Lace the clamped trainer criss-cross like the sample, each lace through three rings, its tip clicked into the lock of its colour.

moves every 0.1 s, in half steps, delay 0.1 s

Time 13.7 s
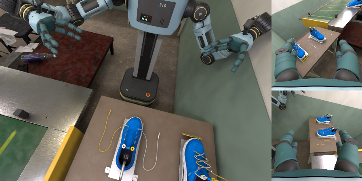C559 R443587352585535460465478409112t519434631i519566631m481566631r481434631e422610433 L595587343425537446452525584112t519566631i519434631m481434631r481566631e635637402

R501498503 L501500503
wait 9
L499498504
L492494505502504505500
L479488511508508512500e504496500
L462482520515514521500e510494502
L446476529525520531500e514492503
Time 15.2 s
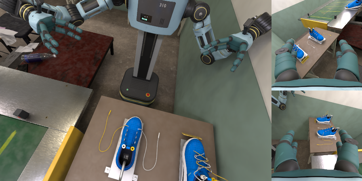C559 R443587352585535460465478409112t519434631i519566631m481566631r481434631e422610433 L592586344422536449453521586112t519566631i519434631m481434631r481566631e635636402

L433468541534528541500e516490504
L424458552548534548500e518488505
L422448564565540555500e520484503
L423438573583546562500e522482504
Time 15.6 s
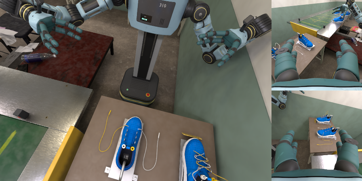C559 R443587352585535460465478409112t519434631i519566631m481566631r481434631e422610433 L582581350410527465463497593112t519566631i519434631m481434631r481566631e638635402

R501500503 L432426577603552566500e524480505
L445416571627558566500e525478507
L461408556647564563500e525476507
L476406529665570561500e523478507
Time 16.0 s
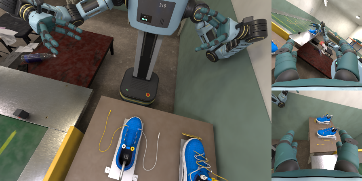C559 R443587352585535460465478409112t519434631i519566631m481566631r481434631e422611433 L569569363400500501501440580112t519566631i519434631m481434631r481566631e642631403

L487412495677574558500e519482507
L508500501504502501500
hold
hold
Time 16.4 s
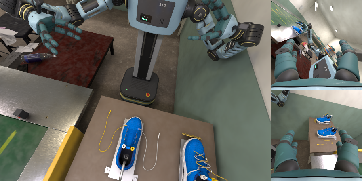C559 R443587352585535460465478409112t519434631i519566631m481566631r481434631e422611433 L567564366402486512518421558112t519566631i519434631m481434631r481566631e643630404

L501498503502500501500
hold
L501498503504502500500
L498496499506502500500
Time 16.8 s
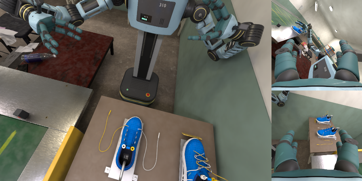C559 R443587352585535460465478409112t519434631i519566631m481566631r481434631e422611433 L567563366402486512518420558112t519566631i519434631m481434631r481566631e643630404

L491490495516502502500
L483482489530504505500e497494486
L472476483548508508500e495490479
L463468475568512513500e492488471
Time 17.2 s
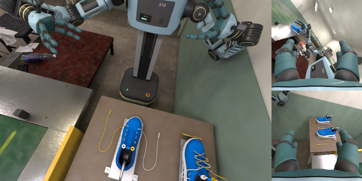C559 R443587353585534460465478409112t519434631i519566631m481566631r481434631e422610433 L564561365402483512520415548112t519566631i519434631m481434631r481566631e643628402

L504500500500500500500
hold
hold
hold
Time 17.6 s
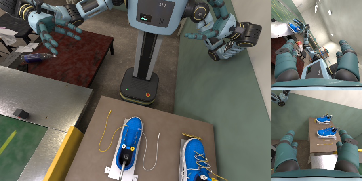C559 R443587353585534460465478409112t519434631i519566631m481566631r481434631e422610433 L564561365402482512521413545112t519566631i519434631m481434631r481566631e643628401

hold
hold
Le493504495
Le486510492
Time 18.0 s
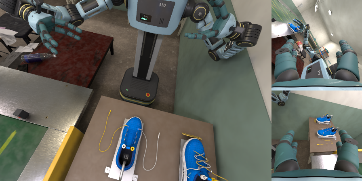C559 R443587352585535460465478409112t519434631i519566631m481566631r481434631e422610433 L564561364402482512521413545112t519566631i519434631m481434631r481566631e643628401

hold
Le484512492
hold
hold
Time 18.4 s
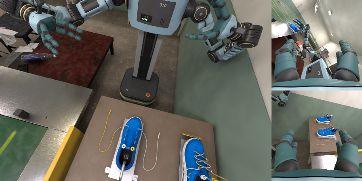C559 R443587352585535460465478409112t519434631i519566631m481566631r481434631e422611433 L564561364402482512521413545112t519566631i519434631m481434631r481566631e640630400

hold
hold
B500495500
B500483500
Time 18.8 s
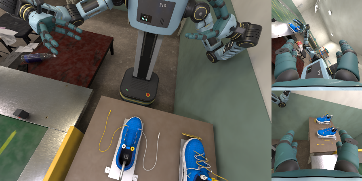C559 R443587352585535460465478409112t519434631i519566631m481566631r481434631e422611433 L564561364402482512521413545112t519566631i519434631m481434631r481566631e640630400

B500467500
B500457500
B500455500
B500462500
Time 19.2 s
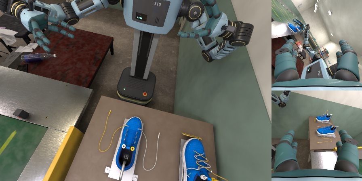C559 R433587355585535460465478409112t519434631i519566631m481566631r481434631e410610436 L554561367402482512522413545112t519566631i519434631m481434631r481566631e629630403

B500476500
hold
hold
hold
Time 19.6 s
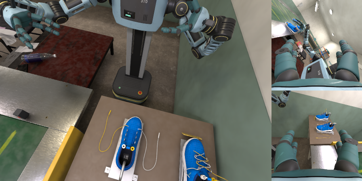C559 R420587358585534460465478409112t519434631i519566631m481566631r481434631e399611438 L540561370402483512521413545112t519566631i519434631m481434631r481566631e618631406

hold
hold
hold
hold
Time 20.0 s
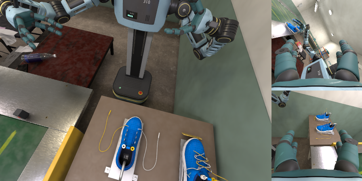C559 R421587357585535460465478409112t519434631i519566631m481566631r481434631e400611438 L542561369402482512521413545112t519566631i519434631m481434631r481566631e619630405

hold
hold
L499498502504500501500
L490492498512502502500
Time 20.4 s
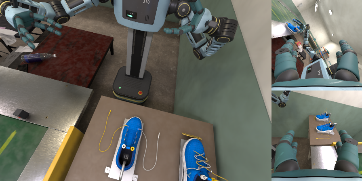C559 R422587357585535460465478409112t519434631i519566631m481566631r481434631e400611438 L543561369402482512521413545112t519566631i519434631m481434631r481566631e619630405

L481484495528506504500
L468474488545510506500e497486480
L458466482565514510500e496482473
L445460475584518511500e493478467
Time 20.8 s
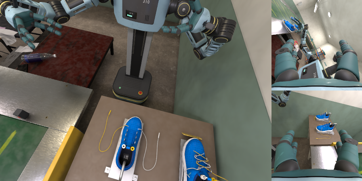C559 R422587357585535460465478409112t519434631i519566631m481566631r481434631e400610438 L539558368403477512525407528112t519566631i519434631m481434631r481566631e618628402

L435460469601522511500e495472464
L426462459617524513500e495466462
L421468448630526514500e495462462
L419480437642528516500e497456463
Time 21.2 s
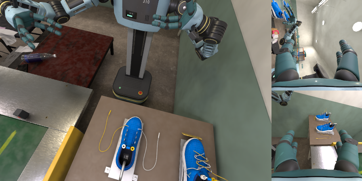C559 R421587357585535460465478409112t519434631i519566631m481566631r481434631e400611438 L527551361407464507532411468112t519566631i519434631m481434631r481566631e617623396

L421496427651528520500e498452465
L427516416657524522500e501448468
L438534405659520527500
L454552397656514534500
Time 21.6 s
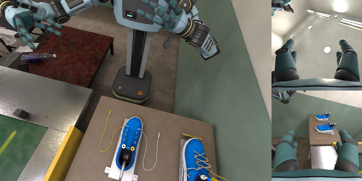C559 R421587357585535460465478409112t519434631i519566631m481566631r481434631e400610438 L514550348411456486528473408112t519566631i519434631m481434631r481566631e617615390

L474568389651506543500e508444479
L494584386642498548500e508446484
L519590389629490554500e511446489
L540590395614484559500e512446492
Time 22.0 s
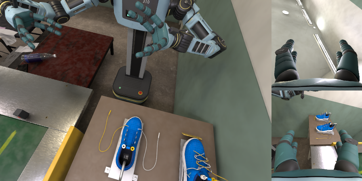C559 R421587357585535460465478409112t519434631i519566631m481566631r481434631e400610438 L509562328421461452518559421112t519566631i519434631m481434631r481566631e618606387

L557588406598478561500e512452496
L568580419582474559500e510458497
L573570434565474555500e510468502
L570560447550474549500e506474500
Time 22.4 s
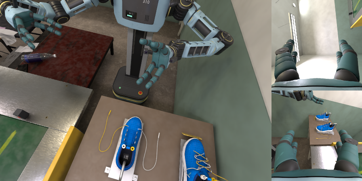C559 R421587357585535460465478409112t519434631i519566631m481566631r481434631e400610438 L519577312441471425496594467112t519566631i519434631m481434631r481566631e620599387

L562546462536478540500e503478499
L546532475525484529500e501484498
L529518486515490517500
hold
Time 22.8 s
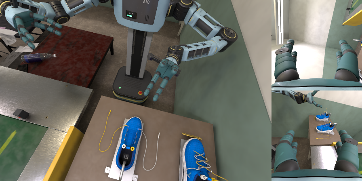C559 R421587357585535460465478409112t519434631i519566631m481566631r481434631e400611438 L529584305456476413477596485112t519566631i519434631m481434631r481566631e621596387

hold
hold
hold
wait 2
L503496503
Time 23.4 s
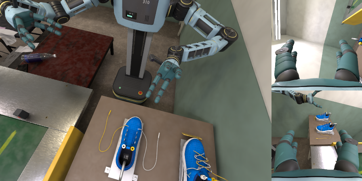C559 R421587357585535460465478409112t519434631i519566631m481566631r481434631e400611438 L530585304458477412475596487112t519566631i519434631m481434631r481566631e621596387

hold
hold
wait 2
L500498504e496520500
Le492552505
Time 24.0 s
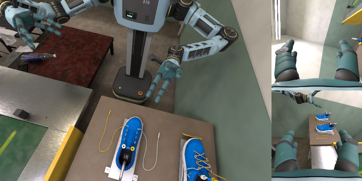C559 R421587357585535460465478409112t519434631i519566631m481566631r481434631e400611438 L530585305458477412475596487112t519566631i519434631m481434631r481566631e622597387

Le486572508
Le480588512
L502500501e473594513
Le466596517
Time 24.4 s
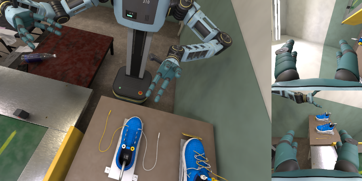C559 R421587357585535460465478409112t519434631i519566631m481566631r481434631e400611438 L529585305458478412476596487112t519566631i519434631m481434631r481566631e619610389

Le455600521
Le445604526
Le434604528
L506498502497498501500e424598531
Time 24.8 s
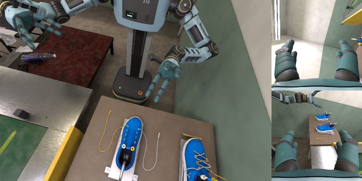C559 R421587357585535460465478409112t519434631i519566631m481566631r481434631e400610438 L529585305457478412476596488112t519566631i519434631m481434631r481566631e611627393

Le415590532
Le408582533
Le415564527
hold
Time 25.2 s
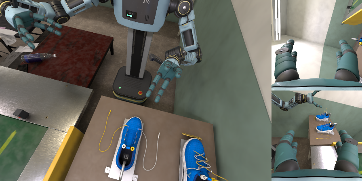C559 R421587357585535460465478409112t519434631i519566631m481566631r481434631e400610438 L530585305458477412475596487112t519566631i519434631m481434631r481566631e601638397

hold
hold
hold
R532514501504498501500t500504500i500496500m500496500r500504500 L501510515515508501500t500495500i500505500m500505500r500495500
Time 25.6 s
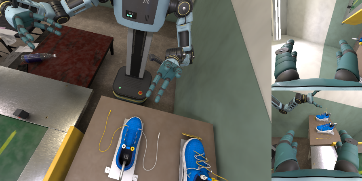C559 R421587357585535460465478409112t519434631i519566631m481566631r481434631e400611438 L530585305458477412475596486112t519566631i519434631m481434631r481566631e594642399

R559530501506498502500t500512500i500488500m500488500r500512500 L499524532532516501500t500488500i500512500m500512500r500488500
R590546500509496505500t500512500 L498536549549524502500t500488500i500512500m500512500r500488500
R607552500510496506500t500511500i500489500m500489500r500511500 L497544557558530501500t500489500i500511500m500511500r500489500
R616556500512494507500t500511500i500490500m500490500r500510500 L495548562562534500500t500489500i500511500m500511500r500489500
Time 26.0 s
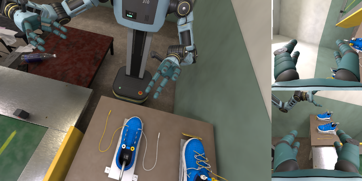C559 R431592357584538462467481408093t519446631i519555632m481555632r481445632e401615440 L529589310450492414474596507093t519554631i519445631m481445631r481555631e603638399

R618558500513494505500t500511500i500489500m500489500r500511500 L495550562565534499500t500489495i500511497m500511497r500489497
R616560500513494505500t500511500i500489500m500489500r500511500 L493550562566534500500t500489490i500511493m500511493r500489493
R614560499513494505500t500511500i500490500m500490500r500510500 L493550562566534500500t500483483i500514486m500513486r500486486
R611558500511494504500t500511500i500489500m500489500r500511500 L493550562566536500500t500486485i500516483m500515483r500484483
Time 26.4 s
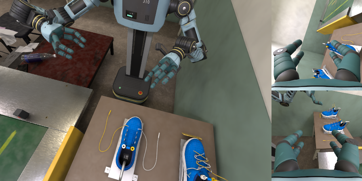C559 R451602357584543468470487405068t519459631i519543632m481543632r481457632e405621439 L527599320435522428478586546065t519540624i519458627m481458628r481542627e613631399

R610556499511494504500t500512500i500489500m500489500r500511500 L493550562566536500500t500489489i500513486m500513486r500487486
R607554500511496504500t500512499i500489499m500489499r500511499 L494548560566536500500t500492494i500509490m500510490r500491490
R605554500510496506500t500513499i500488499m500488499r500512499 L494548560565534499500t500492496i500508494m500509494r500492494e492494486
R603554499510496506500t500513500i500488500m500488500r500512500 L492550559565534499500t500491498i500508497m500508497r500492497
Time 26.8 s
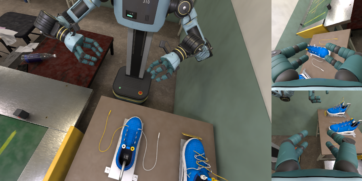C559 R467611357584547473473492404045t519472631i519533631m481533631r481467631e408624436 L526607330424542451489565575037t519526611i519473613m481472613r481527612e615628398

R603554501510496506500t500510500i500488500m500488500r500512500 L492552559566534502500t500494499i500509498m500509498r500491498
R594548500509496504500t500505500i500488500m500488500r500512500 L492552559566536502500t500495500i500506499m500506499r500494499
R581540501509496504500t500504499i500495499m500495499r500506499 L491552557564534501500t500499500i500501499m500501499r500499499
R553526501t500513495i500482493m500482493r500518493 L493548553560532500500t500496498i500506497m500506497r500494497
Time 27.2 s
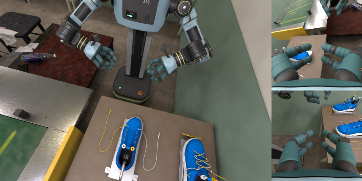C559 R486621357583552479476498403016t519485631i519517631m481517631r481483631e415629431 L524617342416554491508528596018t519516609i519482609m481482609r481518609e612629396

R527514502t500504499i500494498m500494498r500506498 L493542547551528500500t500499500i500501500m500501500r500499500
Rt500510496i500482493m500482493r500517493 L494526532534518500500t500496498i500506497m500506497r500494497
Rt500493503i500506503m500506503r500494503 Lt500501501i500500501m500500501r500500501
hold
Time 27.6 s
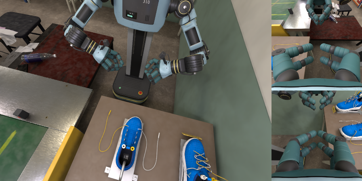C559 R491624357583553481477500403000t519493628i519506627m481506627r481494627e416629430 L523624349417552518522501598012t519514608i519486607m481486607r481515607e609630394

hold
Ri500504502m500504502
R499498502
hold
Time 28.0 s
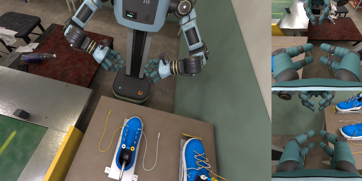C559 R491624357583553481477500403011t519486631i519514631m481514631r481486631e416629430 L523624349417552519522500598015t519515609i519485609m481485609r481515609e609630394

hold
R499498504 L499500502
hold
R500498504
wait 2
R499498502
hold
R499494502 L499496504
R499482502e498480499 L499482504e497482497
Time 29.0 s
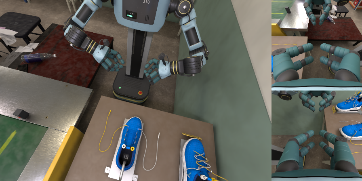C559 R491624357583553481477500403012t519486631i519514631m481514631r481486631e416629430 L523624349417552519522500598015t519515609i519485609m481485609r481515609e608630394

R501464503e498462499 L499464502e497464497
R499446502e499446497 L501446503e497448497
R500436504e500442496 L501436503e496442494
R499436504e500442496 L501436503e496444494
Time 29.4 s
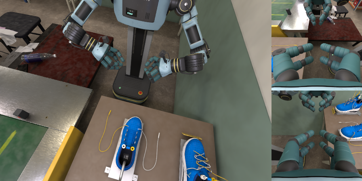C559 R491617357583553481477500403012t519486631i519514631m481514631r481486631e416622429 L523618349417552519522500598015t519515609i519485609m481485609r481515609e608623394

R499442502e501446496 L499442502e497446497
R499456502e502450501 L499456502e497450501
Re503466503 Le499466502
hold
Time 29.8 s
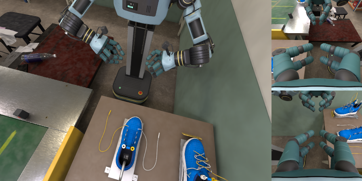C559 R491609357583553481477500403012t519486631i519514631m481514631r481486631e416615429 L523609349417552519522500598015t519515609i519485609m481485609r481515609e608616394

hold
hold
hold
hold
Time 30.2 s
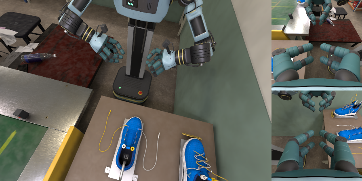C559 R491608357583553481477500403012t519486631i519514631m481514631r481486631e416613430 L523608349417552519522500598015t519515609i519485609m481485609r481515609e608614394

hold
B502501500
B509503500
B519506500
B529510500
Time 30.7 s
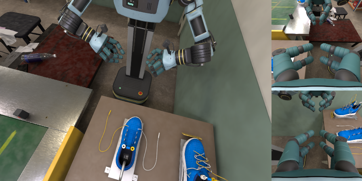C559 R491607356583553480477500403012t519486631i519514631m481514631r481486631e416613428 L523608348417552519522501598015t519515609i519485609m481485609r481515609e609614393

B538513500
B545515500
B550517500
B553518499
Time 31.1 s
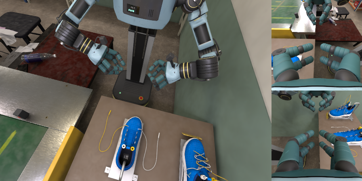C559 R493608334583553481477500403012t519486631i519514631m481514631r481486631e418613407 L525608326417552519522500598015t519515609i519485609m481485609r481515609e610614371

B554518499
B553518500
B550517500
B545516500
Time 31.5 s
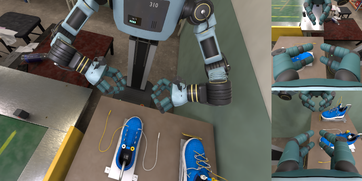C559 R495608311583553481477500403012t519486631i519514631m481514631r481486631e420613384 L527608303417552519522500597015t519515609i519485609m481485609r481515609e613614348

B538513500
B530510500
B521507500
B511504500
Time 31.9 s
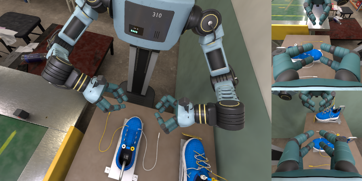C559 R497608296582553481477500403012t519486631i519514631m481514631r481486631e421613370 L528608288417552519522500597015t519515609i519485609m481485609r481515609e614614334

hold
hold
hold
hold
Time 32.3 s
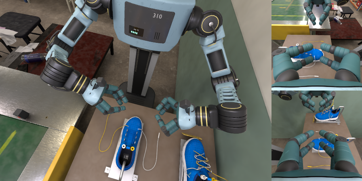C559 R497607297583553480477500403012t519486631i519514631m481514631r481486631e421613369 L528608289417552519522500597015t519515609i519485609m481485609r481515609e614614333

hold
hold
hold
hold
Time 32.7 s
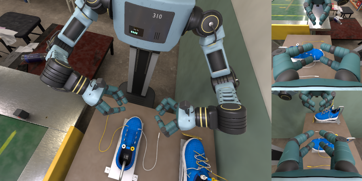C559 R497608296583553481477500403012t519486631i519514631m481514631r481486631e421613369 L528608288417552519522500597015t519515609i519485609m481485609r481515609e614614333

R501512509496500499500 L506508500491514495500t500499500i500501500m500501500r500499500
R501526513494500500500 L513518494480530490500
R502540518492500499500 L520526488470546484500
R502546522490500498500 L522530487464554482500
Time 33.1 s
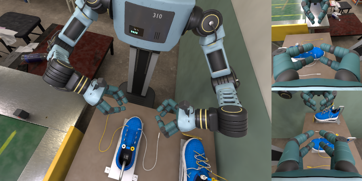C559 R497611297583552479477497403012t519486631i519514631m481514631r481486631e421615372 L530611287422558525536507593013t519514609i519485609m481485609r481515609e612612330

R503550525490500498500 L522530487461558479500
R504550527487500499500 L521532489459560478500e478460457
R504552527487500499500 L521530489459560478500e487452461
R503552525487500499500 L522532487459560478500e495444464
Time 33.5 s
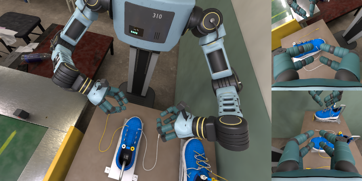C559 R497620301583550475477491403012t519486631i519514631m481514631r481486631e420619380 L534617285441573534567520572013t519514609i519486609m481486609r481515609e609606323

R503552525488500498500 L522530487459560478500e498442467
R503552525490500498500 L522530487459560478500e498446471
R504548523490500498500 L521530489459558478500e497452475
R503540520492500499500 L521530491459558478500e496460481
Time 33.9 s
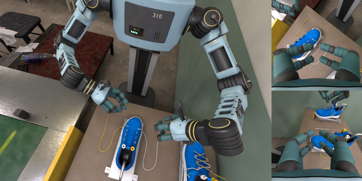C559 R498629305584547472476485404012t519486631i519514631m481514631r481486631e420622388 L538623282464587532589523538013t519514609i519486609m481486609r481515609e609597318

R501526513494500500500 L518532492461558479500e494474487
L516536491463556479500e495484492
L514548492468546483500
R501500503 L512560496475536486500
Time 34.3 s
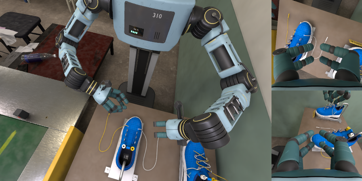C559 R498632306584546471476482404012t519486631i519514631m481514631r481486631e420622390 L541629281482596522598517506013t519514609i519486609m481486609r481515609e608594317

L511570498480528490500
L509576499484522492500
L509580499488520493500
L506582500488518493500
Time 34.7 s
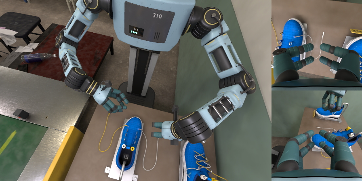C559 R498632306584546471476482404012t519486631i519514631m481514631r481486631e420623390 L543642280491599513599510486013t519514609i519486609m481486609r481515609e609597318

L506584500488518493500
L506584500487518495500
L509582499487518495500
L509580499487518495500
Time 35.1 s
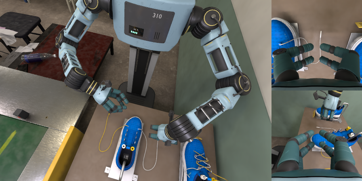C559 R498632306584546471476482404012t519486631i519514631m481514631r481486631e420623390 L545657279496600507597505475013t519514609i519486609m481486609r481515609e609601320

L506574500488516493500
L506564500490514494500
L504540501
hold
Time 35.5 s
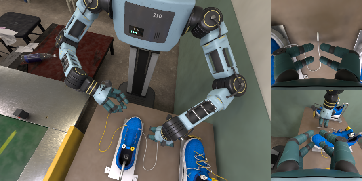C559 R498632306584546471476482404012t519486631i519514631m481514631r481486631e420623390 L546668278500600501594501467013t519514609i519486609m481486609r481515609e608604322

L499504502497502501500
hold
hold
hold
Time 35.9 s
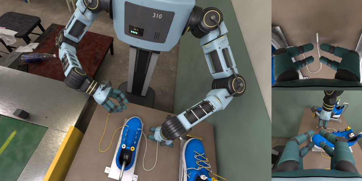C559 R498632306584546471476482404012t519486631i519514631m481514631r481486631e420623390 L546669278500600500594500466013t519514609i519486609m481486609r481515609e608605322

hold
L502510501500496500500
L504524500500492500500
L504534500500490500500
L504538500500490500500
L502532501
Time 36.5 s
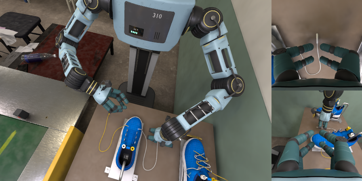C559 R498632306584546471476482404012t519486631i519514631m481514631r481486631e420623390 L546672278500600500595500469013t519514609i519486609m481486609r481515609e608606322

L502526501498496499500
L502520501
L501516503
hold
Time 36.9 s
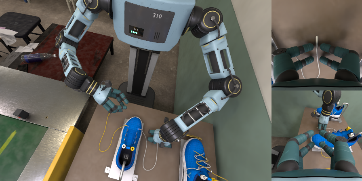C559 R498632306584546471476482404012t519486631i519514631m481514631r481486631e420623390 L547678278500600500596500472013t519514609i519486609m481486609r481515609e607608323

L499504502
hold
Lt500496501i500504501m500504501r500496501
hold
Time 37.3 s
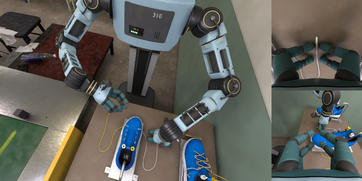C559 R498632307584546471476482404012t519486631i519514631m481514631r481486631e420623390 L547678278500600500596500472012t519514608i519486608m481486608r481514608e606608323

Lt500496501i500504501m500504501r500496501
Lt500495500i500505500m500505500r500495500
Lt500495500i500505500m500505500r500495500
Lt500495500m500505500r500495500
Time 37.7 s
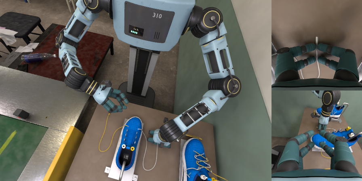C559 R498632307584546471476482404012t519486631i519514631m481514631r481486631e420623390 L546678278500600500596500472000t519507608i519492608m481492608r481508608e606608323

Lt500500499i500501500m500501500r500499500
Lt500499499i500503498m500502498r500498498
Lt500498498i500505497m500504497r500496497
Lt500497499i500504498r500496498
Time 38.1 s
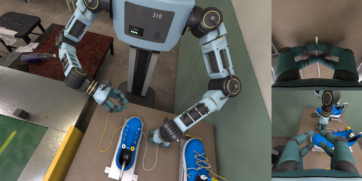C559 R498632307584546471476482404012t519486631i519514631m481514631r481486631e420623390 L546679278500600500596500472000t519506608i519493608m481494608r481507608e606608323

L501498503
L501494503
L501486503
L501478503
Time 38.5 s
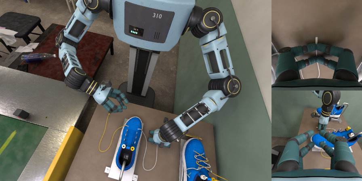C559 R498632306584546471476482404012t519486631i519514631m481514631r481486631e420623390 L546678278500600500596500472000t519505608i519493608m481494608r481506608e606608323

L501468503i500505497r500496497
L499460502t500497498m500505497r500495497
L499456502
L500458500t500496497i500506496m500506496r500494496
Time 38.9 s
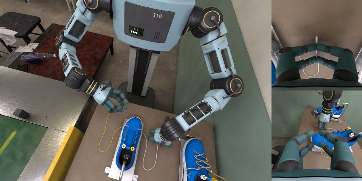C559 R498632306584546471476482404012t519486631i519514631m481514631r481486631e420623390 L546672278500600500596500472000t519506609i519494609m481494608r481506608e608606323

L502466501i500507495m500507496
Lt500495497i500508495m500507495r500493495
hold
Lt500494496i500509494m500508494r500492494
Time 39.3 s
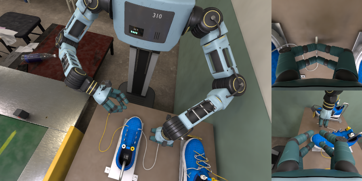C559 R498632306584546471476482404012t519486631i519514631m481514631r481486631e420623390 L547668278500600500596500472000t519506609i519494609m481495608r481506608e609605322

L499498502t500494495i500510492m500509493r500491493
hold
L499496502502498501500t500493494i500511491m500510492r500490492
L498480506506482502500
L497462507509462505500t500492493i500512490m500511491r500489491
L498442512512444507500
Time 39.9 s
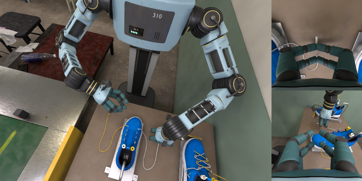C559 R498632306584546471476482404012t519486631i519514631m481514631r481486631e420623390 L546666278499600501597501477000t519505609i519494609m481495608r481505608e609604322

L496430516515432510500
R502500501496496500500 L495424519518426509500
R503502497491492501500 L494424521520424510500
R507502492484484502500 L488430525520424510500
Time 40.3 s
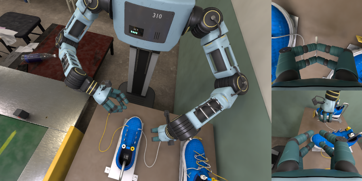C559 R498632306584546471477481404012t519486631i519514631m481514631r481486631e420623390 L545654281492599508598507517000t519505609i519494609m481495608r481505608e611603322

R509504488480478503500 L478438530519424512500
R509504487477476504500 L462452539517426511500
R509504488477478504500 L444464545517430511500
R505500491484486502500 L431472551518432509500
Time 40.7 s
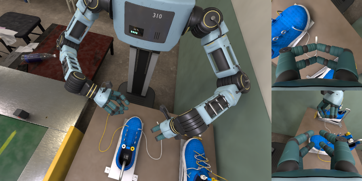C559 R500633304587544477490470405012t519486631i519514631m481514631r481486631e423624386 L541644286481597512581509558000t519505609i519494609m481495608r481505608e612603324

L423478554518432509500
L420480557518432509500
L420482557515432510500
R501500503 L426482553515438510500
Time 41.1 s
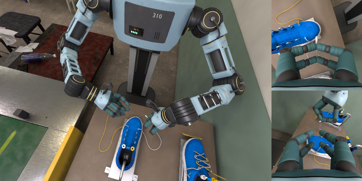C559 R500633303587544478494465406012t519486631i519514631m481514631r481486631e423624385 L529641293472595512555505583000t519505609i519494609m481495608r481505608e609606324

L436484544513446509500
L459488529509464505500
L479494515505482504500
hold
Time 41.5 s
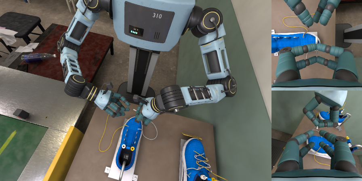C559 R500633303587544478494465406012t519486631i519514631m481514631r481486631e424624385 L517638301464593509526500597000t519505609i519494609m481495608r481505608e605610324

hold
hold
hold
hold
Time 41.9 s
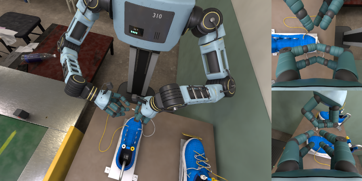C559 R500633303587544478494465406012t519486631i519514631m481514631r481486631e424624385 L517638301463592509523500597000t519505609i519494609m481495608r481505608e605611324

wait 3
R506502500t500501500i500499500m500499500r500501501
R513506499498502499500
R520508497r500501500
R523510496498504499500
R520508497
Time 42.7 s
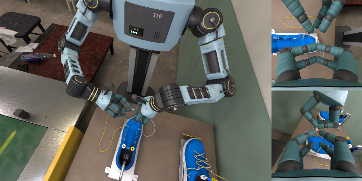C559 R503635303587543477493465407010t519487631i519513631m481514631r481487631e425625385 L517638301463592509523500597000t519505609i519494609m481495608r481505608e605611324

R519508496498502499500
R513506499
R511506500
R506502500
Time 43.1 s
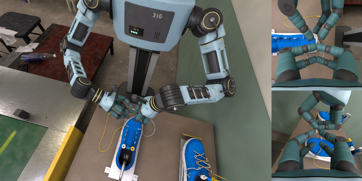C559 R506636302587543476492464407010t519487631i519513631m481514631r481487631e427626384 L517638301463592509523500597000t519505609i519494609m481495608r481505608e605611324

hold
hold
Rt500505500i500495500m500495500r500505500
hold
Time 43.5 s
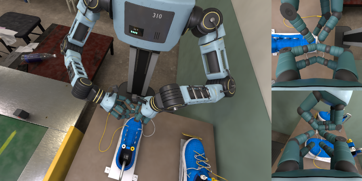C559 R506636302587543476492464407010t519487631i519513631m481513631r481487631e427626384 L517638301463592509523500597000t519505609i519494609m481495608r481505608e605611324

Rt500505500i500495500m500494500
Rt500501500i500494500m500494500r500505500
Rt500501500i500496500m500497500r500503500
Rt500503498i500496498m500497498r500502499
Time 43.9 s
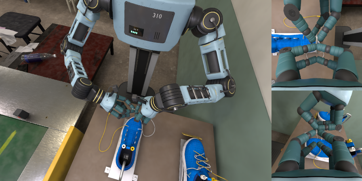C559 R506636302587543476492464407001t519491631i519509631m481507631r481493631e427626384 L517638301463592509523500597000t519505609i519494609m481495608r481505608e605611324

Rt500504498m500498498
Rt500505498i500495497m500497498r500503498
Rt500504499i500495498m500497499r500503499
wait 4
R504500501
hold
hold
hold
Lt500494496i500510492m500508494r500492494
Lt500498499i500503498m500503498r500497498
Lt500501500i500499500m500499500r500501500
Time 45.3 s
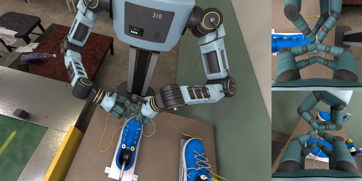C559 R506636302587543476492464407001t519491631i519509631m481507631r481493631e427626384 L517638301463592509523500597000t519505609i519494609m481495608r481506608e605611324

Lt500504500i500496500m500497500r500503500
Lt500506500i500494500m500495500r500505500
Lt500509500i500490500m500492500r500507500
Lt500506500i500490500r500506500
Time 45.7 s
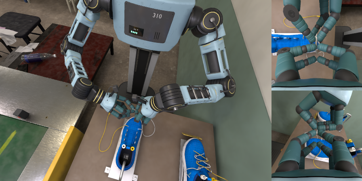C559 R506636302587543476492464407001t519492631i519509632m481507631r481493631e427626384 L517638301463592509523500597003t519510609i519491608m481491609r481509609e605611324

Li500490501
Lr500502500
Li500500501
L501498503i500503500
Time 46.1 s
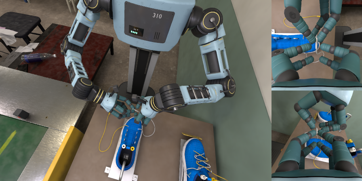C559 R506636302587543476492464407001t519492631i519509632m481507631r481493631e427626384 L517638301463592509523500597018t519515609i519481609m481485609r481514609e605611324

L504492501r500501500
L508484501
L513474499502500507500
L518468498504500517500i500501500
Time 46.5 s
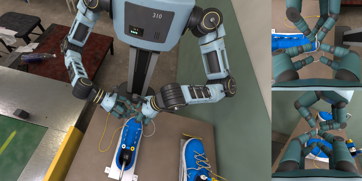C559 R506636302587543476492464407001t519492631i519509632m481507631r481493631e427626384 L517637301463592509523500597015t519515609i519484609m481485609r481515609e605610324

L525462497507500531500
L530458494510500540500
L533454493512500547500
L533454493513500550500
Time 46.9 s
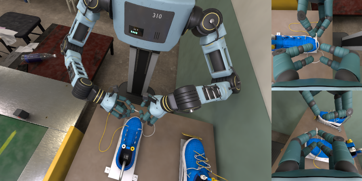C559 R506636302587543476492464407001t519492631i519509632m481507631r481493631e427626384 L522629300444582514523500597014t519515609i519485609m481485609r481515609e614610330

L533452493512500552500e558498550
L531454493512500552500
L528456494512500547500
L523462496511500543500
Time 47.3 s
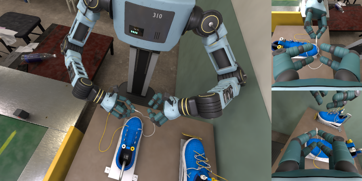C559 R506636302587543476492464407001t519492631i519509632m481507631r481493631e427626384 L526622299425564518523500597014t519515609i519485609m481485609r481515609e622610336

L516474498508500529500
hold
hold
hold
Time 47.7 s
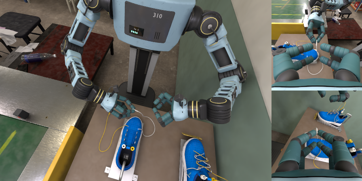C559 R507636302587543476492464407001t519492631i519509632m481507631r481493631e427626384 L529617298416550520523500597014t519515609i519485609m481485609r481515609e625611341

hold
Lt500502503i500498503m500498503r500502503
Lt500512514i500488514m500488514r500512514
Lt500529521i500469522m500469522r500531522
Lt500540518i500457519m500457519r500543519
Lt500538508i500462510m500461510r500538510
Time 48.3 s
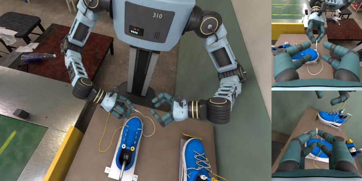C559 R507636302587543476492464407001t519492631i519509632m481507631r481493631e427626384 L529617298416550520523500597038t519528623i519474622m481474622r481527622e625611341

Li500477502m500478502r500522502
Li500488499m500488499r500512499
Li500495499
Lt500501500
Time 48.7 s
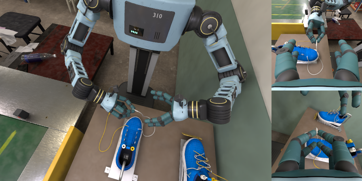C559 R507636302587543476492464407001t519492631i519509632m481507631r481493631e427626384 L528617298416550520523500597112t519565631i519435632m481436632r481564632e625611341

R499500502499500497500t500506498i500489496m500493497r500507497 L499500504t500488500i500511500m500511500r500489500
R499500502498500495500t500509496i500485493m500488494r500512494 L497502503t500488500r500488500
R499502502497500490500i500484493m500487494r500512494 L494504504t500489499i500510499m500510499
R499502502496500488500t500509496i500485493 L492506505t500490499i500509499m500509499r500491499
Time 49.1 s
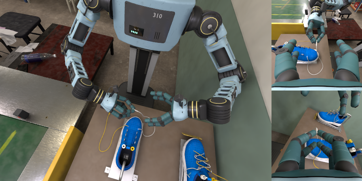C559 R507636302588542476492464407000t519492631i519508631m481506631r481494630e427626384 L528618299416550520523500597098t519556632i519442632m481442632r481558632e625611341

R501504503495500485500 L490508505t500488500i500510499m500510499r500490499
R501504503493500484500 L490508505t500487501i500511500m500511500r500489500
R501504503493500484500 L490508505t500487500i500512500m500512500r500489500
R501502503494500483500 L490508505t500488500i500512500m500512500r500488500
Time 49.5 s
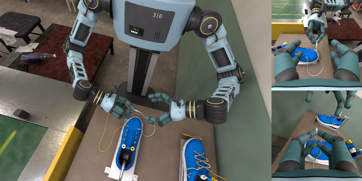C559 R507637302591533475488462408000t519492631i519508631m481505630r481494630e429629387 L527619299416550520523500597070t519541632i519455631m481455631r481545631e624612341

R501502503493500484500 L490508505t500488500i500512500m500512500r500489500
R499502502495500485500 L490508505t500488500i500512500m500512500r500488500
R501502503495500490500 L490508505t500488500i500512500m500512500r500488500
R501500503 L490508505t500487500i500512500m500512500r500488500
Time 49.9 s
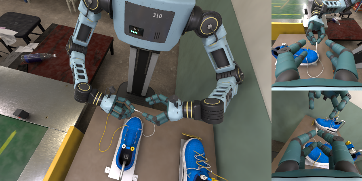C559 R507637302594524474485460410000t519492631i519508631m481505630r481494630e432631389 L525621299416550520523500597041t519526631i519469631m481469631r481532631e623613341

L490508505t500492500i500512500m500512500r500487500
L490506505t500494500i500513500m500513500r500487500
L490506505t500496499i500504499m500504499r500496499
L492508505t500492497i500508497m500508497r500492497
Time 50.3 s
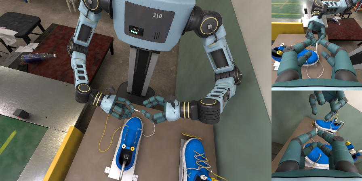C559 R507637302594522474484460410000t519492631i519508631m481505630r481494630e432631389 L523622300416550521523500597017t519515631i519482631m481483631r481518632e622614341

L492508505t500498499i500503499m500502499r500497499
L492508505t500497499i500507498m500507498r500493498
L490508505t500496499i500510497m500510497r500490497
L490508505t500502501i500500501m500500501r500500501
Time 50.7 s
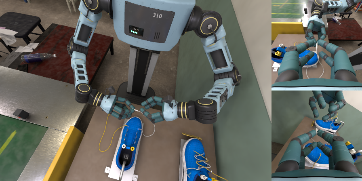C559 R507637302594522474484460410000t519492631i519508631m481505630r481494630e432631389 L522623300416550520523500597008t519511630i519487630m481486630r481514630e621615341

L490508505t500501501i500500501m500499501r500500501
L490508505t500505502i500495503m500495503r500505503
L490508505
L492506505r500502501
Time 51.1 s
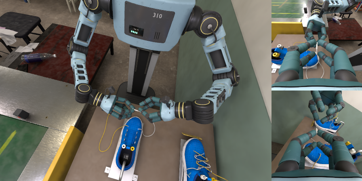C559 R507637302594522474484460410000t519492631i519508631m481505630r481494630e432631389 L520625300416550520523500597008t519512631i519488630m481488630r481512631e620616341

L494504504
hold
hold
hold
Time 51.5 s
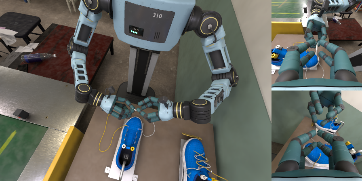C559 R507637302594522474484460410000t519492631i519508631m481505630r481494630e432631389 L519626301416550520523500597011t519514631i519487631m481487631r481513631e620616341

L494504504500500504500t500499500
L489510506501502509500
L484514507502502511500
L482512508502502511500
L483510506
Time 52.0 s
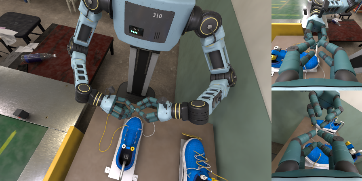C559 R507637302594522474484460410000t519492631i519508631m481505630r481494630e432631389 L517628301414546522524500597010t519513631i519487631m481487631r481513631e618618342

L484508507
L487506506
L490504505
hold
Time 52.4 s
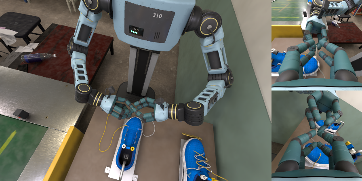C559 R507637302594522474484460410000t519492631i519508631m481505630r481494630e432631389 L515629302413543522524500597010t519513631i519487631m481487631r481513631e617620342

hold
hold
Lt500495500i500505500m500505500r500495500
hold
Lt500494500i500506500m500506500r500495500
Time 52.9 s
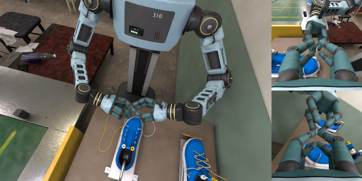C559 R507637302594522474484460410000t519492631i519508631m481505630r481494630e432631389 L514629302413543522524500597008t519512631i519488631m481487631r481513631e616620342

Lt500495500i500506500m500506500r500495500
Lt500498499i500503499m500503499r500497499
L499500504i500502498m500504498r500496498
Li500502498
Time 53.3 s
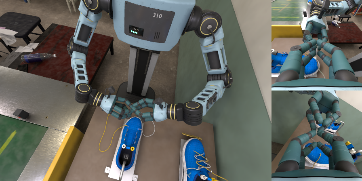C559 R507637302594522474484460410000t519492631i519508631m481505630r481494630e432631389 L514629302413544522524500597000t519506632i519493632m481491632r481509632e616620342

hold
hold
Rt500506498i500488495m500491496r500509496
Rt500502500i500496499m500497499r500503499
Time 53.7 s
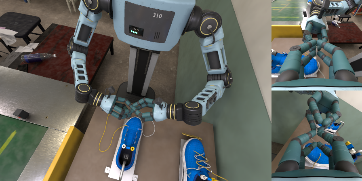C559 R507637302594522474484460410000t519492631i519508631m481505631r481494630e432631389 L514629302413544522524500597000t519507631i519493631m481491631r481509631e616620342

Rt500499500i500501500m500501500r500499500
Rt500497500i500503500m500503500r500497500
Rt500495499i500505499m500505499r500495499
Rt500494500i500505499m500505500r500495500
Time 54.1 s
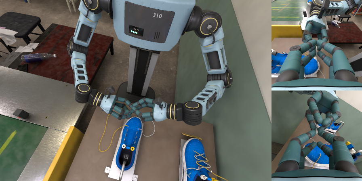C559 R507637302594522474484460410005t519490631i519511632m481509631r481491630e432631389 L514630302413544522524500597000t519507631i519493631m481491631r481509631e616620342

Ri500503499m500505500
Rt500498500i500501500r500497501
Rt500501500
R492498503t500501500
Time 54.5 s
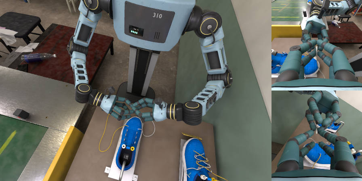C559 R507637302594522474484460410012t519486631i519514631m481513631r481487631e432631389 L514629302413544522524500597000t519507631i519493631m481491631r481509631e616620342

R483496504 L500500500498500499500
R472500500500504504500 L497510490482496491500
R462506494498508510500 L495520481462492481500
R453514482495512518500 L492532471443488470500
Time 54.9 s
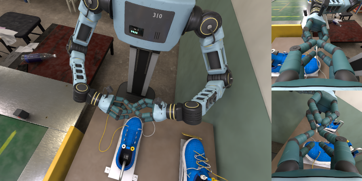C559 R504637302593523473484460410011t519486631i519514631m481513631r481487631e431630390 L513631301414547519524504597000t519507631i519493631m481491631r481509631e616620342

R446522473495516524500 L491540462433484463500
R445526466494518528500 L490542460431484463500
R445528464496520528500 L489542457434484466500
R453528465494518526500 L491536462450488474500
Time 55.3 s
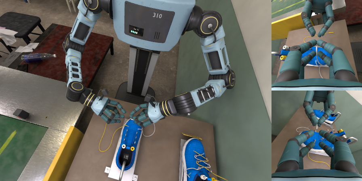C559 R495642296587534464481455413011t519486631i519514631m481513631r481487631e427628390 L512638294425566491520535591000t519507631i519493631m481491631r481509631e617618340

R465528467496516522500 L491530469468492483500
R488530470497510514500 L493524474
R506532472 L495520479
R518530477499502504500 L499512487
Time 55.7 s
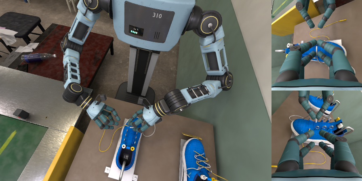C559 R490647290579543456480450416011t519486631i519514631m481513631r481487631e426627389 L511643288433570475520550584000t519507631i519493631m481491631r481509631e614619338

R520526482
R514516491
hold
hold
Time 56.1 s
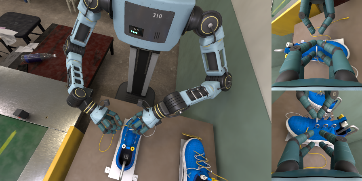C559 R493651287578543456480450416011t519486631i519514631m481513631r481487631e429628386 L511645287433570475520550584000t519507631i519493631m481491631r481509631e613619338

hold
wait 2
R508502497t500501500i500499500 L496502500
R514506492 L491504501
R520510488 L485508499
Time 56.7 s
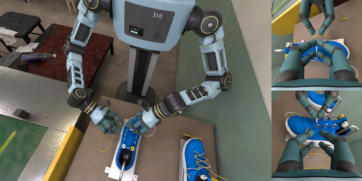C559 R493651287578543456480450416010t519487631i519513631m481513631r481487631e429628385 L510645286433570475520550584000t519507631i519493631m481491631r481509631e613619338

R522512487 L485508501
R521510489 L482506502
R518508492 L484504502
R513506494 L484502502
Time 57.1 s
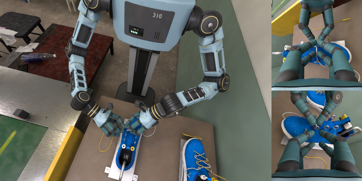C559 R497653284578543456480450416009t519487631i519513631m481513631r481487631e432629383 L507646286433570475520550584000t519507631i519493631m481491631r481509631e610620338

R510504495 L483502504
L485500505
R504502500 L488502504
L492500503
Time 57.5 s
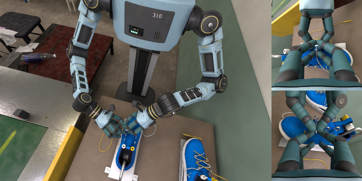C559 R498654283578543455480450416009t519487631i519513631m481513631r481487631e434629382 L505647286433570475520550584000t519507631i519493631m481491631r481509631e608622337

hold
R501498503
Rt500505500i500495500m500496500r500505500
hold
Rt500505500i500495500m500496500r500505500
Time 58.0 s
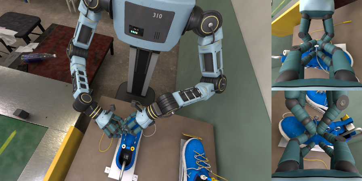C559 R498654283578544456480450416005t519489631i519511631m481512631r481489631e434629382 L504647286433570475520550584000t519507631i519493631m481491631r481509631e607622337

Rt500501499i500495500m500496500r500505500
Ri500499500m500496500r500505500
Rt500500499m500496500
Rt500502499i500497498m500499499r500502499
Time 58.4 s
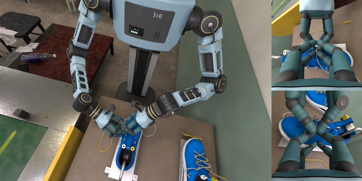C559 R498654283578543456480450416003t519490631i519509632m481508631r481494631e434629382 L504647286433570475520550584000t519507631i519493631m481491631r481509631e607622337

Rt500504499i500495498m500498498r500503498
hold
Rt500503499
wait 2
Rt500506498i500491497m500493498r500506497 Lm500502499r500497499
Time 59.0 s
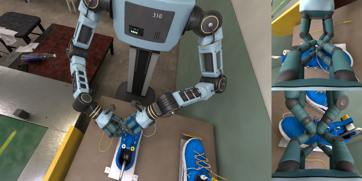C559 R498654283578543456480450416002t518490631i519508631m481508630r481495631e434629382 L504647287433570475520550584000t519507631i519493631m481492631r481509631e607622337

Rt500509496i500487494m500488495r500511494 Lt500502500i500499500m500500499r500499499
Rt500510496i500486494 Lt500504501i500496501m500497500r500502500
Ri500488494r500511494 Lt500505500i500495500m500497500r500503500
Rm500489495r500511495 Li500496500m500497500
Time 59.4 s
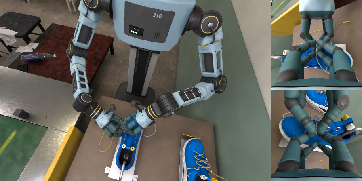C559 R498654283578544456480450416000t518491631i519507631m481507630r481495630e434629382 L504647287433570475520550584002t519510631i519491631m481490631r481510631e607622337

Lr500502500
R497500501 L501496503m500498500
R491500501 L504492506
R484502502 L507484509m500500501
R479504505 L508480512m500501500
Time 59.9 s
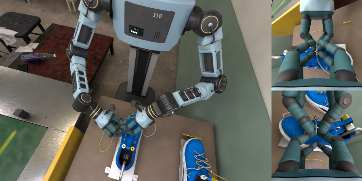C559 R498654283578543456480450416000t518491631i519507631m481507630r481495630e434629382 L504646287433570475520550584008t519512631i519488631m481487631r481512631e607622337

R476504506t500506498i500491496m500493497r500507497 L503480514t500501500i500499500m500499500
R474504505t500503499i500495498m500496499r500504499 L494482515m500499500
R471506504r500504498 L482488514
R468506505t500504498 L470498512
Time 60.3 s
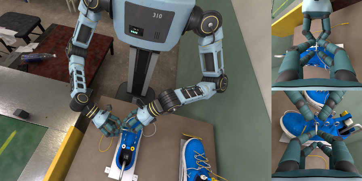C559 R494655284578543455480450416000t518491631i519507631m481507631r481495631e432629383 L505643289433570475520550584010t519513631i519487631m481487631r481513631e608621337

R467506507 L465508508
R467506507 L467518502
R470506506 L474522496
R473506504 L481524493
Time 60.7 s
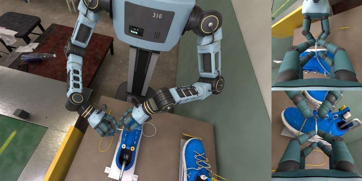C559 R489656284578543455480450416000t518491631i519507631m481507631r481495631e431629384 L499644290433570475520550584010t519513631i519487631m481487631r481513631e604623336

R480504503 L488522491
L495518492
R495500502 L498512493
hold
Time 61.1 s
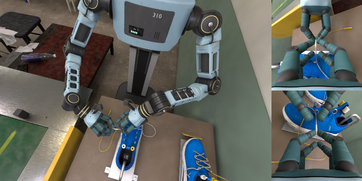C559 R485657285578543455480450416000t518491631i519507631m481507631r481495631e430628385 L497649288433570475520550584010t519513631i519487631m481487631r481513631e601624336

hold
hold
Lt500496500i500504500m500505500r500495500
Rt500503499m500496498r500504498
Lt500496500i500504500m500505500r500495500
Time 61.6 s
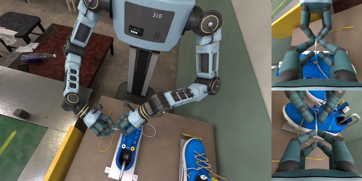C559 R484657285578543455480450416000t518491631i519507631m481507631r481495631e430628385 L497649288433570475520550584007t519511631i519489631m481489631r481511631e601624336

Lt500496500i500504500m500506500r500495500
Ri500495498 Lt500496500i500504500m500506500r500495500
Lt500496500i500504500m500506499r500494499
Rt500503499i500496499m500497499r500503499 Lt500495500i500505500m500508499r500493499
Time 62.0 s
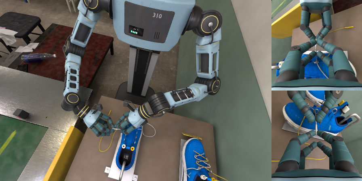C559 R484657285578543455480450416001t518491631i519507631m481507630r481495630e430628385 L497649287433570475520550584000t519507631i519492631m481492632r481508632e601624336

Rt500501500i500499500m500499500r500501500 Lt500495500i500505500r500492499
Rt500499500i500501500m500501500r500499500 Lt500494499i500506499m500504498r500496498
Rt500497500i500503500m500503500r500497500 Lt500496499i500506498m500508497r500492497
Rt500496500i500504500m500504500r500496500 Lt500493497i500512495m500514494r500487494
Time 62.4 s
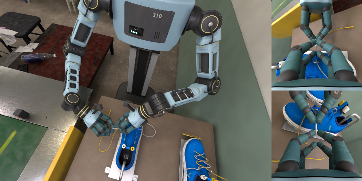C559 R484657285578543455480450416002t518490631i519509632m481508631r481494631e430628385 L497649287433570475520550584000t519505632i519493633m481492634r481507633e601624336

Lt500492496i500513494m500515494r500486494
Rt500499500i500503499m500503500r500495500 Lr500486494
hold
R501498503m500502500
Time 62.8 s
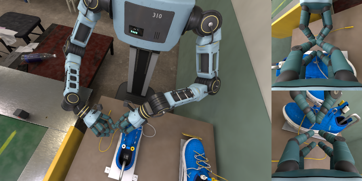C559 R484657285578543455480450416010t518486631i519512631m481512631r481489631e430628385 L497649287433570475520550584000t519504632i519493633m481494633r481507633e601624336

R493494506i500501500
R485490511499498502500r500499500
R479482520491494512500
R480476524482486523500 L499498502
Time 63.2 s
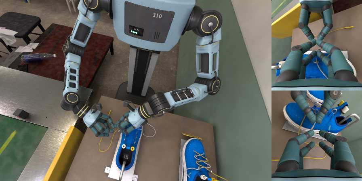C559 R483657286578544456481449416010t518487631i519513631m481513631r481487631e428627386 L497649287433570475520550584000t519504632i519493633m481494633r481507633e601624336

R487470529470476544500 L499492504
R493468534460466560500 L500486506
R499466536451460571500 L500478506
R500466539447456576500 L500476506
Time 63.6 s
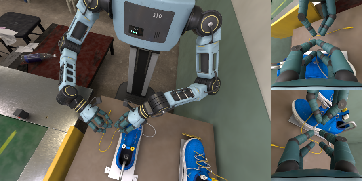C559 R480653290573553457502436423010t518487631i519513631m481514631r481487631e423624388 L496648288433570475520550584000t519504632i519493633m481494633r481507633e601624336

R503466537447452576500 L499476508506500500500
R504470534448448574500 L501480509515500501500
R506478524451440565500 L503484510523502502500
R508490514458428554500 L503488508528502500500
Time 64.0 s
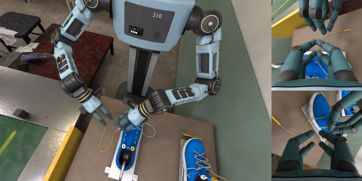C559 R480648296557569455551428453010t518487631i519513631m481514631r481487631e416618389 L496645289433570477520547586000t519504632i519493633m481494633r481507633e600623335

R509498505465418547500 L503490508532504501500
R511502500468412543500 L503490508534502500500
R511504498469410542500 L505490508534502500500
R511504498469408542500 L505490510534502500500
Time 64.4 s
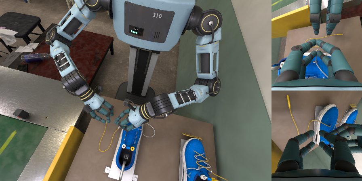C559 R481647297554577465583445507010t518487631i519513631m481514631r481487631e415614382 L497643290432573493521529593000t519504632i519493633m481494633r481507633e598622332

R513504499471408542500 L505492510534502500500
R513504499470408544500 L505494508533504502500
R514504497468408543500 L503494508532502501500
R514504497469410542500 L504494506527502502500
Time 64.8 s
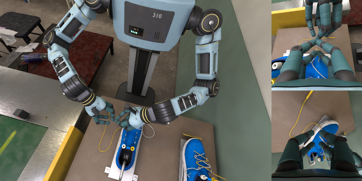C559 R483648297549585479575472560010t518487631i519513631m481514631r481487631e417611373 L497642292431572508522510597000t519504632i519493633m481494633r481507633e596621330

R513504499472416539500 L502496505517502500500
R513502501476428534500
R508500501485452522500
L501498503
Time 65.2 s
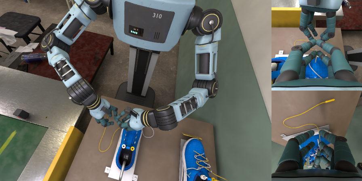C559 R485649296539591485546495589010t518487631i519513631m481514631r481487631e419608367 L498641293431571516523501597000t519504632i519493633m481494633r481507633e595621329

hold
hold
hold
hold
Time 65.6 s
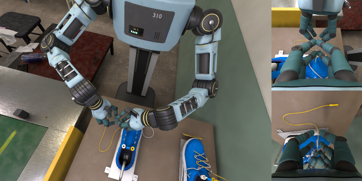C559 R485649296537592486536500593010t518487631i519513631m481514631r481487631e420608365 L498641293431571516523501597000t519504632i519493633m481494633r481507633e595621329

hold
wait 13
R501500503
R508502501497500501500
R517504500
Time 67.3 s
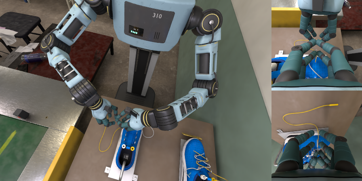C559 R485649296537592486536500593010t518487631i519513631m481514631r481487631e420608365 L498641293431571516523501597000t519504632i519493633m481494633r481507633e595621329

R525504497
R526504495
R523504496499500502500
R519504496
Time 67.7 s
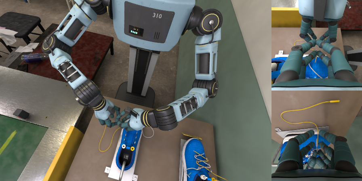C559 R488650296536592485536501593010t518487631i519513631m481514631r481487631e422608364 L498641293431571516523501597000t519504632i519493633m481494633r481507633e595621329

R514502497
R512502496
R509500499
hold
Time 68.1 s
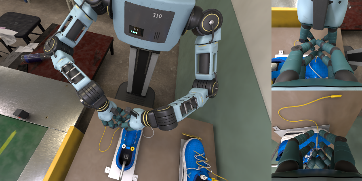C559 R491651295536592485536501593010t518487631i519513631m481514631r481487631e424609362 L498641293431571516523501597000t519504632i519493633m481494633r481507633e595621329

hold
R501500503t500505500i500495500m500495500r500505500
hold
Rt500505500i500495500
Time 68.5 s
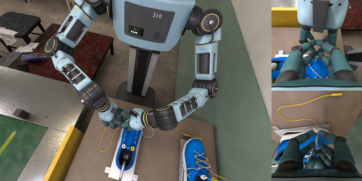C559 R492651295536592485536501593006t518489631i519512631m481512631r481488631e424609362 L498641293431571516523501597000t519504632i519493633m481494633r481507633e595621329

Rt500505500i500495500m500495500r500505500
Rt500505500i500495500m500499500r500501500
Rt500501499i500498499m500497499r500503499
Rt500501498i500498498m500497498r500503498
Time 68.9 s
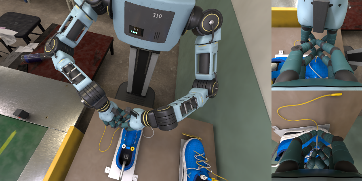C559 R492651295536592485536501593000t518494632i519507632m481509632r481491632e424609362 L498641293431571516523501597000t519504632i519493633m481494633r481507633e595621329

Ri500498498
hold
Rt500501500
Rm500497499r500503499
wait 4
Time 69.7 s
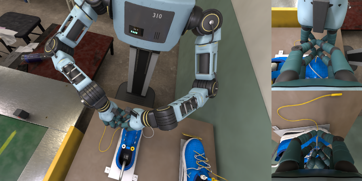C559 R492651295536592485536501593000t518493631i519507630m481509631r481491631e424609362 L498641293431571516523501597000t519504632i519493633m481494633r481507633e595621329

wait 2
Lt500493497i500511495m500513494r500487494
Lt500498498i500506496m500507496r500493496
Lt500504499i500499498m500499498r500500498
Lt500506499i500496499m500495498r500504498
Lr500504498
Li500497500m500496498r500504499
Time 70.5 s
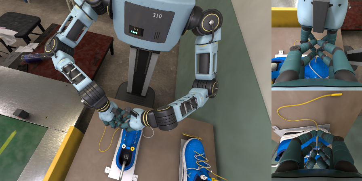C559 R492651295536592485536501593000t518493631i519507630m481509631r481491631e424609362 L498641293431571516523501597002t519509631i519491631m481491632r481509632e595621329

Lm500498499r500502500
hold
L504498501m500501501
L508492501r500499500
R499496502 L519488496499500502500t500503500i500497500m500498500r500502500
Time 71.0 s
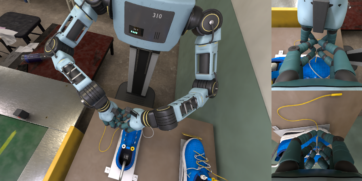C559 R492651295536592485536501593000t518493631i519507630m481509631r481491631e424609362 L498641293431571516523501597006t519511631i519489631m481488631r481512631e595621329

R497492503501502498500 L531486491493500506500
R494486504502512494500 L546490481488502510500
R496482505507534488500 L557496475481504516500m500499500
R502478505514556482500 L568502468475504520500
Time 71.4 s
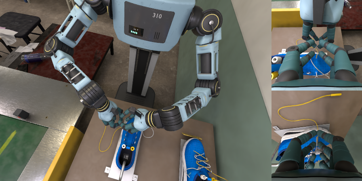C559 R491650295536592485538500592000t518493631i519507630m481509631r481491631e424609362 L502639291429569514523504597011t519514631i519487631m481487631r481513631e599620330

R507476505519578473500 L571506465472504523500
R511478504523590468500 L574506464472504523500
R514478503524598464500 L574508464472504523500
R516478502524598464500 L574508464472504523500
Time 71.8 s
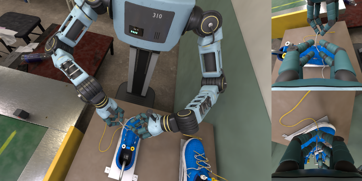C559 R492646295542588477574482564000t518493631i519507630m481509631r481491631e422612367 L515640284420560505524524594011t519514631i519486631m481486631r481514631e610621338

R518476498524600464500 L572508463472504523500
R519474496525600463500 L568508464472504523500
R519474496527600463500 L558512467475504520500
R519474495527598463500 L537518471481502516500
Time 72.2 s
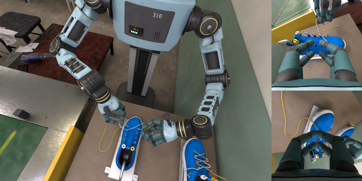C559 R495642295542584466591461517000t518493631i519507630m481509631r481491631e424616370 L526641278414550499522540589011t519514631i519486631m481486631r481514631e615622343

R523476492528598461500 L510524478488502510500
R527480487530594456500 L487528484
R533488481531588448500 L474528490
R539492476532584439500 L474524494
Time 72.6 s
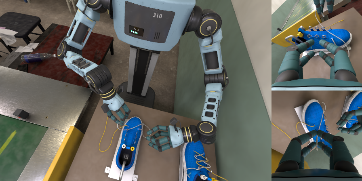C559 R500638292539581456568442454000t518493631i519507630m481509631r481491631e433623370 L529645274410543496520550584011t519514631i519486631m481486631r481514631e612624344

R544498476534580434500 L484514498
R544500474534578434500
R540502475531572435500
R532504474525562445500
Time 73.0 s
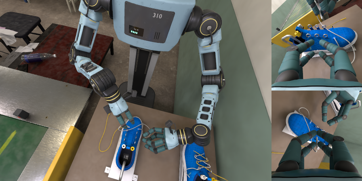C559 R506637288545575452522439424000t518493631i519507630m481509631r481491631e441628371 L526648273410543496520550584011t519514631i519486631m481486631r481514631e610625344

R521510474518544460500
R509514476511526476500
R500516478
R496514483
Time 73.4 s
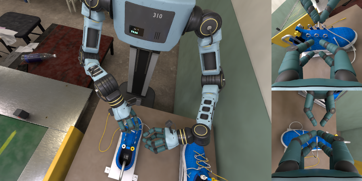C559 R511639283550569448482449416000t518493631i519507630m481509631r481491631e450632373 L527648273410543496520550584011t519514631i519486631m481486631r481514631e610625344

R495508490
hold
hold
hold
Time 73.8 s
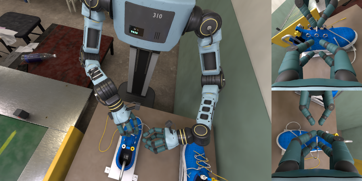C559 R510641280550569448480450416000t518493631i519507630m481509631r481491631e451632373 L527648273410543496520550584011t519514631i519486631m481486631r481514631e610625344

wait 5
R502502501 L491502501t500499500i500501500r500499500
R505506498 L482506502
R508508495 L476510501
R511508494 L471510502
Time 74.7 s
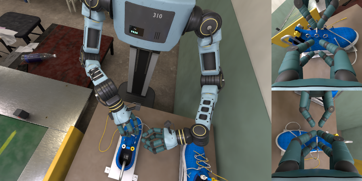C559 R511641280550569447480450416000t518493631i519507630m481509631r481491631e451632373 L525648273410543496520550584010t519513631i519487631m481486631r481513631e610625343

R512506496 L474510501
R512504496 L478508502
R512504496 L484506502
R514504497 L489504502
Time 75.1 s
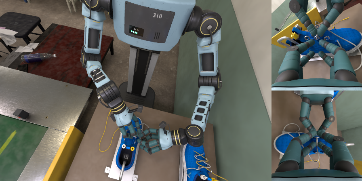C559 R513643279550569448480450416000t518493631i519507630m481509631r481491631e453632371 L521650272410543496520550584010t519513631i519487631m481486631r481513631e606626342

R514502497 L493502502
R511500498
R507500498
hold
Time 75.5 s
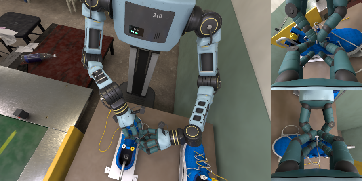C559 R515643278550569447480450416000t518493631i519507630m481509631r481491631e454632370 L520651272410543496520550584010t519513631i519487631m481486631r481513631e606626342

hold
Lt500495500i500505500m500505500r500495500
hold
Lt500495500i500506500m500505500r500495500
Lt500499500i500503500m500505500r500495500
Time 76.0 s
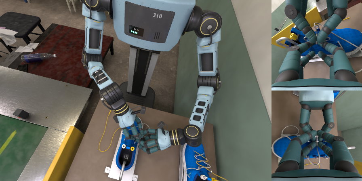C559 R516643278550569447480450416000t518493631i519507630m481509631r481491631e454632370 L520651272410543496520550584004t519510631i519490631m481489631r481510631e606626342

Li500501499m500505500r500496500
Lt500497499i500505498m500502499r500498499
Lm500502498r500497498
hold
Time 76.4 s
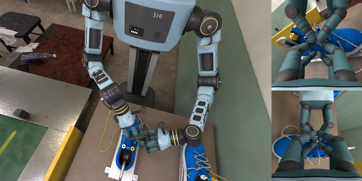C559 R516643278550569447480450416000t518493631i519507630m481509631r481491631e454632370 L520651272410543496520550584002t519510632i519491632m481493631r481507631e606626342

Lm500502499
Lr500498499
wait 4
L497498503
hold
hold
Ri500499500 Lt500493497i500508496m500506497r500494497
Rt500498500i500501500m500500499r500500499 Lt500490496i500513494m500511495r500489495
Rt500496500i500504500m500502500r500498500 Li500514494m500512495
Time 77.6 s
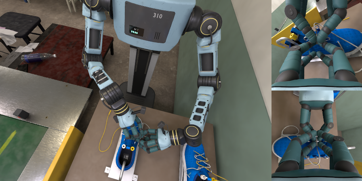C559 R516643278550569447480450416000t518493631i519507630m481509631r481491631e454632370 L520651272410543496520550584002t518509631i519492631m481493630r481506630e606626342

Rt500495500i500504500m500503500r500497500 Lt500490496m500511495r500489495
hold
hold
R498496506 L500500500
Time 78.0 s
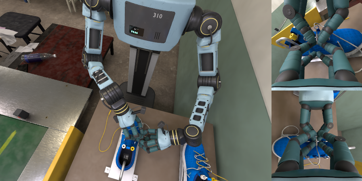C559 R516643278550569447480450416006t518488631i519511631m481512631r481488631e455632370 L520651273410543496520550584000t518509631i519493631m481494630r481505630e606626342

R497490507 L506500496
R496484511 L515502495
R497480514 L523504492
R501480513t500499500i500502500m500501500r500499500 L529508492
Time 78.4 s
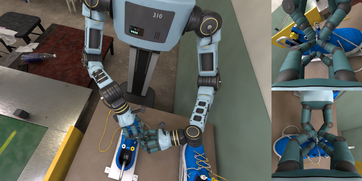C559 R515642279550569447480450416007t518488631i519511631m481512631r481488631e454632371 L521651272410543496520550584000t518508631i519492631m481494630r481505630e606626342

R511482511 L532508489
R522488504 L534508490
R533496498 L535508488
R533506491 L535508488
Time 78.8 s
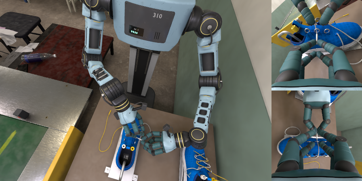C559 R518639280550569447480450416010t518487631i519513631m481513631r481487631e456631370 L527653270410543496520550584000t518508631i519492631m481494630r481505630e607625342

R528516487 L530506488
R518522486 L522504493
R510524485 L511502498
R503522486
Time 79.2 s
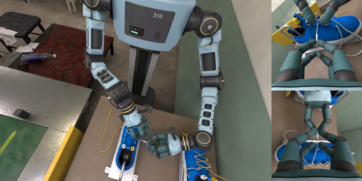C559 R522642277550569448480450416010t518487631i519513631m481513631r481487631e459631368 L532654268410543496520550584000t518508631i519492631m481494630r481505630e608625342

R500518489
R498512495
R498506499 L499498502
hold
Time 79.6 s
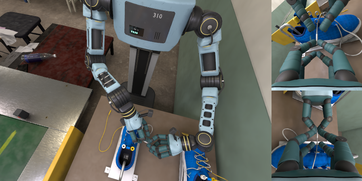C559 R523645275550569448480450416010t518487631i519513631m481513631r481487631e459631368 L532654267410543496520550584000t518508631i519492631m481494630r481505630e608625342

hold
hold
hold
hold
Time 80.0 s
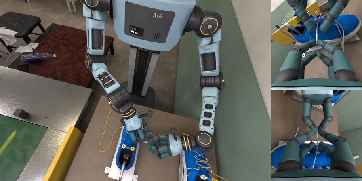C559 R523646275550569447480450416010t518487631i519513631m481513631r481487631e459631368 L532654267410543496520550584000t518508631i519492631m481494630r481505630e608625342

hold
hold
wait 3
Rt500504500i500496500m500495500r500504500 Lt500492496i499512494m500509495r500490495
Li499511495m500508496r500491496
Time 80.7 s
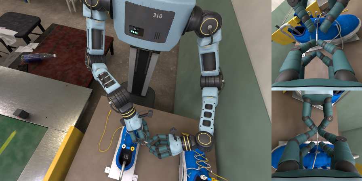C559 R523646275550569447480450416010t518487631i519513631m481513631r481487631e459631368 L532654267410543496520550584000t518508631i519492631m481494630r481505630e608625342

Rt500504500r500504500 Lt500493497i499510496r500492497
Rt500504500i500496500m500495500r500505500 Li499510496m500507497
Rt500504500i500496500m500495500r500505500 Li499510496r500493497
Rt500504500i500496500m500495500r500505500 Lt500494497
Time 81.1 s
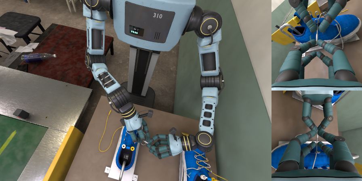C559 R523646275550569447480450416000t518493631i519509631m481508631r481491631e459631368 L532654267410543496520550584000t518508631i519492632m481494630r481505631e608625342

Rt500505500i500496500m500494499r500506499 Lt500494498i499510496
Rt500505500i500495500m500493499r500507499 Li499510496m500506497
Rt500506500i500494500m500493499r500508499 Lt500497499i500505498m500503499r500497499
Rt500505499i500493499r500506499 Lt500500499i500499500m500501500r500501500
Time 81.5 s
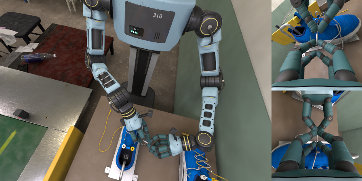C559 R523646275550569447480450416000t518495632i519508632m481507633r481492633e459631368 L532654267410543496520550584000t518508631i519492632m481493630r481505631e608625342

Rt500505498i500494497m500493497r500507497 Lt500502500i500498500m500498500r500502500
Rt500509496i500487494m500486494r500513494 Lt500504500i500496500m500496500r500504500
Ri500486493m500485493r500515493 Lt500504500i500496500r500504500
Rt500509496i500486494 Li500496500m500497500r500505500
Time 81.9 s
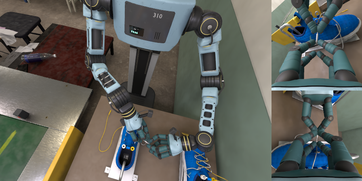C559 R523646275550569447480450416000t518496632i519508633m481506633r481493633e459631368 L532654267410543496520550584007t518511631i519489632m481491631r481508631e608625342

Li500498499m500497500r500504500
hold
L504496501
L514492503r500501500
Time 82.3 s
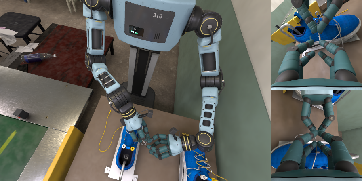C559 R523646275550569447480450416000t518496632i519508633m481506633r481493633e459631368 L532654267410543496520550584011t518513631i519486631m481488631r481512631e608625342

L521486506493502497500
L526480510482508491500
R499496502 L526474516463518479500
R500490504 L523468524443530470500e547470501
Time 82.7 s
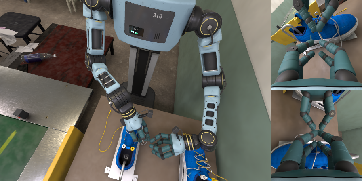C559 R523646275550569447480450416000t518496632i519508633m481506633r481493633e459631368 L536652268411545495524554581011t518513631i519486631m481487631r481513631e612623343

R502482505 L521464529429538462500
R504476506 L518464532420544458500
R503474508503500497500 L517464534418546458500
R503476508508500495500 L512466535418548458500
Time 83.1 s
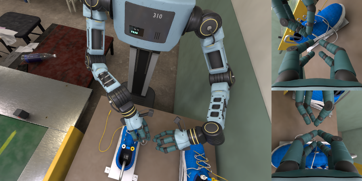C559 R523643276550569448480450416000t518496632i519508633m481506633r481493633e460630367 L540647272422562491552572545011t518513631i519486631m481487631r481513631e622617344

R501480509516500491500 L508474529424556462500
R501484509521500489500 L503484520431566467500
R500488511527498485500 L496492511442578473500
R500492511530498484500 L492500505447584475500
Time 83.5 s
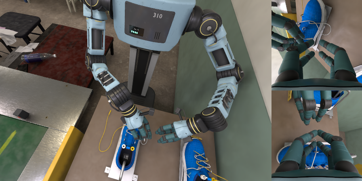C559 R524640277553571454478459411000t518496632i519508633m481506633r481493633e461629365 L542643277433573485574567491011t518513631i519486631m481487631r481513631e626612344

R498492510530498484500 L488502504451590477500
R498492510530498484500 L488504504454592476500
R500490511530498484500 L487504506454592476500
R500492511530496484500 L488502504454592476500
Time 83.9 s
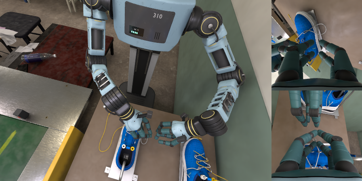C559 R524639278560573466476476406000t518496632i519508633m481506633r481493633e462627362 L540644277438578496566549443011t518513631i519486631m481487631r481513631e622612338

R498492510527498485500 L485504505454592476500
R498494510525498486500 L485502505454592476500
R499494508520498488500 L485504505455586478500
L487502506459578480500
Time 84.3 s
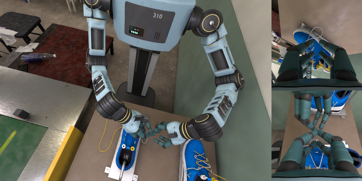C559 R524638280567572479476494403000t518496632i519508633m481506633r481493633e464625360 L538645278450587504529521407011t518513631i519486631m481487631r481513631e617610331

R499498504505500498500 L492502505470560484500
L494500504482536491500
hold
hold
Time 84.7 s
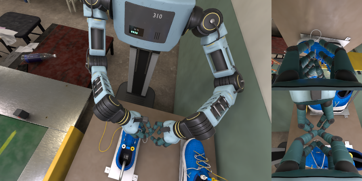C559 R524637281569571483476500403000t518496632i519508633m481506633r481493633e464624359 L537646278461592504492501400011t518513631i519486631m481487631r481513631e614608328

hold
hold
hold
hold
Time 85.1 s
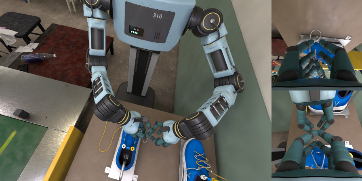C559 R524637281569571483476500403000t518496632i519508633m481506633r481493633e464624359 L537646278461592504490500400011t518513631i519486631m481487631r481513631e614608328

hold
hold
hold
hold
hold
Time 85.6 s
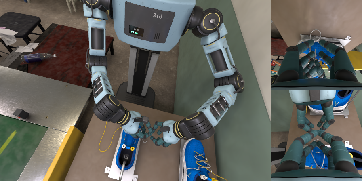C559 R524637281569571483476500403000t518496632i519508633m481506633r481493633e464624359 L537646278461592504491500400011t518513631i519486631m481487631r481513631e614608328

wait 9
L491500507494500500500
L482502512490500498500
L477502515487500499500
L475502514487500499500
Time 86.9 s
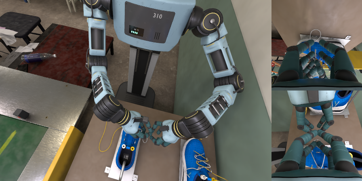C559 R524637281569571483476500403000t518496632i519508633m481506633r481493633e464624359 L536646279461592500491496401011t518513631i519486631m481487631r481513631e614609328

L476502512
L479504509496500500500
L481504505
L486502503
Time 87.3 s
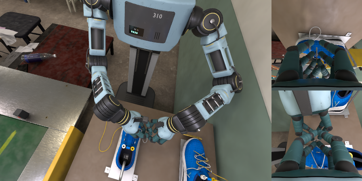C559 R524637281569571483476500403000t518496632i519508633m481506633r481493633e464624359 L532646280461592496491492401011t518513631i519486631m481487631r481513631e613609328

L490500503
hold
hold
Lt500496500i500505500m500504500r500495500
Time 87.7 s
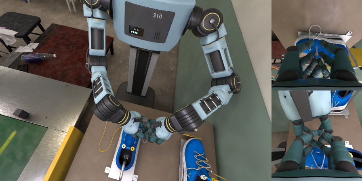C559 R524637281569571483476500403000t518496632i519508633m481506633r481493633e464624359 L530647280461592496491492401011t518513631i519486631m481487631r481513631e612610328

hold
Lt500496500i500505500
Lt500495500i500505500m500504500r500495500
Li500505500m500499500r500499500
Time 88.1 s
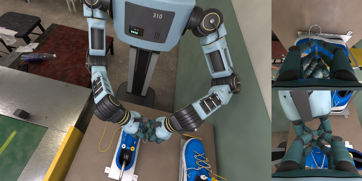C559 R524637281569571483476500403000t518496632i519508633m481506633r481493633e464624359 L530647280461592496491492401001t518508631i519491631m481490631r481509631e612610328

Li500503500m500501500
Lt500500499i500502498m500503498r500496498
Li500502498m500504499
Lt500498499i500504498m500505499r500495498
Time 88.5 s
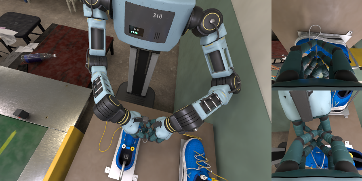C559 R524637281569571483476500403000t518496632i519508633m481506633r481493633e464624359 L530647280461592496491492401000t518507631i519493631m481490631r481509631e612610328

hold
hold
hold
Li500503499
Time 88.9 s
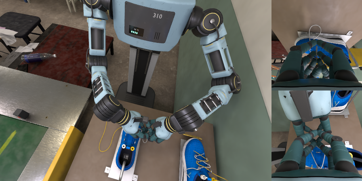C559 R524637281569571483476500403000t518496632i519508633m481506633r481493633e464624359 L530647280461592496491492401000t518507631i519493631m481491631r481508631e612610328

hold
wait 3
Rt500506497i500489495m500489495r500511495
Rt500500498i500496497m500496497r500504497
Rt500494499i500502498m500503498r500498498
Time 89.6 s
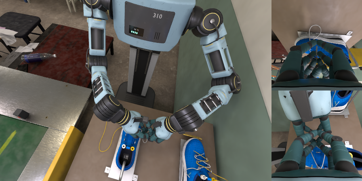C559 R524637281569571483476500403000t518496632i519508633m481506633r481493633e464624359 L530647280461592496491492401000t518507631i519493631m481491631r481508631e612610328

Rt500493499i500503499m500505498r500496498
Rm500505498r500496498
Ri500502500
Rm500501500r500499500
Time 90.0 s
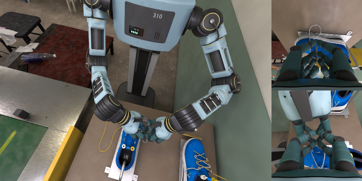C559 R524637281569571483476500403004t518489631i519510631m481511631r481489631e464624359 L530647280461592496491492401000t518507631i519493631m481491631r481508631e612610328

hold
R494494504
R488490504t500498500i500503500m500502500r500498500
R474486505494500498500 L501496503500498500500
R461488506488498498500 L504490501502496501500
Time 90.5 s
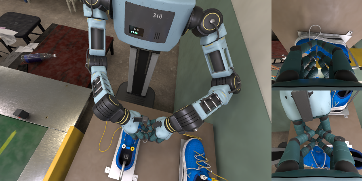C559 R524637281569571483476500403006t518488631i519511631m481512631r481488631e464624359 L531647280461592496491492401000t518507631i519493631m481491631r481508631e612610328

R444494506480496497500 L504484501507480505500
R429500505472496494500 L501480503516460508500
R421504504466496493500 L498478506527434515500
R418506503464496493500 L493478508535418520500
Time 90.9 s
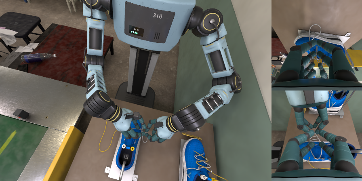C559 R514636281571566476478489403010t518487631i519513631m481514631r481487631e457628365 L531645280459591495505497400000t518507631i519493631m481491631r481508631e613610329

R416508502464496493500 L488476508541408522500
R416508502464496493500 L488478510543404523500
R416510502464496493500 L484478509543402523500
R418510503464496493500 L484476509543400523500
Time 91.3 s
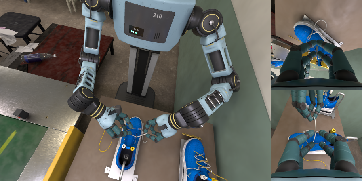C559 R500637281574557465479469407010t518487631i519513631m481514631r481487631e450632373 L529641281451587491554523419000t518507631i519493631m481491631r481508631e614613333

R427512500466496493500 L483474506543400523500
R439514496471496493500 L481474505542402525500
R463520490478498496500 L477476504542402525500
R489528483488498498500 L473478503544404525500e463536512
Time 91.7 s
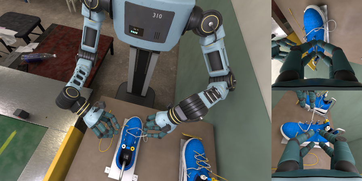C559 R488639280578546457480453414010t518487631i519513631m481514631r481487631e447633378 L526636282447583482583547469000t518507631i519493631m481491631r481508631e613617335

R510528480 L466482500549406528500
R519526479498500499500 L458488499552410533500
R516520487 L449494498555412536500
L445498498556414539500
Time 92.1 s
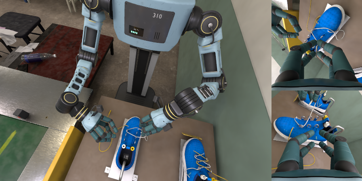C559 R489644276579543456480450416010t518487631i519513631m481514631r481487631e449633376 L520634281445580476574560530000t518507631i519493631m481491631r481508631e604624337

R503502499 L445500498556418539500
L448502495552424537500
L459506491540440528500
L472512485527458519500
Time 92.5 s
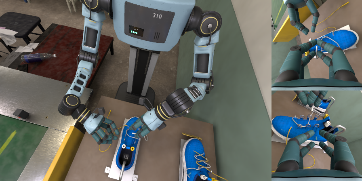C559 R490644276578543455480450416010t518487631i519513631m481514631r481487631e449633376 L511634280440575473535555576000t518507631i519493631m481491631r481508631e593630340

L484516481513478509500
L490516481
L495510485
hold
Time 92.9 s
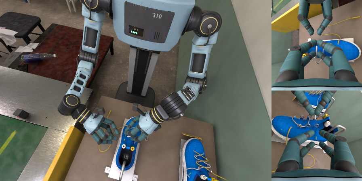C559 R490644275578543455480450416010t518487631i519513631m481514631r481487631e449633376 L508636277439574471520550584000t518507631i519493631m481491631r481508631e590631341

hold
hold
L501500503
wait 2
L502500501
hold
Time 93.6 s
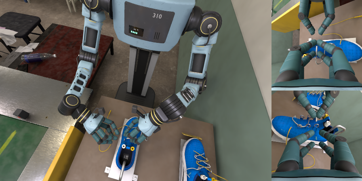C559 R490644275578543455480450416010t518487631i519513631m481514631r481487631e449633376 L507637276439574471520550584000t518507631i519493631m481491631r481508631e589631340

hold
L501500503
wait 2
R507504498m500499500 L497502501
R515508495501502498500 L494504500
R523510492501504498500 L490508498
R525510490501504498500 L490508498
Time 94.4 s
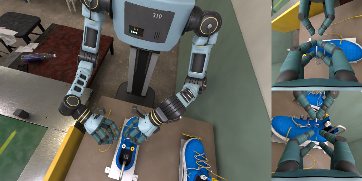C559 R491645275578543455479450416010t518487631i519513631m481513631r481487631e450633375 L507638275439574471520550584000t518507631i519493631m481491631r481508631e589631340

R521510491 L487508499
R518508492 L487504501
R515506495 L487504501
R512506496 L486504503
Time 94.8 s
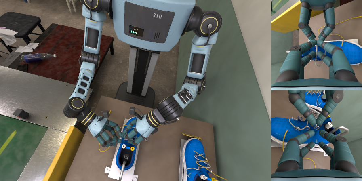C559 R495647273578543454478451416010t518487631i519513631m481513631r481487631e452633374 L505639275439574471520550584000t518507631i519493631m481491631r481508631e588631340

L488504504
L488502504
L488502504
L488502504
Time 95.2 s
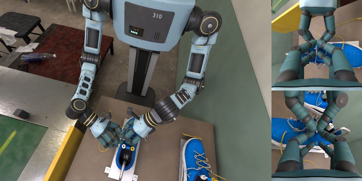C559 R496648272578543454477451416010t518487631i519513631m481513631r481487631e453633374 L502640275439574471520550584000t518507631i519493631m481491631r481508631e586631340

hold
hold
hold
Rt500505500i500494500m500496500r500505500
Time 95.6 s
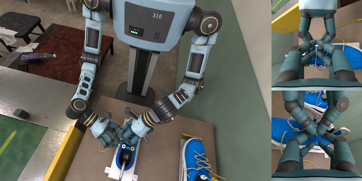C559 R496648272578543454478451416010t518487631i519513631m481513631r481487631e453633374 L501640275439574471520550584000t518507631i519493631m481491631r481508631e585631340

hold
Rt500506500i500494500m500495500
Rt500506500i500494500m500495500r500505500
Rt500501499i500499499m500495500r500505500
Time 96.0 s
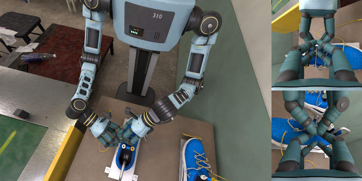C559 R496648273578543454478451416002t518491632i519509632m481508631r481492631e453633374 L501640275439574471520550584000t518507631i519493631m481491631r481508631e585631340

Rt500503498i500496498m500499499r500501499
Rt500505498i500494497m500498499r500502499
hold
Rm500498499r500502499
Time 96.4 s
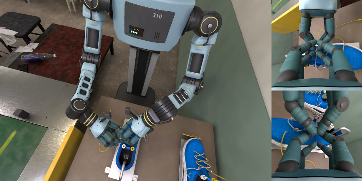C559 R496648272578543454478451416001t518491632i519509632m481507631r481493631e453633374 L501640275439574471520550584000t518507631i519493631m481491631r481508631e585631340

hold
hold
Rt500507497i500490496m500494497r500506497 Li500502499r500496499
Rt500510495i500486494m500489495r500511495 Lt500501500i500499500m500501499r500499500
Rt500511495i500485494 Lt500504500i500496500m500498499r500502500
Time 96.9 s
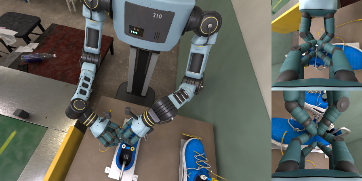C559 R496648273578543454478451416001t518491632i519508631m481506630r481493630e453633374 L501640275439574471520550584000t518507631i519493631m481491631r481509631e585631340

Rm500489495 Lt500505500i500495500r500503499
Ri500486493r500510495 Lm500498500r500503500
Lm500498500r500503500
R498500499 L501496503r500501500
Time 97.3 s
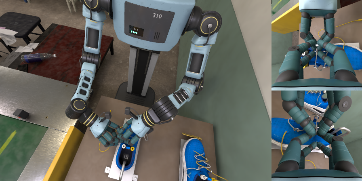C559 R496648273578543454478451416000t518492632i519508632m481505630r481494630e453633374 L501640275439574471520550584006t518511631i519489631m481489631r481511631e585631340

R491502501 L504490506m500498501
R482504502500502500500 L507484509
R478506502 L510478512499500502500
R473506504499502504500 L511476515501500509500t500502500i500498500m500499500r500502500
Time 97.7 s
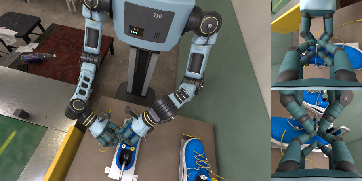C559 R494648272578543454477451416000t518492631i519508631m481505630r481494630e452633374 L502639276439574471520550584008t518512631i519488631m481487631r481512631e586631340

R467502507496500511500 L513476516501504520500
R463496507494500517500 L516480515503506531500i500499500r500501500
R461492506491500522500 L516482515502508544500
R461486506489502528500 L516484515502508550500
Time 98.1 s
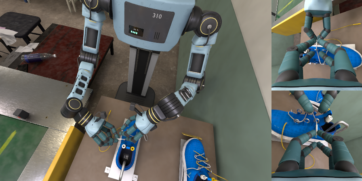C559 R489649273576545453479448417000t518492631i519508631m481505630r481494630e449633375 L503635278432568472517551584011t518514631i519486631m481486631r481514631e589632343

R460478508486502535500 L516484515501510552500
R460472508484502541500 L505480515503508548500e503518548
R460468508483502543500 L486476514503506542500
R462464509483502543500 L462470515502506535500
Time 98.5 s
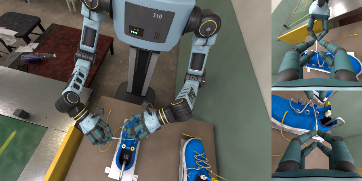C559 R482646274565555448490439421000t518492631i519508631m481505630r481494630e444632377 L505632281414546478506553584011t518514631i519486631m481486631r481513631e593635352

R464458510483502543500 L442466516500504528500
R463452512483502543500 L431462516500504522500
R465450512484502541500 L426460519501504520500
R465450514486502537500 L426460519501504520500
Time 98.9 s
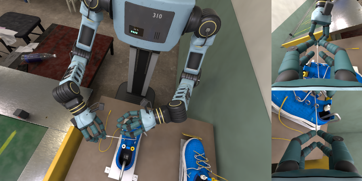C559 R475639275547565441507430429000t518492631i519508631m481505630r481494630e437630378 L495625283406528481498553585011t518514631i519486631m481486631r481513631e585637354

R462450515488502532500 L428460519501504520500
R456452515490500526500 L429460518501502520500
R451452515492500521500 L429460518501502520500
R447456516494500515500 L429462518500502517500
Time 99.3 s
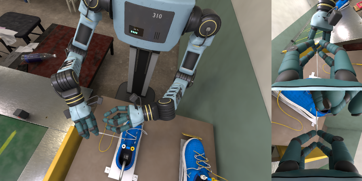C559 R467631277534568435520428434000t518492631i519508631m481505630r481494630e432627379 L483619286403517483494552585011t518514631i519486631m481486631r481513631e577637353

R445460515496500509500 L430464516500504517500
R443464514498500506500e478488507 L435470513499502513500
R441466514 L443480508501502509500
R441468514 L449486504
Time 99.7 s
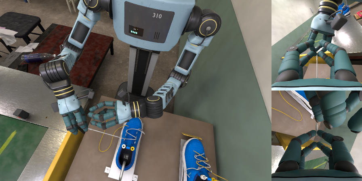C559 R459625279530569434524427436000t518492631i519508631m481505630r481494630e428625380 L472613288402509485491551586011t518514631i519486631m481486631r481513631e570636353

R443468514 L454492502
R446470513 L455494500
R448472512 L458496499
R456476509 L460496499
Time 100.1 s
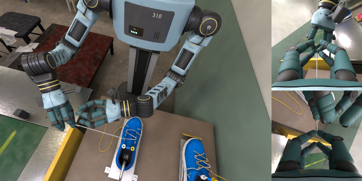C559 R449620281530569434525427436000t518492631i519508631m481505630r481494630e424623381 L463612288401507485491551586011t518514631i519486631m481486631r481513631e564634351

R465482508 L464496499
R478486507 L472498500
L485498501
hold
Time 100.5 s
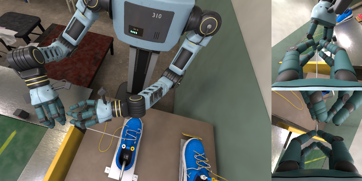C559 R442616282530569434524427436000t518492631i519508631m481505630r481494630e422621382 L456611287401507485491551586011t518514631i519486631m481486631r481513631e560632349

R501498503
hold
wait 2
R504498501
R506498500 L504498501
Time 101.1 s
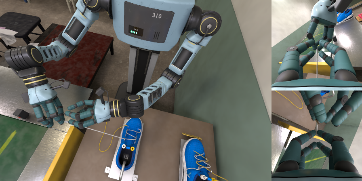C559 R441616282530569434524427436000t518492631i519508631m481505630r481494630e421621382 L455611287401507485491551586011t518514631i519486631m481486631r481513631e559632349

hold
hold
L504498501
hold
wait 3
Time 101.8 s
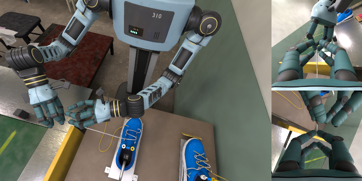C559 R442616282530569434524427436000t518492631i519508631m481505630r481494630e421621382 L456611287401507485491551586011t518514631i519486631m481486631r481513631e559632349

L498504499500498500500
L493510495501496498500
L490516494
L490516494501496498500
L492514493
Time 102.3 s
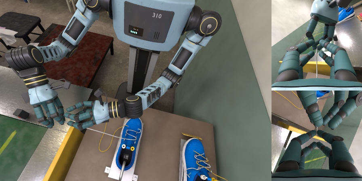C559 R442616282530569434524427436000t518492631i519508631m481505630r481494630e421621382 L454613286402508483490551586011t518514631i519486631m481486631r481513631e559632349

L496510494
hold
hold
hold
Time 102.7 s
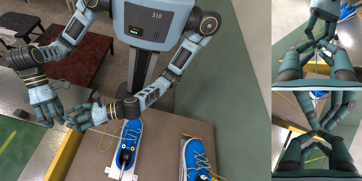C559 R442616282530569434524427436000t518492631i519508631m481505630r481494630e421621382 L453615285402509482489550586011t518514631i519486631m481486631r481513631e558631349

Lt500496500i500505500m500505500r500495500
hold
Lt500496500m500506500r500495500
Lt500496500i500505500m500506500r500495500
Lt500496500i500505500m500506500r500495500
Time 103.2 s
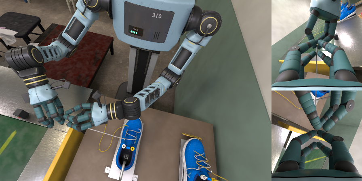C559 R442616282530569434524427436000t518492631i519508631m481505630r481494630e421621382 L453615285402509482489550586003t518510631i519491631m481491631r481509631e558631349

Lt500496500i500505500m500506500r500495500
Lt500495500i500505500m500501499r500494499
Lt500495500i500506500r500498499
Lt500494499
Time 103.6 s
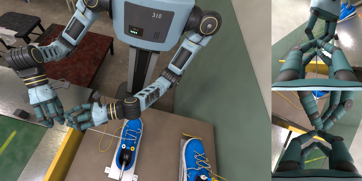C559 R441616282530569434524427436000t518492631i519508631m481505630r481494630e421621382 L453615285402509482489550586000t518506632i519494633m481491632r481507632e558631349

Lt500496498i500506497m500508497r500494497
Lt500492496i500512494m500514495r500487495
hold
hold
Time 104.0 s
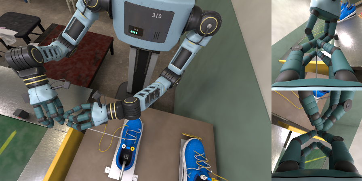C559 R441616282530569434524427436000t518492631i519508631m481505630r481494630e421621382 L453615285402509482489550586000t518505632i519494633m481492632r481507632e558631349

hold
hold
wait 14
Lt500495497i500510495m500510495r500491495
Lt500500498i500502497m500503497r500497497
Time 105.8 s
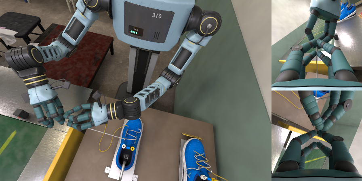C559 R441616282530569434524427436000t518492631i519508631m481505630r481494630e421621382 L453615285402509482489550586000t518506632i519494632m481493632r481506632e558631349

Lt500506499i500495498m500496498r500504498
Lt500507500i500493499m500494499r500506499
Lm500494500r500506500
hold
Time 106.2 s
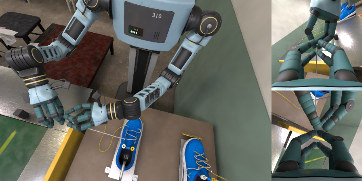C559 R442616282530569434524427436000t518492631i519508631m481505630r481494630e421621382 L453615285402509482489550586006t518511631i519490631m481489631r481511631e558631349

Lm500498500
hold
L502500501
L500502500m500501500
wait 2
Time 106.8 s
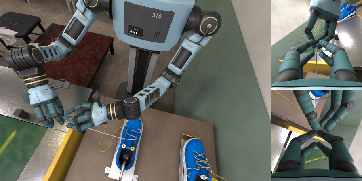C559 R442616282530569434524427436000t518492631i519508631m481505630r481494630e421621382 L453615285402509482489550586010t518513631i519487631m481487631r481513631e558631348

hold
Lt500494500i500505500m500505500r500495500
hold
Lt500494500i500505500m500505500r500495500
Lt500495500i500505500m500505500r500495500
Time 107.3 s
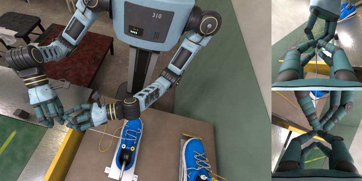C559 R442616282530569434524427436000t518492631i519508631m481505630r481494630e421621382 L453615285402509482489550586001t518508631i519491631m481491631r481510631e558631348

Lt500494500i500505500m500505500r500495500
Lt500494500i500506500m500503500r500494500
Li500507499m500501499r500499499
L502498501t500496498i500505498m500505498r500495498
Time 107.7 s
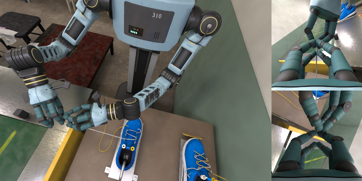C559 R441616282530569434524427436000t518492631i519508631m481505630r481494630e421621382 L453615285402509482489550586000t518505632i519492632m481492632r481508632e558631348

Lt500491495i500512494m500512495r500489495
Li500513494m500513495r500488495
Lt500491496
hold
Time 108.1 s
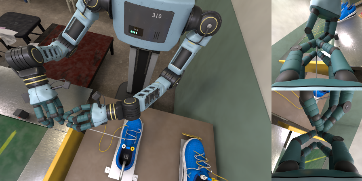C559 R441616282530569434524427436000t518492631i519508631m481505630r481494630e421621382 L453615285402509482489550586000t518504632i519493633m481493632r481507632e558631348

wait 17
Rt500506498i499491496m500494497r500506497
Rt500501500i500498500m500499500r500501500
Rt500498500i500502500m500502500r500498500
Rt500496500i500504500m500504500r500496500
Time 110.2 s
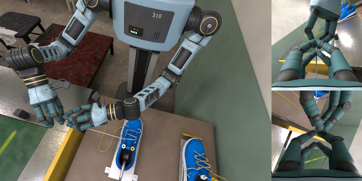C559 R441616282530569434524427436001t518491632i519509632m481506630r481493630e421621382 L453615285402509482489550586000t518504632i519493633m481493632r481507632e558631348

Rt500495499i500505499m500505500r500496500
Rm500505500r500496500
Rr500497501
Ri500501500m500503501r500497501
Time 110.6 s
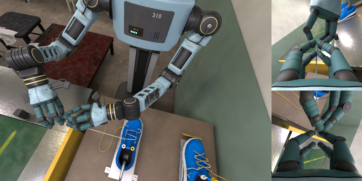C559 R442616282530569434524427436011t518486631i519513631m481512630r481488631e421621382 L453615285402509482489550586000t518504632i519493633m481494632r481507632e558631348

R500496504
R496492509t500501500
R495488513501502498500 L511498500495504496500
R496486516503504493500 L527498496480510484500
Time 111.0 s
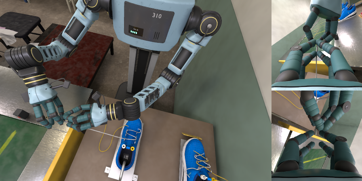C559 R441615283530569434524427436011t518486631i519514631m481513631r481487631e421621383 L453615285402509483490551585000t518504632i519493633m481494632r481507632e558631348

R506494513508508484500 L547496488465520474500
R523510507515516472500 L564496484450526464500
R538526502520522459500 L574494481444532457500
R550536498524526449500 L578494481439534453500
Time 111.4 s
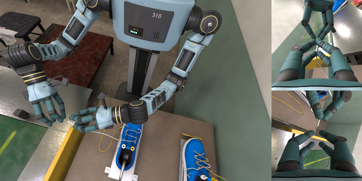C559 R442616284534569436512429430011t518487631i519514631m481513631r481487631e422621382 L460616283403522490507568573000t518504632i519493633m481494632r481507632e563630342

R555540497525528445500 L578494481439536453500
R557540496527528446500 L577494483437536452500
R557538496526528450500 L577494485437536452500
R559534497524524455500 L577496485438536450500
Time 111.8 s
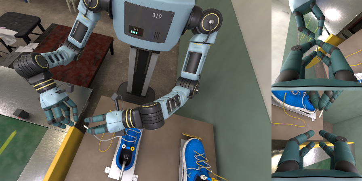C559 R453623284546566440476445420011t518487631i519514631m481513631r481487631e431627382 L475615279413549497544582536000t518504632i519493633m481494632r481507632e575621328

R561532498520522460500 L575500484438536450500
R561528498518520464500 L571504482440536451500
R560528500516518465500 L565510482439536453500
R561526498515518467500 L558514482439534453500
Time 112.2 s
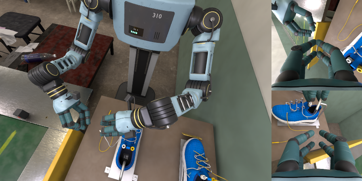C559 R463628283553561441455462419011t518487631i519514631m481513631r481487631e438632382 L487617276429570492570571495000t518504632i519493633m481494632r481507632e582613320

R560526500515516467500 L555518480437534452500
R563524498517516468500 L555518480437534452500
R563526498517516468500 L555520480439534453500
R563524498517518468500e557518507 L554522482441534454500
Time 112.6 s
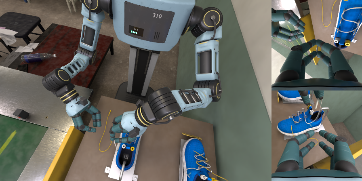C559 R473633282559556442441480422011t518487631i519514631m481514631r481487631e446635383 L497620272447581476581540458000t518504632i519493633m481494632r481507632e588608317

R561524498514518469500 L547524484446530458500
R554520499513516471500 L536526490457524466500
R545516500511512476500 L524528494472516478500
R525510501 L511530498
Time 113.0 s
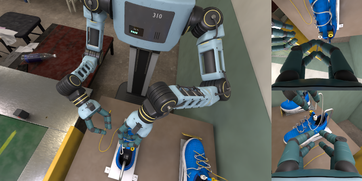C559 R483637282562551441432497427011t518487631i519514631m481514631r481487631e455638385 L504625269460583460579509439000t518504632i519493633m481494632r481507632e593606317

R513504501 L504526500
L501516503499500497500
hold
hold
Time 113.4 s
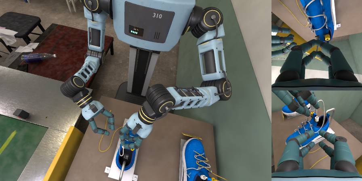C559 R485637282563550440431500427011t518487631i519514631m481514631r481487631e456638386 L505628269461583459578506438000t518504632i519493633m481494632r481507632e594607318

L499500502
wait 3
R499500502
R497500503 L499498504
hold
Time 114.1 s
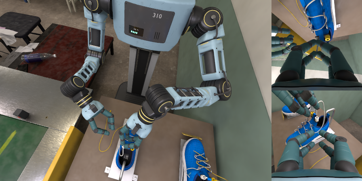C559 R485637282563550441431500427011t518487631i519514631m481514631r481487631e456638386 L505629269461583459578506438000t518504632i519493633m481494632r481507632e594607318

hold
L499498502
R501498503
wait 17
L501504503501500509500
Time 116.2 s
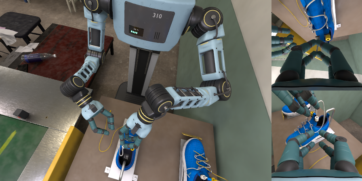C559 R484637282563550441431500427011t518487631i519514631m481514631r481487631e456638386 L504628269461583459578506438000t518504632i519493633m481494632r481507632e594607318

L503508503504500517500
L503512503504498519500
L504512501503498514500
L502512501
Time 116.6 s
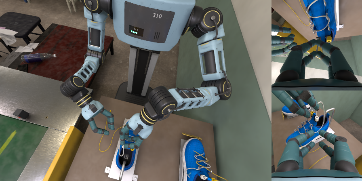C559 R484637282563550441431500427011t518487631i519514631m481514631r481487631e456638386 L505630269454580460578514439000t518504632i519493633m481494632r481507632e597609320

L501510503
L499510502
L497510501
L498512499
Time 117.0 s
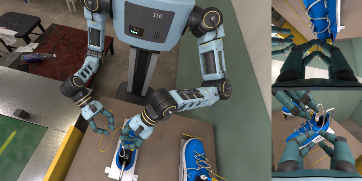C559 R484637282563550441431500427011t518487631i519514631m481514631r481487631e456638386 L505632269454579460578515439000t518504632i519493633m481494632r481507632e597610321

L500514500
L500516500
L500518500
L500518500
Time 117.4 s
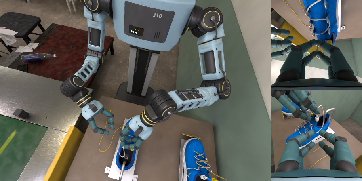C559 R484637282563550440431500427011t518487631i519514631m481514631r481487631e456638386 L504634269453579460578515439000t518504632i519493633m481494632r481507632e597610321

L499516502
hold
hold
hold
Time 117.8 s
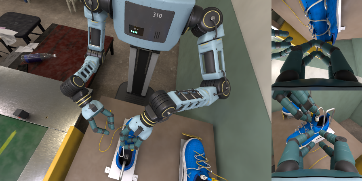C559 R484637282563550440431500427011t518487631i519514631m481514631r481487631e456638386 L504634269453578460578515439000t518504632i519493633m481493632r481507632e597611321

hold
L502510501
L502506501
L500502500
L499500502
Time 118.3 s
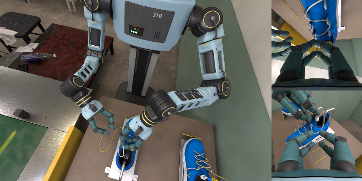C559 R484637282563550440431500427011t518487631i519514631m481514631r481487631e456638386 L504634269453579460578515439000t518504632i519493633m481493632r481507631e598611321

L499496502
L501494503
hold
hold
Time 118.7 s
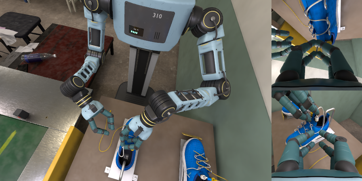C559 R484637282563550441431500427011t518487631i519514631m481514631r481487631e456638386 L504634269454579460578515439000t518504632i519493633m481493632r481507632e597610321

hold
hold
hold
L501496503
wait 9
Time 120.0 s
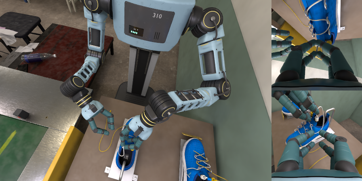C559 R484637282563550441431500427011t518487631i519514631m481514631r481487631e456638386 L504633269454579461578515439000t518504632i519493633m481494632r481507632e597610321

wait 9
Lt500493497i500511495m500510496r500490496
Lt500499498i500505496m500504497r500496497
Lt500507499i500497498m500495499r500504499
Lt500511499i500493499m500491499r500507499
Li500493500m500491500r500508500
Lm500494500
Lm500498500r500502500
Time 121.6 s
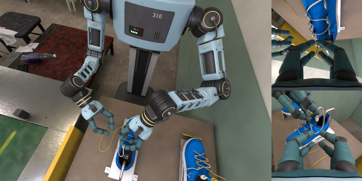C559 R484637282563550441431500427011t518487631i519514631m481514631r481487631e456638386 L504633269454579461578515439010t518513631i519488631m481487631r481513631e597610321

hold
L501496503
L506492507
R498498506t500498500i500501500m500502500r500498500 L512486513
R493496512497496503500 L519480518
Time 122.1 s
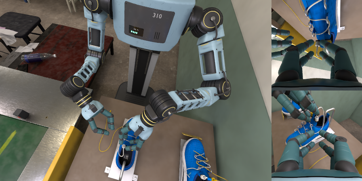C559 R484637282563550441431500427011t518487631i519514631m481514631r481487631e456638386 L505632269454579461578515439014t518515631i519485631m481485631r481515631e598610321

R490492520495494507500 L526474523
R485490528494490510500 L532466527
R481488533495490513500 L535460531
R477488536495488513500 L535460531
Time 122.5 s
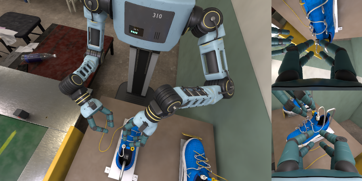C559 R483637284563551441433496425013t518485631i519515631m481515631r481485631e454638387 L509629273454579460578515439014t518515631i519485631m481485631r481515631e601609322

R477488538495488513500 L529466526
R477488538492486514500 L517478517
R479488537493486512500
R481490533495488513500
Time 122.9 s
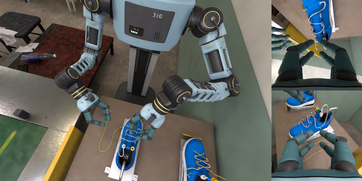C559 R478634291563554444440487421014t518485631i519515631m481515631r481485631e449638391 L514623277454579460578515439014t518515631i519485631m481485631r481515631e606607323

R485490527496490509500
R492494516
hold
hold
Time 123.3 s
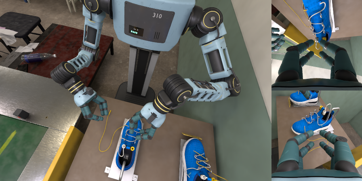C559 R476633295563556446445483418014t518485631i519515631m481515631r481485631e446637393 L514623277454579461578515439014t518515631i519485631m481485631r481515631e606607323

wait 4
R501498503 L499500502
hold
hold
L501500503
hold
hold
Rt500499500i500502500m500501500r500499500
Rt500489503i500512503m500511503r500489503
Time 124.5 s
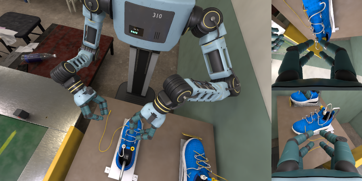C559 R476633295563556446445483418014t518485631i519515631m481516631r481485631e446637393 L514623277454579461578515439014t518515631i519485631m481485631r481515631e606607323

Rt500471504i500530504m500529504r500471504
Rt500459502i500543501m500543501r500457501
Rt500462497i500540497m500541497r500459497
Rt500476495
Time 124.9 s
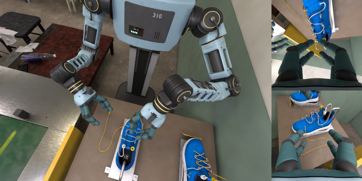C559 R476633295563556446445483418091t518445634i519553635m481553635r481447635e446637393 L514623277454579461578515439014t518515631i519485631m481485631r481515631e606607323

hold
Rt500496499m500505498
hold
R499500504499496504500t500510500i500491499m500491499r500509499 L505498504505498504500t500499500i500501500m500501500r500499500
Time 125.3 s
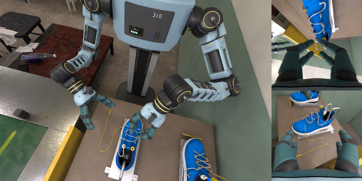C559 R476633295563556446445483418112t518434631i519565631m481566631r481434631e446637393 L514623277454579461578515439014t518515631i519485631m481485631r481515631e606607323

R498504506498486510500t500512500i500488500m500488500r500512500 L513496509517490513500
R499506508495474518500t500511500i500489500m500489500 L523494518531480525500
R500510511495464524500t500511500i500489500m500489500r500511500 L532492523545470534500m500501500
R500512511496458528500t500511499i500489499m500489500r500511500 L537492527551464541500
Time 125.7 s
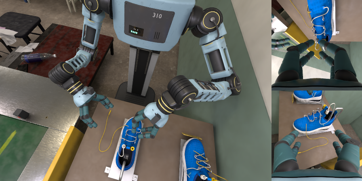C559 R476634296564560453457477412088t518448631i519553631m481553631r481447632e443636391 L517622279448579468580533450012t518514631i519486631m481485631r481514631e610608326

R499512513495456530500t500511494i500489495m500489496r500511497 L540492528554462542500
R499512513495454530500t500512487i500488488m500489490r500510491 L542492531556462543500
R501512513493454529500t500516483i500483483m500485484r500514485 L540492530556462543500
R502512511495454530500t500513486i500486485m500485484r500515484 L535498531558464539500
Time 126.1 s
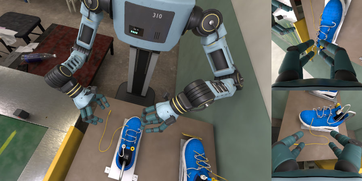C559 R476637298563570468487469406055t519465620i519537622m481538623r481461624e437632385 L523621284434572479575564484012t518514631i519486631m481486631r481514631e619611334

R502510511495454530500t500510490i500489488m500488487r500512486 L530504529561464532500
R500510511495454530500t500508494i500492492m500492491r500509490 L522512526565466525500
R500510511495454530500t500509497i500492496m500492495r500508494 L517520524570466518500
R502512511493454529500t500510499i500491498m500491497r500509497 L512524524571468517500
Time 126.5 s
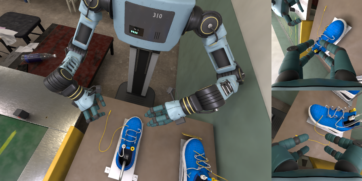C559 R476639300558579480514466407032t519477610i519525610m481526611r481474611e434629380 L527622288426566488564574520012t518514631i519486631m481486631r481514631e623612340

R505510510493454529500t500505500i500494499m500490499r500510499 L511526526572470515500
R504510512493454529500t500504500i500495500m500495500r500505500e476468467 L513526527572470515500
R504510512495454530500i500495500m500495500r500505500e477466465 L513526527572470513500
R504512512495454530500t500503499i500496498m500497498r500503498e470460467 L512526524574468514500
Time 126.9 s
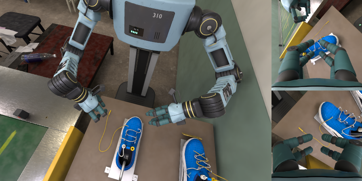C559 R477642302545589492548468418016t518485609i519517609m481517609r481483609e430623373 L529627293420560503547560565012t518514631i519486631m481486631r481514631e624615345

R504512512495456530500t500501500i500498500m500498500r500502500e476460467 L511526526572468513500
R506512513495456530500r500501500e474456467 L512526524570470514500
R506514513496456528500e482462469 L510522523563474514500
R506520513494458526500e492472476 L508518518551478511500
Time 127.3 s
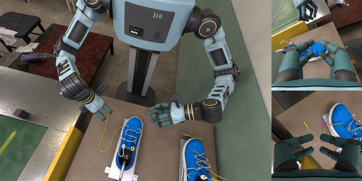C559 R477644304529596499573477436013t519486609i519515609m481515609r481485609e425616368 L531631297414550511529530591012t518514631i519486631m481486631r481514631e626617350

R505530510495464524500 L504510512532486506500
R506542511497468520500 L502506507
R505550510495472518500
R505556510496474516500
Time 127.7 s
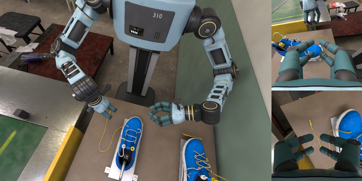C559 R478650306518598501586485451013t519486609i519515609m481515609r481485609e426614366 L532632299412546513523517596012t518514631i519486631m481486631r481514631e626617352

R505558510496476516500
R505560510496476516500
R504560512496476516500
R504558512496478516500
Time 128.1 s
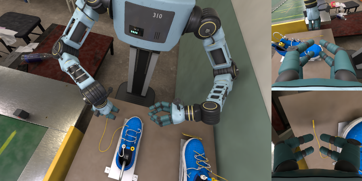C559 R478660307509600501593492464013t519486609i519515609m481515609r481485609e427616366 L532632298412546513523517596012t518514631i519486631m481486631r481514631e626617352

R505552510497480514500
R505542508498484512500
R504524506498490506500
R500510504
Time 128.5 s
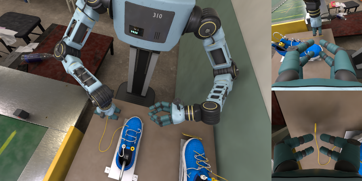C559 R479669308500600500597500475013t519486609i519515609m481515609r481485609e429617366 L532632298412546513523517596012t518514631i519486631m481486631r481514631e626617352

hold
hold
R499498502500500500500
R499500502
R497508501500504500500
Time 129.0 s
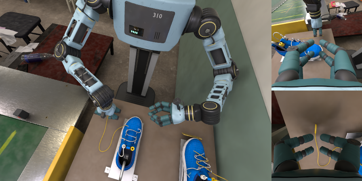C559 R479669308500600500597500476013t519486609i519515609m481515609r481485609e429618367 L532632298412546513523517596012t518514631i519486631m481486631r481514631e626617352

R496520500500508500500
R494530500500512500500
R492536499500514500500
R491534501500512500500
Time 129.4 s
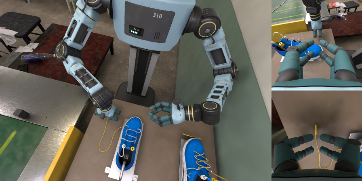C559 R478673308500600500596500472013t519486609i519515609m481515609r481485609e429618367 L532632298412546513523517596012t518514631i519486631m481486631r481514631e626617352

R495528502
R499522504
R499516502
R500510500
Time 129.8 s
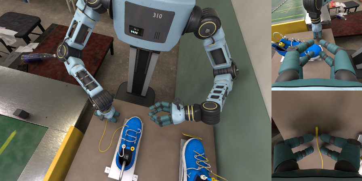C559 R478678308500600500595500468013t519486609i519515609m481515609r481485609e430620368 L532632298412546513523517596012t518514631i519486631m481486631r481514631e626617352

hold
R499504502
Rt500503500i500497500m500497500r500503500
Rt500505500i500495500m500495500r500505500
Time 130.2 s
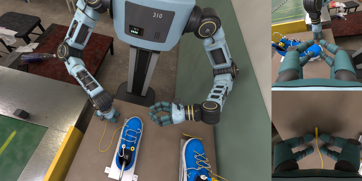C559 R478678308500600500595500468011t518486609i519514609m481514609r481486609e430620368 L532632299412546513523517596012t518514631i519486631m481486631r481514631e626617352

hold
Rt500504501i500496501m500496501r500504501
Rt500504501i500496501m500496501r500504501
Rt500504501i500496501m500496501r500504501
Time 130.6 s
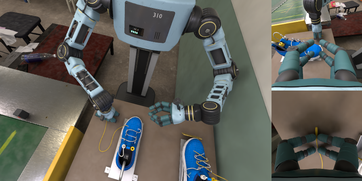C559 R478678308500600500595500468001t518492609i519509609m481509609r481491608e430620368 L532632299412546513523517596012t518514631i519486631m481486631r481514631e626617352

Rt500505500i500495500m500495500r500505500
Rt500499500i500501500m500495500r500505500
Ri500501500m500495500r500505500
Rm500495500r500505500
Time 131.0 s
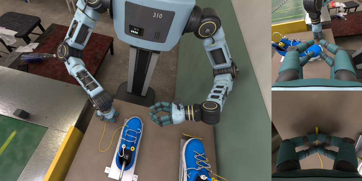C559 R478678308500600500595500468000t518494609i519508609m481506610r481494610e430620368 L532632299412546513523517596012t518514631i519486631m481486631r481514631e626617352

Rm500494499r500506499
Rt500501500i500498499m500498498r500502498
Rt500504497i500493495m500493494r500507494
Rt500507495i500489492m500489490r500511490
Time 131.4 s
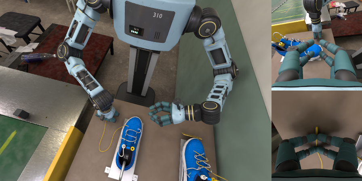C559 R478678308500600500595500468000t518493609i519508609m481506610r481494610e430620368 L532632299412546513523517596012t518514631i519486631m481486631r481514631e626617352

Rt500505496i500492494m500490492r500510492
R499498504t500504497i500493495m500491493r500509493
R499492502
R499484502t500505497m500490493r500510493
R499476502t500505496i500492494m500490492r500510492
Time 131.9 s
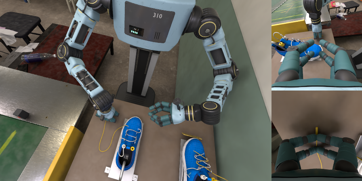C559 R478678308500600500595500468000t518494608i519506608m481505609r481494609e430620368 L532632298412546513523517596012t518514631i519486631m481486631r481514631e626617352

R499466502
R499460502t500506495i500490492m500488491r500512491
R499456502
R499458502
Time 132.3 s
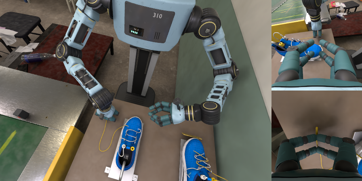C559 R478673308500600500595500468000t519494608i519506608m481505609r481495609e429619368 L532632299412546513523517596012t518514631i519486631m481486631r481514631e626617352

R499470502t500507495m500488490r500512490
hold
hold
R499498502
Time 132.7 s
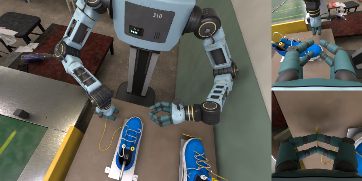C559 R478668308500600500595500468000t519494608i519506608m481505609r481495609e429618367 L532632298412546513523517596012t518514631i519486631m481486631r481514631e626617352

hold
hold
R502480501501518496500
R504460501504536491500
R508440501508556486500
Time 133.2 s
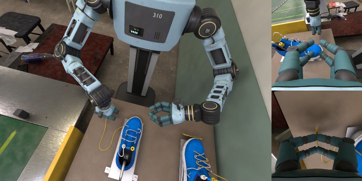C559 R478665308502600501592498460000t519494608i519506608m481505609r481495609e429618367 L532632298412546513523517596012t518514631i519486631m481486631r481514631e626617352

R510430502508566484500
R512424502509570482500e492484488 L497500501495504502500
R516424504509572482500e478470485 L494500500490508503500
R523428502511570483500e483472483 L488502498484514507500
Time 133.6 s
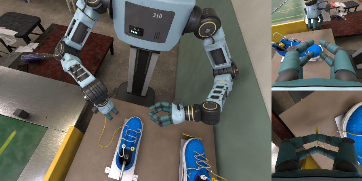C559 R480654308512599503572493431000t519494608i519506608m481505609r481495609e429617366 L532632298412546513524519595012t518514631i519486631m481486631r481514631e626617352

R535438498512568481500e494478483 L482504495479518509500
R552454494511566483500e508486479 L481504495477520508500
R566466489509564482500e522498476 L482504495477520508500
R578476487508562484500
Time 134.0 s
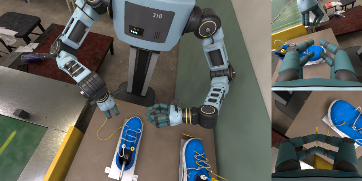C559 R488644307524597501534493406000t519494608i519506608m481505609r481495609e428613362 L529633297412543518533532589012t518514631i519486631m481486631r481514631e621620349

R585480486508560484500
R587480486508560484500
R586480488506560483500
R580482488506556485500
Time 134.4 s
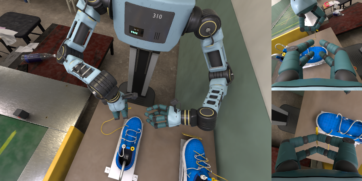C559 R501641304531595497503496400000t519494608i519506608m481505609r481495609e434615359 L528633297412543519535535587012t518514631i519486631m481486631r481514631e621621349

R568484490505548487500
R545490494504530491500
hold
hold
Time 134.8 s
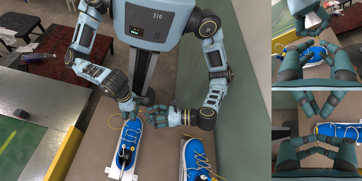C559 R513638302536593492477500403000t519494608i519506608m481505609r481495609e443618357 L528633297412543519535535587012t518514631i519486631m481486631r481514631e621621349

R499498502498502499500
hold
hold
hold
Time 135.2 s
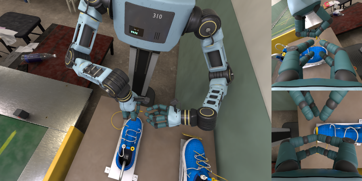C559 R513638302536593491476500403000t519494608i519506608m481505609r481495609e443618357 L528633297412543519535535587012t518514631i519486631m481486631r481514631e621621349

hold
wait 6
L490502503498502499500t500499500i500501500m500501500r500499500
L483506504
L479508505501504498500
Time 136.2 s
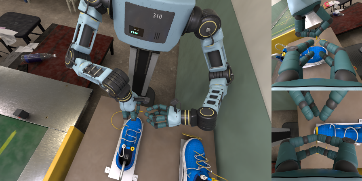C559 R513638302536593491476500403000t519494608i519506608m481505609r481495609e443618357 L528634297412543519536535586011t518514631i519487631m481486631r481514631e620621348

L476508506
L478506507
L483506506
L487506506
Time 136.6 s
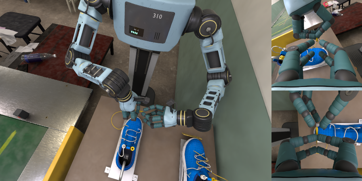C559 R513638302536593491476500403000t519494608i519506608m481505609r481495609e443618357 L524635298412543521537535586010t518513631i519487631m481487631r481513631e618622347

L490504505
L492502503
hold
hold
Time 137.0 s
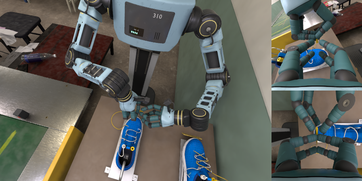C559 R513638302536593491476500403000t519494608i519506608m481505609r481495609e443618357 L522636298412543521537535586010t518513631i519487631m481487631r481513631e617623347

Lt500495500i500505500m500505500r500495500
hold
Lt500495500i500506500m500505500r500495500
Lt501500500i500506500m500505500r500495500
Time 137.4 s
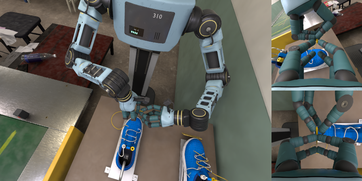C559 R513638302536593491476500403000t519494608i519506608m481505609r481495609e443618357 L522636298412543520537535586003t518510631i519491632m481491631r481509631e617623347

Lt500499499i500502499m500501499r500499499
Lt500497499i500504498m500502499r500497499
hold
Lt500496499i500504498m500503499
Lr500498499
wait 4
L497500503
hold
hold
Rt500503497i500494496m500493495r500507495
Rt500500499i500500499m500499500r500499500
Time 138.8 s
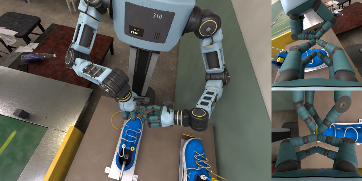C559 R513638302536593491476500403000t519494608i519506608m481505609r481495609e443618357 L522636298412543520537535586002t519509631i519491631m481493631r481507631e617623347

Rt500498500i500502500m500502500r500498500
Rt500496500i500505500m500504499r500496499
Rt500491501i500510501m500509499r500492499
Ri500511501
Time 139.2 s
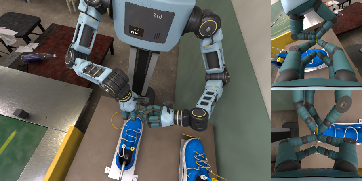C559 R513638302536593491476500403000t519491608i519508608m481508609r481491609e443618357 L522636298412543520537535586002t519509631i519491631m481493631r481507631e617623347

Ri500510502r500495500
Ri500507501
R497496503i500500501
R494490504i500497500
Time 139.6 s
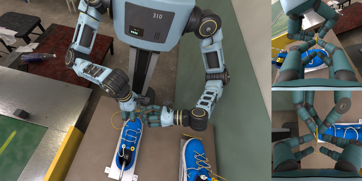C559 R513638302536593491476500403018t519485609i519519609m481515609r481485609e443618357 L522636298412543521537535586002t519509631i519491631m481493631r481507631e617623347

R490480505500500496500
R485470505498500489500
R478464507494500476500 L499498504
R471460508490500464500
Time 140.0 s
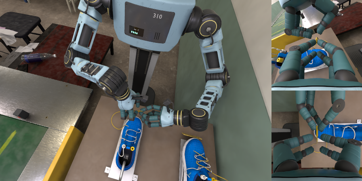C559 R511635303540591490476500403014t519485609i519516609m481515609r481485609e441618357 L522636298412543520537535586002t519509631i519491631m481493631r481507631e617623347

R468456511489500455500
R466454510487500450500
R466452510488500448500
R467452509486500447500
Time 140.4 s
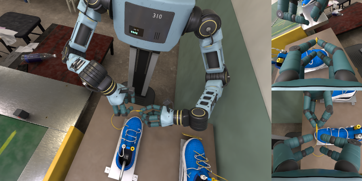C559 R506626304565575484476500403014t519485609i519515609m481515609r481485609e434623368 L522636298412543520537535586002t519509631i519491631m481493631r481507631e617623347

R469454507487500450500
R474458507488500453500
R480468507492498465500
R490482505495498479500
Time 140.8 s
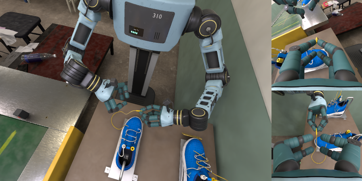C559 R501618305582553480476500403014t519485609i519515609m481515609r481485609e431627378 L522636298412543520537535586002t519509631i519491631m481493631r481507631e617623347

R495492502
R499498502499500497500
hold
hold
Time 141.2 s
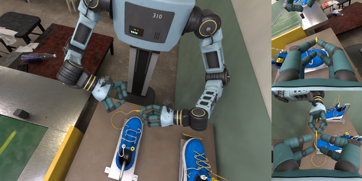C559 R501617305584550480477500403014t519485609i519515609m481515609r481485609e431627379 L522636298412543520537535586002t519509631i519491631m481493631r481507631e617623347

Rt500500501
Rt500494508i500505508m500506508r500494508
Rt500480519i500521519m500521519r500479519
Rt500463521i500539522m500539522r500461522
Rt500458513i500540515m500541515r500460515
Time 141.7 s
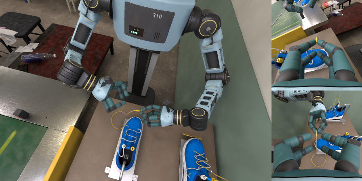C559 R501617305584550480477500403038t519472623i519526622m481526622r481474622e431627379 L522636298412543520537535586002t519509631i519491631m481493631r481507631e617623347

Rt500472504i500533505m500533505r500467505
Rt500485499
hold
hold
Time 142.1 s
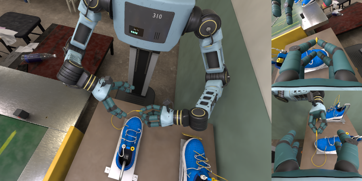C559 R501617305584550480477500403110t519437631i519563632m481563632r481437632e431627379 L522636298412543520537535586002t519509631i519491631m481493631r481507631e617623347

R502500501t500505500i500495500m500495500r500505500 L499500502501500503500t500496498i501507497m500504498r500496498
R504502501t500512500i500488500m500489500r500512500 L499500502502500507500t500493497i501512495m500509496r500491496
R506504500t500512500m500489500 L499502502502500511500t500491496i501514494m500511495r500488495
R508506501t500511500i500490499m500490499r500510499 L499502502501500513500i501514494m500511495r500489495
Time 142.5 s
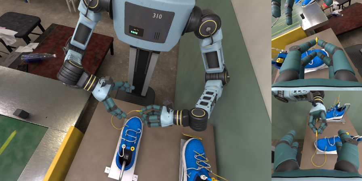C559 R501617305584550480477500403104t519441631i519561632m481561632r481439632e432627379 L522636298412542521537535586000t519508631i519491631m481494630r481506630e617623347

R511508500t500512500i500490499m500490499r500510499 L499504502501500515500i501514494
R511508500t500512500i500489500m500489500r500511500 L499502502502500516500i501513494
R509508499t500511500i500488500m500488500r500512500 L499504502502500516500i501513494
R508506501t500512500i500488500m500488500r500512500 L499502502502500516500
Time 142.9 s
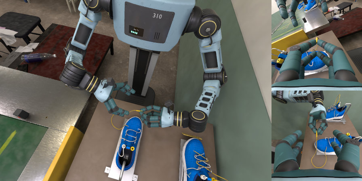C559 R503619305584550480477500403072t519458631i519546631m481546631r481454631e433628379 L522637298408533521533537587000t519508631i519492631m481494630r481506630e615626350

R508506501t500512500i500489500m500488500r500511500 L499502502502500516500
R508506501t500512500i500488500m500488500r500512500 L499502502502500516500
R509508499t500512500i500488500m500488500r500512500 L499504504502500516500
R509508499t500512500i500488500m500488500r500512500 L499504504501500515500i501513494
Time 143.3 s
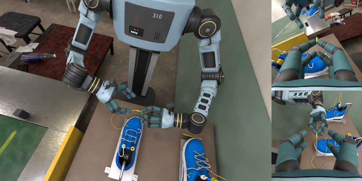C559 R504620304584550480477500403048t519470631i519535631m481534631r481465631e433628379 L522637298406525522530538587000t519508631i519492631m481494630r481506630e614627351

R509508499t500513500i500488500m500488500r500512500 L499502502501500513500i501513494
R508508501t500506500i500487500m500487500r500513500 L499502502502500511500i501513494
R508508501i500494500m500494500r500506500 Li501513494
R508508501t500505498i500493498m500493498r500507498 Li501513494
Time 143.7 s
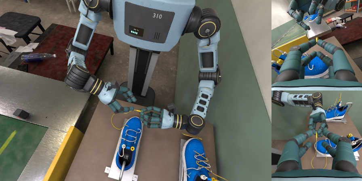C559 R506622304584550480477500403018t519484631i519519631m481519631r481481631e434629379 L521637298404516522527540588000t519508631i519492631m481494630r481506630e611629353

R509506499t500502500i500496500m500496500r500504500 Li501513494
R509506499t500503499i500495499m500495499r500505499 Li501513494
R509506499t500505498i500491497m500492497r500508497 Li501513494
R508508501t500501500i500498500m500498500r500502500 Li501513494
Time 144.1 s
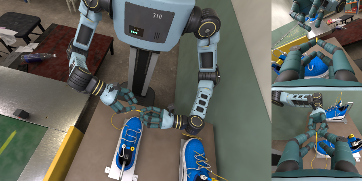C559 R508623303584550480477500403010t519487630i519514631m481513631r481486631e435629378 L521638298404515522526540588000t519508631i519492631m481494630r481506630e611630353

R508508501t500498501i500501501m500501501r500499501 Li501513494
R508508501 Li501514494
R509506499m500502501 Li501514494
R509506499 Li501513494
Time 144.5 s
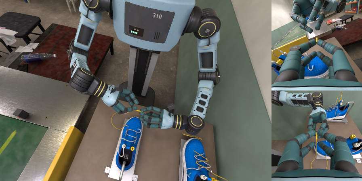C559 R509625303584550480477500403009t519487631i519513631m481512631r481487631e436630378 L521638298404515522526540588000t519508631i519492631m481494630r481506630e611630353

R509506499 Li501513494
R506506500 Li502513494
Li502514494
Li502514494
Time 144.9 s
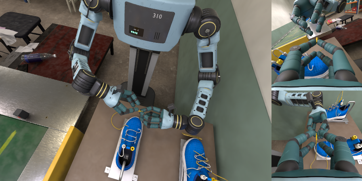C559 R510626303584550480477500403010t519487631i519513631m481513631r481487631e437630378 L521638298404515522526540588000t519508631i519492631m481494630r481506630e611630353

Li502514494
R501498503 Li502514494
Li502514494
Li502514494
R504500501500502500500 Li502514493
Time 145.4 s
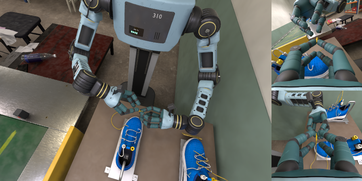C559 R511626303584550480477500403010t519487631i519513631m481513631r481487631e437630378 L521638298404515522526540588000t519508631i519492632m481494630r481506630e611630353

R510504502 Li502514493
R515508499500504500500 Li502514493
R520510499500504500500 Li502513494
R520510499500504500500 Li502513494
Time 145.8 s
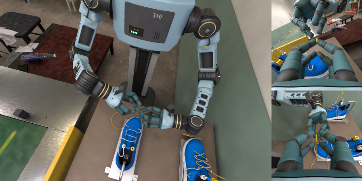C559 R513627302584550478475500403010t519487631i519513631m481513631r481487631e438630378 L521638298404515522526540588000t519508631i519492631m481494630r481506630e611630353

R517508500 Li502514493
R513506499 Li502514493
R511506500 Li502514493
Li502514493
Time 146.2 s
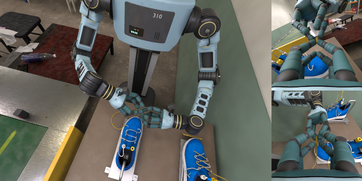C559 R516629302584550477474500403010t519487631i519513631m481513631r481487631e440631378 L521638298404515522526540588000t519508631i519492631m481494630r481506630e611630353

R504502501 Li502514493
Li502514493
Rt500505500i500495500m500495500r500505500 Li502514493
Li502514493
Rt500505500i500495500m500495500r500505500 Li502514493
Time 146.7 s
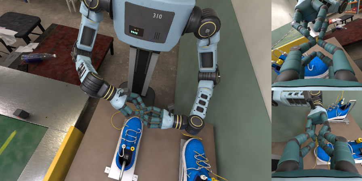C559 R516629302584550477474500403006t519489631i519511631m481511631r481489631e440631378 L521638298404515522526540588000t519508631i519492631m481494630r481506630e611630353

Rt500505500i500495500m500495500r500505500 Li502514493
Rt500503500i500497500m500499500r500501500 Li502514493
Rt500501499i500498499m500496498r500504498 Li502513493
Ri500498498 Li502513493
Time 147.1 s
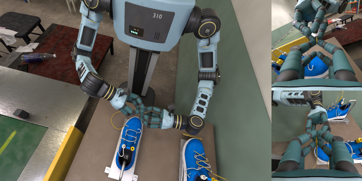C559 R516629302584550477474500403000t519493631i519507632m481509632r481491632e440631378 L521638298404515522526540588000t519508631i519493631m481494630r481506630e611630353

Li502514493
Lt500492497i502514494
Li502514494
Li502514494
Li502513494
Li502513493
Lt500496498i501507497m500506498r500495498
Lt500501500i500500501m500499500r500499500
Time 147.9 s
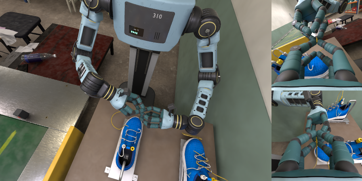C559 R516629302584550477474500403000t519493630i519507630m481509631r481491631e440631378 L521638298404515522526540588000t519508631i519493631m481494630r481506630e611630353

Lt500502500i500498500m500498500r500502500
Lt500504500i500496500m500496500r500504500
Lt500504500i500496499m500496500r500505500
Li500496500
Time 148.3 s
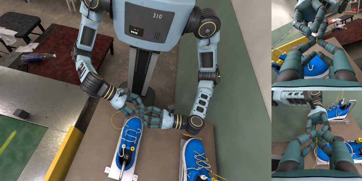C559 R516629302584550477474500403000t519493630i519507630m481509631r481491631e440631378 L521638298404515522526540588006t519511631i519489632m481491631r481508631e611630353

Lm500497500r500503500
Li500499500r500503500
L504498501m500498500
L511498500
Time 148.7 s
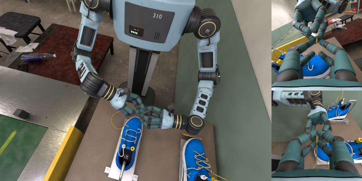C559 R516629302584550477474500403000t519493630i519507630m481509631r481491631e440631378 L521638298404515522526540588011t519513631i519487632m481488631r481512631e611630353

R497504497493502508500 L520498493497496497500
R495516485481504523500 L526504482494494493500
R493528474470506540500 L531510469491488486500
R490538464461508551500 L532518455486484480500
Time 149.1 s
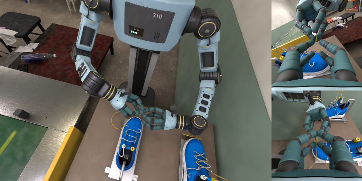C559 R516631300579554473473492404000t519493630i519507630m481509631r481491631e439631378 L525638296404518520525541588011t519513631i519487631m481487631r481513631e613629354

R487544461456508558500 L533522446482480474500
R486546458454510557500 L533524442479478471500
R487542463462508550500 L528526444480478473500
R490536466473506532500 L519528451481480476500
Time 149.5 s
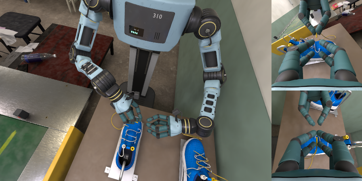C559 R513640291555568452477457412000t519493630i519507630m481509631r481491631e439629374 L531643285407535504522547586011t519513631i519487631m481487631r481513631e617625352

R492528471485502518500 L504530463488486482500
R492524476493502508500 L486530475492492488500
R493514484 L476530484
R495508492 L471526491
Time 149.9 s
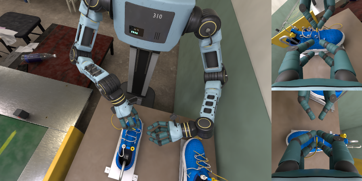C559 R512644286549569447480450416000t519493630i519507630m481509631r481491631e439629373 L530649279410543497520550584011t519513631i519487631m481487631r481513631e615625350

R498502499500500500500 L476520495
hold
hold
hold
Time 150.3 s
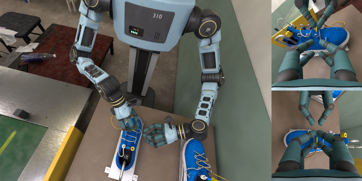C559 R512645286549569447480450416000t519493630i519507630m481509631r481491631e440629373 L528651279410543496520550584011t519513631i519487631m481487631r481513631e613627349

hold
hold
hold
L500498500
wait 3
R503502499 L493502502
R505504498 L485506501498502499500
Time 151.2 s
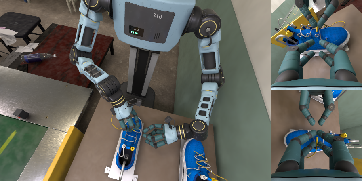C559 R512645286549569447480450416000t519493630i519507630m481509631r481491631e440629373 L528651278410543496520550584011t519513631i519487631m481487631r481513631e613626349

R510508495 L477510500
R513508494 L472510500499502497500
R513506494 L474510501
R513504494 L478508502
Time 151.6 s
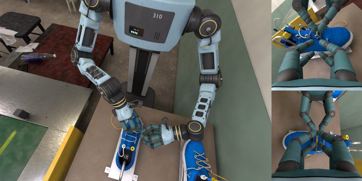C559 R514646285549569447480450416000t519493630i519507630m481509631r481491631e442629372 L523653278410544497522551583011t519513631i519487631m481487631r481513631e610627347

R515502495 L484506502
R514502497 L489506502
R512502496 L493502502
R511504498
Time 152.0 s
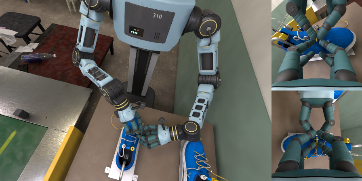C559 R516647284549569447480450416000t519493630i519507630m481509631r481491631e443629371 L521654278410544497522550583011t519513631i519487631m481487631r481513631e608628346

hold
R504502500
Lr500500501
Lt500495500i500506500m500504501r500496501
hold
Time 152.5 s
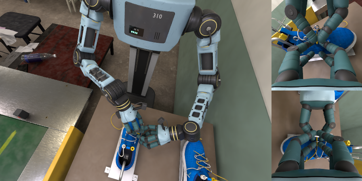C559 R517647283549569447480450416000t519493630i519507630m481509631r481491631e444629370 L521654278410544497522551583011t519513631i519487631m481487631r481513631e608628346

L497500501t500495500i500506500m500505500r500495500
Lt500493500i500506500m500506500r500494500
Lt500495499i500501499m500506499r500494499
Lt500498499m500506500r500494500
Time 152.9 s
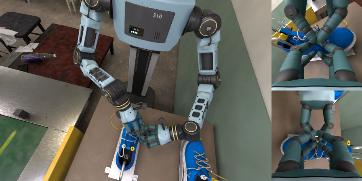C559 R517647283549569447480450416000t519493630i519507630m481509631r481491631e444629370 L521654278410544497522550583003t519511632i519492632m481492631r481508631e608628346

Lm500506500r500494500
Lm500507499r500493499
Lt500494498i500505498m500505497r500495497
hold
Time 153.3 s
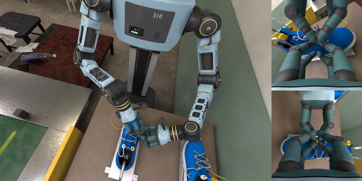C559 R517647283549569447480450416000t519493630i519507630m481509631r481491631e444629370 L521654278410544497522550583004t519511632i519491631m481494633r481506633e608628346

hold
Lt500494498i500505499
hold
hold
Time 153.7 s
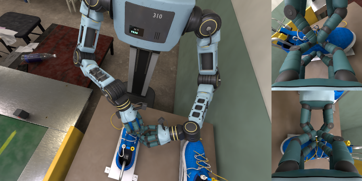C559 R517647283549569447480450416000t519493630i519507630m481509631r481491631e444629370 L521654278410544497522550583002t519510632i519492631m481494632r481506632e608628346

Ri500499500m500497499r500503499 Lt500491497i500509496m500510496r500491496
Rt500498500i500502500m500499499r500500499 Lt500488495i500513493m500514493r500486493
Rt500496501i500504501m500502500r500498500 Lt500487495i500514493m500515493
Rt500496501i500505501m500503500r500497501 Lr500486493
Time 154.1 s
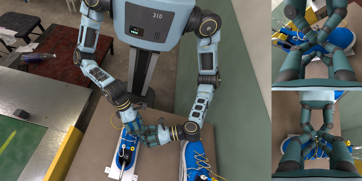C559 R517647283549569447480450416000t519492630i519507630m481509631r481491631e444629370 L521654278410544497522550583001t519510632i519493631m481494631r481506631e608628346

Rr500497501
Rm500502500r500496501
R499496504t500499500i500501500r500496501 L500500500
R497492507r500496501 L505500498
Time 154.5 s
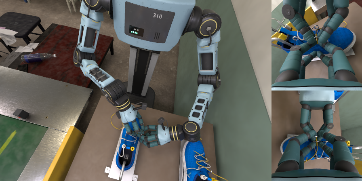C559 R517647283549569447480450416007t519489631i519512631m481512631r481490630e444629370 L521654278410544497522550583001t519510632i519493631m481495631r481506631e608628346

R496486511r500496501 L511502494
R495480513r500499500 L516504491
R501478513t500499500i500501500 L520506493t500491496i500512495m500512494r500488494
R513480511 L524506492t500493497i500508496m500508496r500492496
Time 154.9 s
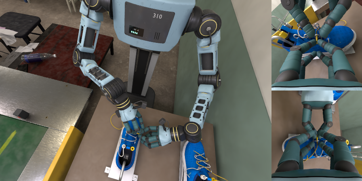C559 R517645285549569447480450416008t519488631i519512631m481512631r481486631e443629371 L523655277410544497522550583000t519508632i519493631m481495631r481506631e609628346

R524488505 L527506491t500494498i500507497m500507497r500493497
R533498498 L530506490
R533508491 L530506488
R527516487 L528506487
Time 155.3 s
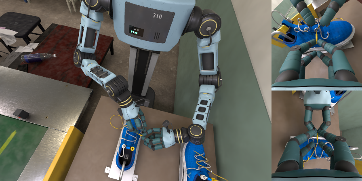C559 R521643285549569447480450416009t519487631i519513631m481512631r481487631e447629369 L528656275410544497522550584000t519508632i519492632m481494632r481506631e610627346

R517522483 L528508489
R510524485 L523506490
R505522487 L517504494
R502518490
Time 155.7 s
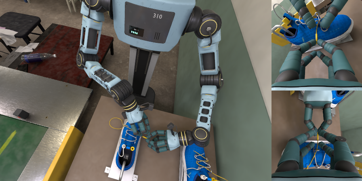C559 R524647282549569447480450416009t519487631i519513631m481512631r481487631e450629368 L533658273410544497522550584000t519508632i519492632m481494632r481506631e610626345

R498512493 L504500501
hold
R497502501
Rm500501500
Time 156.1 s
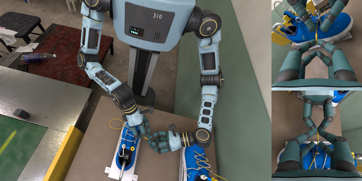C559 R524649281549569447480450416009t519487631i519513631m481512631r481487631e450629367 L534658272410544497522551583000t519508632i519492632m481494632r481506631e610626345

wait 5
R495498502 L497498503
hold
hold
R497500501
hold
hold
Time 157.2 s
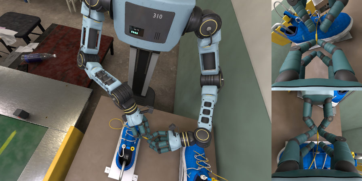C559 R524649281549569447480450416009t519487631i519513631m481513631r481487631e450629367 L534658272410544497522551583000t519508632i519492632m481494632r481506631e610626345

hold
L497498501e481510504
Le459524512
Le440536517
Le428538519
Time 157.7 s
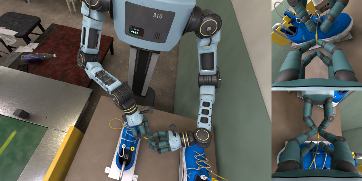C559 R524649281549569447480450416009t519487631i519513631m481513631r481487631e450629368 L533658272410544497522551583000t519508632i519492632m481494632r481506631e605629347

Lt500494497r500492496e427534517
Rm500500501 Lt500493496i500511495m500510495r500490495
Lt500492496i500512495m500511495r500489495
Lt500495498i500508497m500507497r500493497
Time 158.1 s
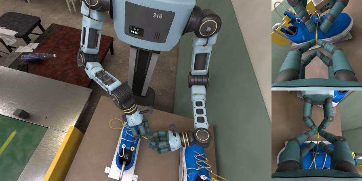C559 R524649281549569447480450416009t519487631i519513631m481513631r481487631e450629368 L533658272410544497522551583000t519508631i519492632m481494631r481506631e597634349

hold
hold
Rt500506500i500495500m500493500r500505500
Rm500493499 Li500507497m500506497r500494497
Rt500506500i500495500m500493499r500505500
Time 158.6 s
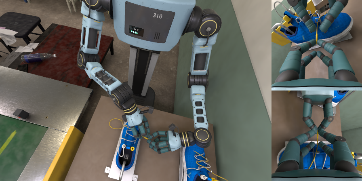C559 R524649280549569447480450416002t519491631i519510631m481510632r481490631e450629367 L533658272410544497522551583001t519508631i519491632m481494632r481506631e596634350

Rt500506500i500495500m500493499r500505500
Rt500506500i500495500m500493499r500505500
Rt500506500i500494500m500493499r500506500
Rt500505499i500493499m500492498r500507499 Lt500497499i500505498m500504498r500496498
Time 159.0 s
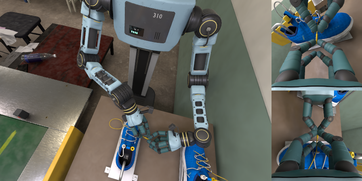C559 R524649281549569447480450416000t519495632i519508632m481508633r481492632e450629367 L533658272410544497522551583001t519508631i519491632m481494631r481506631e596634350

Rt500504498i500495498m500494498r500504498 Lt500499500i500501500m500501500r500499500
Rt500508496i500489495m500488495r500510496 Lt500502500i500498500m500498500r500502500
Rt500510495i500487493m500485493r500512494 Lt500504500i500496500m500496500r500504500
Ri500487494r500513494 Lt500506499i500494499m500493499r500507499
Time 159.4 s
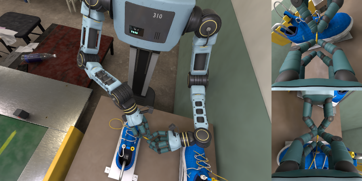C559 R524649281549569447480450416000t519496632i519508633m481508633r481492633e450629368 L533658272410544497522551583004t519510632i519490632m481492632r481508632e596634350

Rt500509496 Li500496500
Lt500502500i500498500m500496500r500504500
hold
L503498503t500499500i500501499
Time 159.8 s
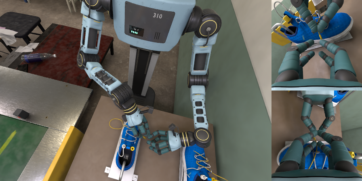C559 R524649281549569447480450416000t519496632i519507633m481508633r481492633e450629368 L533658272410544497522551583013t519515631i519486632m481487631r481513631e596634350

L512494502
L520486503494504498500
L527480508484510492500
R499498504 L527474515468516483500
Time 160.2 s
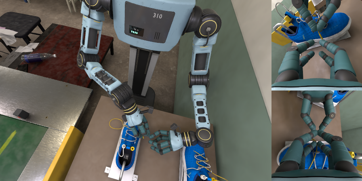C559 R524649281549569447480450416000t519496632i519507633m481508633r481492633e450629368 L536657273411545497523552582011t519514631i519487631m481486631r481514631e597634350

R500490504 L523468524448526474500e533496515
R500484504 L520464531430534465500e540494520
R502476505 L518464537421542459500
R503474508503500499500 L515464538418544458500
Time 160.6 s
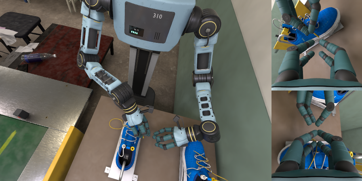C559 R524648281549569447480450416000t519496632i519507633m481508633r481492633e450629367 L540652276418558494544568558011t519514631i519487631m481486631r481514631e603633352

R505476508508500495500 L514466535417548459500
R503480510514498491500 L512470530422554463500
R501484509522498487500 L504482523431564469500
R501488509525498486500 L497492514442574473500
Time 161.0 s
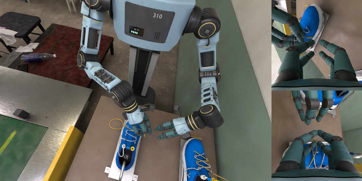C559 R525644282552571452478457412000t519496632i519507633m481508633r481492633e450628366 L543647282432572485573569500011t519514631i519487631m481486631r481514631e613629356

R501490509527498485500 L491500507449584476500
R500492511530498484500 L490502505451590477500
R498492510530496484500 L488504504453592478500
R498490510531496482500 L488504504453592478500e489478446
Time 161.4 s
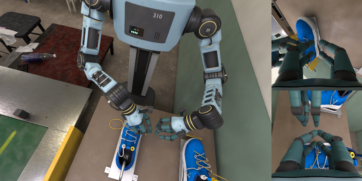C559 R525643284559573465476475406000t519496632i519507633m481508633r481492633e452627363 L542647283438578496567550445011t519514631i519487631m481486631r481514631e616624348

R500490511530496484500 L488504504453590478500
R500492511530498484500 L488502504453590478500
R498494510527498487500 L487504506454590476500
R499494508520498488500 L487502506455588476500
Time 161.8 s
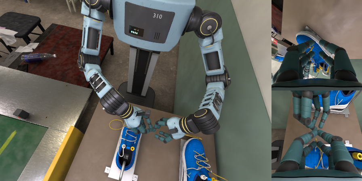C559 R526642285566572478476492403000t519496632i519507633m481508633r481492633e453625361 L540648283447585503537526411011t519514631i519487631m481486631r481514631e614622342

R500496506512500492500 L487504506459580478500
R499498504506500496500 L490502505468564483500
L492500503480540490500
hold
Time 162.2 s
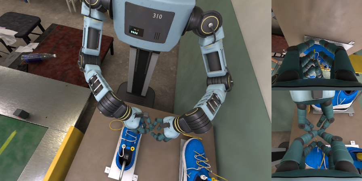C559 R526641286569571484477500403000t519496632i519507633m481508633r481492633e454625360 L538649284461592504493501400011t519514631i519487631m481486631r481514631e612617335

L499500504
hold
hold
hold
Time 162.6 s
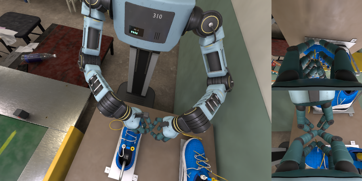C559 R526641286569571484477500403000t519496632i519507633m481508633r481492633e454625360 L538649284461592504491500400011t519514631i519487631m481486631r481514631e612617335

hold
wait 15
L491496507502500494500
L483496511504500491500
L479494511504500489500
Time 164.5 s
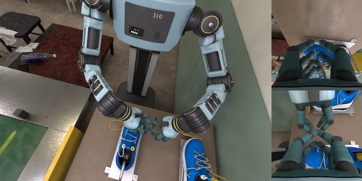C559 R526641286569571484477500403000t519496632i519507633m481508633r481492633e454625360 L538649284462593504491501400011t519514631i519487631m481486631r481514631e611617334

L479496511504500489500
L479498509
L482502508
L485504505
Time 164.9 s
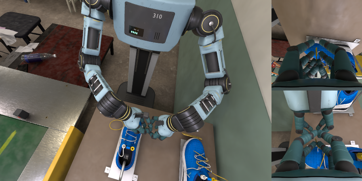C559 R526641286569571484477500403000t519496632i519507633m481508633r481492633e454625360 L534649286467594507491504401011t519514631i519487631m481486631r481514631e607617331

L488502504
L490500503
hold
hold
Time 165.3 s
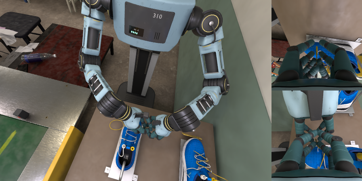C559 R526641286569571484477500403000t519496632i519507633m481508633r481492633e454625360 L533650286468594507491504401011t519514631i519487631m481486631r481514631e606618331

Lt500495500i500504500m500506500r500495500
hold
Lt500495500i500504500m500506500r500495500
Lt500495500i500504500m500506500r500495500
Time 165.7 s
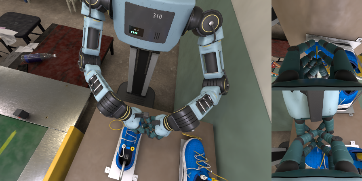C559 R526641286569571484477500403000t519496632i519507633m481508633r481492633e454625360 L532650286468594507491504401005t519510631i519489631m481490631r481511631e606618331

Lt500495500i500504501m500501500r500499500
Li500504500
Lt500498499i500502499m500506498r500495498
Li500502498r500494498
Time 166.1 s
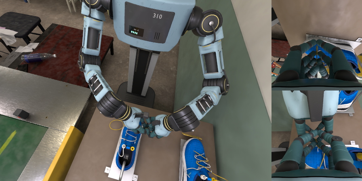C559 R526641286569571484477500403000t519496632i519507633m481508633r481492633e454625360 L532650286468594507491504401000t519506632i519492632m481491632r481510632e606618331

Lm500506498
hold
Lt500498499i500503499m500506498r500494498
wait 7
Rt500506497i500490496m500489495r500509496
Rt500499498i500497497m500497496r500503497
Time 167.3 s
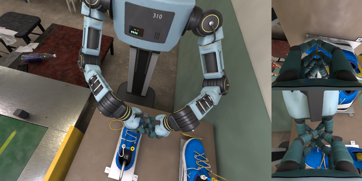C559 R526641286569571484477500403000t519496632i519507633m481508633r481492633e454625360 L532650286468594507491504401000t519505631i519492631m481492632r481510632e606618331

Rt500493499i500503499m500502498r500498499
Rm500503498r500497499
Rm500503499r500496500
Rt500498500
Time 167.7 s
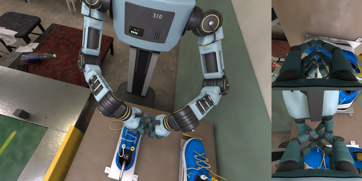C559 R526641286569571484477500403004t519490631i519510632m481510631r481490631e454625360 L532650286468594507491504401000t519505631i519492631m481492632r481510632e606618331

Rm500501500r500499500
R499498504
R492494503
R485488505498500499500t500497500i500503499m500502500r500498499
R472486506494500500500r500498500 L502494501
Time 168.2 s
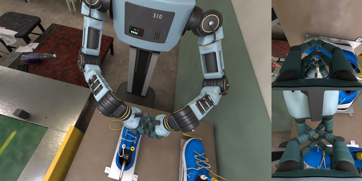C559 R525641286569571484477500403005t519489631i519510632m481511631r481488631e454625360 L532650286468594507491504401000t519505631i519492631m481492632r481510632e606618331

R457488507486498497500t500498500m500502500r500498500 L504488501502494501500
R440494505478498496500 L506482502507476503500
R428500504471496493500 L503480503516454508500
R421504504466496493500 L498478506523430513500e503520525
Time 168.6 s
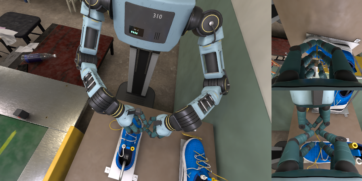C559 R516639286571567477477490403010t519486631i519513631m481513631r481487631e447627366 L533647286465593506502508400000t519505631i519492631m481492632r481510632e607618332

R418506503464496493500 L493480508530412518500e502528533
R418506503464496493500 L488478508531402519500e500532539
R418508503464496493500 L486478508533400521500e498532540
R418508503464496493500 L484478509533398521500e493534540
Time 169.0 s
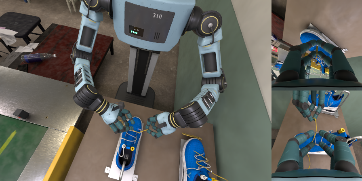C559 R502640286574557465479471407010t519486631i519513631m481513631r481487631e439630376 L531644287453588500551527418000t519505631i519492631m481492632r481510632e607623338

R418510501464496493500 L483478506534398522500e487534540
R428510498467496492500 L483476506534398522500e479534539
R442514495471496493500 L481476505534400522500e469534537
R468522490480498497500 L477478504537400521500
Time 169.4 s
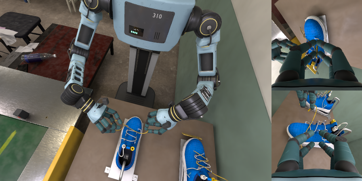C559 R490642285578546457480454414010t519486631i519513631m481513631r481487631e435631384 L528640287446583486582547467000t519505631i519492631m481492632r481510632e604629345

R494528483 L471480502540404524500
R514528480 L462486498547408529500
R519526479 L454492497553414535500
R516518487500500500500 L449498498560418540500
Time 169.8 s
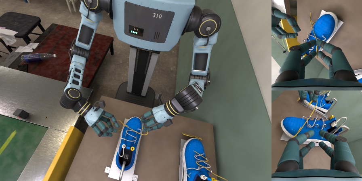C559 R489646283578543455480450416010t519486631i519513631m481513631r481487631e437632383 L523637287444580477578560519000t519505631i519492631m481492632r481510632e598633348

L448500497561422543500e414526533
L448502495559426542500e415520538
L452504492554432538500
L462508487540448528500
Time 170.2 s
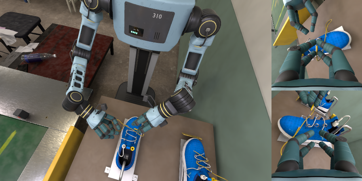C559 R491648281578543455480450416010t519486631i519513631m481513631r481487631e438632381 L513637285435572477537557573000t519505631i519492631m481492632r481510632e581638355

L474514484527466519500
L486516482
L492516482
L497510486
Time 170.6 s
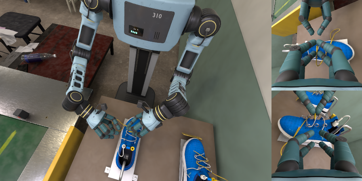C559 R491648281578543455480450416010t519486631i519513631m481513631r481487631e438632381 L509640282432570475521550584000t519505631i519492631m481492632r481510632e576638357

L500504494
L502500501500498500500
hold
hold
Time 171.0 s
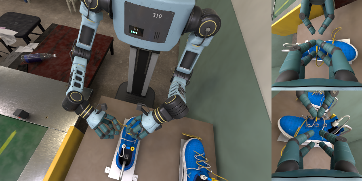C559 R491648281578543455480450416010t519486631i519513631m481513631r481487631e438632382 L509641281433569475520550584000t519505631i519492631m481492632r481510632e575638356

hold
hold
hold
R502498501 L502500501
R504498501 L504500501
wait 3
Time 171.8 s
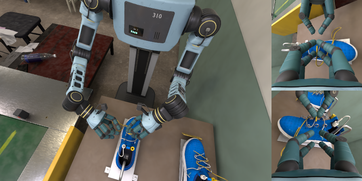C559 R491648281578543455480450416010t519486631i519513631m481513631r481487631e439632381 L510641281433569475520550584000t519505631i519492631m481492632r481510632e576638356

R507502498t500501500m500499500r500501500 L498502499
R515506495 L494504498
R523510492 L491508496
R525510490 L488508498
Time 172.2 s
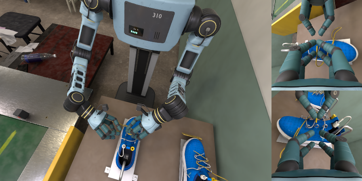C559 R493649280578543455480450416010t519487631i519513631m481513631r481487631e440632380 L509642280433569475520550584000t519505631i519492631m481492632r481510632e575638356

R521510489 L487506499
R518508492 L486504503
R516508493 L486504503
R512504496 L486502503
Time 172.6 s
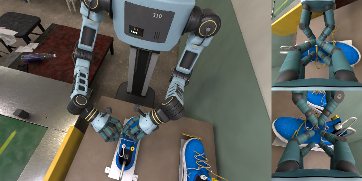C559 R496650278578543456480450416009t519487631i519513631m481513631r481487631e442632379 L507643280433570475520550584000t519505631i519492631m481492632r481510632e574638356

R507502498 L486502503
L486502503
L488502504
L490500505
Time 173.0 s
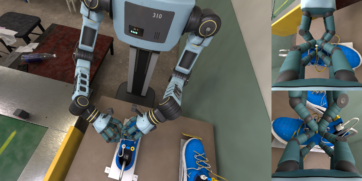C559 R497651278578543455480450416009t519487631i519513631m481513631r481487631e443632378 L504643280433569475520550584000t519505631i519492631m481492632r481510632e573638356

L494500504
hold
hold
Rt500505500i500496500m500495500r500505500
hold
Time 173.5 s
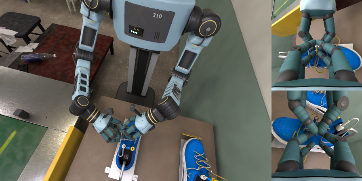C559 R497651278578543455480450416009t519487631i519513631m481513631r481487631e443632378 L503643280433569475520550584000t519505631i519492631m481492632r481509632e573638356

Rt500505500m500495500r500505500
Rt500506500i500496500m500495500r500505500
Rt500502499i500495500m500495500r500505500
Rt500501499m500495500r500506500
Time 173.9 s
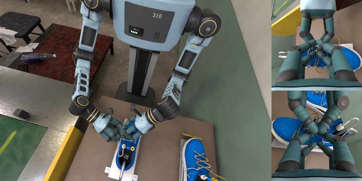C559 R497651278578543455480450416004t518491632i519511631m481507631r481493631e442632378 L503643281433569475520550584000t519505631i519492631m481492632r481509632e573638356

Rt500503498i500498499m500498499r500502499
Rt500506499i500496498m500496498r500505498
hold
hold
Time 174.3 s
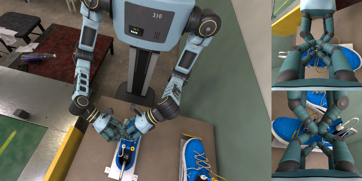C559 R497651278578543455480450416003t518491632i519510632m481507632r481494632e442632378 L503643281433570475520550584000t519505631i519492631m481492632r481509632e573638356

Rt500505498i500495498r500504498
hold
Rt500506497i500493497m500494497r500506497
Rt500508496i500490495m500490495r500509495 Lt500501500i500501499m500503498r500496498
Lt500504500i500498500m500499499r500500499
Ri500490496m500491496 Lt500506500i500496500m500496499r500502499
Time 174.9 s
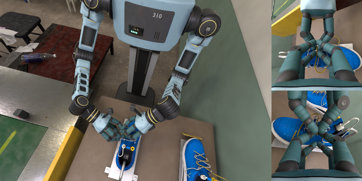C559 R497651278578544456480450416002t518492632i519510631m481506631r481494631e442632378 L503643281433570475520550584000t519506631i519492631m481493632r481509632e573638356

R503498499t500509497m500490496r500510496 Lm500495499r500503499
Rt500509496i500489495m500489495r500511495 Lm500495500
R501498498t500510496i500489495m500488494r500512494 Lr500502500
R496500500t500511495i500487494m500487493r500514493 L503494503m500499500
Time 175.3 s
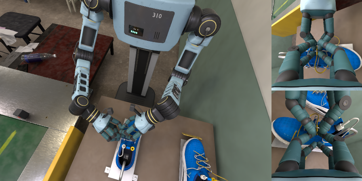C559 R497651278578543456480450416000t518492632i519509631m481506631r481494631e442632378 L503643281433570475520550584007t519511631i519489631m481488631r481511631e573638356

R489502502 L506488507
R480504503 L509482510
R473506504 L508478512t500501500i500499500
R468506505 L501478515
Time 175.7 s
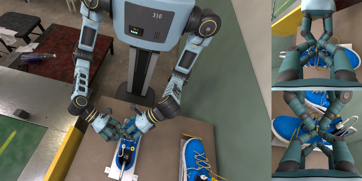C559 R495651278578543455480450416000t518493631i519509631m481505631r481494631e442632379 L504642281433569475520550584008t519512631i519488631m481488631r481513631e573638356

R466508506 L490484515
R463508507 L475492514
R463508507 L466500510
R464508505 L466510506
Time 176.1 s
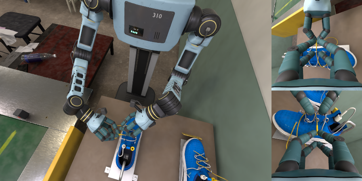C559 R489653279578543455480450416000t518493631i519509631m481505631r481494631e439631380 L501639284433569475520550584009t519513631i519487631m481488631r481513631e571638356

R468506505 L470518499
L479524494
R492502503 L487524491
L493522491
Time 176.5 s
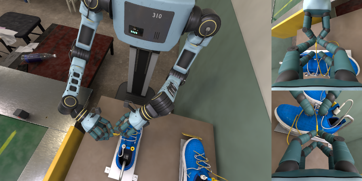C559 R484654279578543455480450416000t518493631i519509631m481505631r481494631e438631381 L497642283433570475520550584009t519513631i519487631m481488631r481513631e570637356

L497516492
R501498503
hold
hold
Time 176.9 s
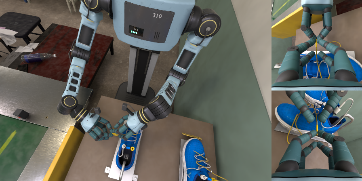C559 R484654279578543455480450416000t518493631i519509631m481505631r481494631e438631381 L495645282433569475520550584009t519513631i519487631m481488631r481513631e569637356

hold
Rt500509496i500488495m500488494r500512494 Lt500496500i500505500m500504500r500496500
Ri500489496m500489495r500511495
Rt500508496i500490496m500490495 Lt500495500m500504500r500496500
Rt500508497i500490496 L501500503t500495500i500505500m500504500r500496500
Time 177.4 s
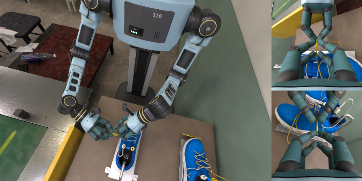C559 R484654279578543455480450416000t518493631i519510631m481505631r481494631e438631381 L495645282433569475520550584001t519509631i519491631m481491631r481509631e569637356

Ri500490496m500491496r500510496 Lt500495500i500505500m500504500r500496500
Rt500507498 Lt500495500i500505500m500505500r500495500
Lt500494500i500506500m500505500r500495500
Ri500491496r500509496 Li500507499m500507499r500494499
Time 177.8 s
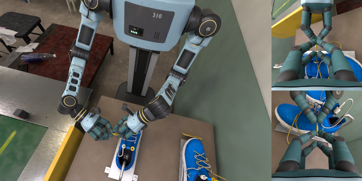C559 R484654279578543455480450416000t518493632i519510631m481506631r481494631e438631381 L495645282433569475520550584000t519506632i519493632m481492632r481508632e569637356

Rt500503498i500495498m500495498r500505498 Lm500508499r500492499
Rt500500499i500499500m500499500r500500499 Lt500493497i500510496m500509496r500491496
Rt500498500i500502500m500502500r500498500 Lt500490495i500514493m500513494r500486494
Rt500496500i500504500m500504500r500496500 Li500515493m500514493
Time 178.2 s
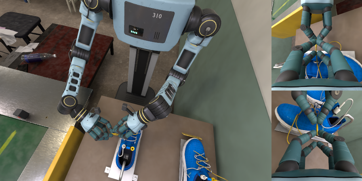C559 R483654279578543455480450416002t518492632i519511632m481506632r481493632e438631381 L495645282433569475520550584000t519505633i519493633m481492633r481508633e569637356

Rt500493500i500507500m500507500r500493500
Ri500505500r500494500
Rt500497500i500500499
hold
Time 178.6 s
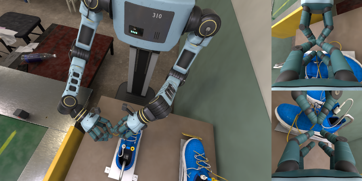C559 R484654279578543455480450416014t518486632i519516632m481513632r481486632e438631381 L495645282433569475520550584000t519504632i519493633m481492633r481508633e569637356

R497496503t500501499r500500499
R488492508
R483486515495496507500i500499500
R479480522487492517500
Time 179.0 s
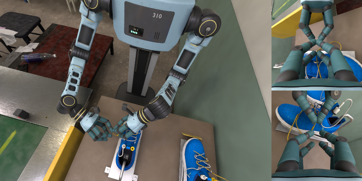C559 R482653280578543455480450416011t518487631i519514631m481514632r481487631e437631381 L495645282433569475520550584000t519504632i519493633m481492633r481508633e569637356

R483472528476482534500 L501496503
R488468532465470553500 L500488504
R495466535455462566500 L500482504
R499464536450456575500 L500476506
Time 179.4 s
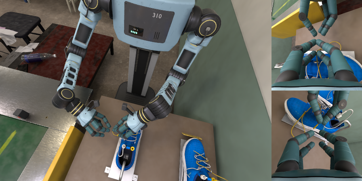C559 R479649285571556457507433426011t518487631i519514631m481514632r481487631e430628384 L495644282433570475520550584000t519504632i519493633m481492633r481508633e569637356

R502466535447454576500 L500476506504500501500
R503468536447452576500 L501476509511502500500
R504474529450444569500 L501480509519502501500
R505482519455434560500 L503486510525502501500
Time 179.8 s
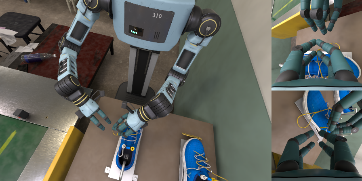C559 R479644291555570455556429458011t518487631i519514631m481514632r481487631e423623385 L495640283432571479520546587000t519504632i519493633m481492633r481508633e568636353

R507494509461422551500 L505490510530502501500
R510500502465414547500 L505492508532502500500
R511504498468410543500 L505492508534504500500
R514504497471408542500 L505490508534504500500
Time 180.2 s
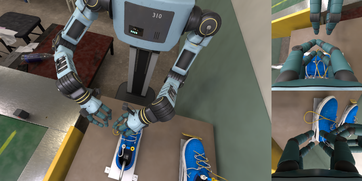C559 R480643292553576463582443500011t518487631i519514631m481514632r481487631e420620381 L496639285432573491521532592000t519504632i519493633m481492633r481508633e566635351

R514504497471408542500 L505492508534504500500
R514504497469408542500 L505492510534502500500e493484469
R513502499469408542500 L505494510533502502500e500484468
R513502499469408542500 L505494508530502501500e505486470
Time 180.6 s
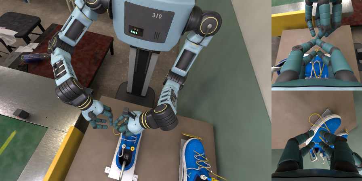C559 R482645291549584478575471559011t518487631i519514631m481514632r481487631e422614370 L496638286431572509523510597000t519504632i519493633m481492633r481508633e563631344

R513502499472414540500 L506496507523502500500e507488475
R513504499473422537500
R511502500480440529500
R506500502489464517500
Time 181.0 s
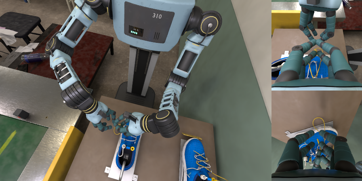C559 R484646291538591485543497590011t518487631i519514631m481514632r481487631e424610363 L497638287431571517524500597000t519504632i519493633m481492633r481508633e564630342

hold
R501500503
hold
hold
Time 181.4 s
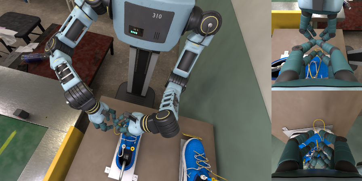C559 R484646291536592486537500593011t518487631i519514631m481514632r481487631e424609362 L497637287431571517524500597000t519504632i519493633m481492633r481508633e564630342

hold
hold
hold
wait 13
R510502502489500500500
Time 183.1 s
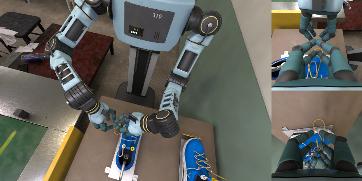C559 R484646291536592486537499593011t518487631i519514631m481514632r481487631e424609362 L497637287431571517524500597000t519504632i519493633m481492633r481508633e564630342

R519504501482500502500
R526508499476500501500
R527508497478500500500
R525508497483500500500
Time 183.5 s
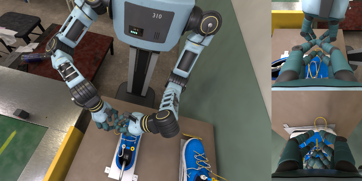C559 R487647290536590476537510592011t518487631i519514631m481514632r481487631e424611365 L497637287431571517524500597000t519504632i519493633m481492633r481508633e564630342

R521506495
R519504495
R514502497
R509500499
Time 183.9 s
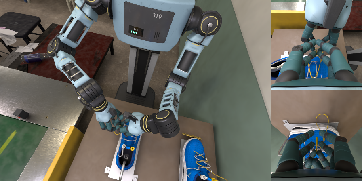C559 R490648289536589472537514592011t518487631i519514631m481514632r481487631e425612365 L497637287431571517524500597000t519504632i519493633m481492633r481508633e564630342

hold
hold
Rt500504500i500496500m500494499r500504500
hold
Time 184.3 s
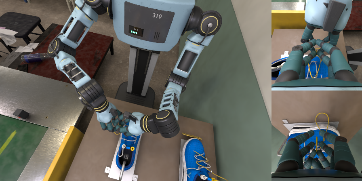C559 R491648289536589472537514592009t518487631i519513631m481513632r481487631e425612364 L497637287431571517524500597000t519504632i519493633m481492633r481508633e564630342

Rt500504500i500496500m500494499r500504500
Rt500504500i500495500m500495500r500504500
Rt500504500m500501500r500499500
Rt500504500i500495500m500501500r500499500
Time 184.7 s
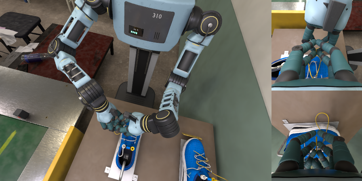C559 R491648289536589472537514592000t518493631i519508631m481509632r481490631e425612364 L497637287431571517524500597000t519504632i519493633m481492633r481508633e564630342

Rt500501499i500498499m500495498r500504498
hold
Rt500501499i500497498m500494498r500506499
Rm500495499r500505499
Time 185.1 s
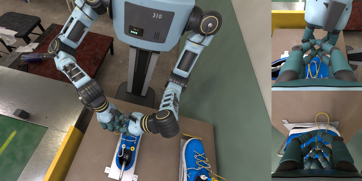C559 R491648289536589472537514592000t518493630i519507631m481508631r481490631e425612364 L497637287431571517524500597000t519504632i519493633m481492633r481508633e564630342

hold
hold
Rm500495498
hold
hold
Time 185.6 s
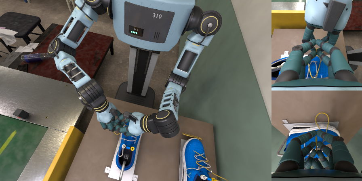C559 R491648289536589472537514592000t518493631i519507630m481508632r481490631e425612364 L497637287431571517524500597000t519504632i519493633m481492633r481508633e564630342

hold
hold
Lt500492496i500512494m500512494r500488494
Lt500499497i500505496m500505496r500495496
Lt500505499i500498498m500499498r500501498
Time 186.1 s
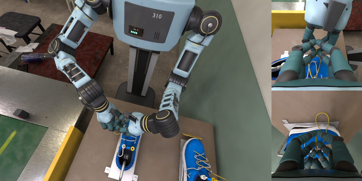C559 R491648289536589472537514592000t518493631i519507630m481508632r481490631e425612364 L497637287431571517524500597000t519505632i519493633m481492633r481508633e564630342

Lt500506499i500496498m500497498r500503498
Lm500496499r500504499
hold
Lm500499500r500501500
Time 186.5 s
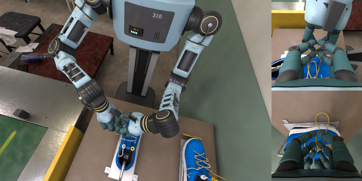C559 R491648289536589472537514592000t518493631i519507630m481508632r481490631e425612364 L497637287431571517524500597004t519510631i519490631m481489631r481510631e564630342

hold
L504494500
L511490498t500502500i500498500m500499500r500501500
R499496502 L522486493497500503500t500503500i500497500m500498500r500503500
R497490503501502498500 L537488488491500507500
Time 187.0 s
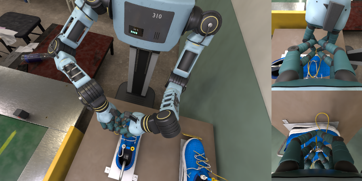C559 R491648289536589472537514592000t518493631i519507630m481508632r481490631e425612364 L498636287431571516524501597008t519512631i519488631m481488631r481512631e565630341

R497484503505518491500 L551494479484502513500
R500480504513538483500 L562500472478504517500m500499500
R505478504521562474500 L569504466474504522500
R511478504526580467500 L572506463472504523500
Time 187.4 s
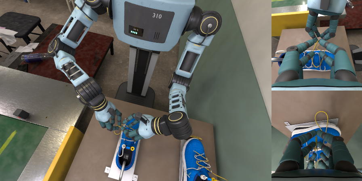C559 R490645289538588471549507587000t518493631i519507630m481508632r481490631e425612365 L506636283426567511524511596011t519514631i519486631m481487631r481514631e569631342

R514476503528590461500 L574508464472504523500
R516476502531594458500 L574508464472504523500
R517474500531596458500 L574508464472504523500
R518474498531596458500 L575510462472504523500
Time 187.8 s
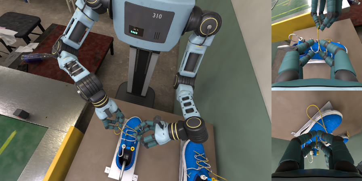C559 R493641289541584465587476543000t518493631i519507630m481508632r481490631e427617368 L520637276417555502524533591011t519514631i519486631m481487631r481514631e578634345

R519474496531598458500 L566512463474504522500
R519472495531598458500e546534503 L553514467475504520500
R520474493532596457500 L529518475482502514500
R523474490532596455500 L503526482
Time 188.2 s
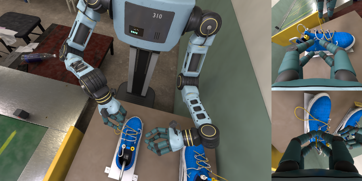C559 R496637288539582458589454492000t518493631i519507630m481508632r481490631e432621368 L529639270411545497521547586011t519514631i519486631m481487631r481514631e582634345

R527480485531592452500 L482528486
R535486481532590446500 L474528490
R541494477533588442500 L479520494500500500500
R544496474532586439500
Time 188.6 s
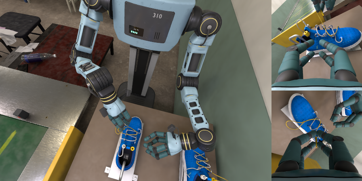C559 R502634285539579453547439436000t518493631i519507630m481508632r481490631e445628368 L526644267410543496520550584011t519514631i519486631m481487631r481514631e581634345

R544498474531582441500 L495504502
R541500473529578442500
R532504474522564453500
R518510475514544469500 L499498502
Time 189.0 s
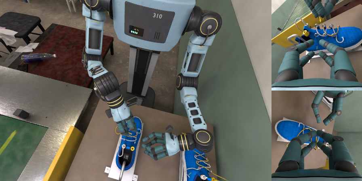C559 R508634280542575449498445417000t518493631i519507630m481508632r481490631e456631368 L525645267410543496520550584011t519514631i519486631m481487631r481514631e580634345

R507514477506524483500
R498516478
R496512483
hold
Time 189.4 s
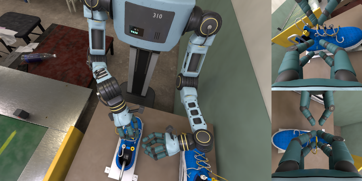C559 R510636276542573446480450416000t518493631i519507630m481508632r481490631e462631368 L525645267410543496520550584011t519514631i519486631m481487631r481514631e580634345

R498502499
R499500502500500500500
hold
hold
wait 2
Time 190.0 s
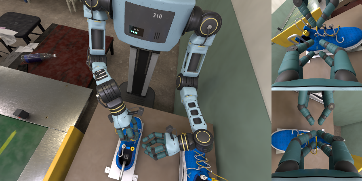C559 R509637275542573446480450416000t518493631i519507630m481508632r481490631e462631368 L525645267410543496520550584011t519514631i519486631m481487631r481514631e580634344

L497498503
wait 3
Lt500499500i500501500r500499500
R502502501 L491502501498500499500
R503506499 L482504502498502499500
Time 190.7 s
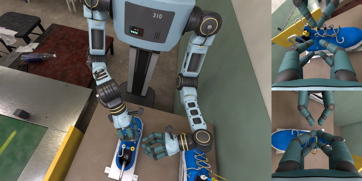C559 R509637275542573446480450416000t518493631i519507630m481508632r481490631e462631368 L525644267410543496520550584011t519513631i519486631m481487631r481514631e580634345

R506508496 L476508501
R508510495 L474510501498504499500
R510508495 L476510501
R510504495 L478508502
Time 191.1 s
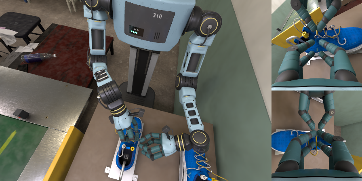C559 R510638274542573446480450416000t518493631i519507630m481508632r481490631e462631368 L522646267410544497521550584009t519513631i519487631m481487631r481513631e579633344

R512502496 L482506502
R512502496 L487504501
R512502496
R512502496
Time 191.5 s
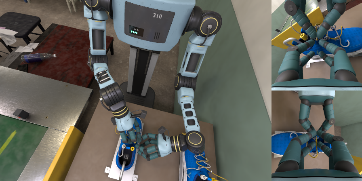C559 R513639273542573446480450416000t518493631i519507630m481508632r481490631e464630367 L518647266410544497522551583009t519513631i519487631m481487631r481513631e577633344

R511502498
R510502497
hold
hold
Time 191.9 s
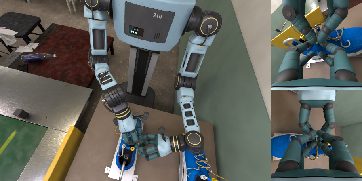C559 R514640272542573446480450416000t518493631i519507630m481508632r481490631e465630366 L518647267410544497522551583009t519513631i519487631m481487631r481513631e577633344

Lt500501500
Lt500495500i500504500m500505500r500496500
hold
Li500504500m500505500r500496500
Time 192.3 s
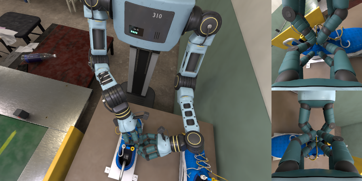C559 R514640272541574446480450416000t518493631i519507630m481508632r481490631e465630366 L518647267410544498522551583005t519510631i519490631m481489631r481511631e577633343

Lt500500499i500504500m500505500r500496500
Lt500500499i500500501m500505500r500496500
Li500499500m500505500r500496500
Li500499500m500505500r500495500
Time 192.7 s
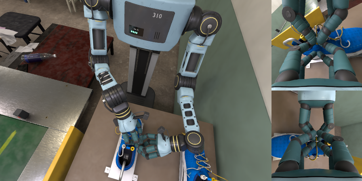C559 R514640272541574446480450416000t518493631i519507630m481507631r481490631e465630366 L518647267410544497522551583004t519511631i519491632m481494632r481508631e577633343

Lt500500501m500506500r500494500
Lm500506499r500493499
Lt500499500i500504499m500506498r500495498
Lt500497499i500506499m500508497r500493497
hold
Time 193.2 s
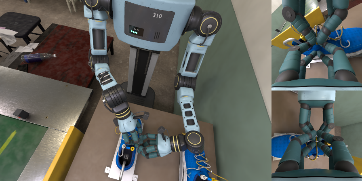C559 R514640272541574446480450416000t518493631i519507630m481507631r481490631e465630366 L518647267410544497522551583003t518510631i519491631m481494633r481507633e577633343

hold
Lt500497499i500504498m500508496
hold
hold
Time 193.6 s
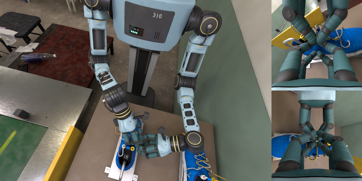C559 R514640272541574446480450416000t518493631i519507630m481507631r481490631e465630366 L518647267410544497522551583002t518510631i519492631m481495633r481507633e577633343

Ri500498500m500496499 Lt500494497i500509496m500512494r500488494
Rt500499500i500501500m500500499r500502499 Lt500492497i500511495m500515493r500486493
Rt500496500i500504500m500503499r500499499 Li500512495r500485493
Rt500495500i500505500m500504499r500498499 Lt500492497i500511495
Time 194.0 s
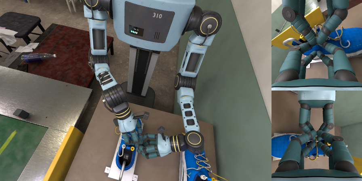C559 R515640272541574446480450416000t518492631i519507631m481508632r481490631e465630366 L518647267410544498522551583001t518510631i519493631m481495633r481506632e577633343

Rm500504499r500498500 Li500512495m500516492r500485493
Rm500502500 Lt500494498i500507497m500512495r500489495
R500496504 L502500501t500495498i500506497m500510495r500490495
R499490508 L507502498i500506498r500491496
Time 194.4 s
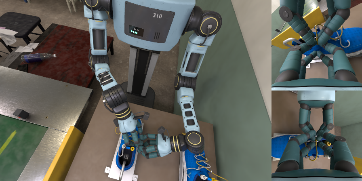C559 R515640272542573446480450416007t518488631i519512631m481512631r481488631e465630366 L518647267410544498522551583001t518510631i519493631m481495633r481506632e577633343

R498484512 L515504495
R495476518499498497500 L522504493499500497500
R495474519495496490500t500499500i500502500m500502500r500499500 L527502491495498496500
R494476521491492479500 L532500489490496492500
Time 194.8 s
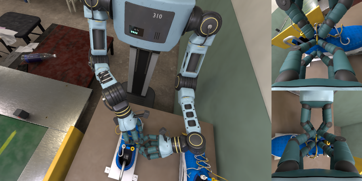C559 R514637273543573446480450416008t518488631i519512631m481512631r481487631e464631367 L521648265410544497523551583001t518509631i519492632m481495632r481507632e579633343

R491480522487486467500 L535496488485494488500
R489482524483482455500 L537492488480492484500
R491482522481480450500 L538486491476490478500
R495482519481482450500 L537478493471490474500e519510518
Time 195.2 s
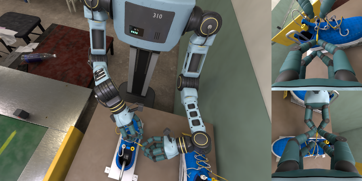C559 R514634277560559446476448418010t518487631i519514631m481514631r481487631e461635375 L527648263414550490524556579001t518509631i519492632m481495632r481507632e583633344

R512476513482484457500 L537472497468488473500e519510522
R535472505486488465500 L537468497466488472500e521510523
R556464498487490472500 L539464500467488470500e525508525
R571462495490492477500 L540460502467488470500
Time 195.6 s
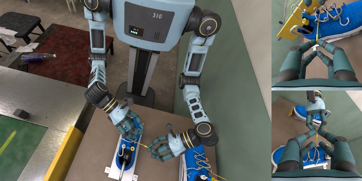C559 R516630279576538447471447420010t518487631i519514631m481514631r481487631e462636378 L533644262423559476528565571001t519509631i519492632m481495632r481507632e585635347

R576460493491492479500 L540456507467488470500
R578458492493492480500 L539454511468488473500
R578458492493492480500e527488474 L539452509469488475500
R579458494493492480500e517486472 L542452508474490479500
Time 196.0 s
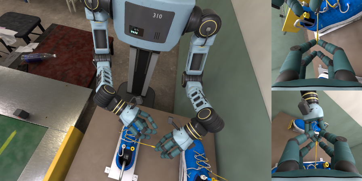C559 R530622277583524450468447421010t518487631i519514631m481514631r481487631e470635375 L541637262438566457536572559001t519509631i519492632m481495632r481507632e591636352

R576460493492494482500e505484470 L547454505479492481500
R576462493492494482500e506482468 L552456505486494486500
R572466491493494484500e503480465 L555458502489496489500
R564474488495496490500e502478462 L558462499
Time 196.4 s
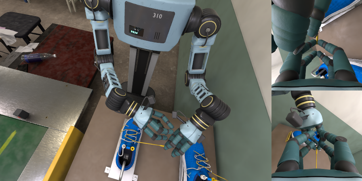C559 R542616276587514452465447422010t518487631i519514631m481514631r481487631e471633371 L548630262447566447541575552001t519509631i519492632m481495632r481507632e595636353

R555484485498498493500e497476463 L560464495495498496500
R547492484e503476465 L560466495
R543496482 L560468493498500499500
R543496484498500499500 L560470493
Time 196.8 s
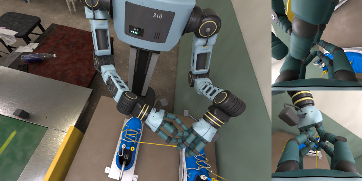C559 R553613273588508454464448422010t518487631i519514631m481514631r481487631e471629365 L558624262450566444542575550001t519509631i519492632m481495632r481507632e599634352

R542496486e515476472 L558472494
R539496487e509476471 L552474494
R527496491e503480475 L543478495
L534480496
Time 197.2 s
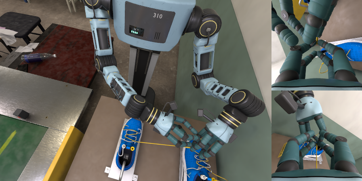C559 R560612270588508454464448423010t518487631i519514631m481514631r481487631e474625360 L568619260449566444542576550001t519509631i519492632m481495632r481507632e603632350

R504498501 L524486499
R499498502
hold
hold
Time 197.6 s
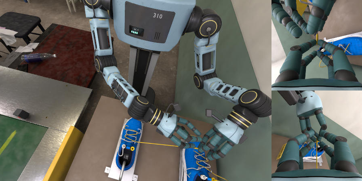C559 R562612269588508454464448423010t518487631i519514631m481514631r481487631e474624359 L573617259450566444542575550001t519509631i519492632m481495632r481507632e605630349

hold
hold
hold
R497498503
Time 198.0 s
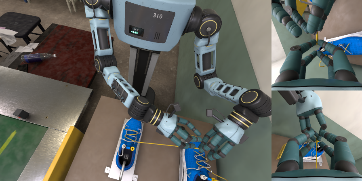C559 R562612269588508454464448423010t518487631i519514631m481514631r481487631e474624359 L573617259450566444543575550001t519509631i519492632m481495632r481507632e605630349

R495498502 L497498503
hold
R497498503
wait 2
R500504500
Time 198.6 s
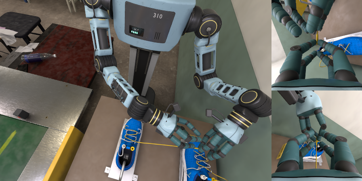C559 R562612269588508454464448423010t518487631i519514631m481514631r481487631e474624359 L573617259450566444543575550001t519509631i519492632m481495632r481507632e605630349

R500510494499498497500e499492491
R502514490e499488487
R502516488497496497500e499486485
R502514490e504488489
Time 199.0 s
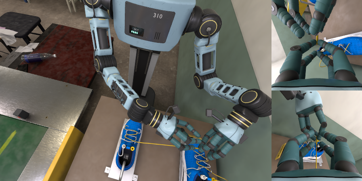C559 R562614268589507454464448423010t518487631i519514631m481514631r481487631e474623358 L573617260450566444543575550001t519509631i519492632m481495632r481507632e605630349

R503512493e508492490
R502508494
R501508496
hold
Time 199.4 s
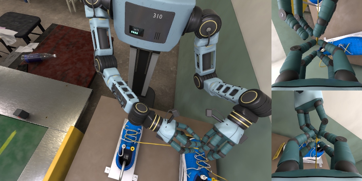C559 R563616266589506455465447423010t518487631i519514631m481514631r481487631e475622356 L573617260450566444543575550001t519509631i519492632m481495632r481507632e605630349

hold
R499498502
Rt500504500i500495500m500496500r500505500
hold
Rt500504500m500496500r500505500
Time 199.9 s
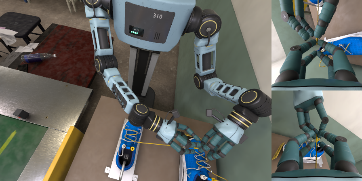C559 R563617265589506455465447423007t518489631i519512631m481512631r481488631e475621356 L573617260450566444543575550001t519509631i519492632m481495632r481507632e605630349

Rt500504500i500495500m500496500r500505500
Rt500504500i500495500m500496500r500505500
Rt500504500i500495500m500495500r500505500
Rt500504500i500495500m500495500r500506500
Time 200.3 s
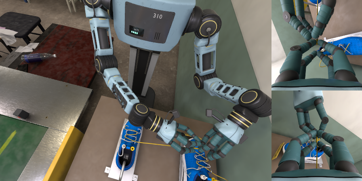C559 R563617265589506455465447423000t518493631i519507631m481509631r481493631e475621356 L573617259450566444542575550001t519509631i519492632m481495632r481507632e605630349

Rt500505500i500494499m500494499r500502499
Rt500506500i500493499m500493499
Rm500492499
Rt500505497i500492496m500494497r500508497
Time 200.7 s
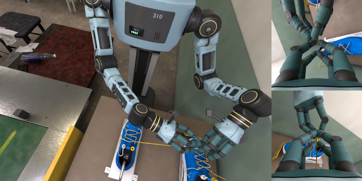C559 R563617265589506455465447423000t518495633i519507633m481507632r481492632e475621356 L573617259450566444542575550001t518509631i519492632m481495632r481507632e605630349

Rt500509495i500486493m500489494r500516494
Rm500489494
Ri500486494m500488495
hold
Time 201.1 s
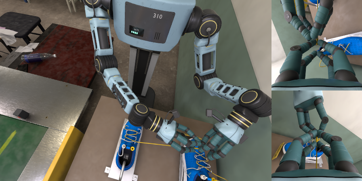C559 R563617265589506455465447423000t518495632i519506633m481507632r481494632e475621356 L573617259450566444542575550001t518509631i519492632m481495632r481507632e605630349

hold
hold
hold
Lt500497499i500508496
hold
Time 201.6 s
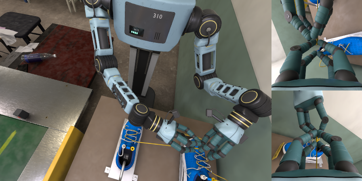C559 R563617265589506455465447423000t518495632i519506633m481507632r481494632e475621356 L573617259450566444542575550001t518509631i519492632m481495632r481507632e605630349

hold
hold
hold
hold
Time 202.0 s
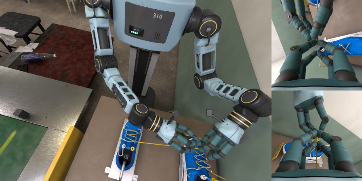C559 R563617265589506455465447423000t518495632i519506633m481507632r481494632e475621356 L573617259450566444542575550001t518510631i519493631m481495632r481507632e605630349

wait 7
Li500505498m500508497r500493497
Lt500499500i500502499m500503499r500498499
Lt500501500i500499500m500499500r500501500
Lt500503500i500497500m500497500r500503500
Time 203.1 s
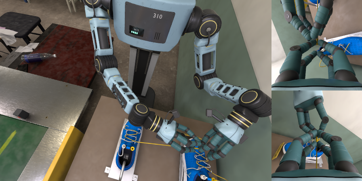C559 R563617265589506455465447423000t518495632i519506633m481507632r481494632e475621356 L573617259450566444542575550002t518510631i519492631m481494633r481507633e605630349

Lt500505500i500495500m500495500r500505500
Lt500505500i500495500m500491499r500507499
Lt500501500m500493499r500505499
Li500499500m500496499r500502499
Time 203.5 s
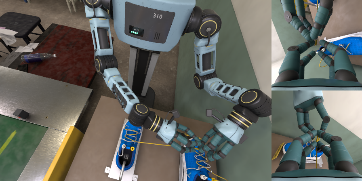C559 R563617265589506455465447423000t518495632i519506633m481507632r481494632e475621356 L573617260450566444543575550012t518515631i519487631m481488632r481513632e605630349

L500498504m500499499
L506492507
R494498504499500502500 L511486511
R479496505492494516500 L510484512505498504500
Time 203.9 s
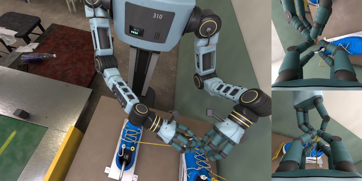C559 R563617265589506455465447423000t518495632i519506633m481507632r481494632e475621356 L574616260450566444543575550011t518514631i519486631m481486631r481514632e606630349

R459494506481486533500 L503490514512496509500
R439494509472480551500 L488504510523490518500
R425492510466476562500 L469520507535486526500
R421492510461472567500 L453532505543482534500
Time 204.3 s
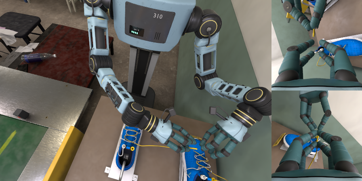C559 R556616266590519461482433428000t518495632i519506633m481507632r481494632e469619353 L574616262447567448536574558011t518514631i519486631m481486631r481514631e606630348

R420492512460472570500 L447536505546480537500
R422492513460470570500 L444538506548478538500
R423492515462472571500 L443538508548478538500e444512496
R423492515462472571500 L442534512543480534500
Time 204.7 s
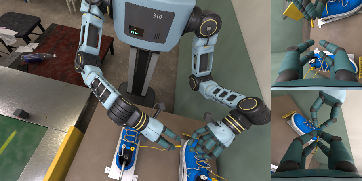C559 R543616268583546467523419446000t518495632i519506633m481507632r481494632e457612348 L565622262438567459512560579011t518514631i519486631m481486631r481514631e599632346

R426496514462472571500 L441532514538484530500
R429502511462470571500 L442528516533486526500
R433506506462470571500 L444526517529486524500
R437512503460472570500 L444526517529486524500
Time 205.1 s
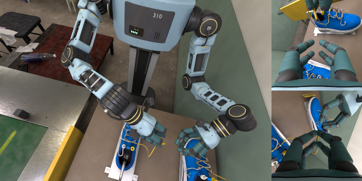C559 R530616269564568466562427471000t518495632i519506633m481507633r481494632e448603344 L555628264430563467495542591011t518514631i519486631m481486631r481514631e590634347

R439514502460472570500 L442524518527486523500
R442518501460472570500 L442524518527488523500
R442518501462472571500 L441524520528488522500
R444520502463474569500 L442524518530488522500
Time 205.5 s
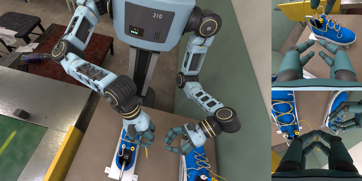C559 R518620269536581454592460502000t518495632i519506633m481507633r481494632e442595343 L544633267423557472481522596011t518514631i519486631m481486631r481514631e581636351

R446522501464476565500 L442524518528488522500
R457526501472480551500 L447522516526488521500
R470530501480486535500 L454518514521490519500
R484532502490492520500e492500503 L470512512515494512500
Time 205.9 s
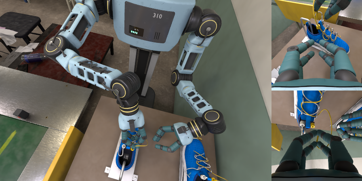C559 R510624268516580443598493518000t518495632i519506633m481507633r481494632e439592343 L534637270418551475473504596011t518514631i519486631m481486631r481514631e575637354

R492528503e495502502
R497518503
L499498502
hold
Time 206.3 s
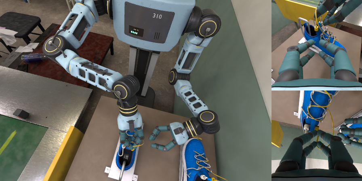C559 R509628268514580441598498520000t518495632i519506633m481507633r481494632e438593343 L533637270417550476472500596011t518514631i519486631m481486631r481514631e574638355

hold
hold
hold
hold
R501500503
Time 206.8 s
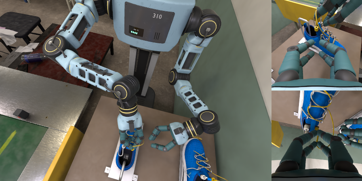C559 R509628268514580441598498520000t518495632i519506633m481507633r481495632e438593343 L532637270417550476472500596011t518514631i519486631m481486631r481514631e574638355

R504500501 L502498501
hold
hold
L501500503
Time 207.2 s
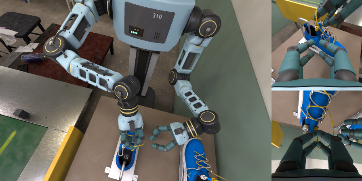C559 R509629268514580441598497520000t518495632i519506633m481507633r481495632e439593343 L533637270417550476472500596011t518514631i519486631m481486631r481514631e574638355

R499498504
hold
hold
hold
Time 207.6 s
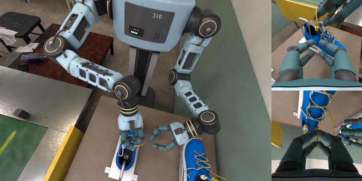C559 R509628268514580441598497520000t518495632i519506633m481507633r481495632e439593343 L533637270417550476472500596011t518514631i519486631m481486631r481514631e574638355

hold
hold
hold
hold
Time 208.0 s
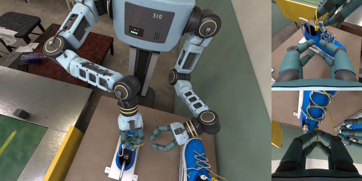C559 R509629268514580441598497520000t518495632i519506633m481507633r481495632e439593343 L533637270417550476472500596011t518514631i519486631m481486631r481514631e574638355

hold
hold
hold
hold
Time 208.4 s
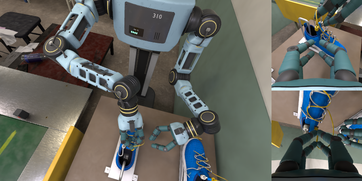C559 R509629268514580441598497520000t518495632i519506633m481507633r481495632e439593343 L533637270417550476472500596011t518514631i519486631m481486631r481514631e574638355

hold
hold
hold
hold
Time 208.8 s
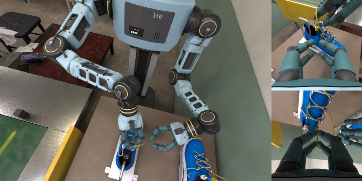C559 R509629268514580441598497520000t518495632i519506633m481507633r481495632e439593343 L533637270417550476472500596011t518514631i519486631m481486631r481514631e574638355

hold
hold
hold
R499500502496500509500
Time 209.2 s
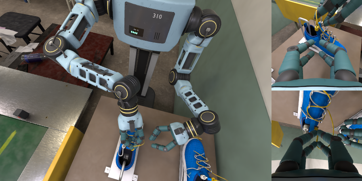C559 R509629268514580441598497520000t518495632i519506633m481507633r481495632e439593343 L533637270417550476472500596011t518514631i519486631m481486631r481514631e574638355

R499504502493500519500
R501508503491500524500
R501510503491500522500
R501510503
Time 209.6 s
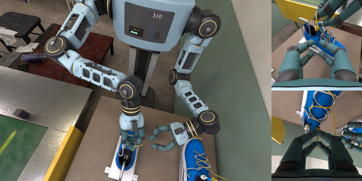C559 R509630268505578438598510520000t518495632i519506633m481507633r481495632e441592342 L533637270417550476472500596011t518514631i519486631m481486631r481514631e574638355

R499510502497500507500
R499510502
R499512502
R501512503
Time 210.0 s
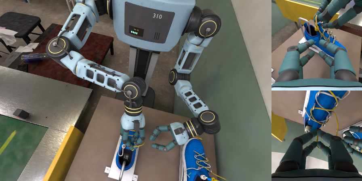C559 R509631268502578437597513520000t518495632i519506633m481507633r481495632e442592342 L533637270417550476472500596011t518514631i519486631m481486631r481514631e574638355

R499514504
R499516502
R499520502
R500522500
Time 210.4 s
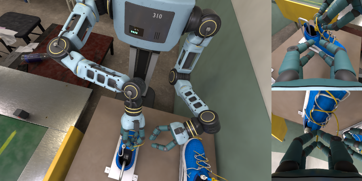C559 R509633268502577436597513520000t518495632i519506633m481506632r481495632e442593342 L533637270417550476472500596011t518514631i519486631m481486631r481514631e574638355

R500522500r500512495
hold
hold
hold
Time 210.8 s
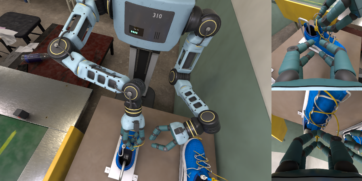C559 R509634268503577436597513520000t518495632i519506633m481506632r481495632e442594342 L533637270417550476472500596011t518514631i519486631m481486631r481514631e574638355

hold
R497510501
R497506501
R497502501
R500500500
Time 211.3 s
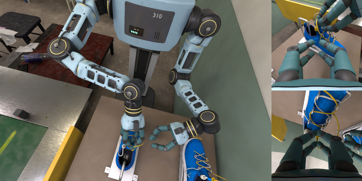C559 R509634268503577436597513520000t518495632i519506633m481506632r481495632e442594342 L533637270417550476472500596011t518514631i519486631m481486631r481514631e574638355

R500496500
R499494502
hold
hold
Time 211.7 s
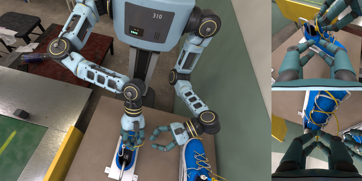C559 R509633268502578437597513520000t518495632i519506633m481507633r481495632e442593342 L533637270417550476472500596011t518514631i519486631m481486631r481514631e574638355

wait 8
Rt500510496i500485493m500486493r500514493
Rt500510495i500483492m500485492r500515492
Rt500511495m500484492r500516492
Rt500508496i500486494m500487494r500512494
hold
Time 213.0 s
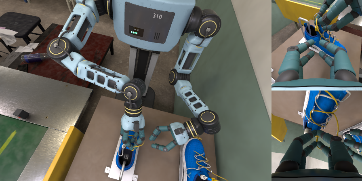C559 R509633268502578437597513520000t518495632i519506633m481507633r481495632e442593342 L533637270417550476472500596011t518514631i519486631m481486631r481514631e574638355

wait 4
Rt500509496i500485493r500513494
Ri500486493r500512494
Rt500506497i500490495m500490495r500509495
Rt500498499i500498497m500499497r500500498
Rt500491499i500507498m500506498r500492499
Rt500491500i500508499m500508499r500491499
Rt500493500m500507499r500491499
Rr500495500
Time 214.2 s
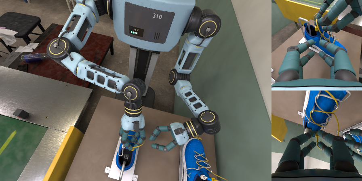C559 R509633268502578437597513520008t518487631i519512631m481513631r481488631e442593342 L533637270417550476472500596011t518514631i519486631m481486631r481514631e574638355

Ri500502500m500502500r500498500
hold
R500496506
R499490513m500499500 Lt500502500i500499500m500499500r500501500
R498484521 L506496507498502499500
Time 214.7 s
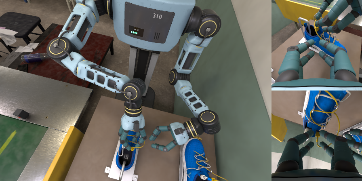C559 R509633268502578437597513520013t518485631i519515631m481516631r481484631e442593342 L533637270417550476472500596011t518514631i519486631m481486631r481514631e574638355

R498478527 L513494511495504496500t500501500
R498472533 L522492515491508495500
R499466542 L529488520490510494500
R499460547 L534488522488512491500e517500500
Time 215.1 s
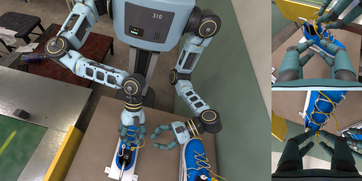C559 R509630272502578437597513520013t518485631i519515631m481515631r481484631e440592342 L535637271417551476474503597013t518515631i519486631m481485631r481515632e575638355

R500458551 L536488523488512491500
R497456552 L536488523488512491500e532500500
R499454553 L536488523488514491500e551500502
R498456551 L534488522488512491500e558498501
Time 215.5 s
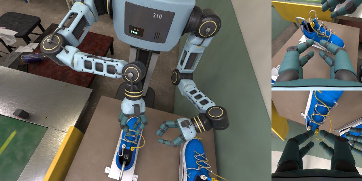C559 R509623280503577437597513520013t518485631i519515631m481515631r481484631e437590343 L541635275418553478481510598013t518515631i519486631m481485631r481515632e579638356

R500462545 L531488520490512492500e553496501
R499472532 L520492516e538496502
L510494508497504497500e520496499
R497494507 L503498503498502499500
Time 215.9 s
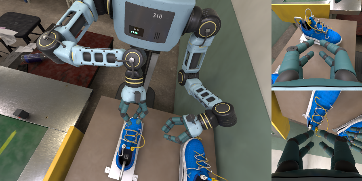C559 R509616288503577437597513520013t518485631i519515631m481515631r481484631e435588344 L546633278420556481488517598013t518515631i519486631m481485631r481515632e588638357

hold
hold
L499498504
hold
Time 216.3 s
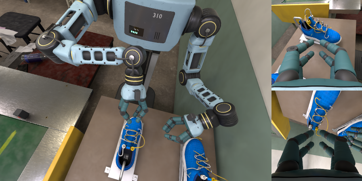C559 R508616288502578437597513520013t518485631i519515631m481515631r481484631e435588344 L547633278420556481489518598013t518515631i519486631m481485631r481515632e589638357

hold
hold
hold
hold
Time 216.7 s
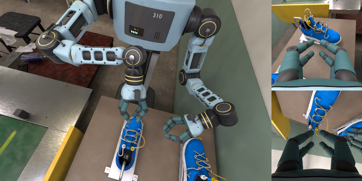C559 R508616288502578437597513520013t518485631i519515631m481515631r481484631e435588344 L547633278420556481489518598013t518515631i519486631m481485631r481515632e588638357

hold
hold
hold
hold
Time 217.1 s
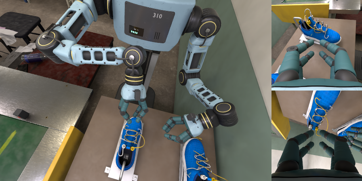C559 R508616288502578437597513520013t518485631i519515631m481515631r481484631e435588344 L547633278420556481489517598013t518515631i519486631m481485631r481515632e588638357

done
